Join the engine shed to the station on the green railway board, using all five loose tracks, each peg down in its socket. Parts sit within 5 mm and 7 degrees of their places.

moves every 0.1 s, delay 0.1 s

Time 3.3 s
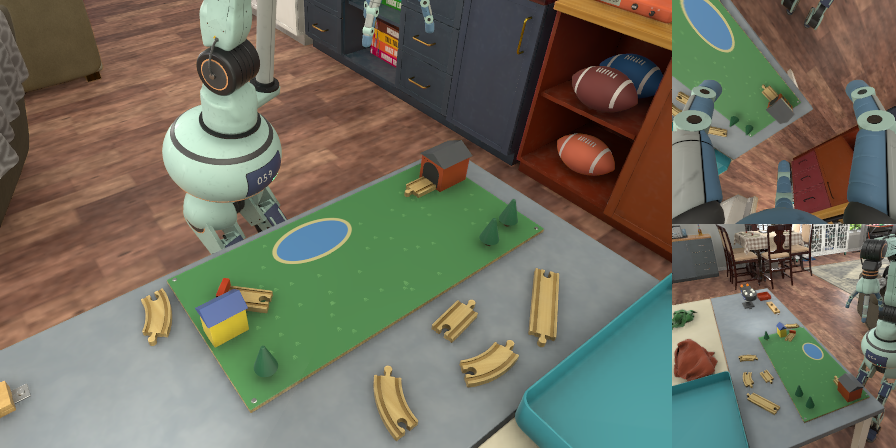C542 R527603506501600499555500584142t500418647i571541647m429541647e451556547

hold
R500501500
Re499494501
R500501500e498487501
Re497482501
Re498480501
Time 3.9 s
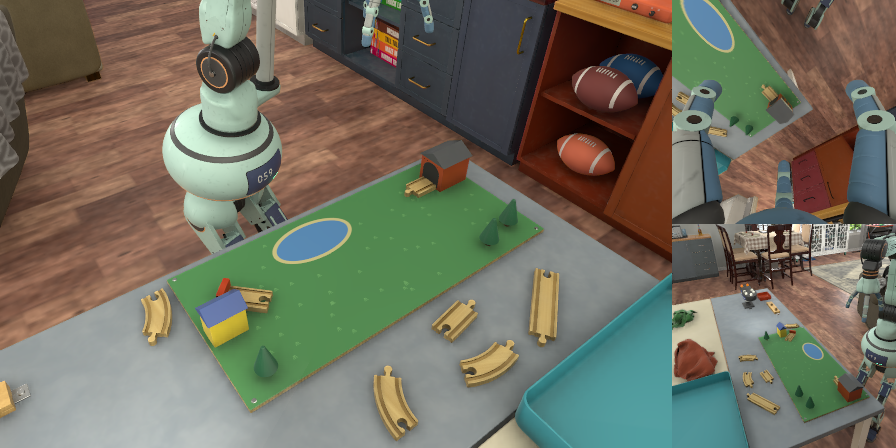C542 R527603506501600499555500584142t500418647i571541647m429541647e451554547

Re498479501
R499500500e498481501
Re499484501
R500500500e500489500
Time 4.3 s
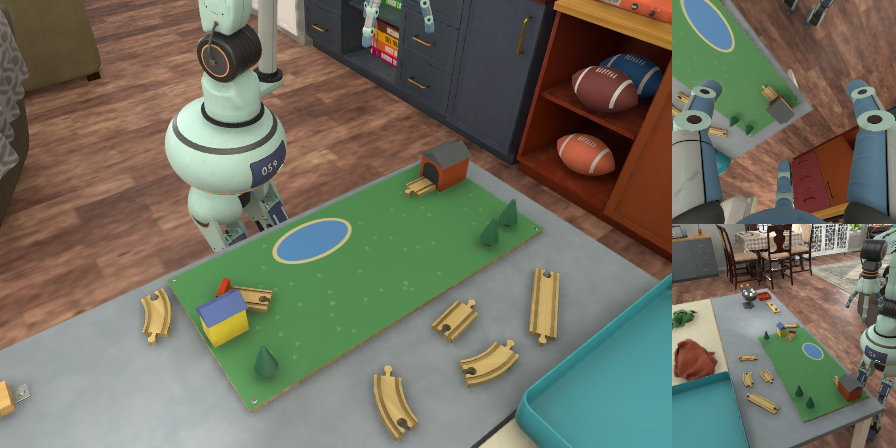C542 R527603506501600499555500584142t500418647i571541647m429541647e450545548

R500499501e500494500
hold
hold
hold
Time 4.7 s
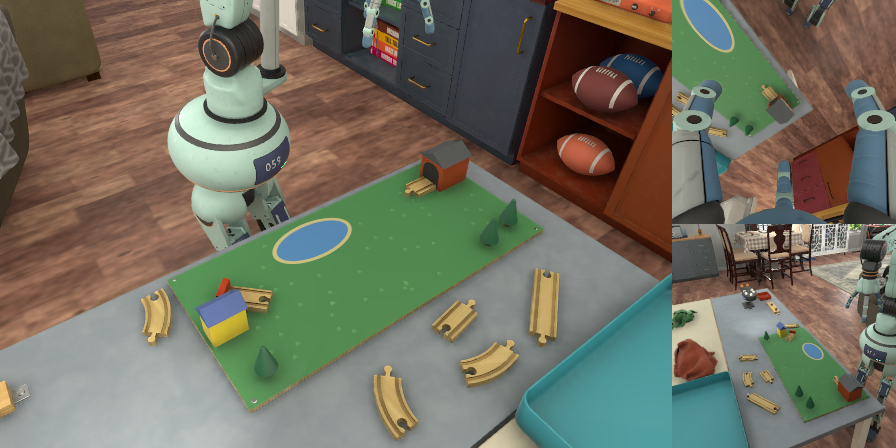C542 R527604506500600499555500584142t500418647i571541647m429541647e450542548

hold
hold
B504498500
R500500500 B512492500
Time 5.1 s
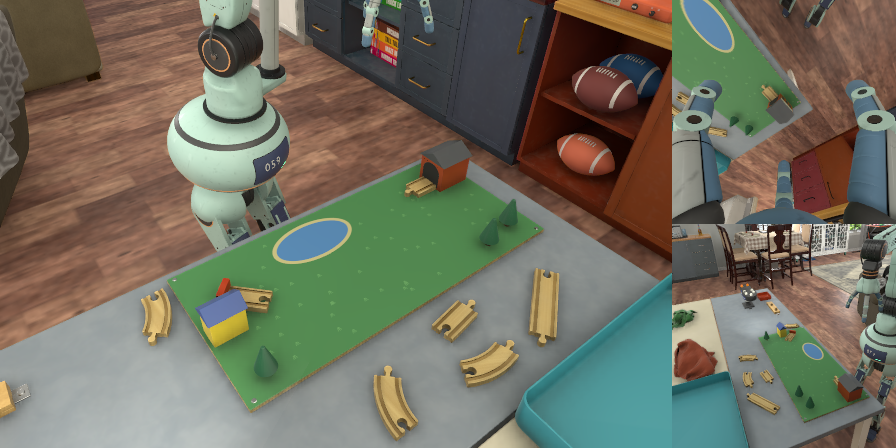C542 R527603506501600499555500584142t500418647i571541647m429541647e450542547

B524485500
B536478500
B544472500
B548469501
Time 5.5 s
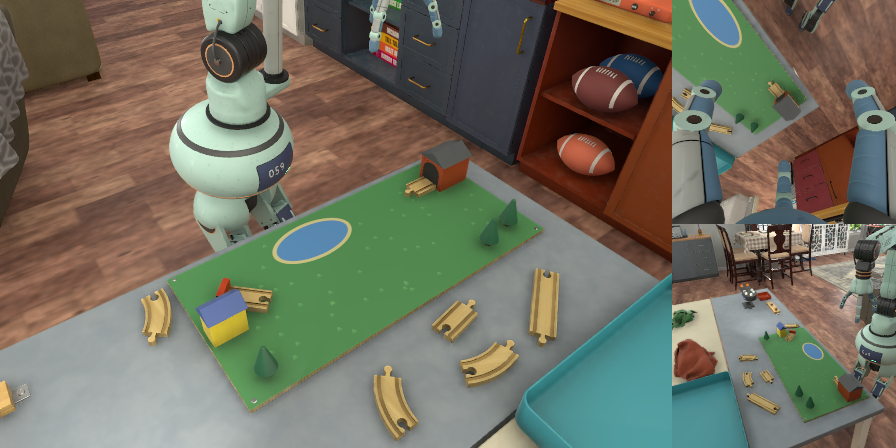C542 R533603494501600499555501584142t500418647i571541647m429541647e457542532

B550468501
B548470500
B544473500
B537477500
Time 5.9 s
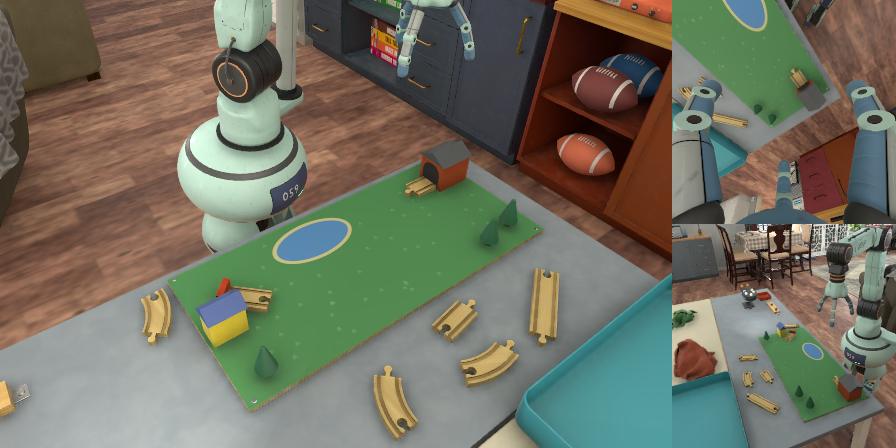C542 R542604472501600499555500584142t500418647i571541647m429541647e465542514

B526483500
B514491500
hold
hold
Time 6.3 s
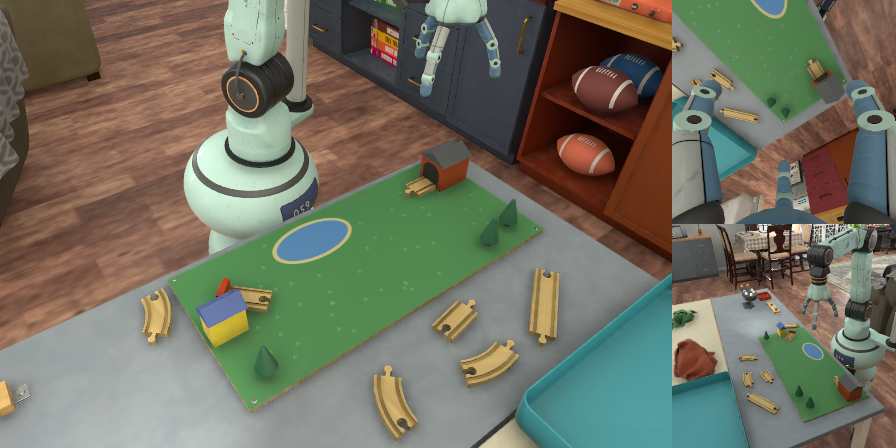C542 R549604458500600500555500584142t500418647i571541647m429541647e471542501

hold
hold
hold
hold
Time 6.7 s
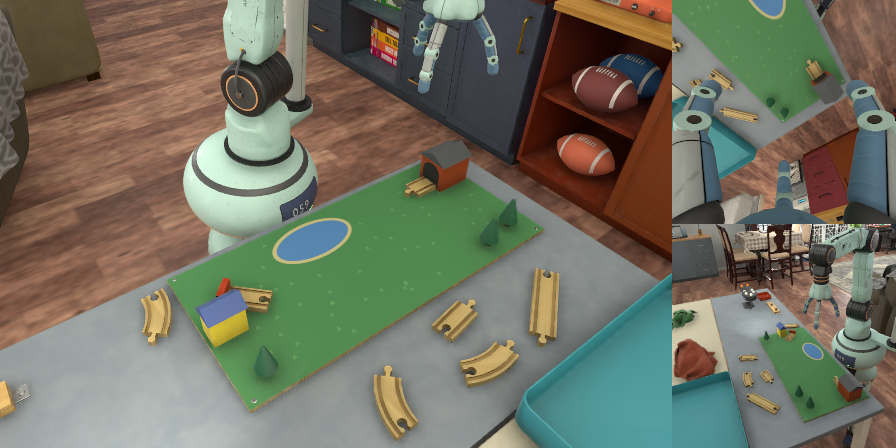C542 R548603460501600499555500584142t500418647i571541647m429541647e471542501

hold
R501503495t500504500i496498500m504498500
R502508488t500512500i490494500m510494500
R504515478i490494500m510494500
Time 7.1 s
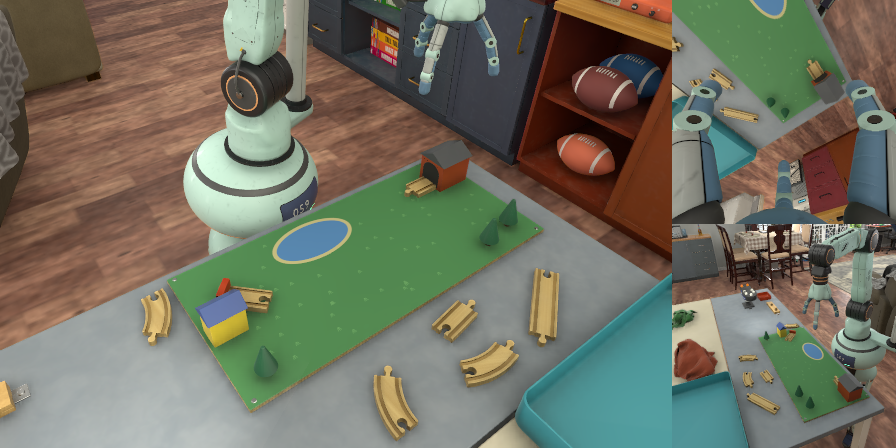C542 R548604458501600499555500584142t500421647i568539647m432539647e472542500

R506521468t500510499i491495499m509495499
R508527459t500506500i491495500m509495500
R509531454t500505500i490495500m510495500
R510532451500501500500t500505500i490494500m510494500
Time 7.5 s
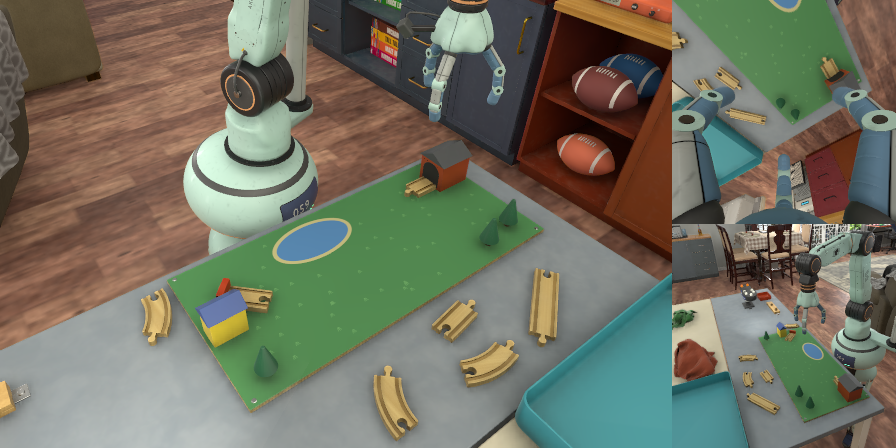C542 R551615443500600500555500584114t500434647i555532647m445532647e482545492

R509532451t500507500i490494500m510494500
R509533450t500508500i492495500m508495500
R509533450t500508500i496498500m504498500
R509533450t500508500i497498500m503498500
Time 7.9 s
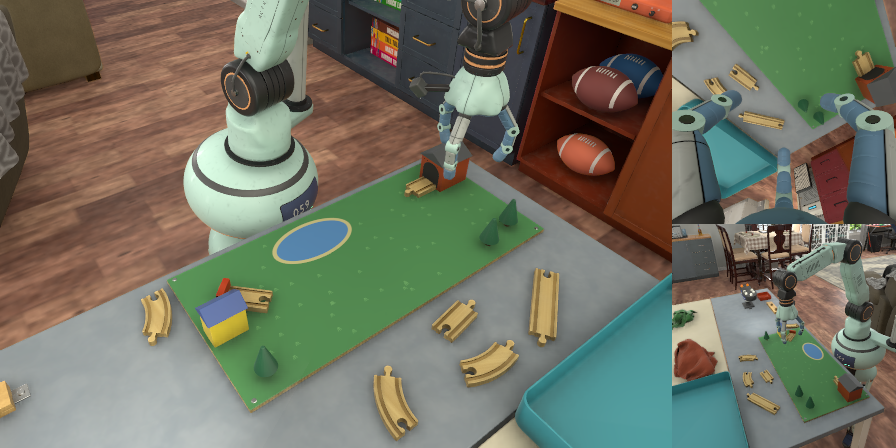C542 R555629421500600501555500583091t500442647i544526647m456526647e493554477

R510532451499501499500t500497500
R510532451t500503500i490494499m510494499
R510533451i499500500m501500500
R510533451499501500500
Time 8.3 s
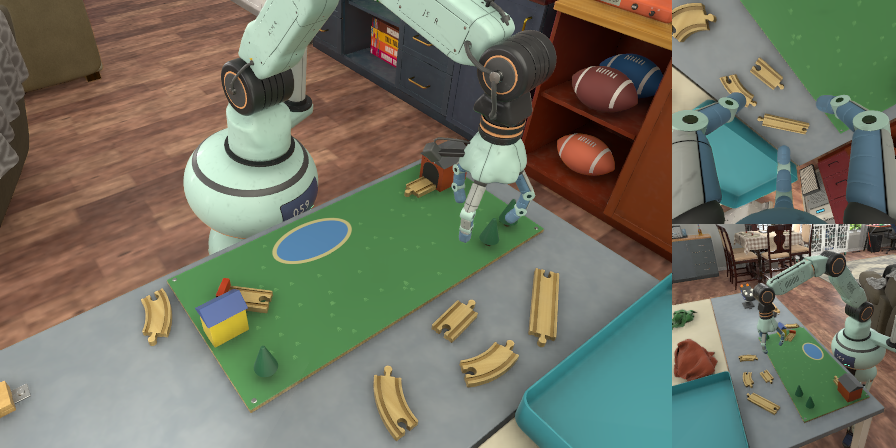C542 R558641402500600501556499583085t500444647i541524647m459524647e501563465

R510534451i502501500m498501500
R509537453t500503500i502501500m498501500
R509540456
R508541463
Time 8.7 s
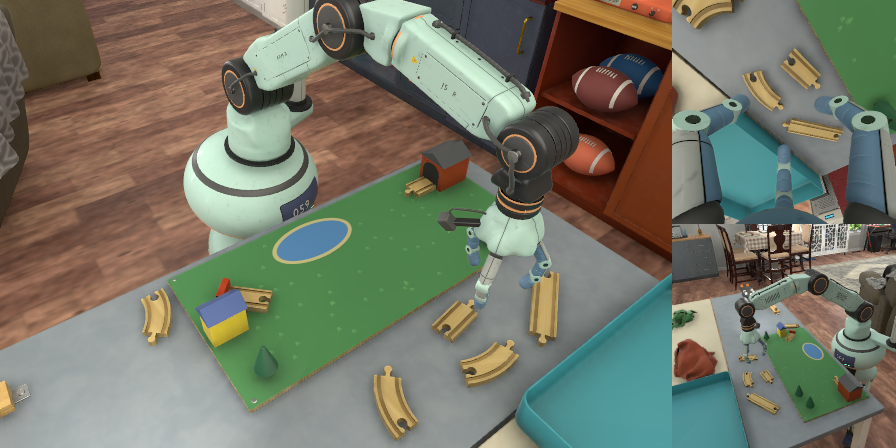C542 R562657381500600501557500582081t500449647i541524647m459524647e509583448

R506541472
R504536482
R503530490
R502520495
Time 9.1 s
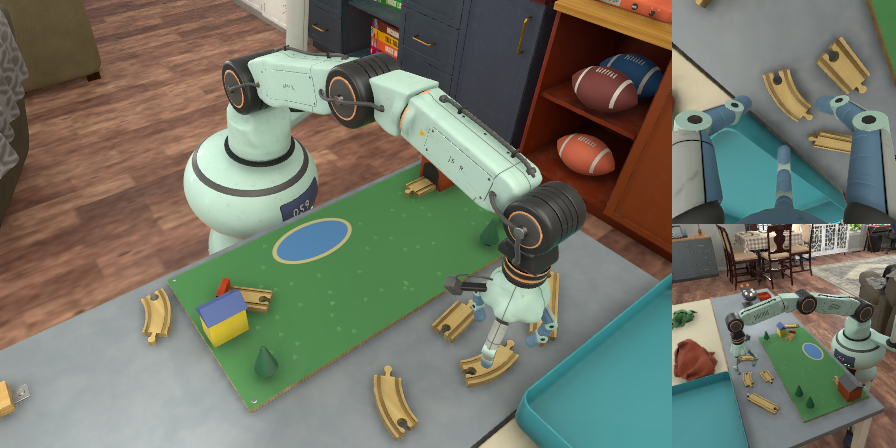C542 R564676367500600500557500582081t500451647i542524647m458524647e513608437

R501512498
R501505500
hold
hold
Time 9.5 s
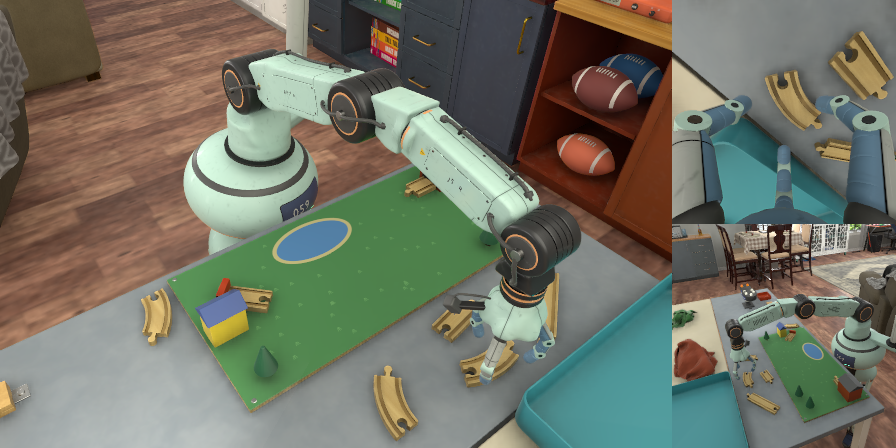C542 R564681367500600500557500582081t500451647i542524647m458524647e513609437

R500500500
hold
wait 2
R499505500t500502500i497498500m503498500
R498511501t500508499i491494499m509495499
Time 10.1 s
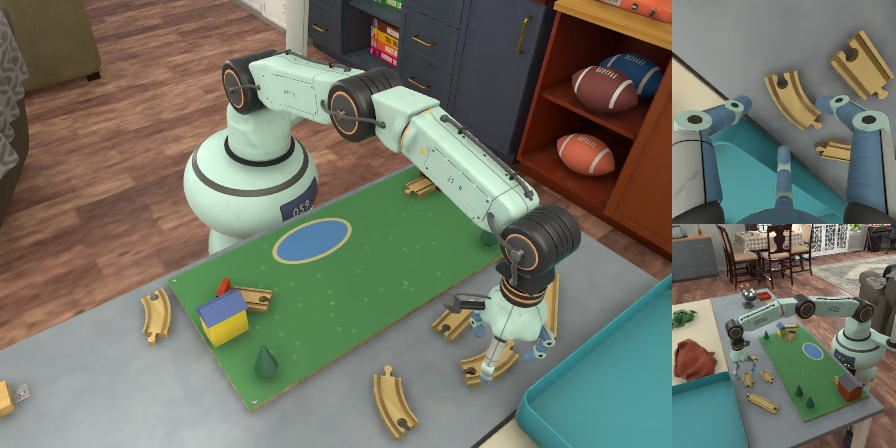C542 R564681367500600500557500582081t500451647i542524647m458524647e513609437

R497517501t500503500i496498500m504498500
R497520501i501501500m499501500
R498521501t500498500
R499518500
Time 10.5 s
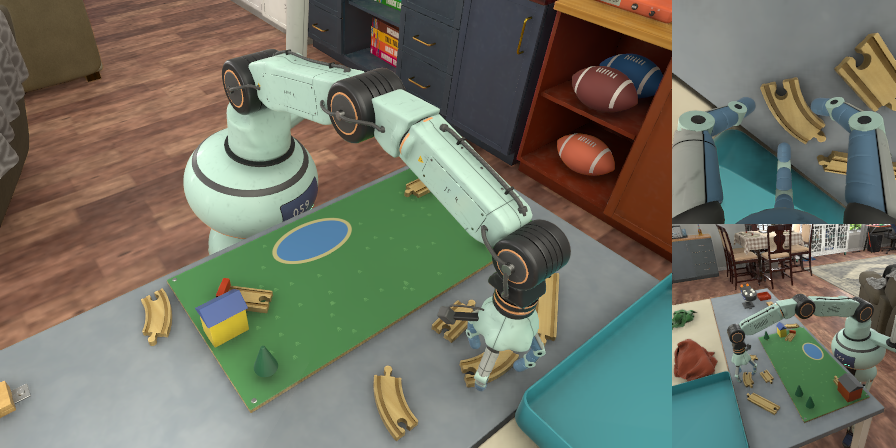C542 R563690367500600500557500582074t500455647i539522647m461523647e513610436

R500513500t500499500
R500509500m499500500
hold
hold
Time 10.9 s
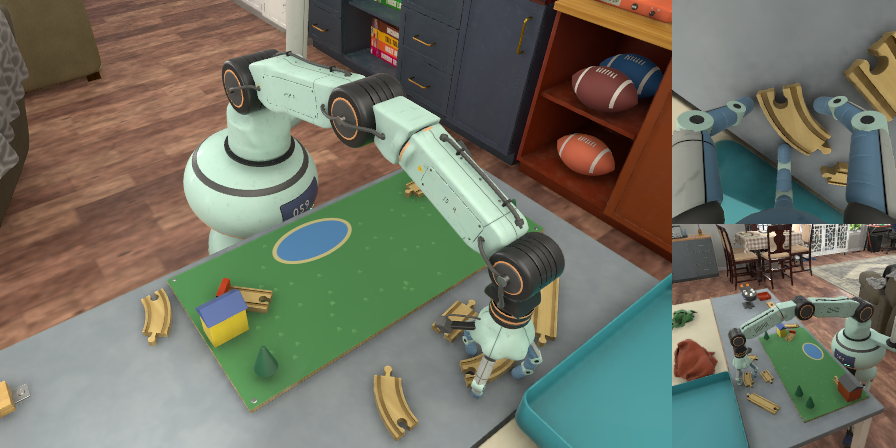C542 R563693367500600500557500582076t500454647i540523646m461523646e513611436

Rt500512500i490494500m510494500
hold
Rt500505500i497498500m503498500
Rt500504499i494497499m506497499
Rt500506498i492495498m507496498
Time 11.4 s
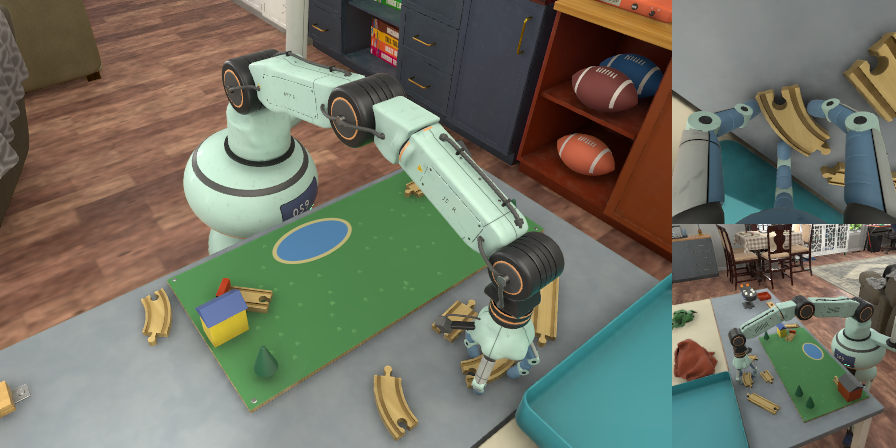C542 R563693367500600499557500582061t500462647i533519646m467519646e513611436

Rt500506499
Ri493496499
hold
hold
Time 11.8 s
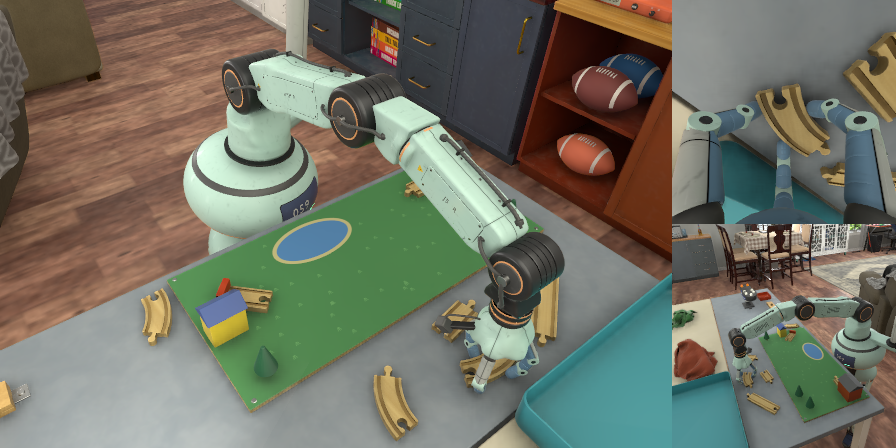C542 R563693367500600500557500582056t500465646i532519646m469517645e513611436

R500502500
R500500500t500502500i494497500m505500500
R500495501i495497499
R500489503500501500500
R497479512500505500500
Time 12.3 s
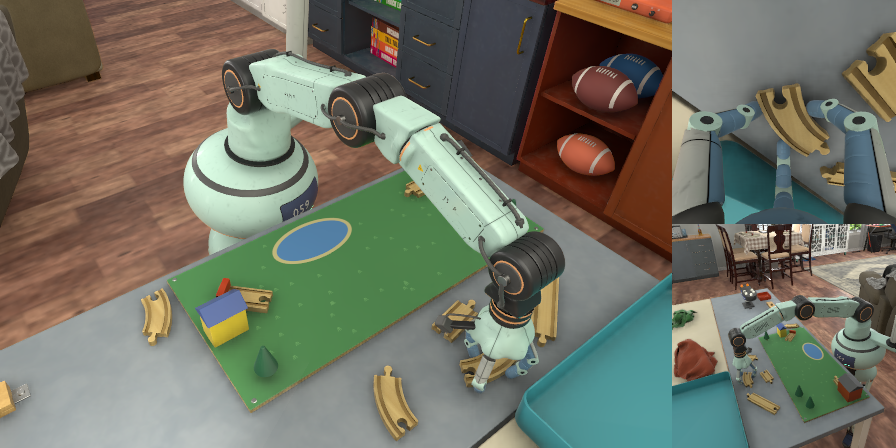C542 R563692367500600500557500582056t500465646i532518646m469517646e513609437

R493472524500511500500m504500499
R489474538500517500500
R486483548501522500500
R485490551501527501500i495498499
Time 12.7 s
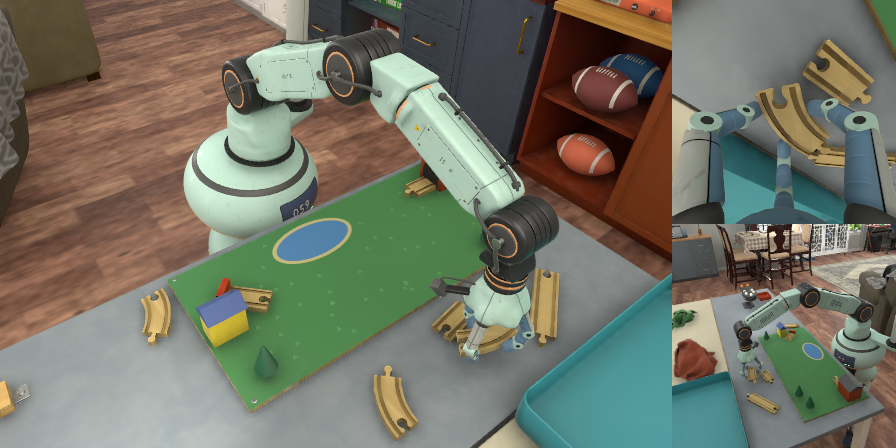C542 R561682377500600499569500573056t500465646i533518646m469518646e511592444

R486496549501529501500
R487499547501532501500t500501499
R487500546501535501500
R487500544500537501500t500501500i494498499
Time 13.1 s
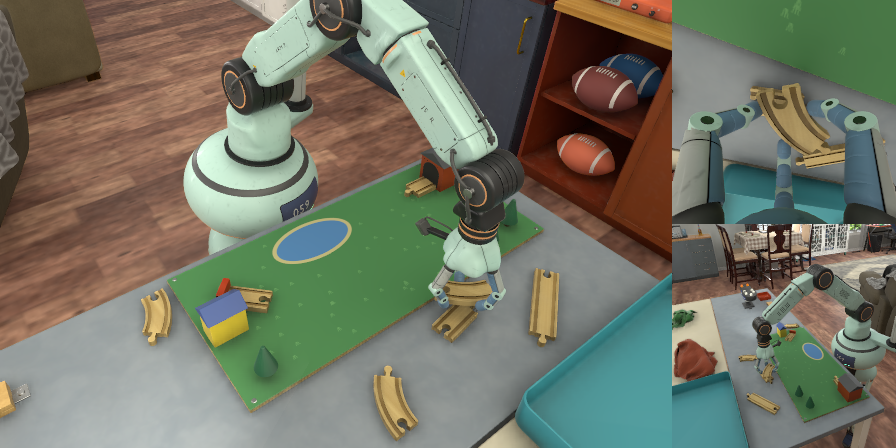C542 R554680401500600500596500530056t500465646i533519646m470518646e505570459

R488500542500538501500
R488500540501539500500
R489500539501539500500m504501500
R489499539501540501500
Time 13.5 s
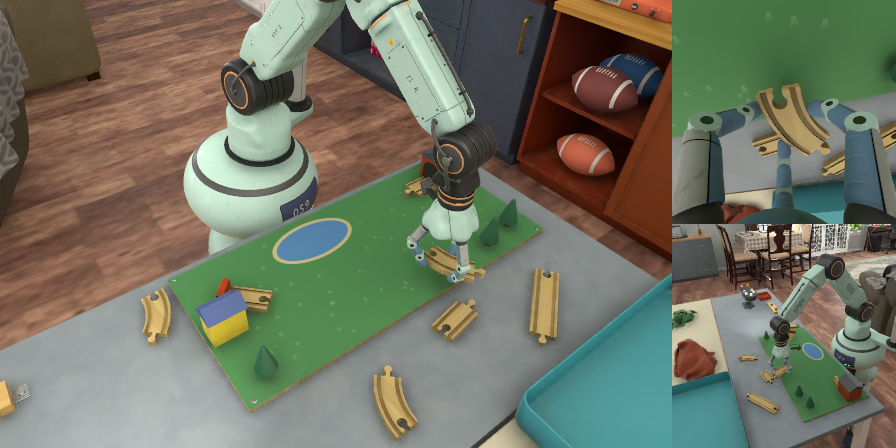C542 R549680420501600499596499472056t500465646i533519646m470518646e501561470

R489500540501540501500
R488500540500538500500m504500499
R488500541500538500500
R487500544501537500500
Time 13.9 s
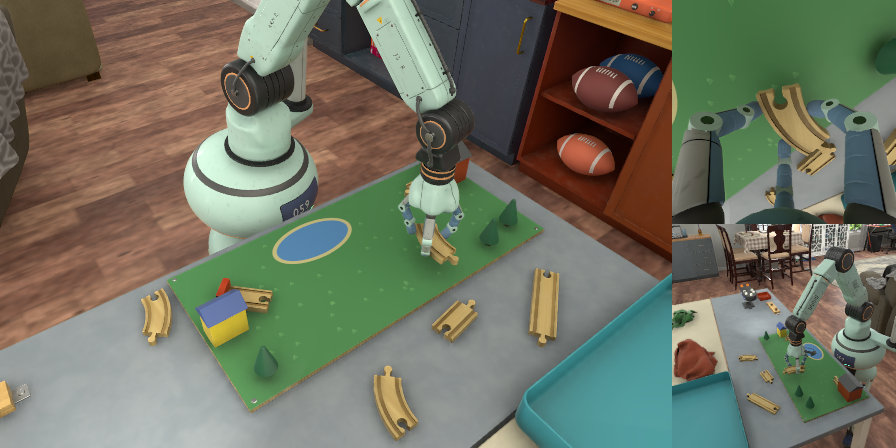C542 R544680438500600499563499422057t500465646i533519646m470518646e497554479

R487500545501534501500
R486500548501531501500
R486501549500528500500
R487503546500523500500
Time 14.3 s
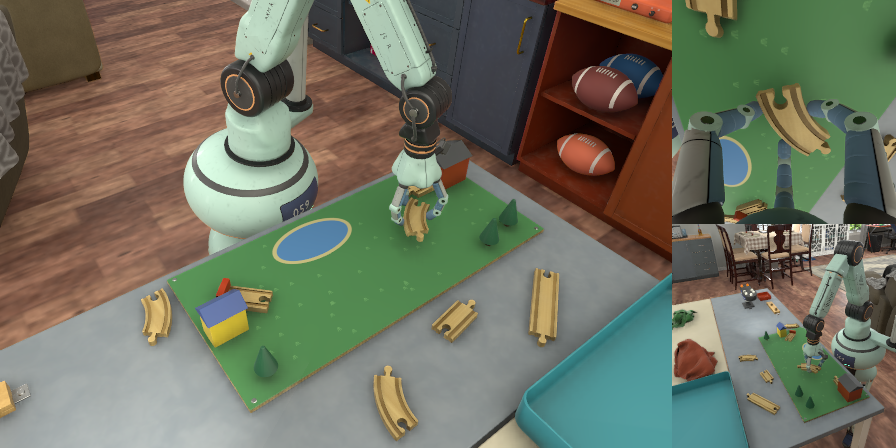C542 R539680459500600499518499402057t500465646i533519646m470518646e491549489

R488504541501518500500
R490506533501513500500
R493507523501509500500i494498499
R496507515501505501500
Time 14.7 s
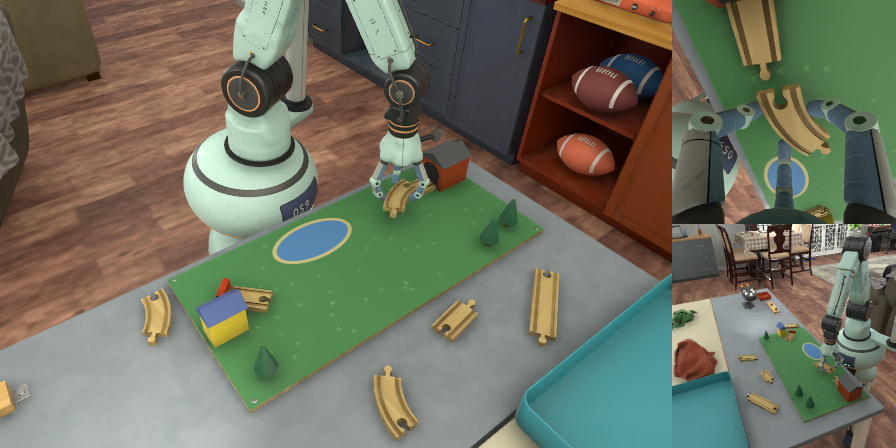C542 R534682475500600499493499400057t500465646i533519646m470518646e489547494

R498507509501502500500
R499506504501501500500
R500503501
R500501500500500500500
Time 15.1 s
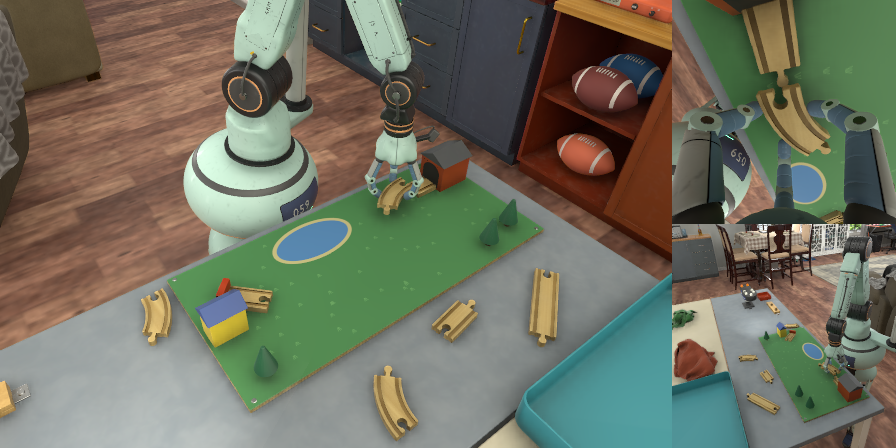C542 R533685479500600500490500401057t500465646i533519646m470518646e491548494

hold
hold
hold
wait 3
R503501501499500500500
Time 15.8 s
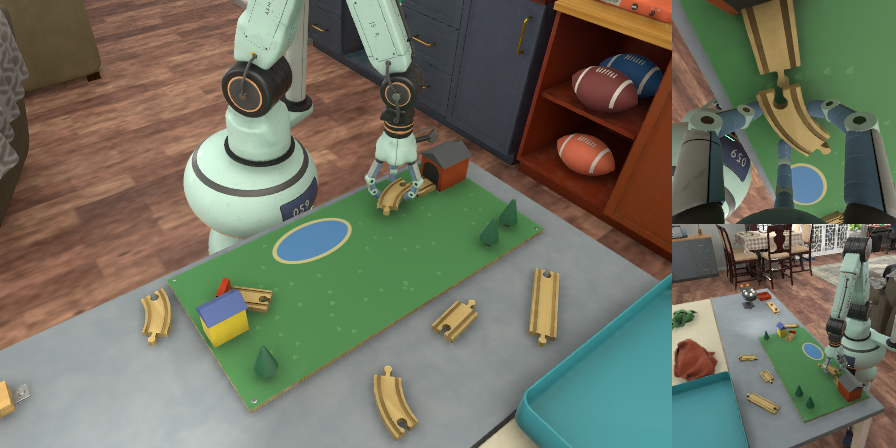C542 R533685479500600500490500401057t500465646i533519646m470518646e491548494

R507502501
R507502502499499501500
R505502502
R504502501499500500500
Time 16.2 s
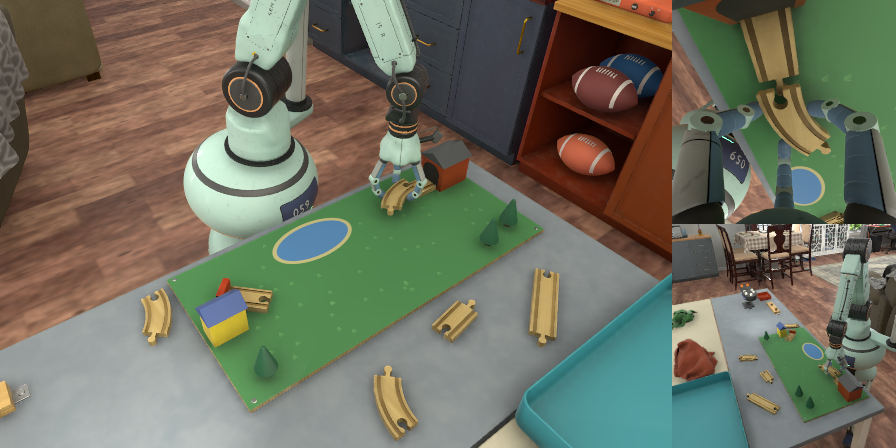C542 R536686480499600499490499400057t500465646i533519646m470518646e493549494

R503502500499500500500
R502502500
R501502500
R500503501m504499499
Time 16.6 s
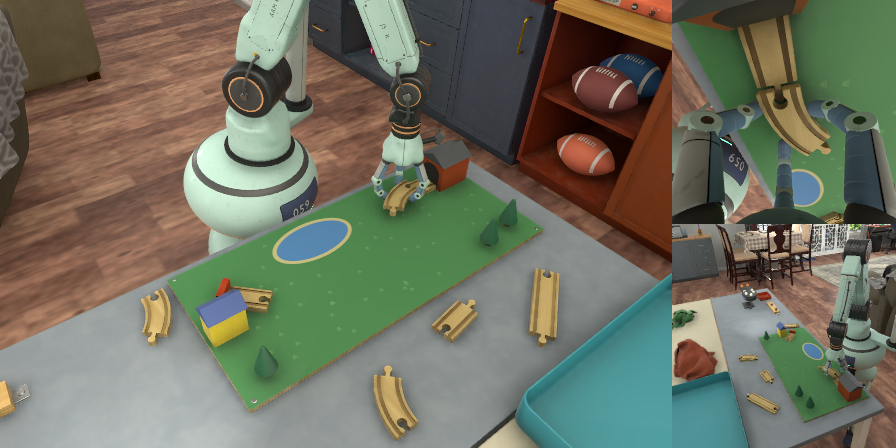C542 R537687480499600498490498400057t500465646i533519646m470518646e495549494

R500504501
R500505500i493499499
R500506500
R500506500501500499500
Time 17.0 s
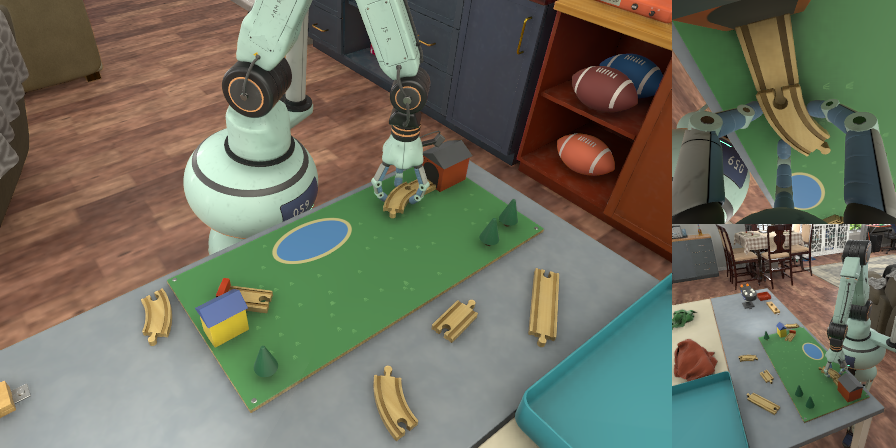C542 R537689480499600498490498400056t500465646i532519646m469518646e496550494

R500506500i494498499
hold
R500501499m504500499
hold
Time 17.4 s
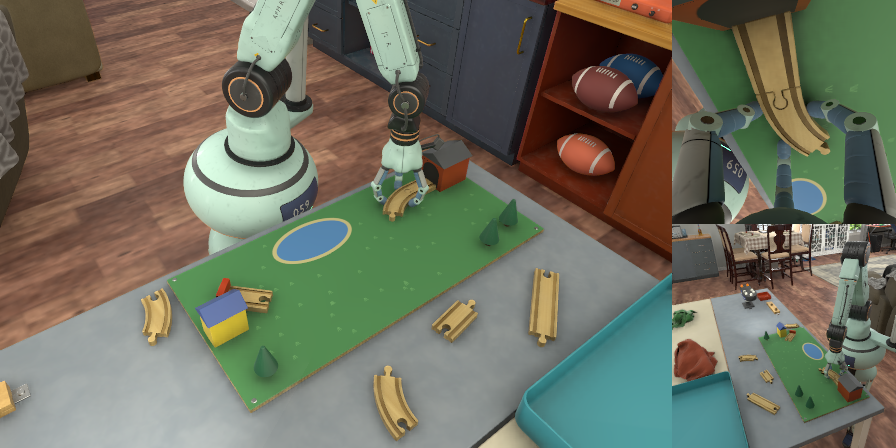C542 R537691480500600499490499400056t500465646i532519646m469518646e498551493

hold
R500500500
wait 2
Rt500501500i497499500m502500500
Rt500499500i499500500m501500500
R500499500t500498500i502501500m498501500
R500498500t500496500i504502500m496502500
R501494498t500489500i509505500m490506500
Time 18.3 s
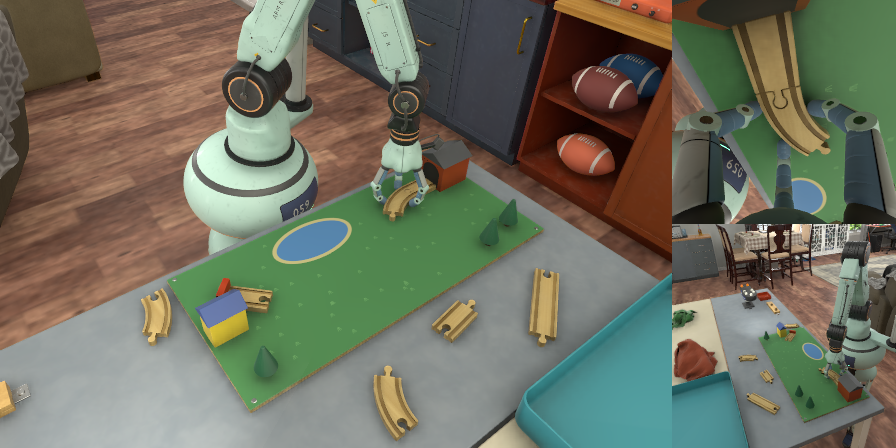C542 R537690480500600499490499400059t500463646i534520647m468518646e498551493

R502489494t500488500i509505500m490506500
R508484483501499500500i506504500
R515481469
R521485456500498500500i501500500
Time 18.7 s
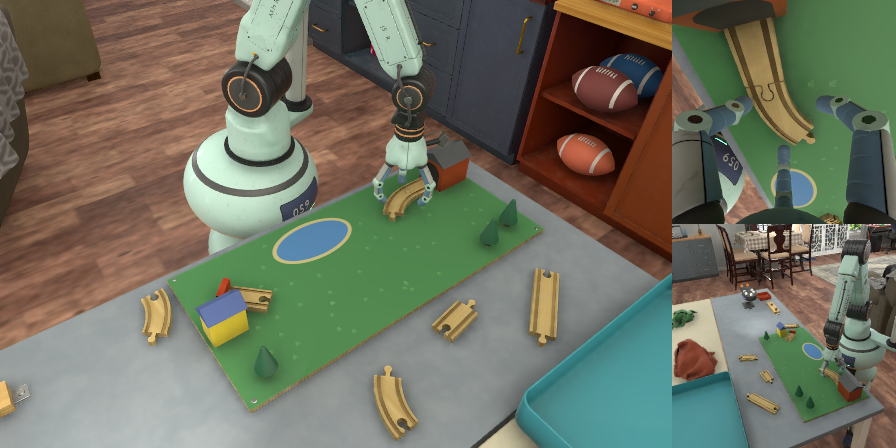C542 R540683472500600500491500400082t500451646i542525647m458524646e494550492

R525492448500496500500
R527496444500495500500
R527499445499494500500
R529500445499493499500
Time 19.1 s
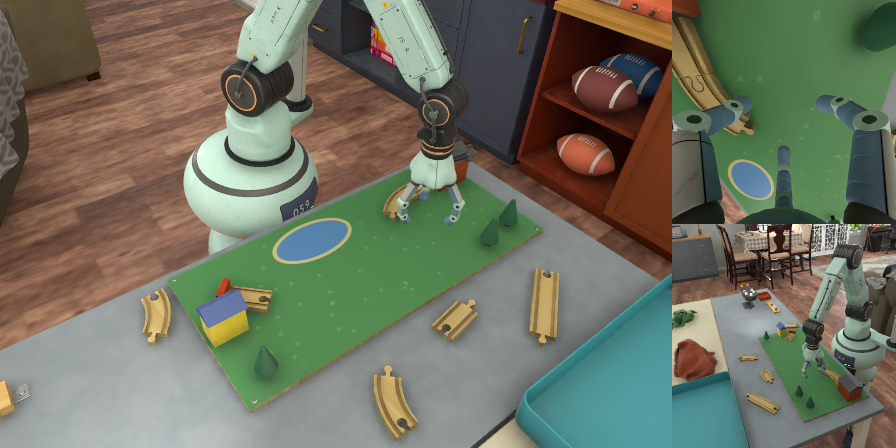C542 R551681448500600500499500400082t500451646i543524647m458524646e501555481

R531500446500493499500
R535500450500493500500
R541501453499493500500
R547501460499493499500
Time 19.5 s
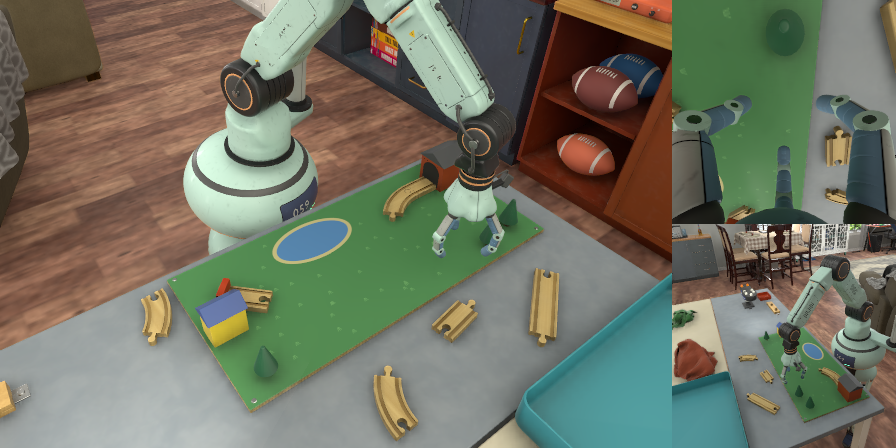C542 R564681428500600501508501400082t500451646i543524647m458524646e508564472

R552501468499494499500
R554502477499495499500
R553503485499497500500
R544506490499498500500
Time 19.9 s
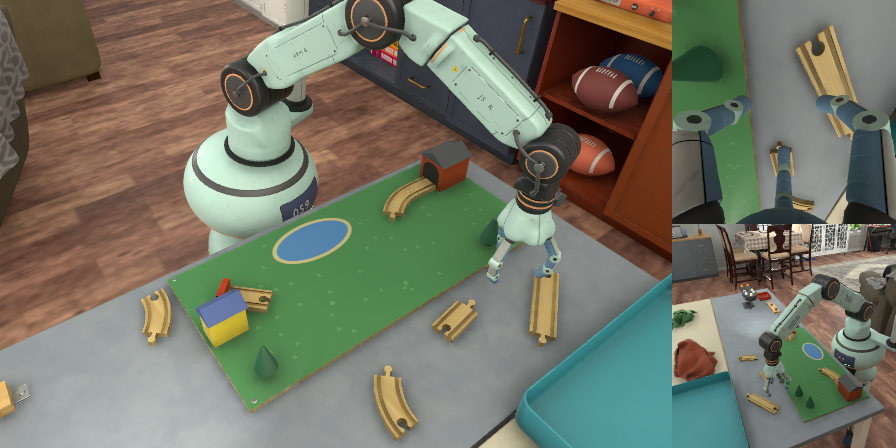C542 R589681414499600501517501401082t500451646i543524647m458524646e524586462

R533509493499498499500
R520510496
R509509498
R503505500500500499500
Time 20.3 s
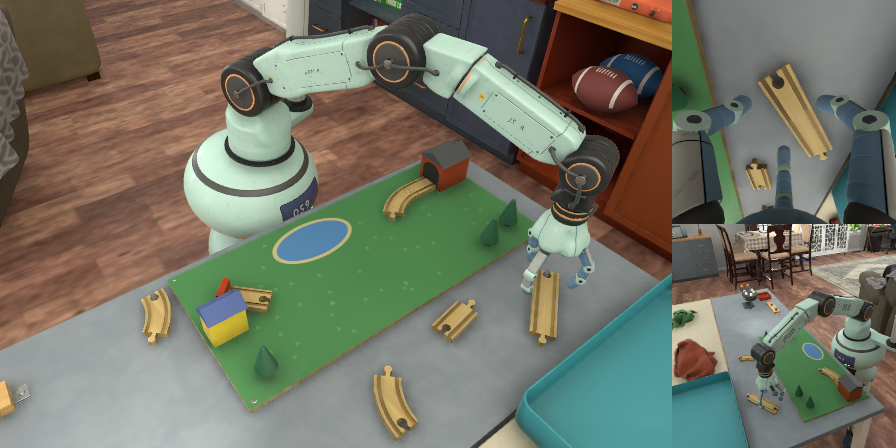C542 R598685412499600500518500402082t500451646i543524647m458524646e530598460

hold
R500500500
hold
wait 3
R499505499t500503500i496498500m504498500
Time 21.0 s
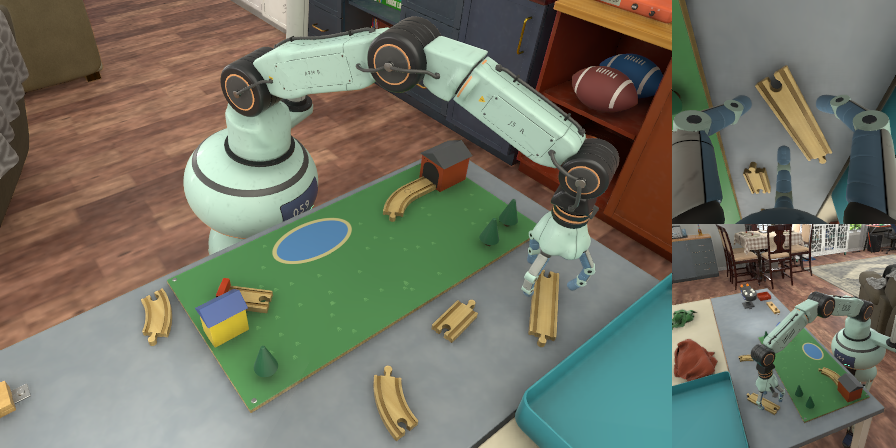C542 R598686412500600500519500402082t500451646i543524647m458524646e530598460

R498510499t500507499i491495499m509495499
R498514499t500501500i499500500m500500501
R499516500
R500514500
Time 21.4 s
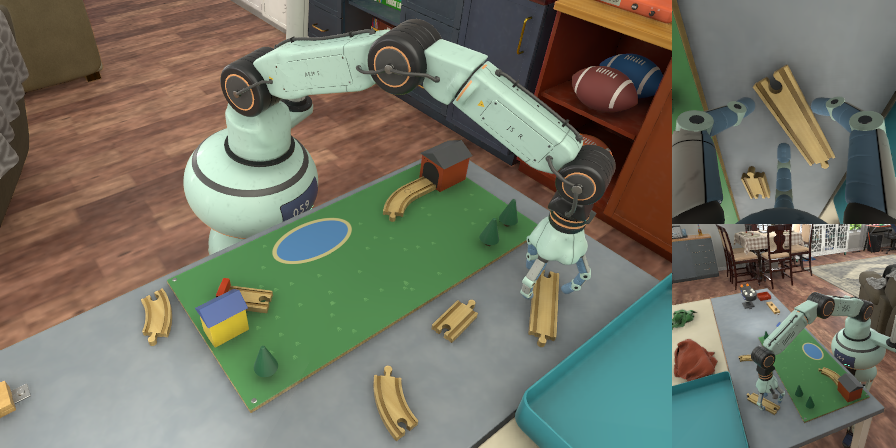C542 R598690412500600500519500402071t500455646i537521646m463521646e530599459

R500509500m498501500
hold
R500504500i502501500
Rm499501500
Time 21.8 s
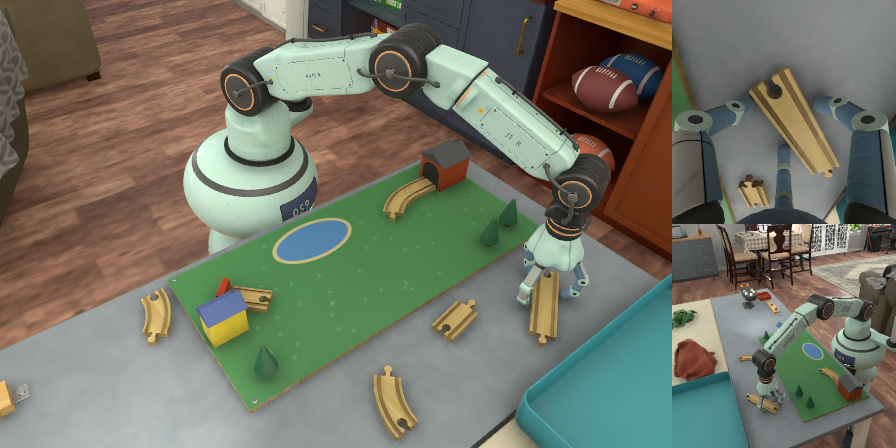C542 R598693412500600499519499402079t500453646i541523646m459523647e531601459

hold
Rt500506500i495497500m505498500
Rt500512500i490494500m510494500
Rt500505500i496498500m504498500
Rt500503499i493497499m507496499
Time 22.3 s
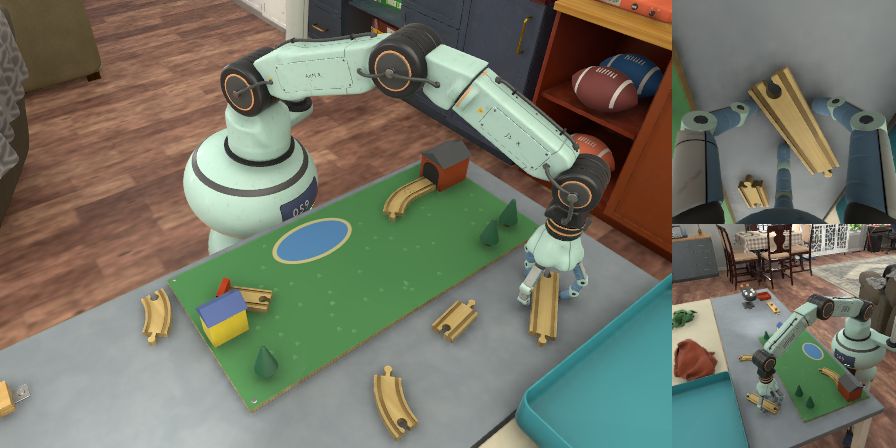C542 R598693412500600499518499402067t500461647i536521646m463521646e531601459

R500504501t500504499i491495499m510495499
Rt500505499
hold
Rt500505499i492495499
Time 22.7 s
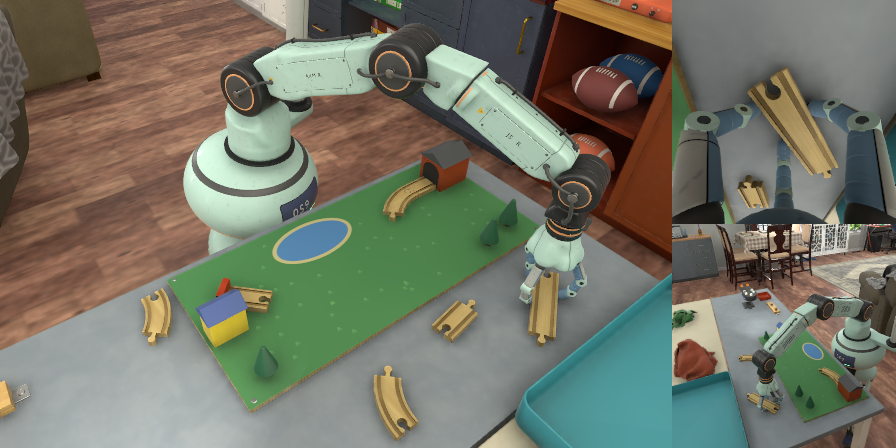C542 R598693412501600499519499402059t500464646i534520646m468518646e531601459

hold
Rm506498499
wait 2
R500502501t500503500i493495499m505499500
R500500501t500502500m504499500
R499496501
R497490501i494495499
R488480502m504500499
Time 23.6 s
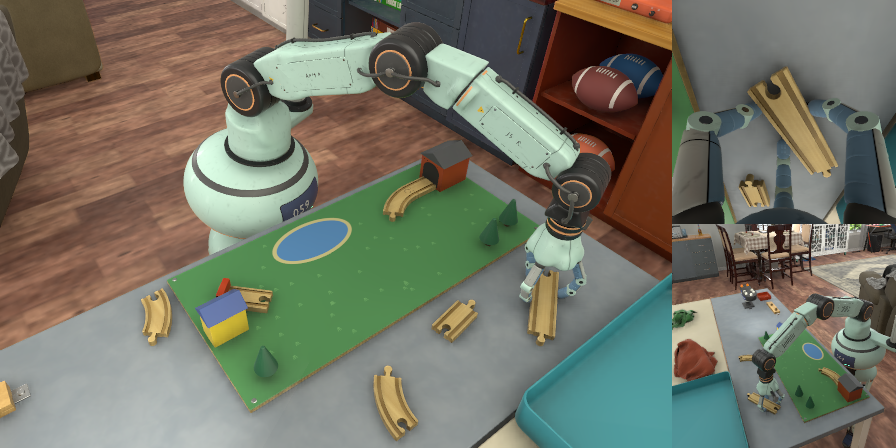C542 R597691412500600500519500402059t500464646i534519646m468517646e530599459

R476474504500499500500
R461476507500498500500m503501499
R449483509500498501500
R443491510500497501500i493497499m503499499
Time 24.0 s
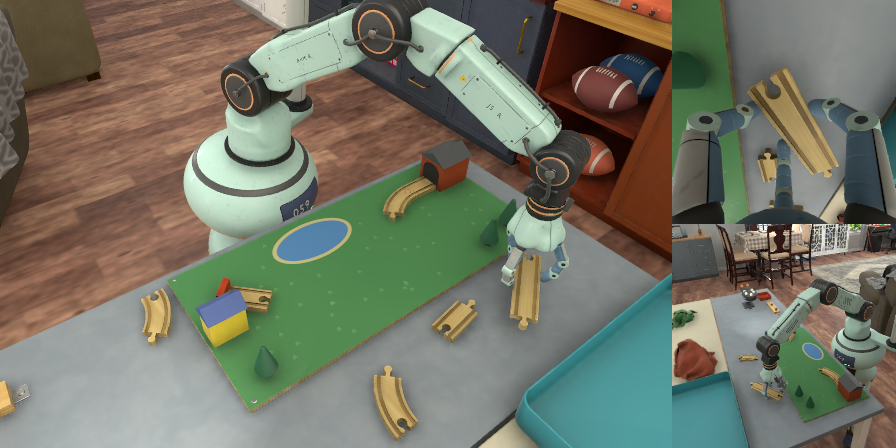C542 R582682415500600499521499402059t500464646i534519646m469518646e520580463

R441496512501496500500
R443499515501495500500
R445500519500495501500
R447500526500495501500
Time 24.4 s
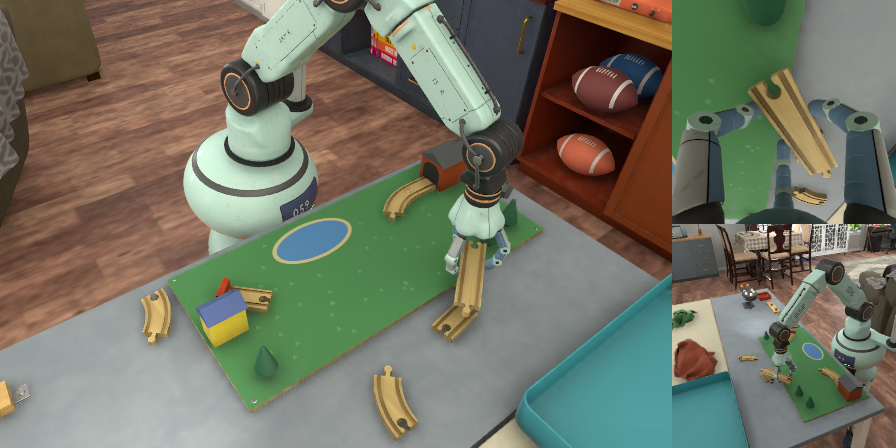C542 R556681422501600500528499404059t500464646i534520646m468517646e505564468

R451500531500496501500i494496499
R457500538501496501500
R463500541501497501500
R470501539500498501500m504500500
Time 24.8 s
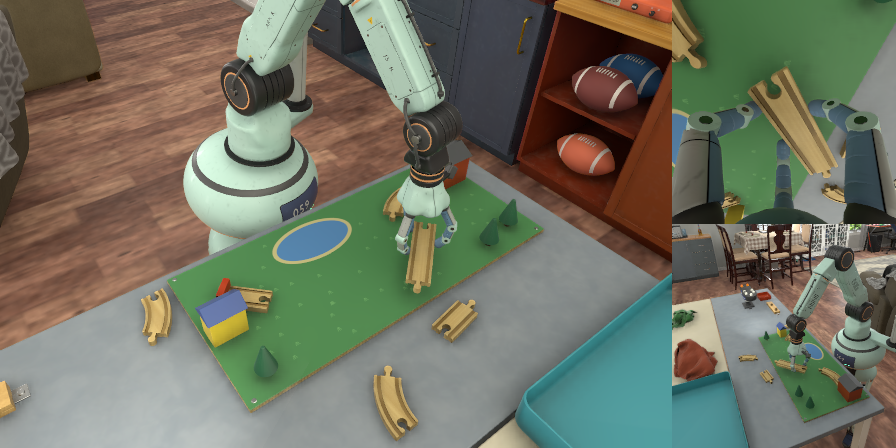C542 R537681438501600500533499406059t500464646i534520647m468517646e494554478

R476503534500498501500
R482505525
R488506517
R493507511
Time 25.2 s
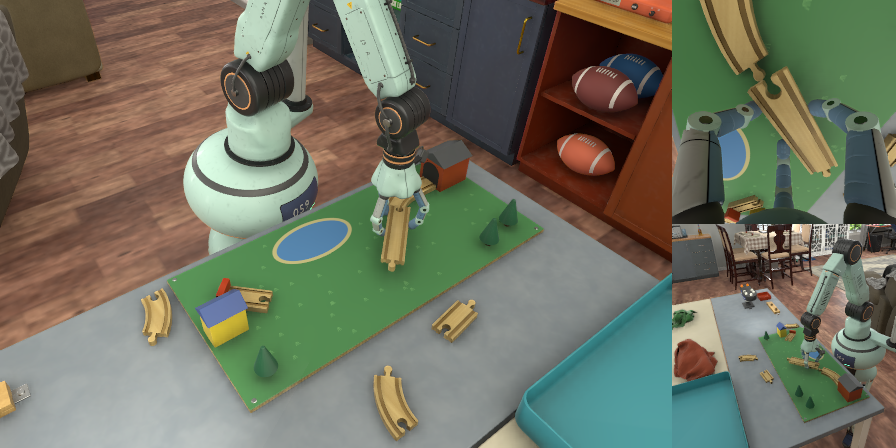C542 R530682449500600499535499406059t500464646i534520647m468517646e490550483

R496507506
R498505503
R499503501
R500502500
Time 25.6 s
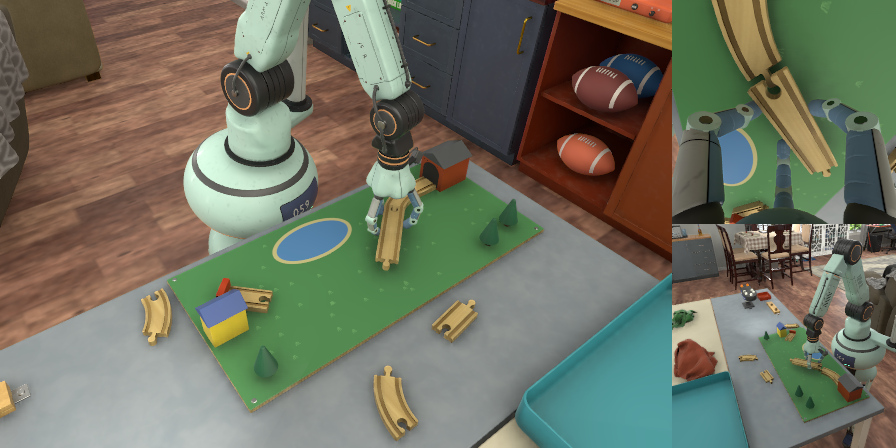C542 R528685451500600500535500406059t500464646i534520647m468517646e490550483

hold
Ri495495499
hold
hold
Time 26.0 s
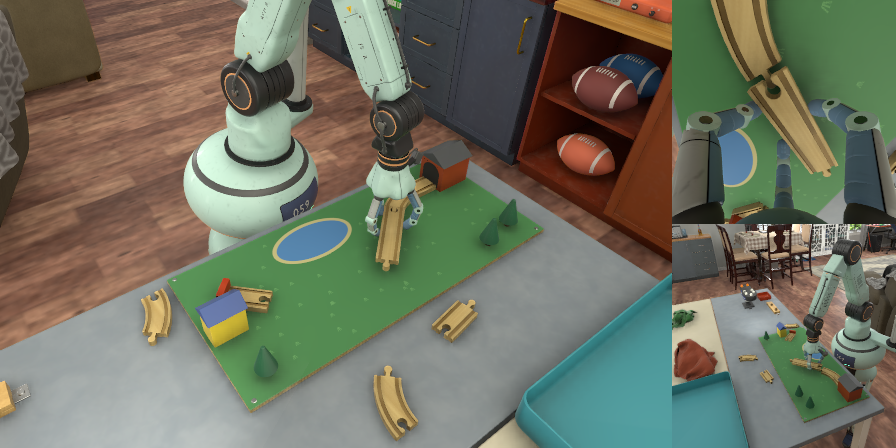C542 R528685451500600500535500406059t500464646i534519647m469517646e491550483

Ri493497499m503499499
hold
hold
R499501501
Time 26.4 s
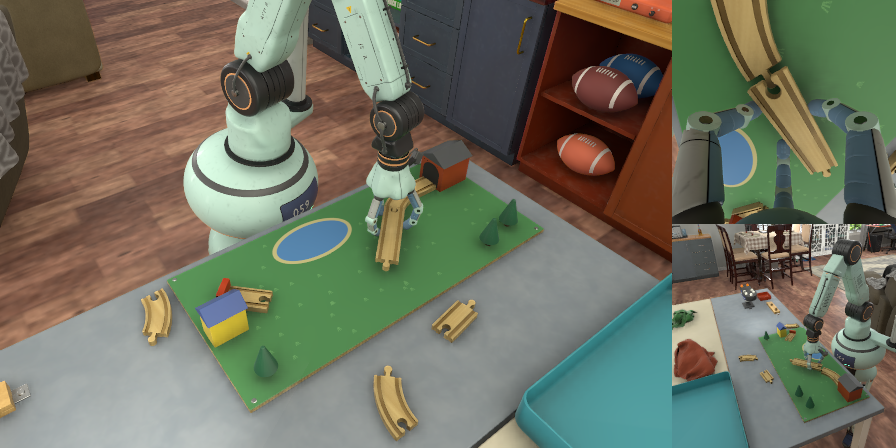C542 R528685451500600500535500406058t500464646i534520647m469517646e491550483

R499502503499500500500
R499502503498500500500
R499502502
R500502501
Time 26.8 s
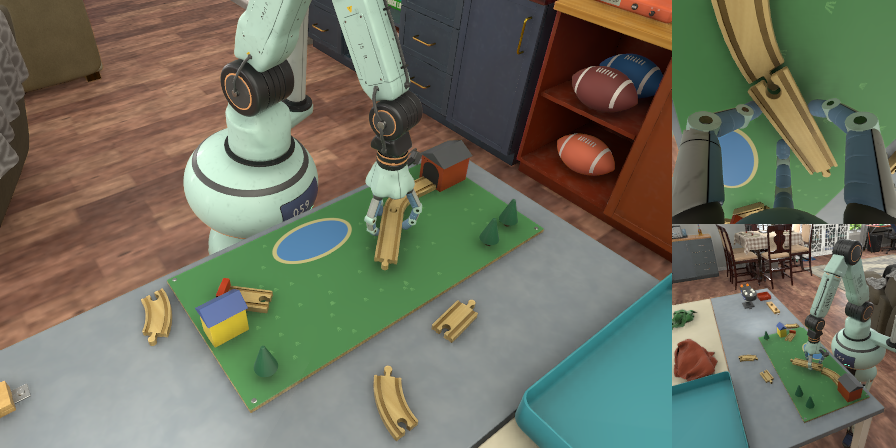C542 R528686452500600498535498406058t500464646i534520647m468517646e491550484

R500503500
R500503500
R500503501i495496499
R500505501
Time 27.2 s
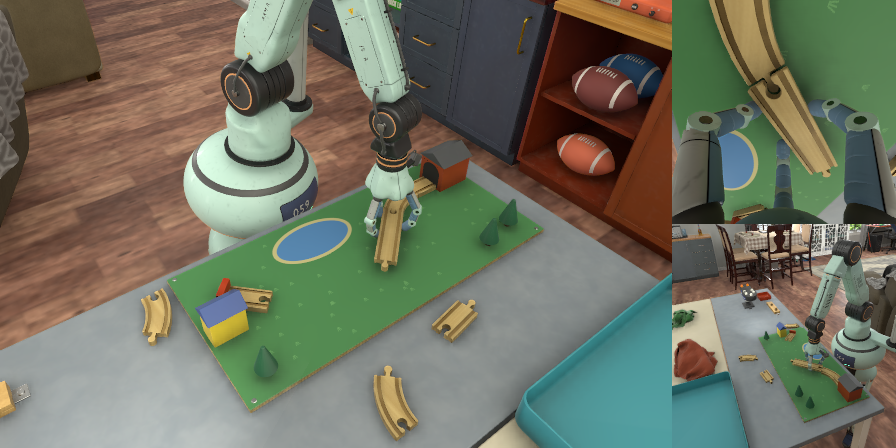C542 R528688453500600498535498406058t500464646i534520647m468517646e492551483

R500507500
R500506499501500499500
R500505499
hold
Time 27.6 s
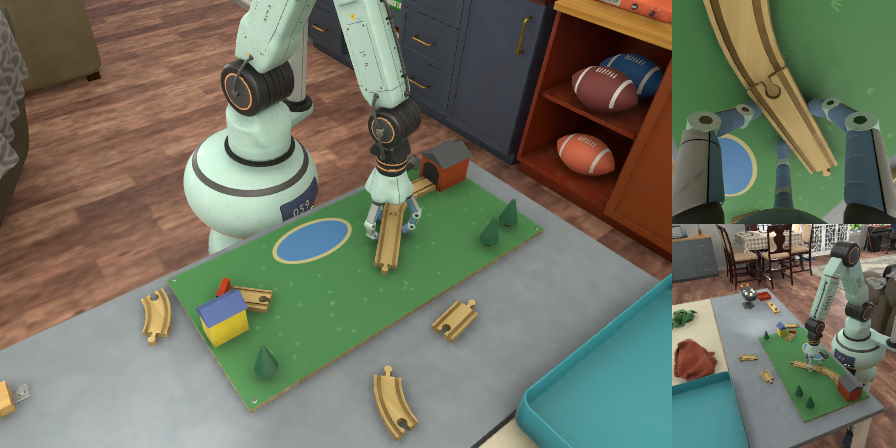C542 R528690452501600499535499406058t500464646i534519647m469517646e494552481

R500502500m504501500
hold
hold
hold
hold
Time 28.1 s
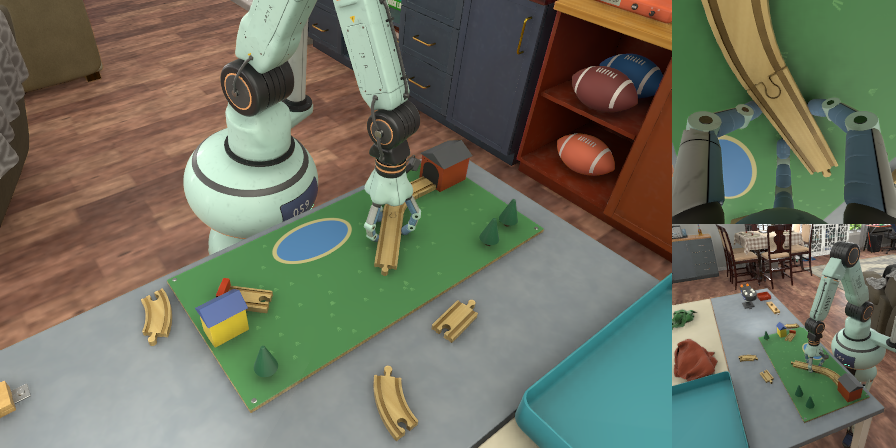C542 R528691452501600499535498406058t500464646i535519647m469517646e494552481

hold
R500500500t500501500i497498500m502500500
Rt500499500i499500500m500499500
Rt500498500i502501500m498501500
R500499500t500496500i504502500m496503500
R501494499501500501500t500489500i509506500m489508500
R502489496t500489500
R506483486500502500500i504503500
R511480474500505500500t500497500
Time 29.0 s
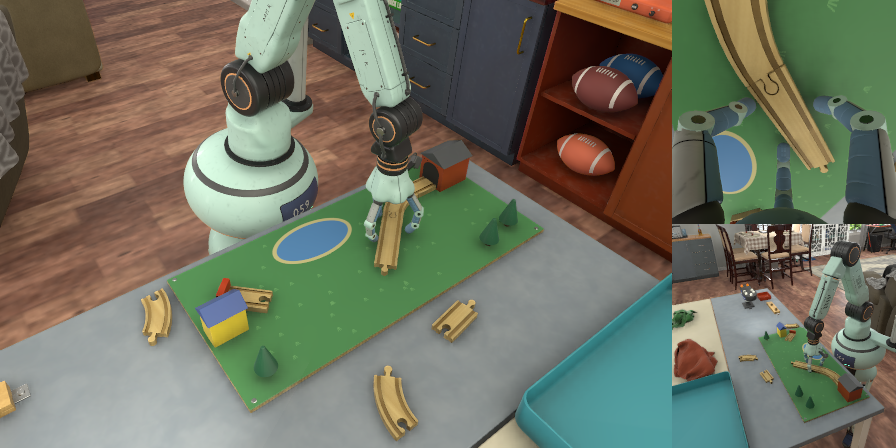C542 R528687451500600500535500406080t500452646i543524647m459523647e492551482

R517486461500510500500
R522494453500514500500
R523499449500518500500
R522500449500521500500
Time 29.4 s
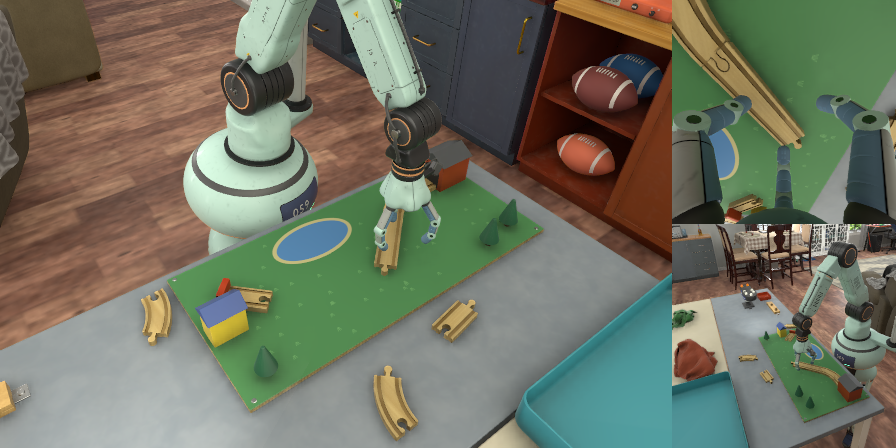C542 R535682436500600500521500402083t500451646i543524647m458524646e494554477

R521500451500521500500
R522500452499520500500
R521502453499517500500
R519503457499512500500
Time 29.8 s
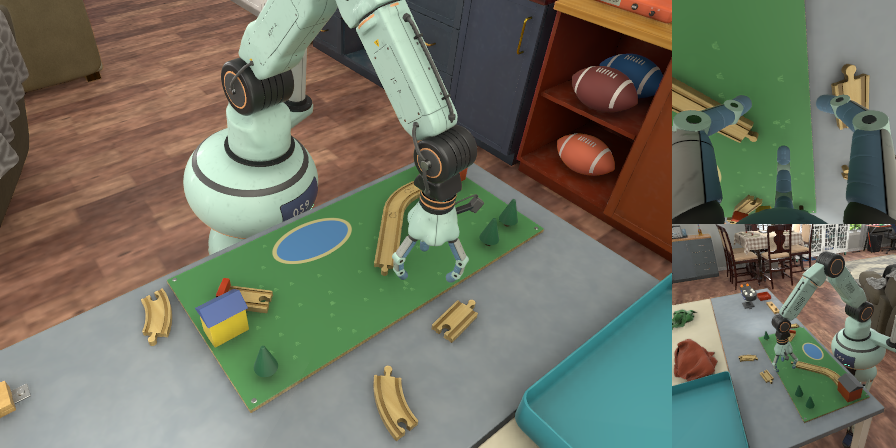C542 R544682414500600500490500401083t500451646i543524647m458524646e500563464

R516505464499508500500
R512507473499505500500
R507509485
R503508493500501499500
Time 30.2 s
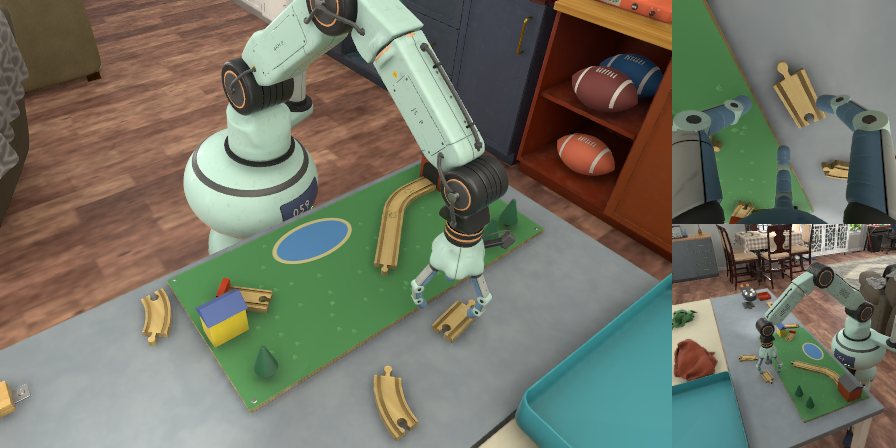C542 R551684397499600500475500403083t500451646i543524647m458524646e506575454

R501504498
hold
R500501500
hold
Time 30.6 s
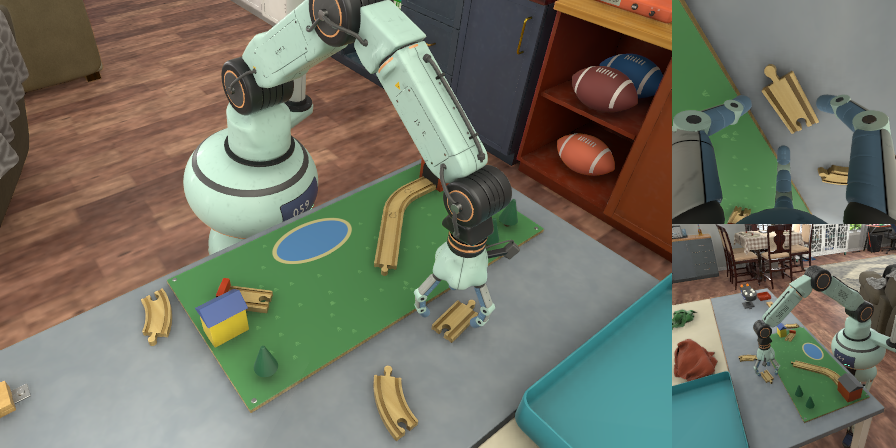C542 R552686396500600500475500403083t500451646i543524647m458524646e506576453

hold
hold
hold
R501504500t500503500i497498499m504498500
R501510500t500507500i492496499m508496500
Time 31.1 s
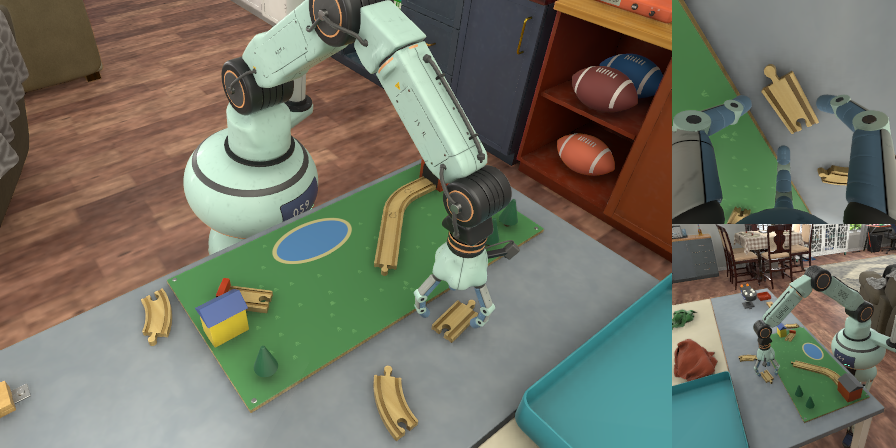C542 R552687396500600500475500403082t500451646i542524647m458524646e507576453

R501514500t500502500i497499500m503499500
R500515500t500499500i501501500m498501500
R500512500t500497500
R500508500
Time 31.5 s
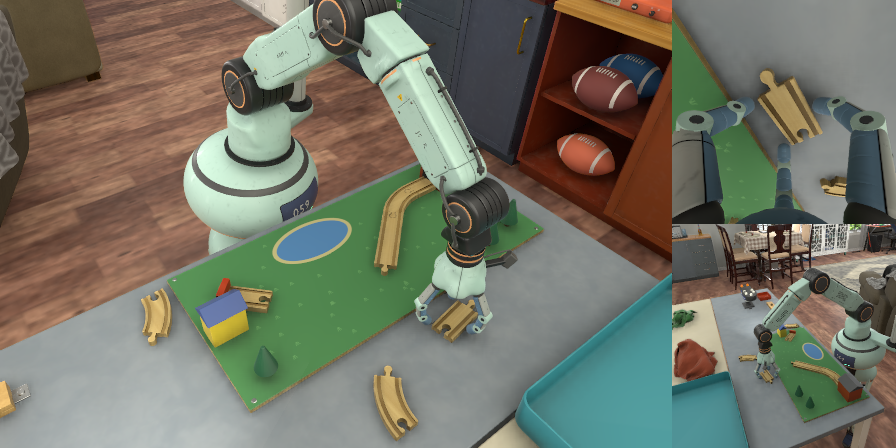C542 R552693396500600500475500403077t500453646i540523646m460523646e508579451

R500504500
Ri502501500m499501500
Ri502501501
Rm498502501
Rt500506500i496497501m505498501
Rt500512500i491495501m510495501
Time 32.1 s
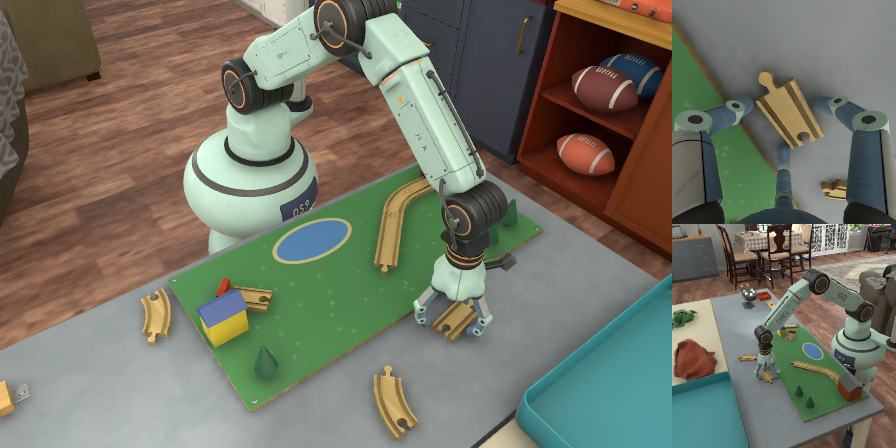C542 R552693396500600500475500403078t500453646i540523646m460523646e508579451

Rt500505500i497498500m504498500
Rt500503499i493496499m507496499
Rt500504499i490495498m510495498
hold
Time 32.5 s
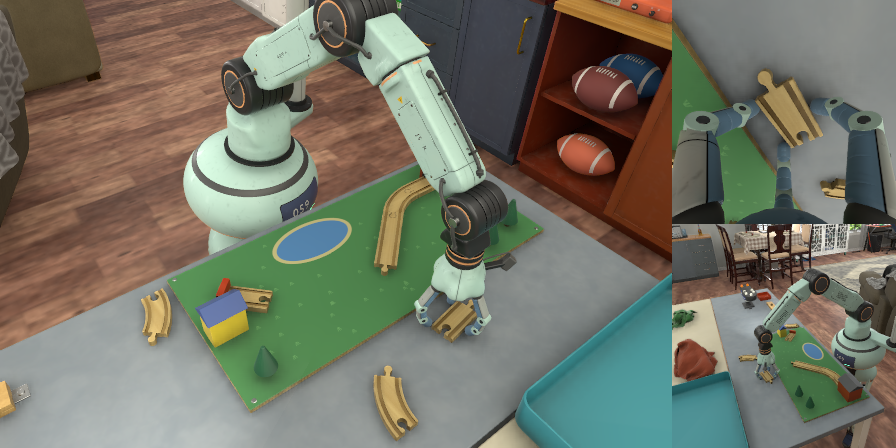C542 R552693395500600499475500403065t500461646i536520646m464520646e508580451

hold
Rt500504499i492495499m506497499
hold
hold
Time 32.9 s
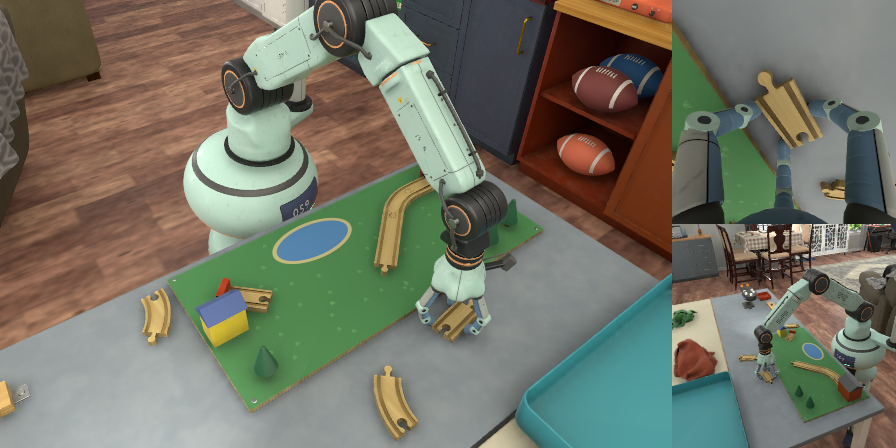C542 R552693395501600500475500403058t500464646i534520646m469517645e508580451

R500501501t500503500
R500500501t500502500m504499500
R499495500i493496499m504500500
R497489500500498501500
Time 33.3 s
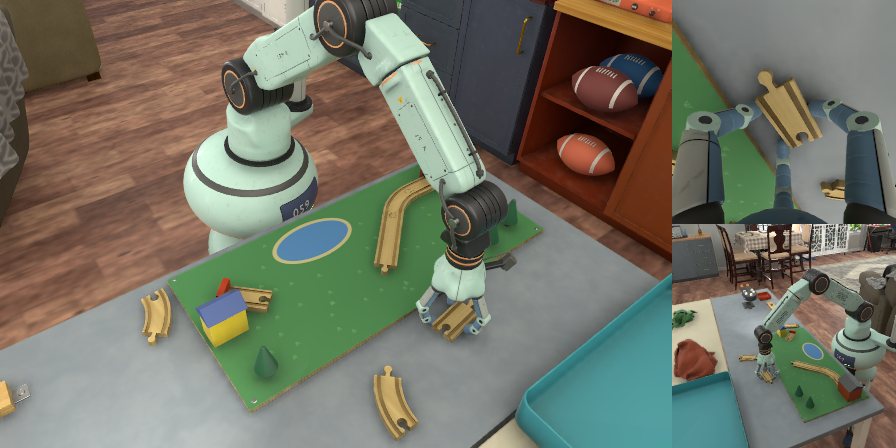C542 R552692396500600500475500403058t500464646i534519646m469516646e508579451

R490479501500493500500m504501499
R480473501500487500500
R468477501500478500500
R459485502501471500500
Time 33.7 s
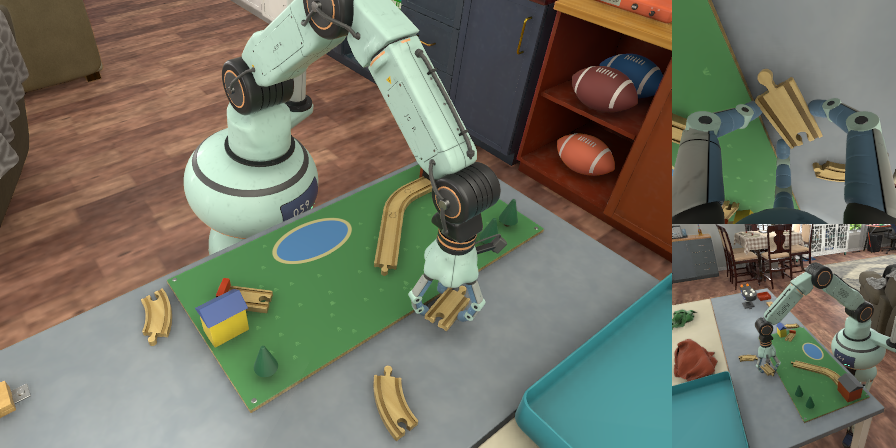C542 R543683396500600499496499400058t500464646i534520646m469517646e501571455

R458493501501466500500
R460498501500462500500
R462500501500459500500
R464500501500458500500
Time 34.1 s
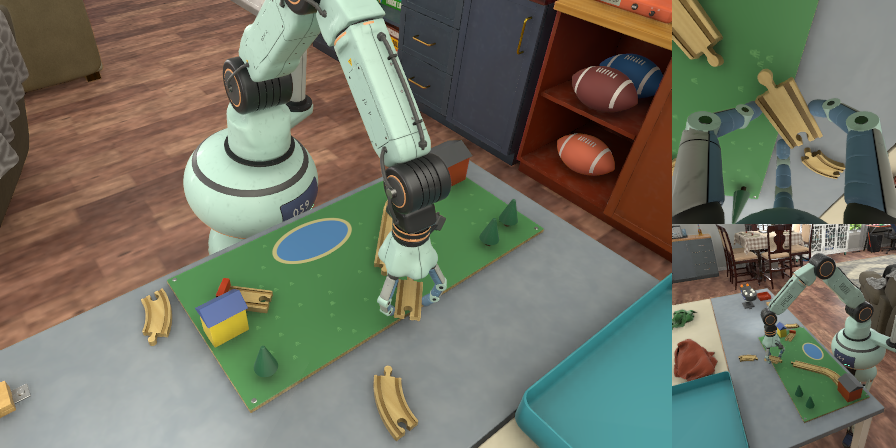C542 R527681397501600500543499409058t500464646i534520646m469517646e494565457

R466500501500457501500
R467500502500457501500t500501500i494496499m504501500
R465500501500457500500
R464500501500459500500
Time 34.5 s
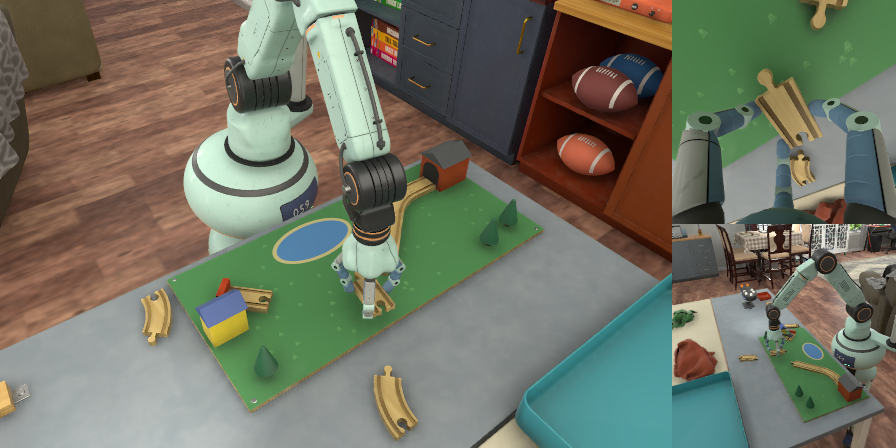C542 R510681397501600500592499461058t500464646i534519646m469517646e486560458

R461500501500460500500
R460500502500463500500m503499499
R461501502500469500500
R463503501500475501500
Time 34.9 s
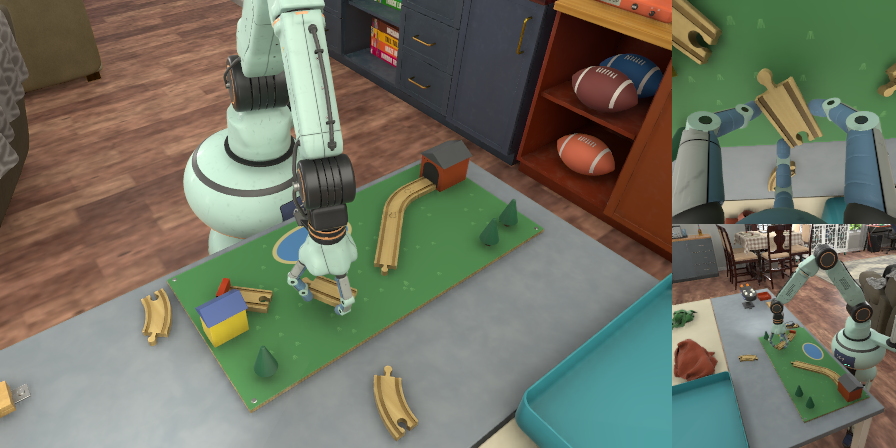C542 R495681398501600500599499510058t500463646i534519646m469516646e480558459

R470505501500482501500
R477506501500488501500
R485506501500493501500
R491506500500497500500
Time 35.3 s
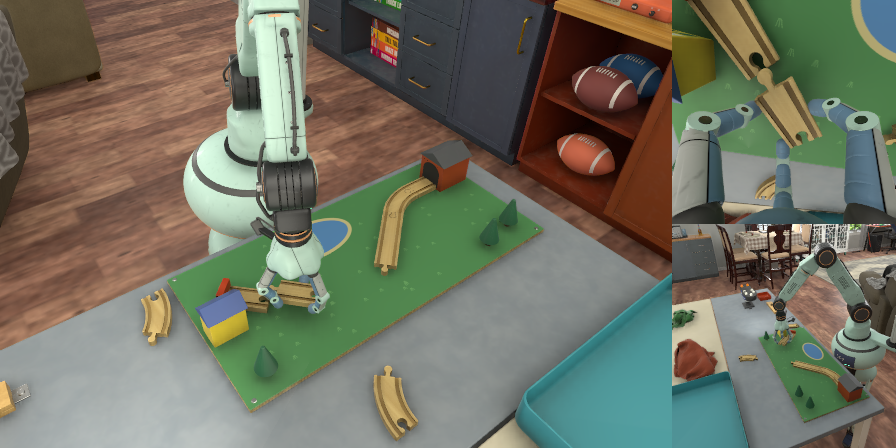C542 R482683399500600500594500535058t500463646i534519646m469516646e474557458

R496506500
R498504500
R500502500
hold
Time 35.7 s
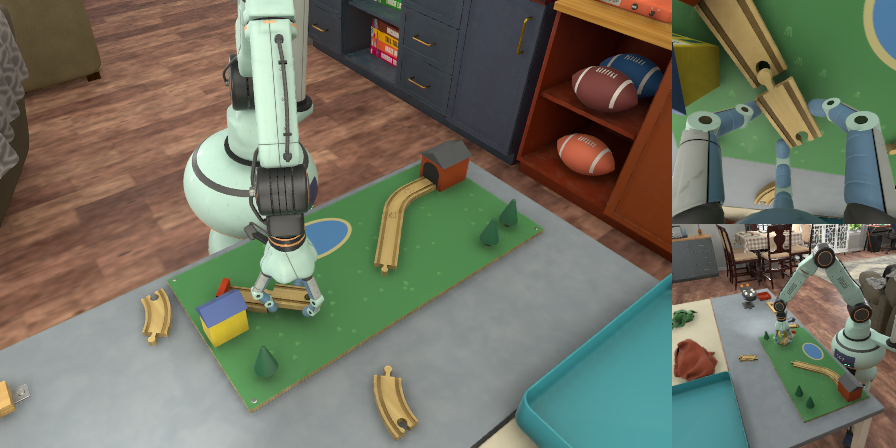C542 R481685398500600500593500536058t500463646i534519646m469516646e474558457

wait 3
Rm503501500
hold
hold
R498501500
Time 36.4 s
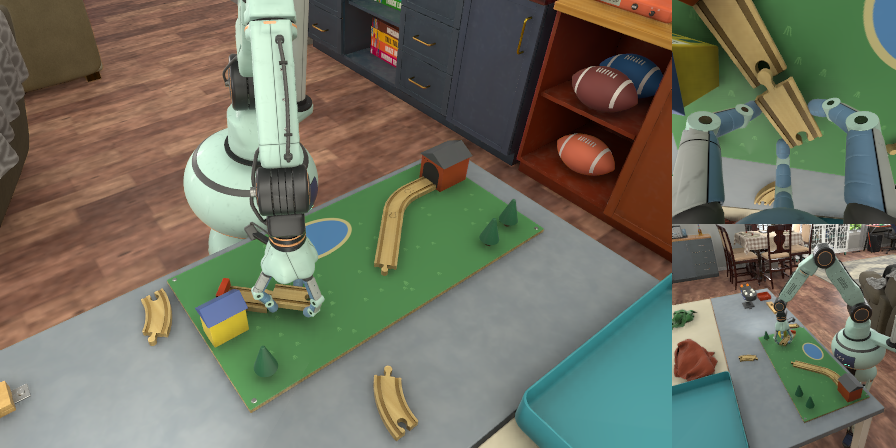C542 R481685399500600500593500535058t500463646i534519646m469516646e474558457

R496502500500499499500
R496502500500499498500
R497502500
R499503500
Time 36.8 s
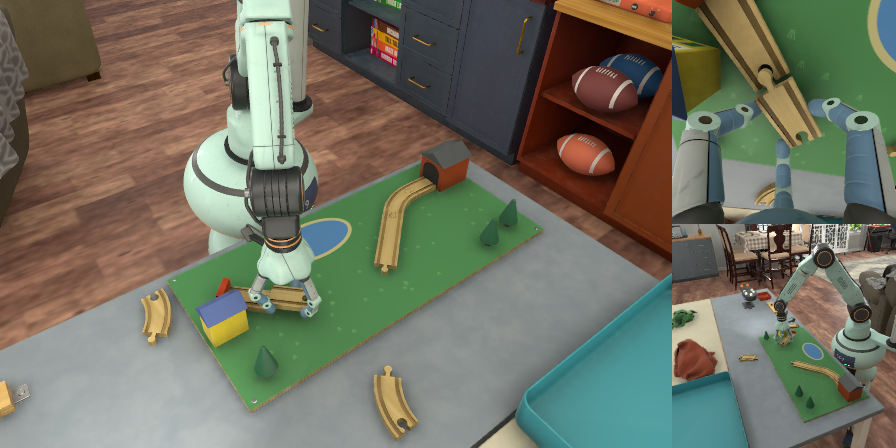C542 R479686399502600500593498536058t500463646i534519646m469516646e473558456

R500503500
R500503500
R499503500
R499505500
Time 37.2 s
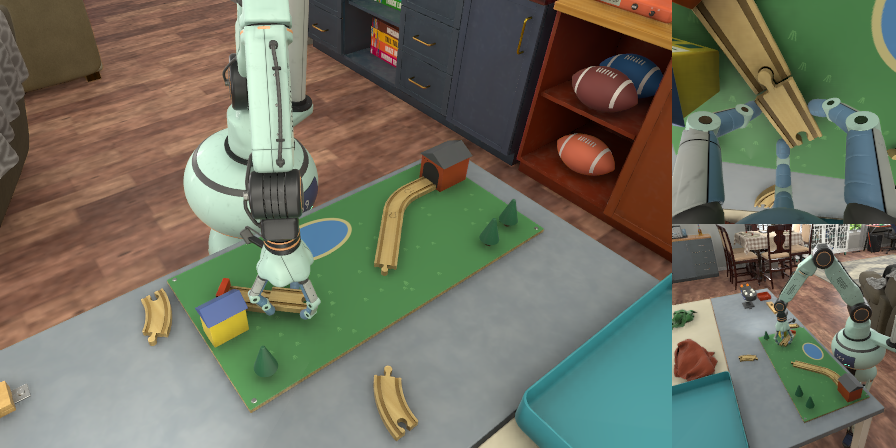C542 R479688399502600500593498536058t500463646i534519646m469516646e473559455

R500507500500500501500
R500507500m504501499
R500506500500500501500
hold
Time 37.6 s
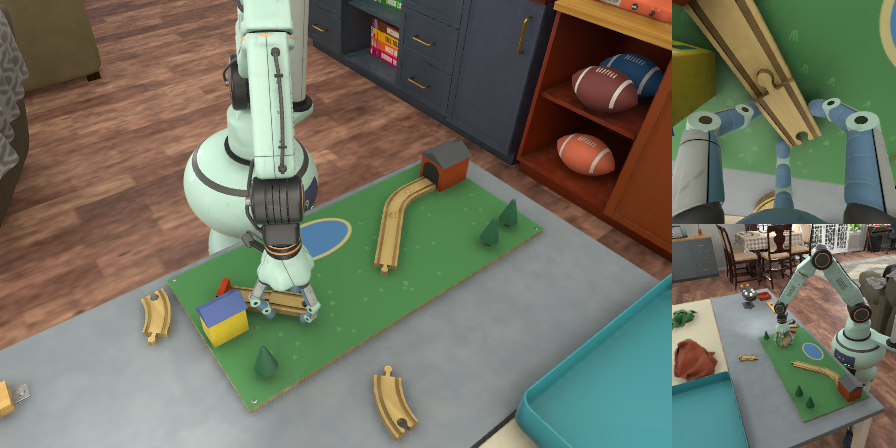C542 R479690399501600500593499536058t500464646i534519646m469517646e473560454

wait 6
Ri497498500m502501500
R500500500t500499500i499500500m500500501
R500494500t500498500i502501500m498501500
R500489500t500495500i504502500m496502500
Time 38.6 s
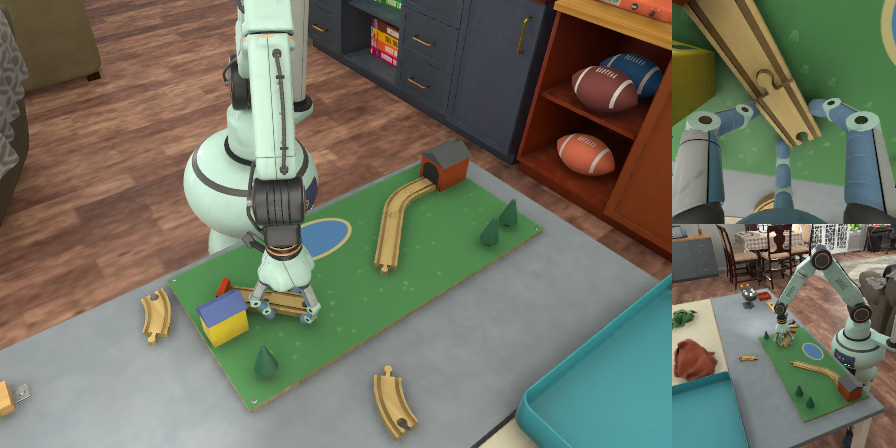C542 R479689398500600500593500536060t500463646i535520646m468516647e473560454

R500487500t500492500i506504500m492506500
R500489501i505503500
R502493507i502501500m496504500
R504497513
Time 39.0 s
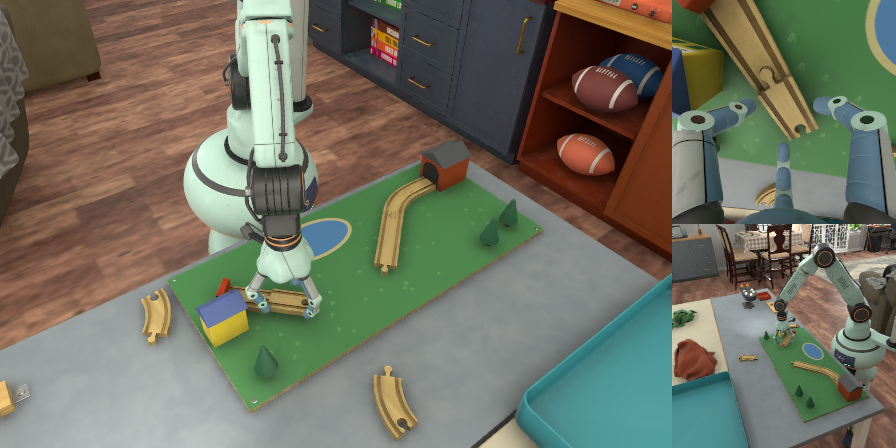C542 R479685400500600500593500536075t500455646i540523646m461522647e473557458

R505499515
R504500514
R503500510
R502501508
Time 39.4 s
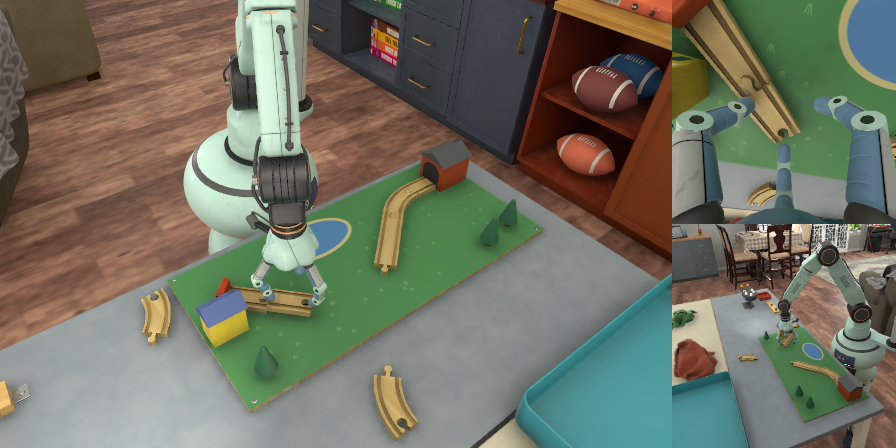C542 R481684405500600500593500536075t500455646i540523646m461522646e474555461

R502502505
R501504502
R500506500
R500507500
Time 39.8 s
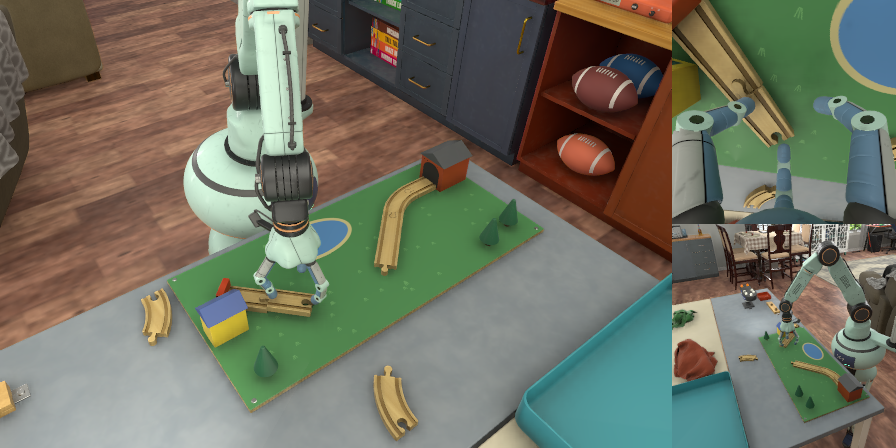C542 R482686407500600500593500536075t500455646i540523646m461522646e474555461

R500506500t500499501
R500507500
R500505500
hold
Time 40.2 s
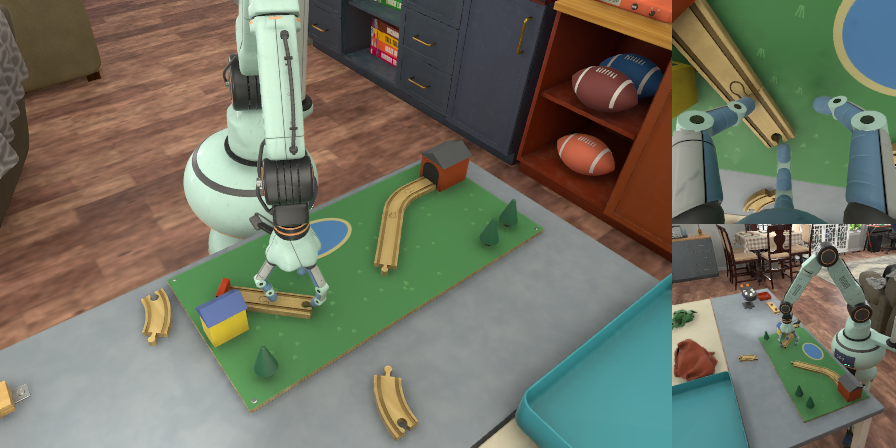C542 R482687407500600500593501536075t500455646i540523646m461522646e475556460

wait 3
Rt500499501
hold
hold
R501498499
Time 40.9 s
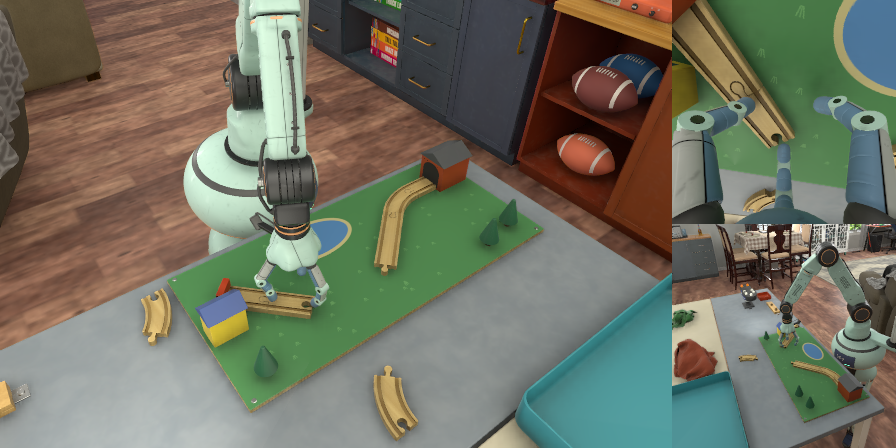C542 R482687407499600499593501536075t500455646i540523646m461522646e475556460

R503492496t500498501
R509486486500504499500t500499500
R517484476500509500500t500501499
R524489467501516500500
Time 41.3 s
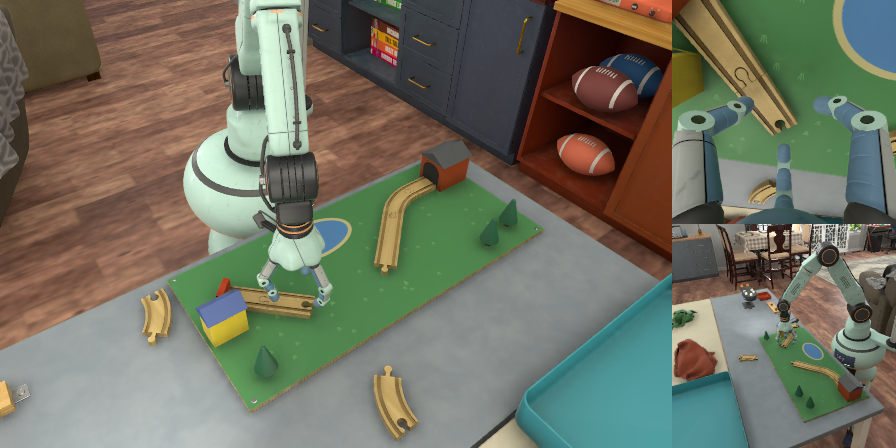C542 R486682401500600500595500530076t500454647i540523646m461522646e476556460

R528495460500522500500t500501500
R528499459500528500500
R526500462500531500500
R525500464499533500500
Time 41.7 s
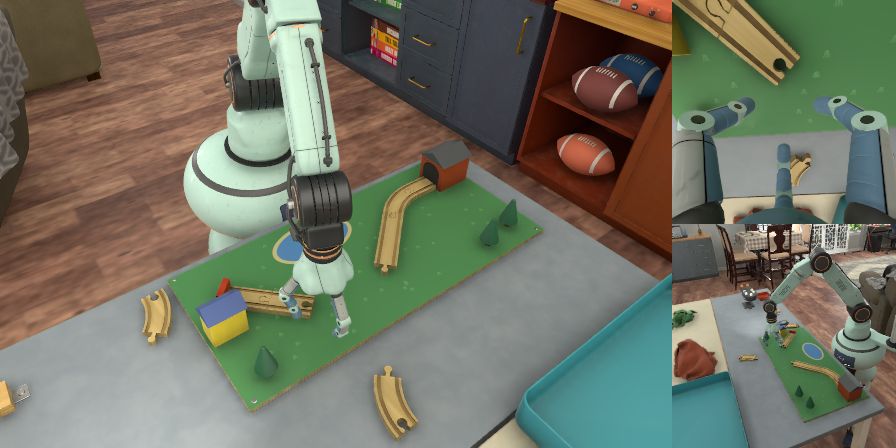C542 R496681386499600501600501496075t500455647i540523646m461522646e479562453

R525500465499534500500
R525500464499534500500
R525501463499531500500
R526502463499526499500
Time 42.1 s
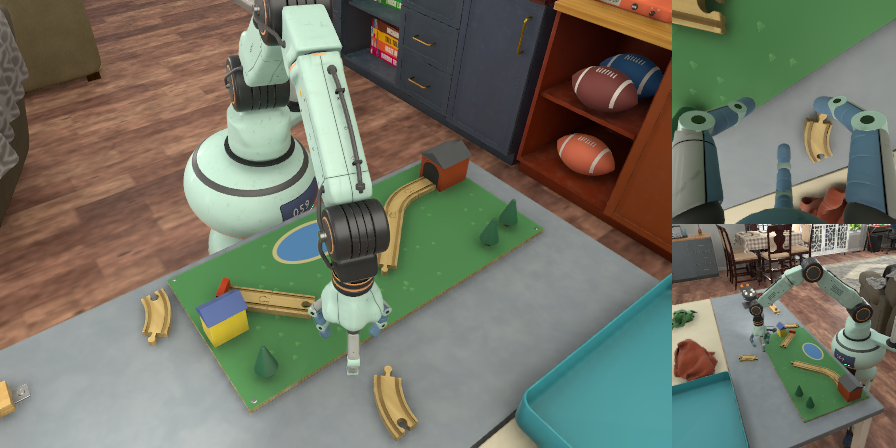C542 R508681368499600500582501443075t500455647i540523646m461522646e486576441

R524504465500520499500
R520507471500514500500
R515510478499509500500
R509509488499505499500
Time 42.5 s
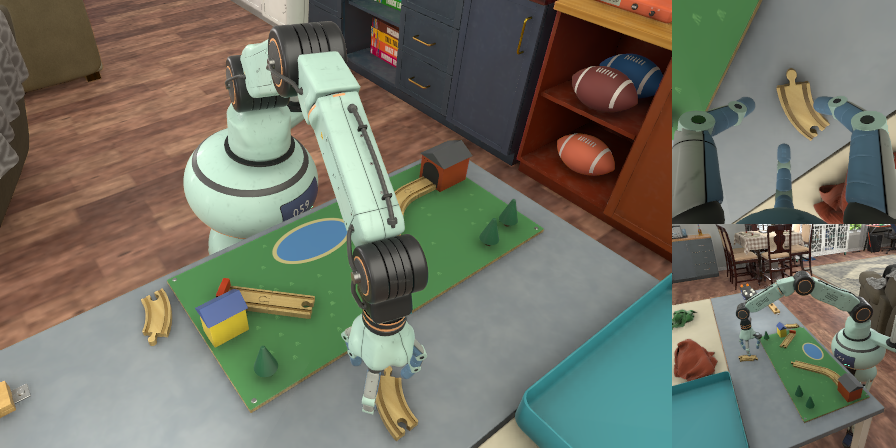C542 R517684355499600501567501426075t500455647i540523646m461522646e490591432

R504508495
R501505498
hold
hold
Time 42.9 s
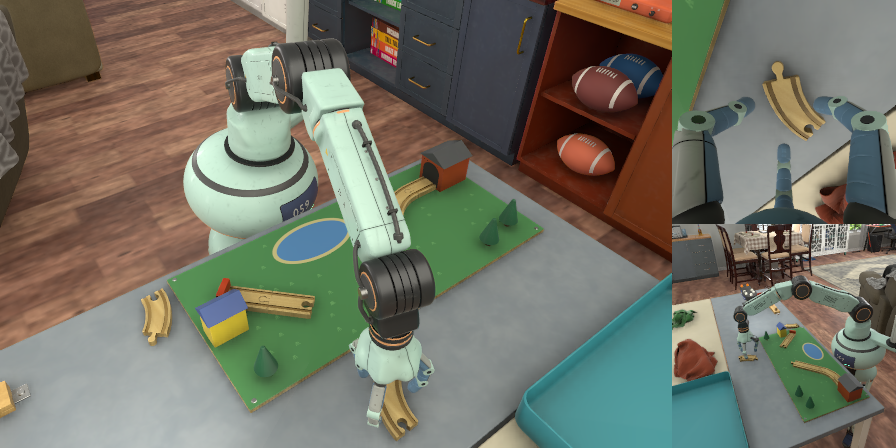C542 R518686354500600500566500425075t500455647i540523646m461522646e491594431

R500500500
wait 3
R501504501t500499500m499501500
R502510502
R502514501
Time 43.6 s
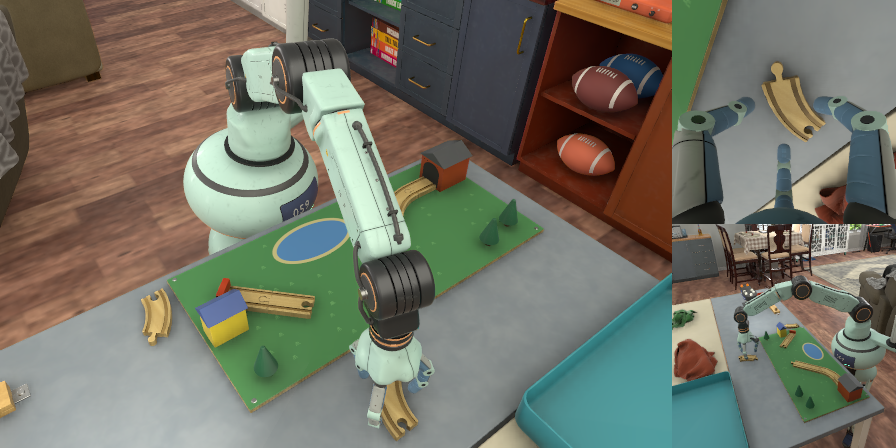C542 R518687354500600500566500425076t500455647i540523646m461523646e491594431

R501515500
R500512500
R499508501
R500504501
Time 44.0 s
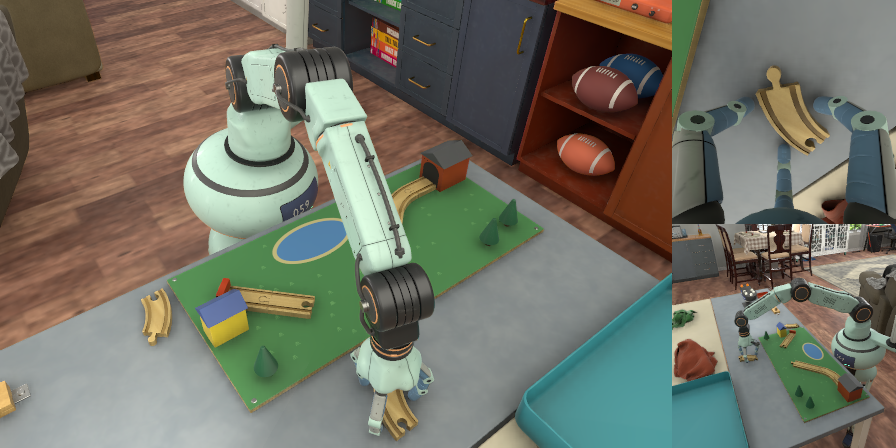C542 R519693354500600500566500425076t500454647i540523646m460523646e492596430

hold
R500503500
hold
Rt500506500i495497500m505497501
Rt500512500i490494500m510494501
hold
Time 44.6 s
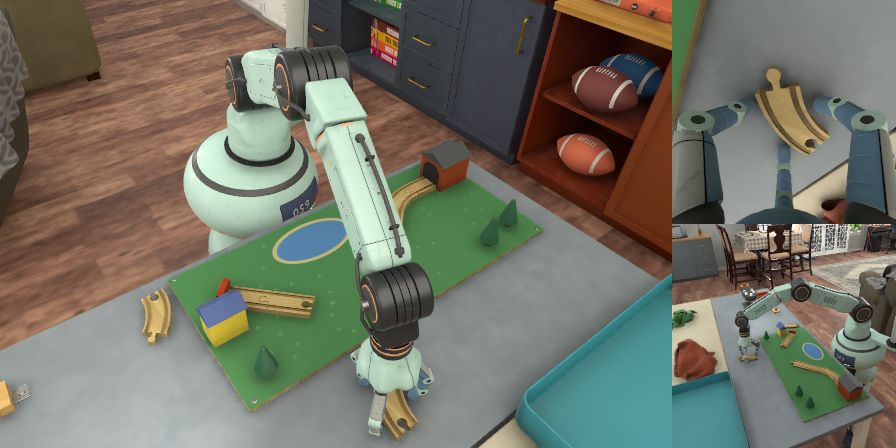C542 R519693354500600499566499425075t500455647i539522646m460523646e492596430

Rt500506500i496498500m510494500
Rt500503500i496498500m505497500
Rt500501500i500501500m501499500
Rt500504499i495497499m504498499
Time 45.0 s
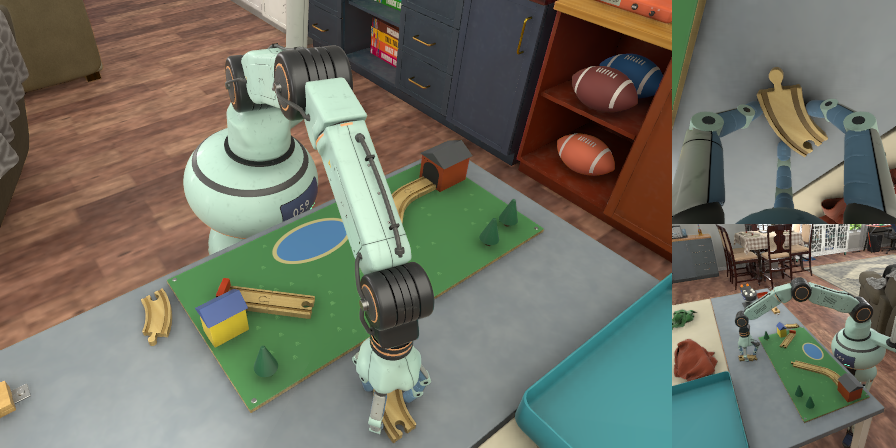C542 R519693354500600499566499425059t500465647i532518647m465520647e492596430

Rt500507498i492495498m508496498
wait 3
R499501501t500504499i494495499
R499500501m505498500
R500496501m505499500
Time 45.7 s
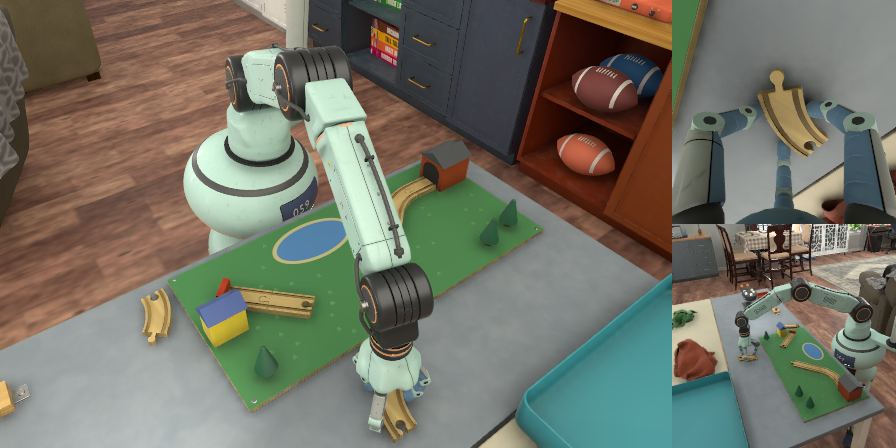C542 R519693354501600500566500425056t500467646i531519646m467518646e492596430

R499490502500499501500i495495499
R497480507500494500500t500503499m504500499
R494474514500487500500
R489478524500477500500
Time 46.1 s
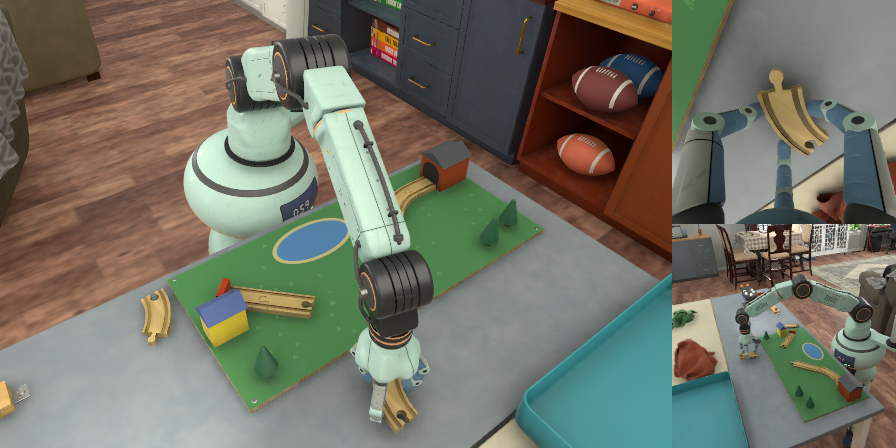C542 R518687356500600500570500429056t500467646i532518647m468519646e491592432

R486486532500468500500
R485493533500463500500
R486498531501460500500
R487500529501458500500i494496498m502500500
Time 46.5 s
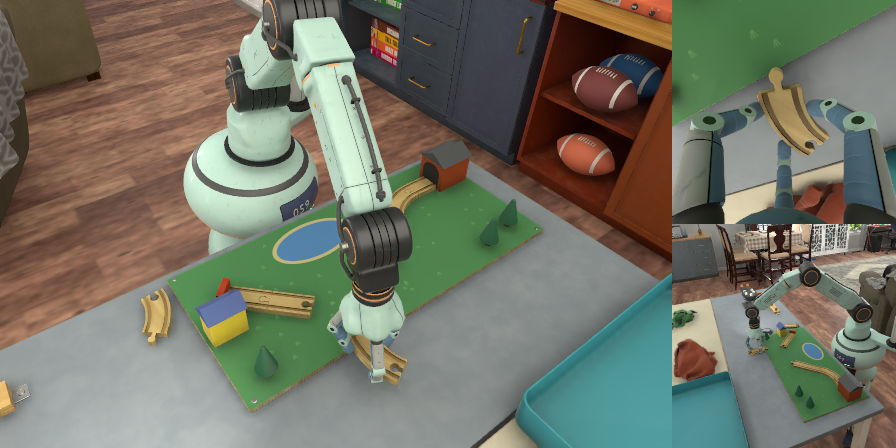C542 R511682371500600500598499479056t500467646i532518647m468519646e487575443

R488500529500458500500
R487500530500459500500
R487500531501461500500
R487501531501467500500
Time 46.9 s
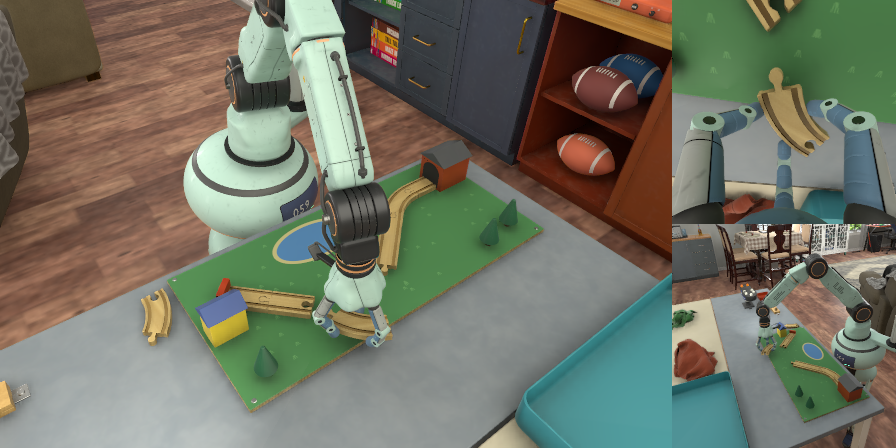C542 R507682383501600499594500533056t500467646i532518647m468519646e485568448

R487501529500474500500
R489503525500481501500
R491505520501487501500
R495506513501493500500
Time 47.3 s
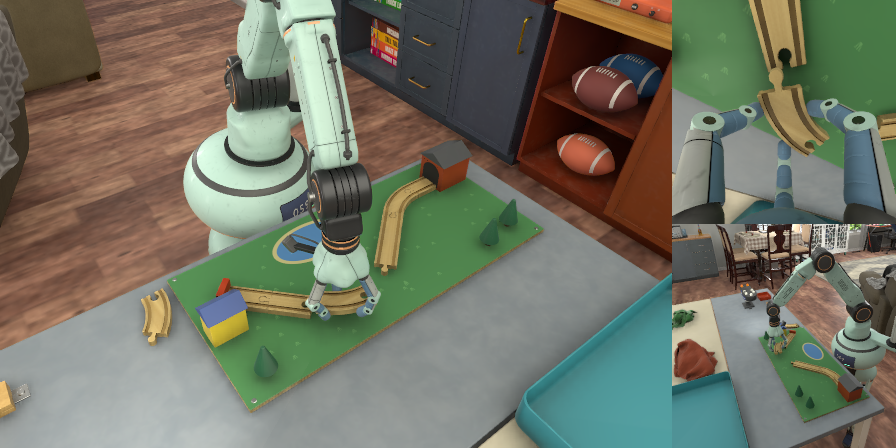C542 R501683396500600500575500566056t500467646i532518647m468519646e482561456

R497507507500497500500
R498506503
R500504501
hold
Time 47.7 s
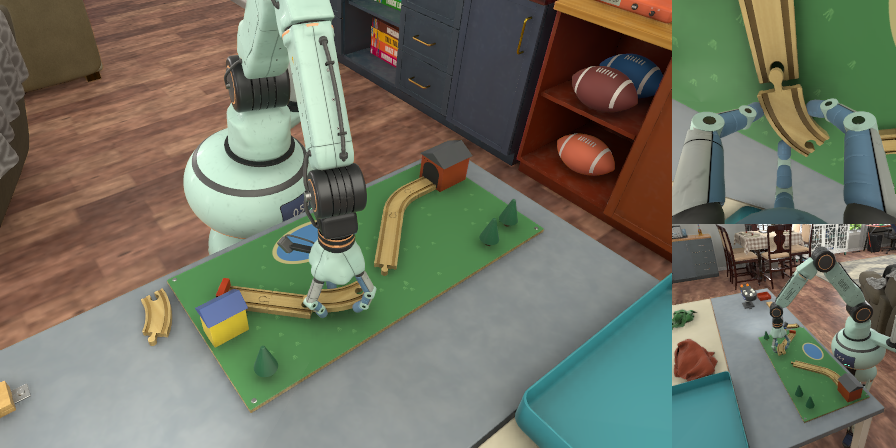C542 R500685398500600500573500568056t500467646i532518647m468519646e482561456

hold
hold
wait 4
R498501500501501499500
R497502499501502498500
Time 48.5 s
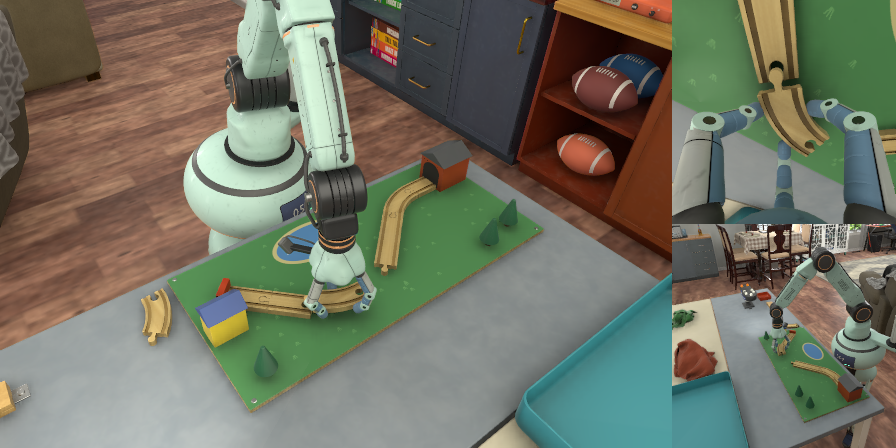C542 R500686398500600500574499568056t500467646i532518647m468519646e482561456

R497502499501502498500
hold
R499502500
hold
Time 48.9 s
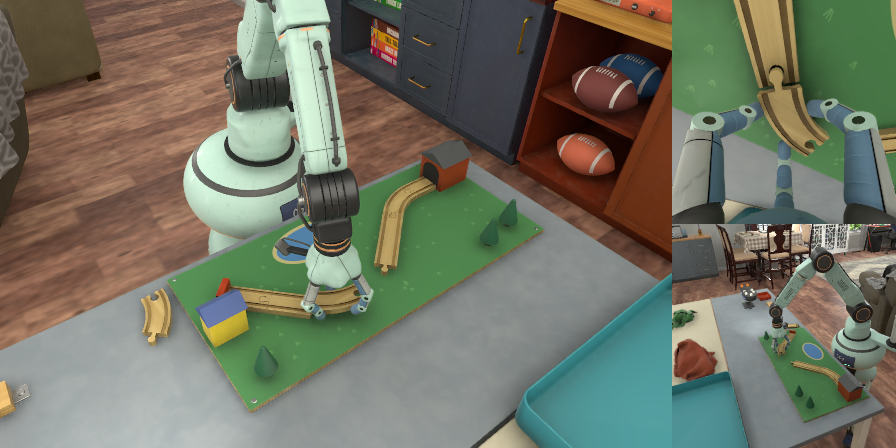C542 R499687397502600501575497566056t500467646i532518647m468519646e482561455

R499503500
R499503500
R499505500
R500507500501500501500
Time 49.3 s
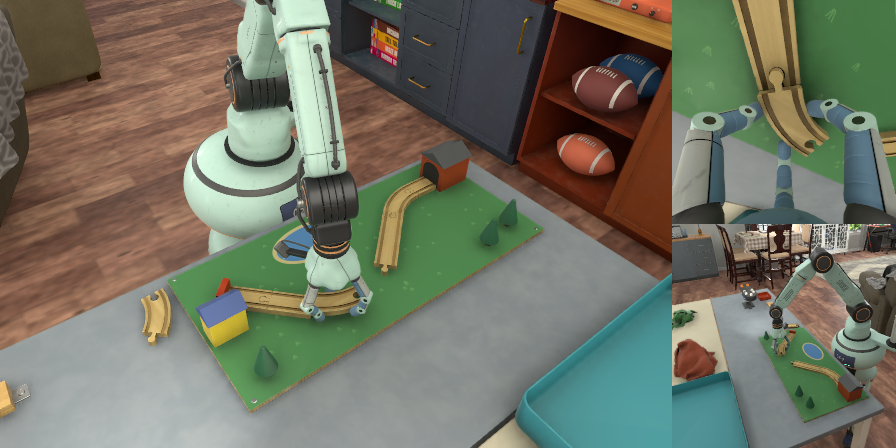C542 R499688397502600501575498566056t500467646i532519646m467519646e482562454

R500508500
R500507500
hold
hold
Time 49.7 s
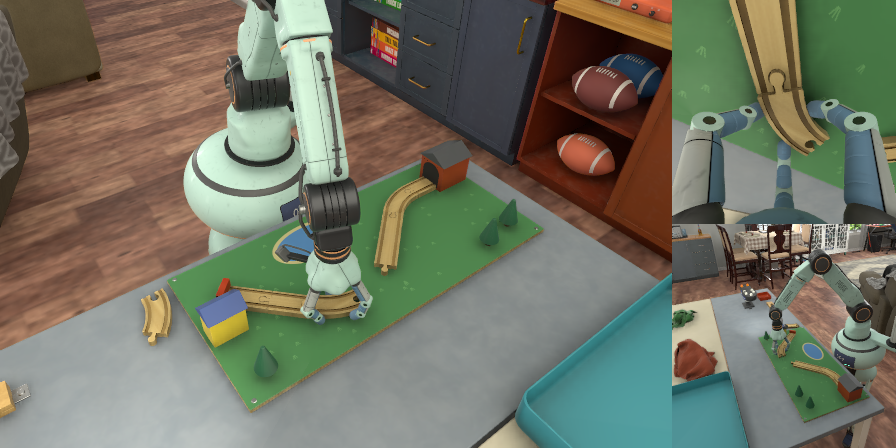C542 R499690397501600502575498566055t500468646i532519646m468519646e482563453

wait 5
Rt500501500i497497500m502501500
R500500500t500500499i499500500m500500501
R500495500499501501500t500498500i502501500m498501500
R500489500t500496500i503502500m496502500
R500487501t500488501i508504500m492505500
R500489502m494503500
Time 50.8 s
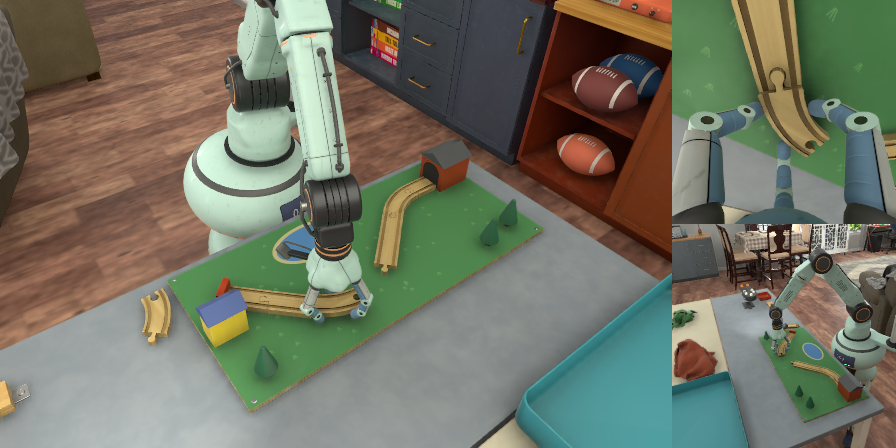C542 R499687397500600501575499566062t500465646i535521646m465520647e482561455

R500494508i504502500m497502500
R501498515
R501499516
R500499515
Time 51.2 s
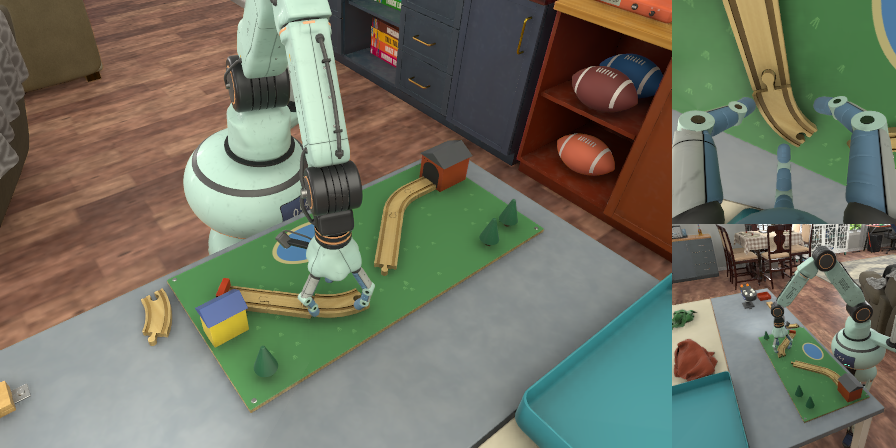C542 R499685401500600501575499566075t500455646i540523647m461523647e482559458

R500500513500499500500
R500501509499499500500
R500502506
R500504503
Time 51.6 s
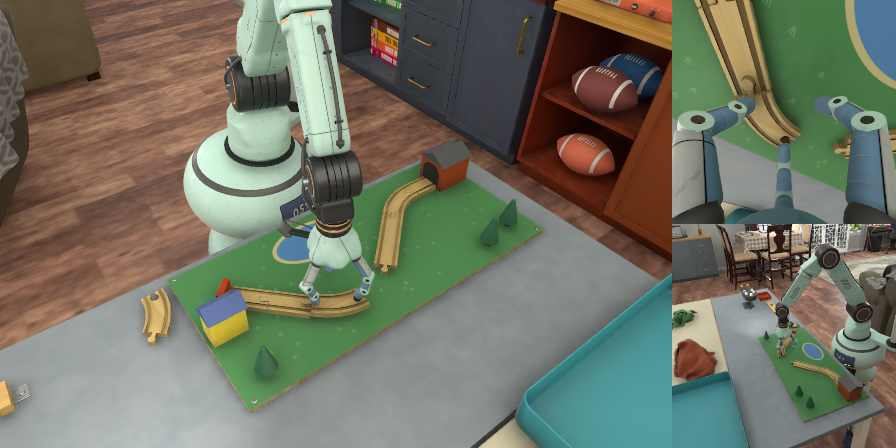C542 R499685406500600500575499566075t500455646i540523647m461523647e481557461

R500506501
R500506500
R500506500
R500505500
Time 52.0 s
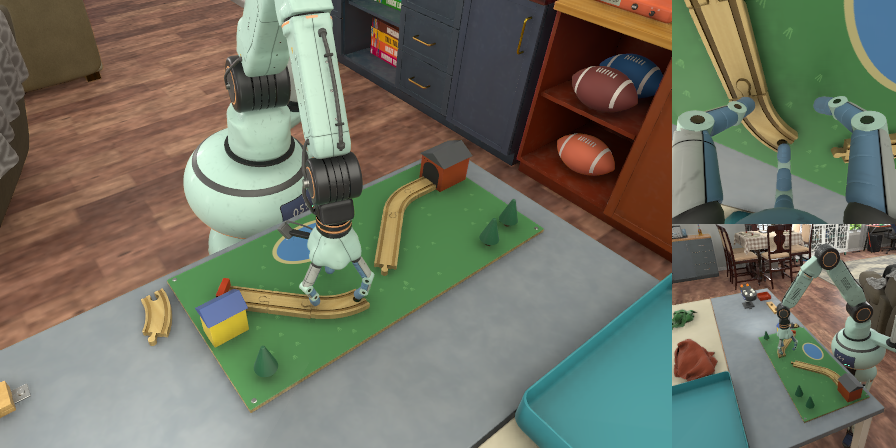C542 R499687407500600500575500566075t500455646i540523647m461523647e482558460

R500504500500500500500
hold
Rt500499501
hold
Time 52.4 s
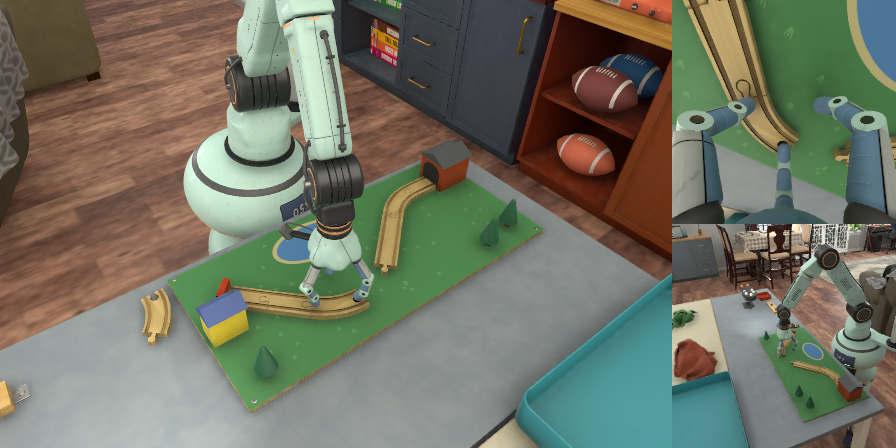C542 R499687407499600499575501566075t500455646i540523647m461523647e482558461

Rt500498501
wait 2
R499498501
R495492502
R484484505
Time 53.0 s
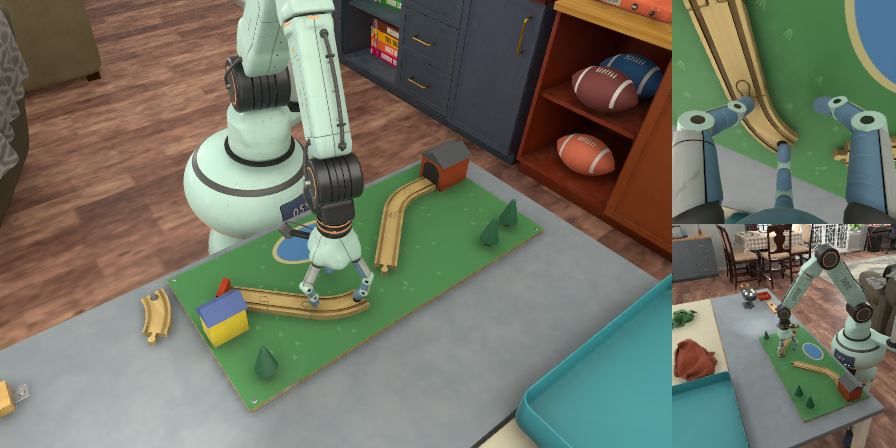C542 R498686408500600500575500566076t500454647i540523647m461523647e481557462

R471481510t500501500
R458484514
R448489517
R444493516
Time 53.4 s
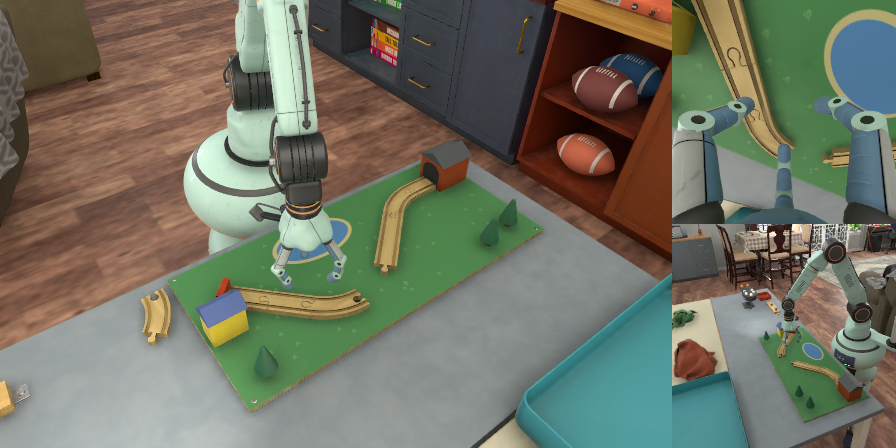C542 R481679413501600500575500566076t500454647i540523647m461523647e473550470

R443495514
R442496510
R442497504500501501500
R442498496
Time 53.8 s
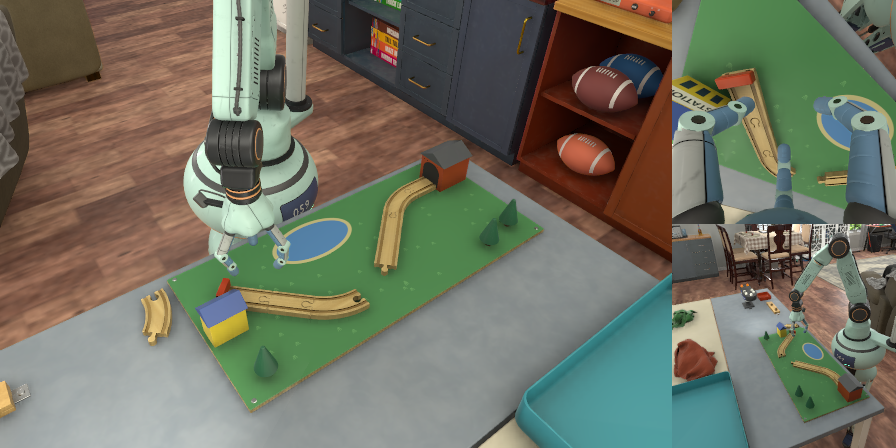C542 R456677418501600500575500566076t500454647i540523647m461523647e464548474

R442499489
R443500483
R445501479
R449505479
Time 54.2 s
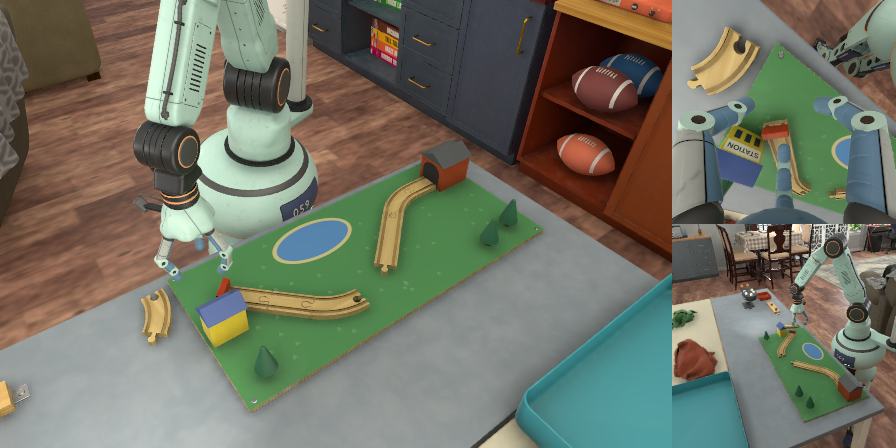C542 R431677412501600500575499566076t500454647i540523647m461523647e453551467

R455509480
R466514484
R477517489
R488514494
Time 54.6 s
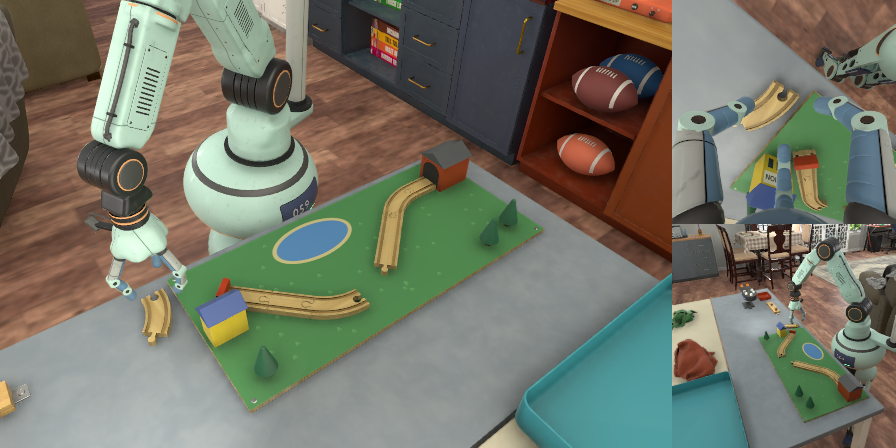C542 R416681406500600500575499566076t500454647i540523647m461523647e446555460

R496510498
R499506500
R500502500
hold
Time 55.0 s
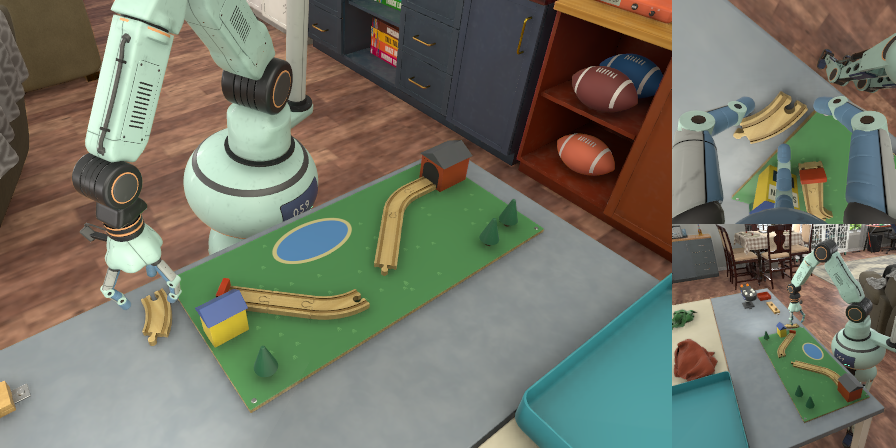C542 R414685405500600500575500566076t500454647i540523647m461523647e443558456

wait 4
R500503501
R499507501
R499510501
R499512501
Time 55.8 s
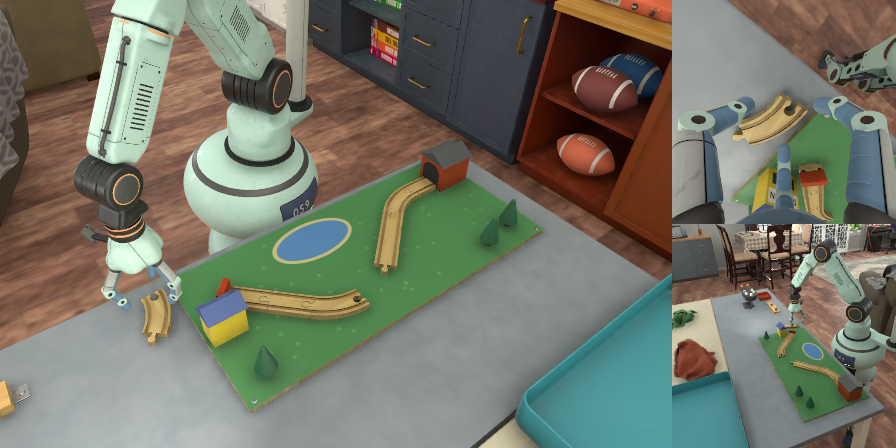C542 R414687405500600500575500566076t500454647i540523647m461523647e443559456

R500510501
R500507501
hold
R500501500
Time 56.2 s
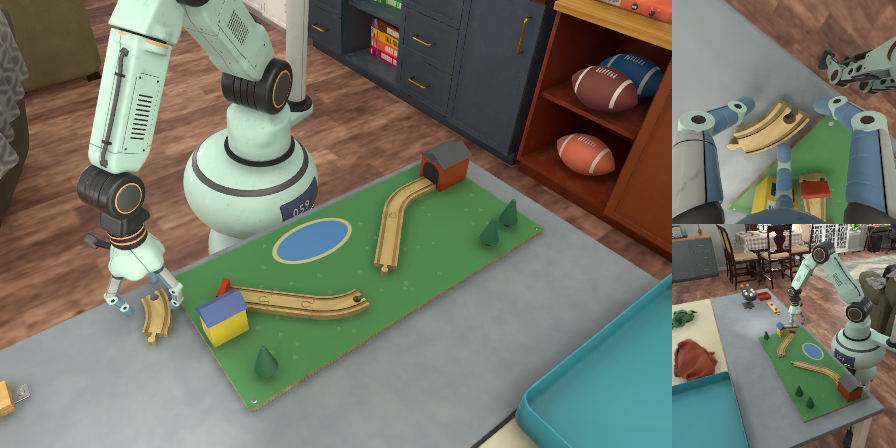C542 R413691406500600500575500566076t500454647i540523647m461523647e441561453

hold
hold
R494500498
R489500497
R488500496
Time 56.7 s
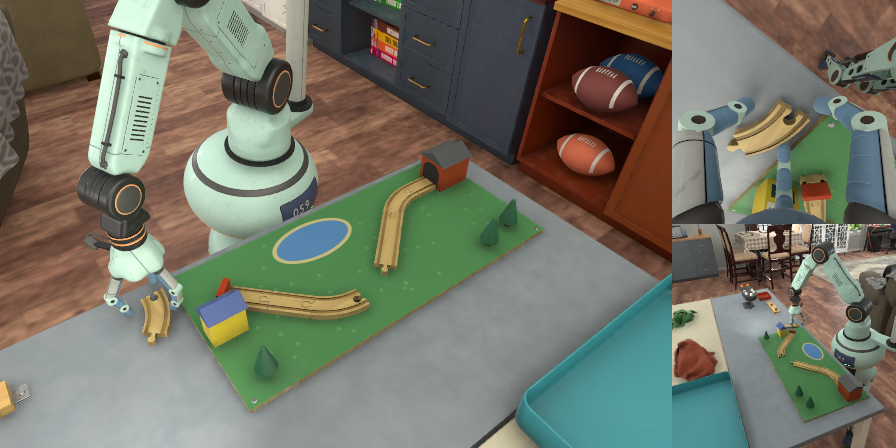C542 R412691405500600500575500566076t500454647i540523647m461523647e440562453

R489500496
R491500497
R493500497
R495500498
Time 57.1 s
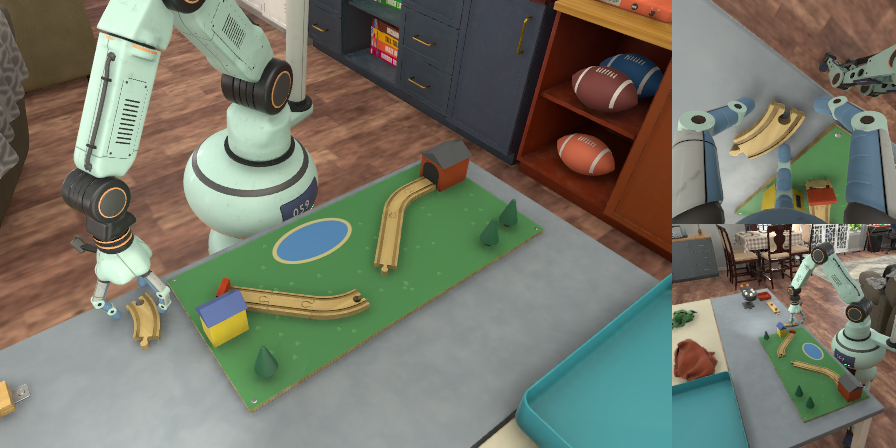C542 R407691404500600500575500566076t500454647i540523647m461523647e438563452

R497500499
R499495500
R501491500500501500500
R506489498500509500500
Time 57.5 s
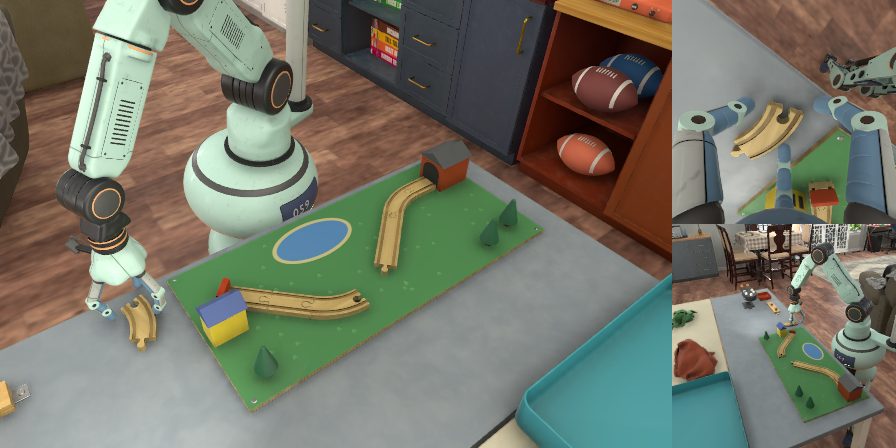C542 R406690403500600500576500566076t500454647i540523647m461523647e438562453

R510489496500518500500
R512493494500520500500
R513498494500517500500
R510500495500512500500
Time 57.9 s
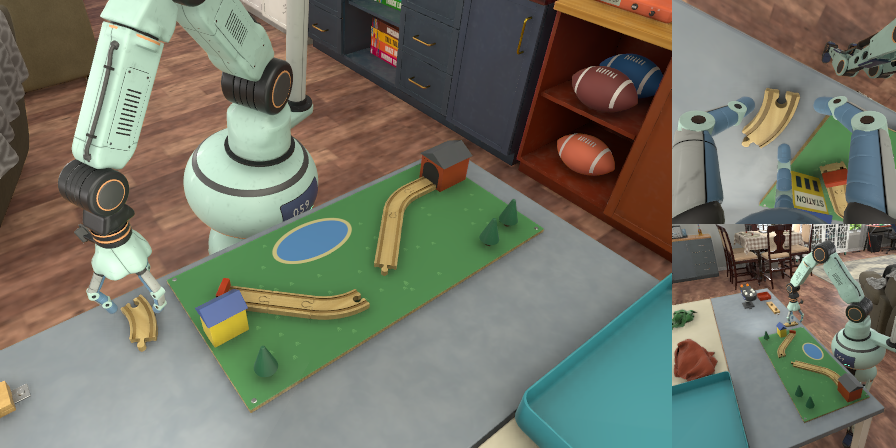C542 R411686401500600500589500545076t500454647i540523647m461523647e441561454

R506500497500507500500
R503500498500503500500
hold
R500500500
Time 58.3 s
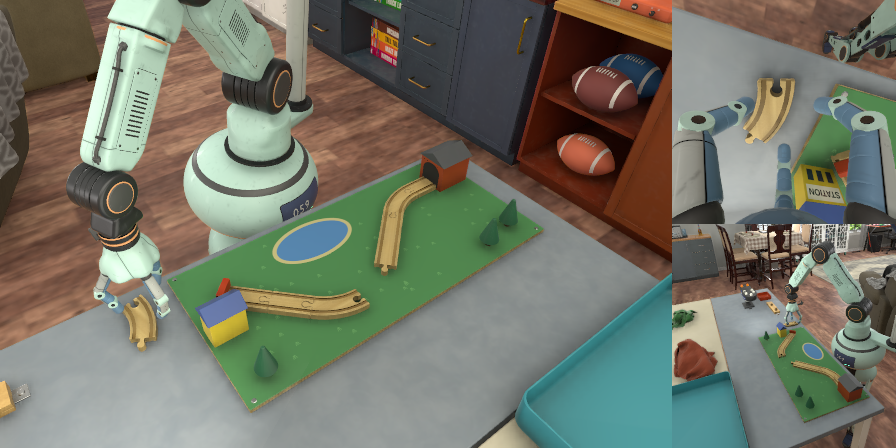C542 R413686400500600500593501536076t500454647i540523647m461523647e442561453

hold
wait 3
R499502499500498499500t500499500m499500500
R497504498500494499500
R496507498500489500500
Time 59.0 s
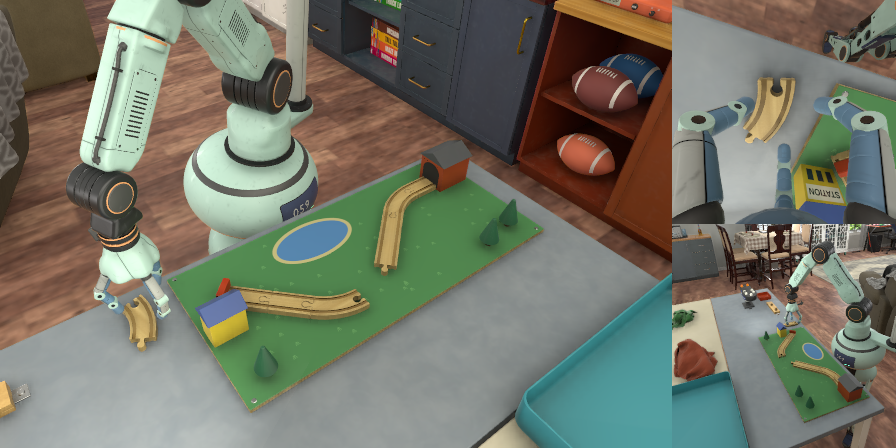C542 R413686400500600500593500538076t500454647i540523647m461523647e442561453

R496511498500486500500
R498512498500490500500
R499512499500496500500
R500510500
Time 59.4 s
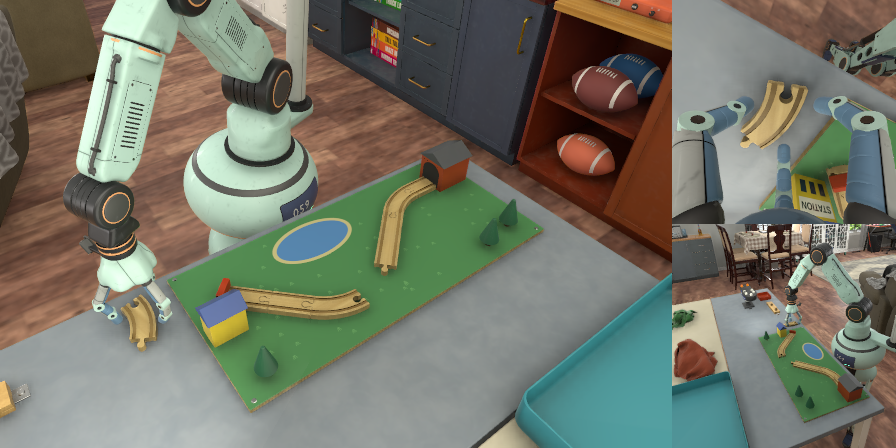C542 R411690399500600500585500553076t500454647i540523647m460523647e440564450

R500507500
R500504500
hold
hold
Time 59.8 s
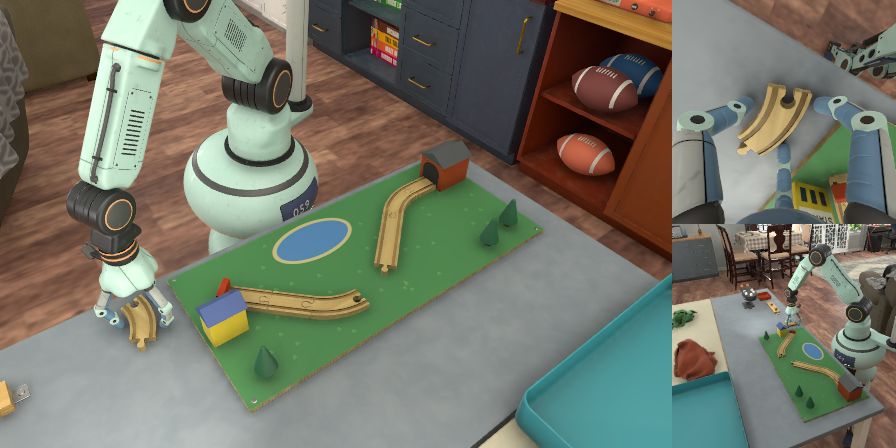C542 R411693399500600500585500553076t500454647i540523646m460523647e440565449

Rt500512500i490494500m510494500
hold
R500503501t500508500i494496500m507496500
Rt500505499i495497499m505497499
Rt500507498i493496498m508496498
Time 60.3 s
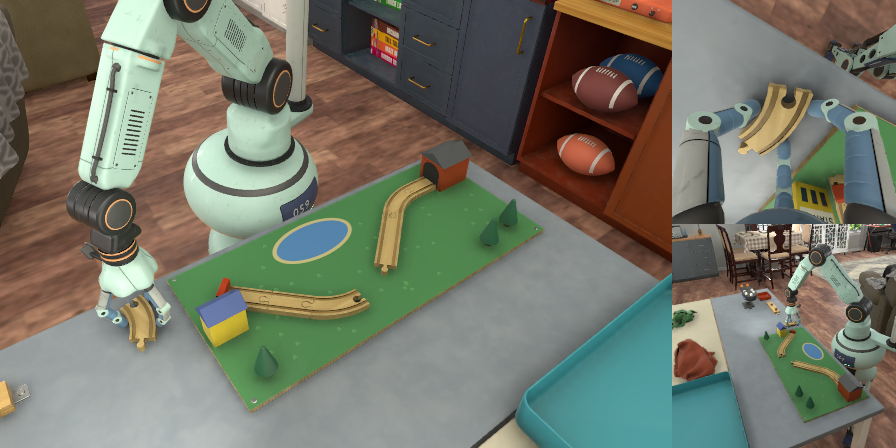C542 R411693399500600499585500553060t500461647i532519647m467519647e440565449

hold
Rt500507499m506496499
hold
Rm504495499
Ri498497500
hold
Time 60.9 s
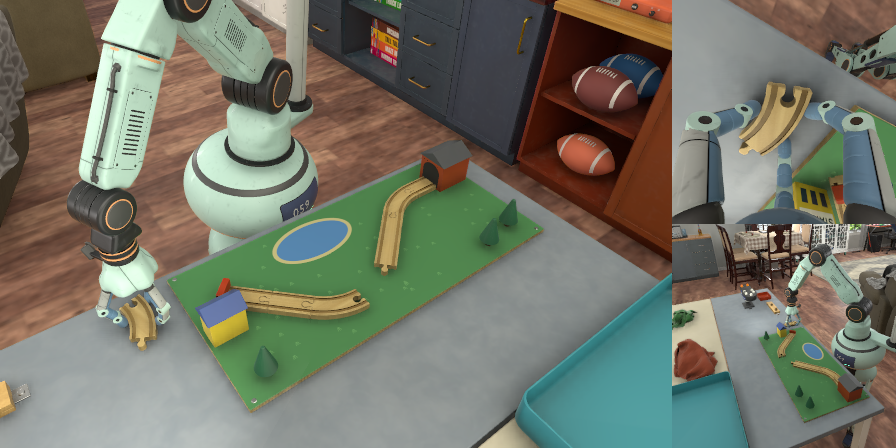C542 R411693399500600499585501553055t500462647i529517646m471518646e440565449

R501502501
R501501501t500506499i499497500m502495499
R501498501
R501493501
R504484504500501500500i499498499m501496499
R510472509500502500500i500498499
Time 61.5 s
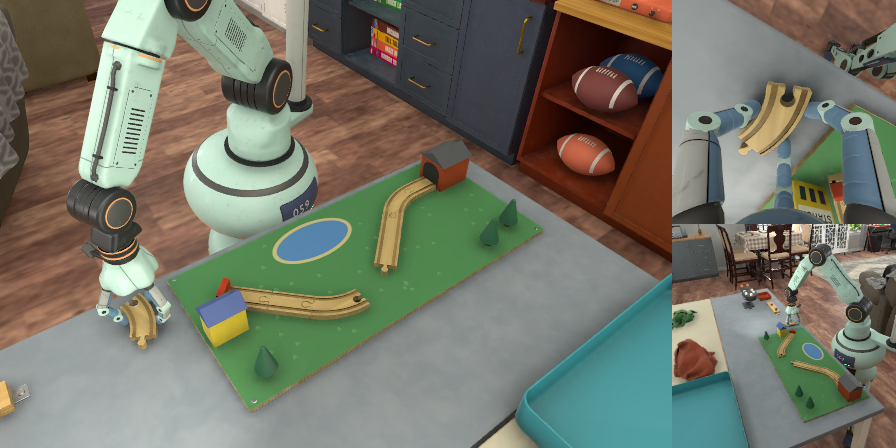C542 R412691399500600500585500553055t500462647i529517646m470517646e441563451

R521469517500505500500
R533473527501507500500
R541482534501509500500
R544491536500510500500
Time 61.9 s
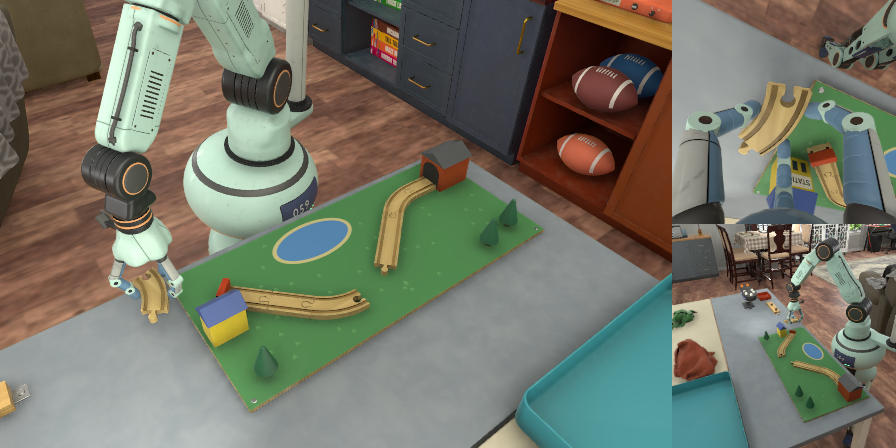C542 R421680406500600500588500547055t500462647i529517646m470517646e448555461

R545497537501512500500
R545501536501514499500
R546502533501516499500
R548502529501517500500
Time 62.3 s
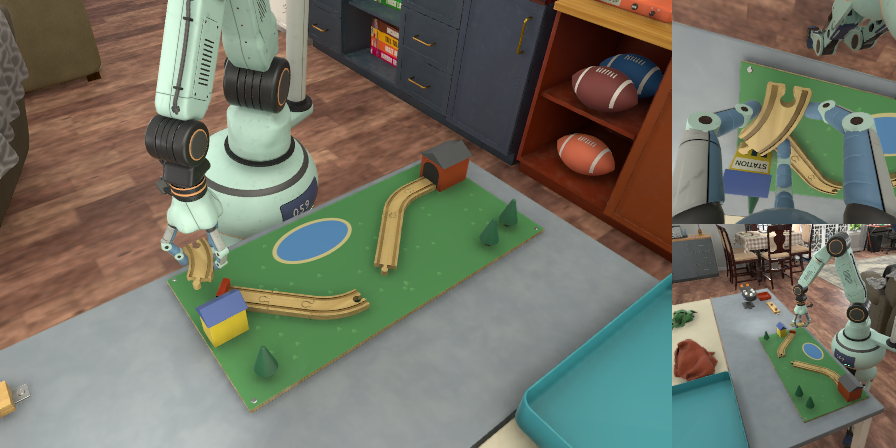C542 R440678422499600500595501530055t500462647i529517646m470517646e458547474

R551502523500518500500i501497500
R553502516500519499500
R553502509501519499500
R554502502501519499500
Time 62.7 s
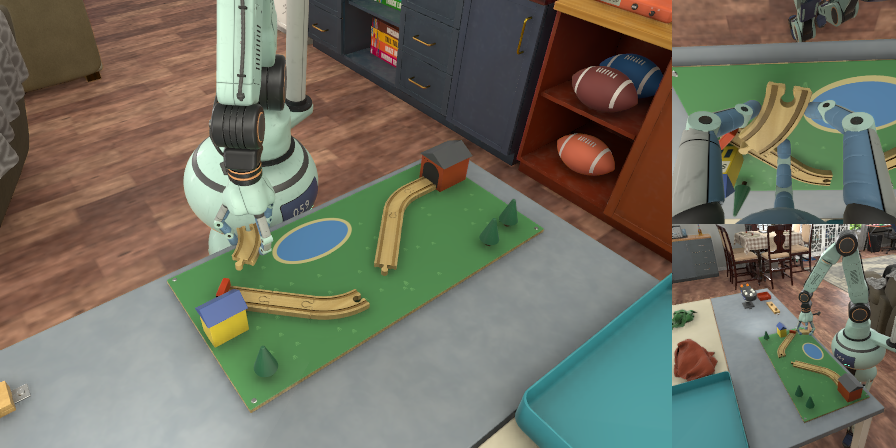C542 R466679433499600500600501500055t500462647i529517646m470517646e468545483

R555502494500518499500
R556502488500517499500
R555502483500516499500
R554501479500515499500
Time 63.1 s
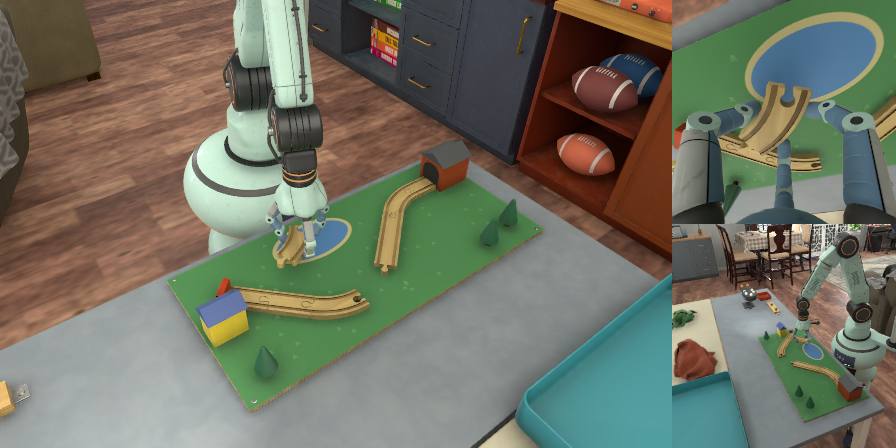C542 R490679430499600500596501473055t500462647i530517646m470517646e476548479

R554502476500513499500
R554503475500511499500
R550504477500509499500
R544506481500507499500
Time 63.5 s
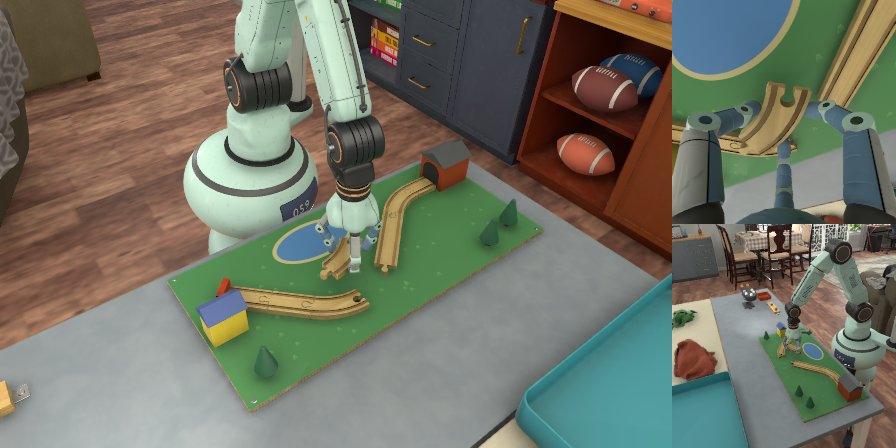C542 R513680420499600500590501456055t500462647i530517646m470517646e486554470

R535507484500505499500
R525507488499503499500
R516507492
R509508496500501499500
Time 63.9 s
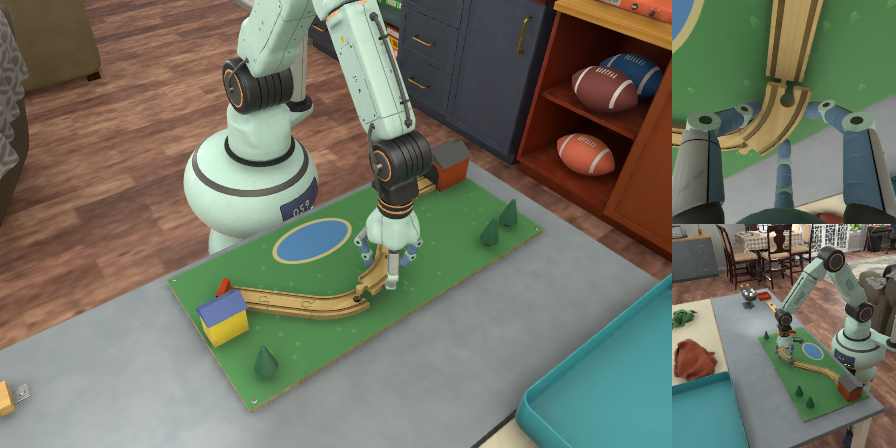C542 R527683414500600500586500450055t500462647i530517646m470517646e493559465

R505506497
R502504499
R500502500
R500501500
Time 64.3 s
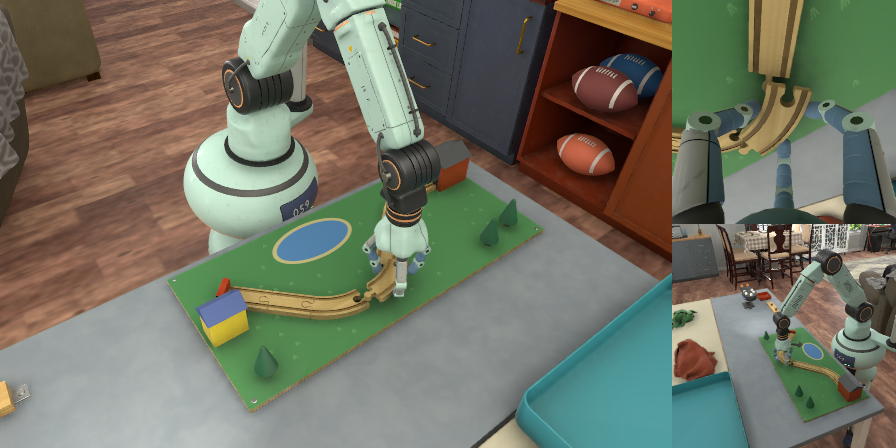C542 R529685413500600500586500449055t500462647i530517646m470517646e494561463

hold
hold
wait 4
R494500502499500501500
R489501503498501502500
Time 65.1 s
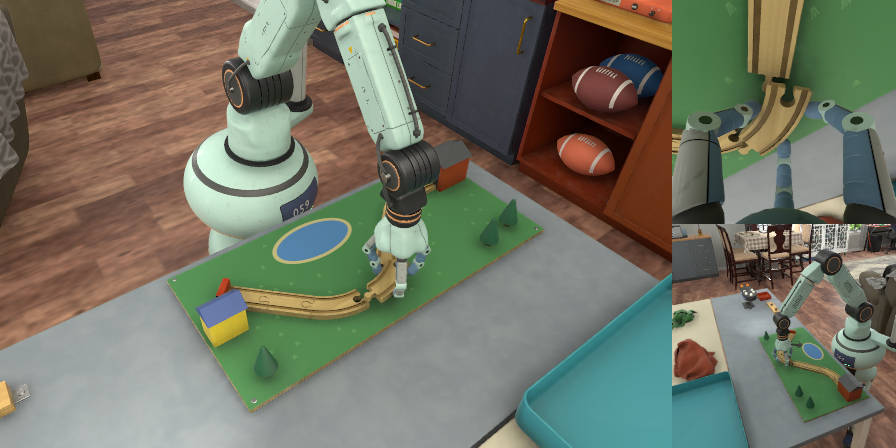C542 R528686413500600500586500449055t500462647i530517646m470517646e494560464

R489501504498501503500
R491501503498500503500
R493501502
R495502501499501501500
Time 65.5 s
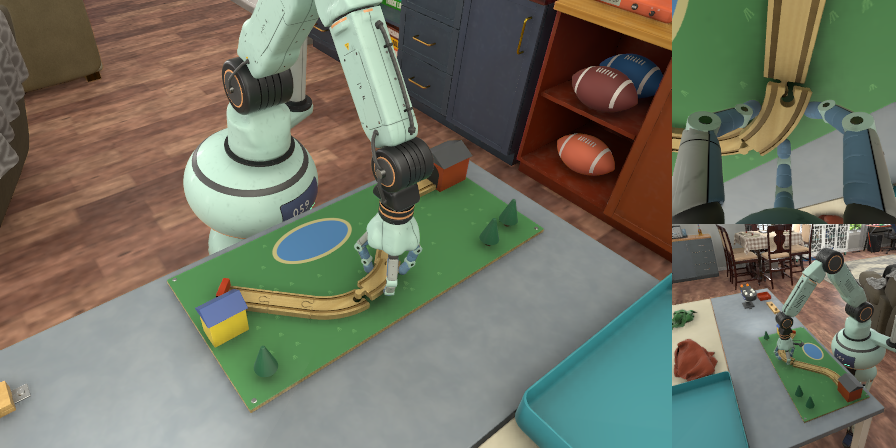C542 R524686414497600497586501448055t500462647i530517646m470517646e493559465

R498502501
R500502501
R500503501
R500503501
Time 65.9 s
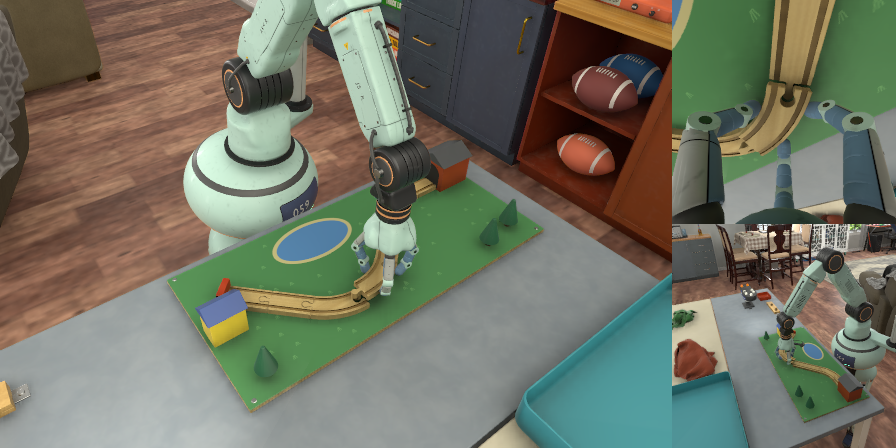C542 R523687414496600496585502448055t500462647i530517646m470517646e493559465

R501502500500498500500
R502501499500497500500
R503500499
R502500499
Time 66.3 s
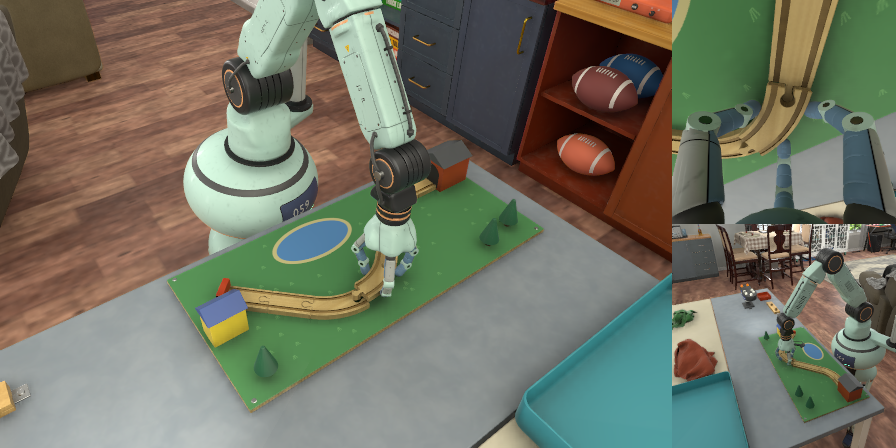C542 R524688414496600496587502450055t500462647i530517646m470517646e494560464

R500503499501500499500
R499505499502500498500
R499506499502500498500
R500507500502500498500
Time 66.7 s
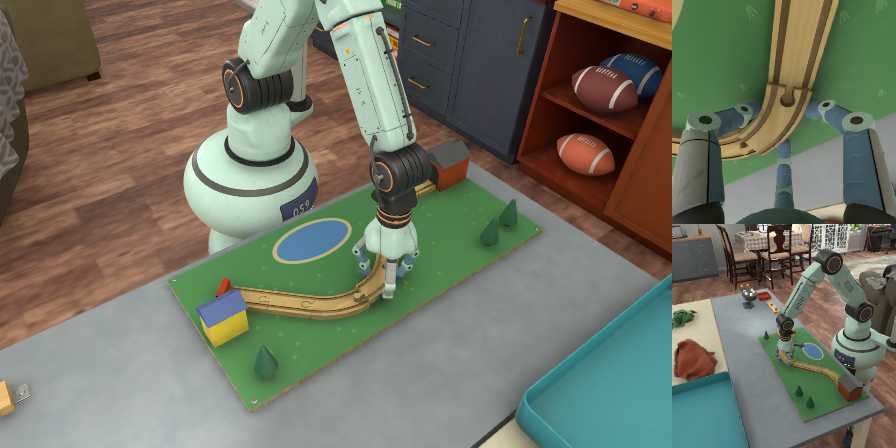C542 R524689414498600498587501450055t500462647i530517646m470517646e494561463

R500505500
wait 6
Rt500503499i500499500m500498500
Rt500499500i499500500m501500500
R500500500t500498500i502501500m498501500
R500499500501500500500t500496500i504502500m496502500
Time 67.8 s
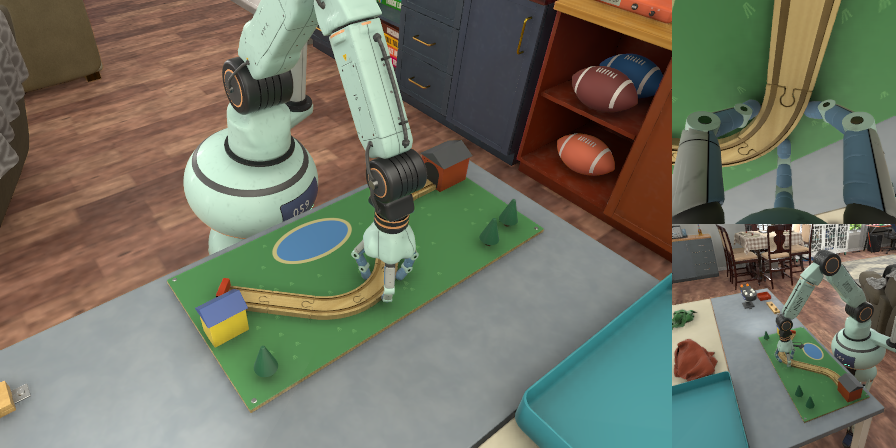C542 R524691414499600500587500450056t500461647i530517646m470518646e494562462

R500496500t500490499i511506500m489506500
R500491500t500490500i511507501m489506501
R500480500t500494500
R500471500
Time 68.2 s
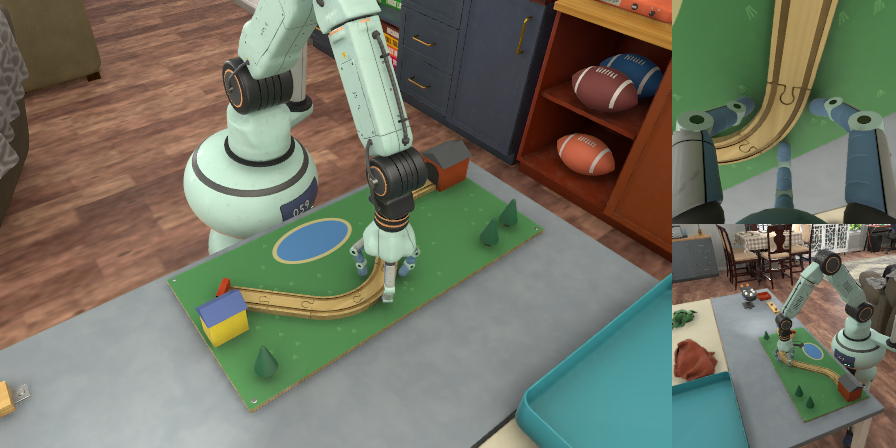C542 R524689414499600500587501450075t500452646i538521646m462522646e493561463

R500466500i502501500m498501500
R500464500
R500468500500500499500
R500475500
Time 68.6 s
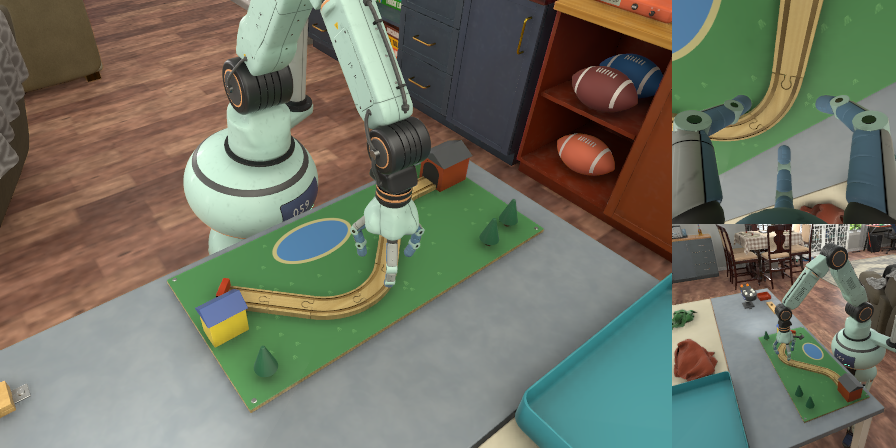C542 R524672414500600500587500450083t500450647i542524647m458525647e487554471

R500484499500500500500
R500491499
hold
R500499500
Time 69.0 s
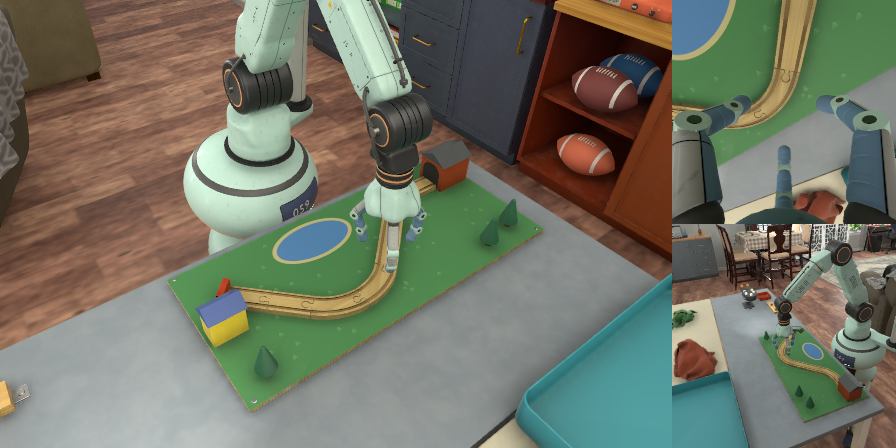C542 R524666414500600500587500450083t500450647i542524647m458525647e486552474

hold
hold
hold
hold
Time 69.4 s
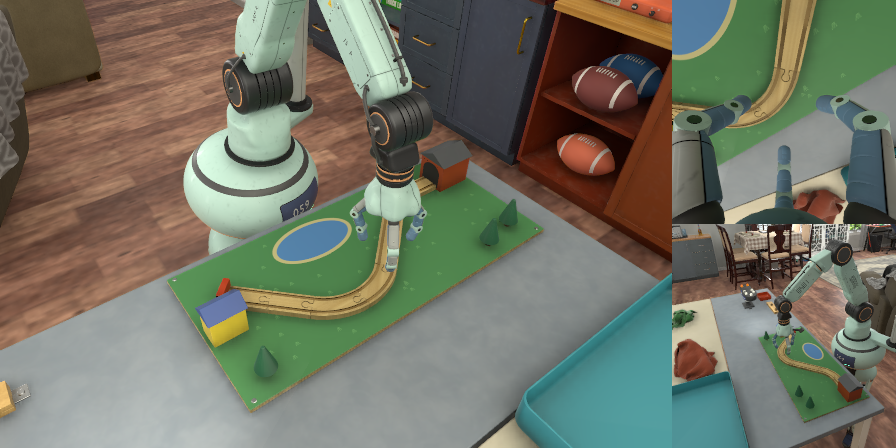C542 R524666414500600500587500450083t500450647i542524647m458525647e486552474

hold
hold
hold
hold
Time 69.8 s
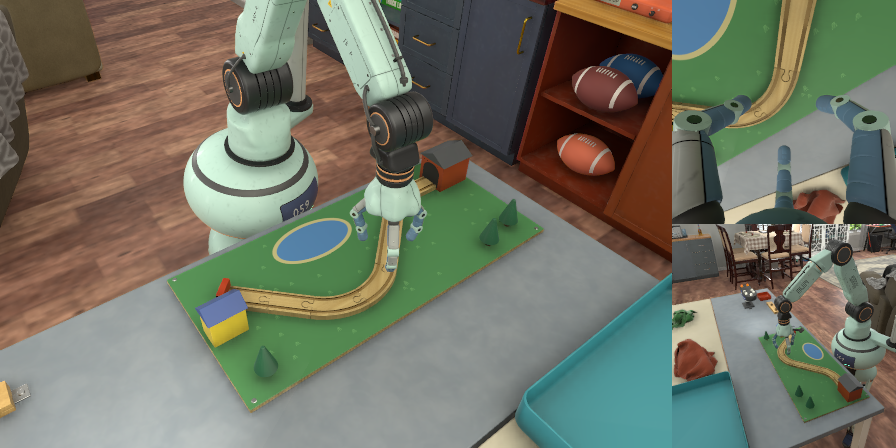C542 R524666414500600500587500450083t500450647i542524647m458525647e486552474

done
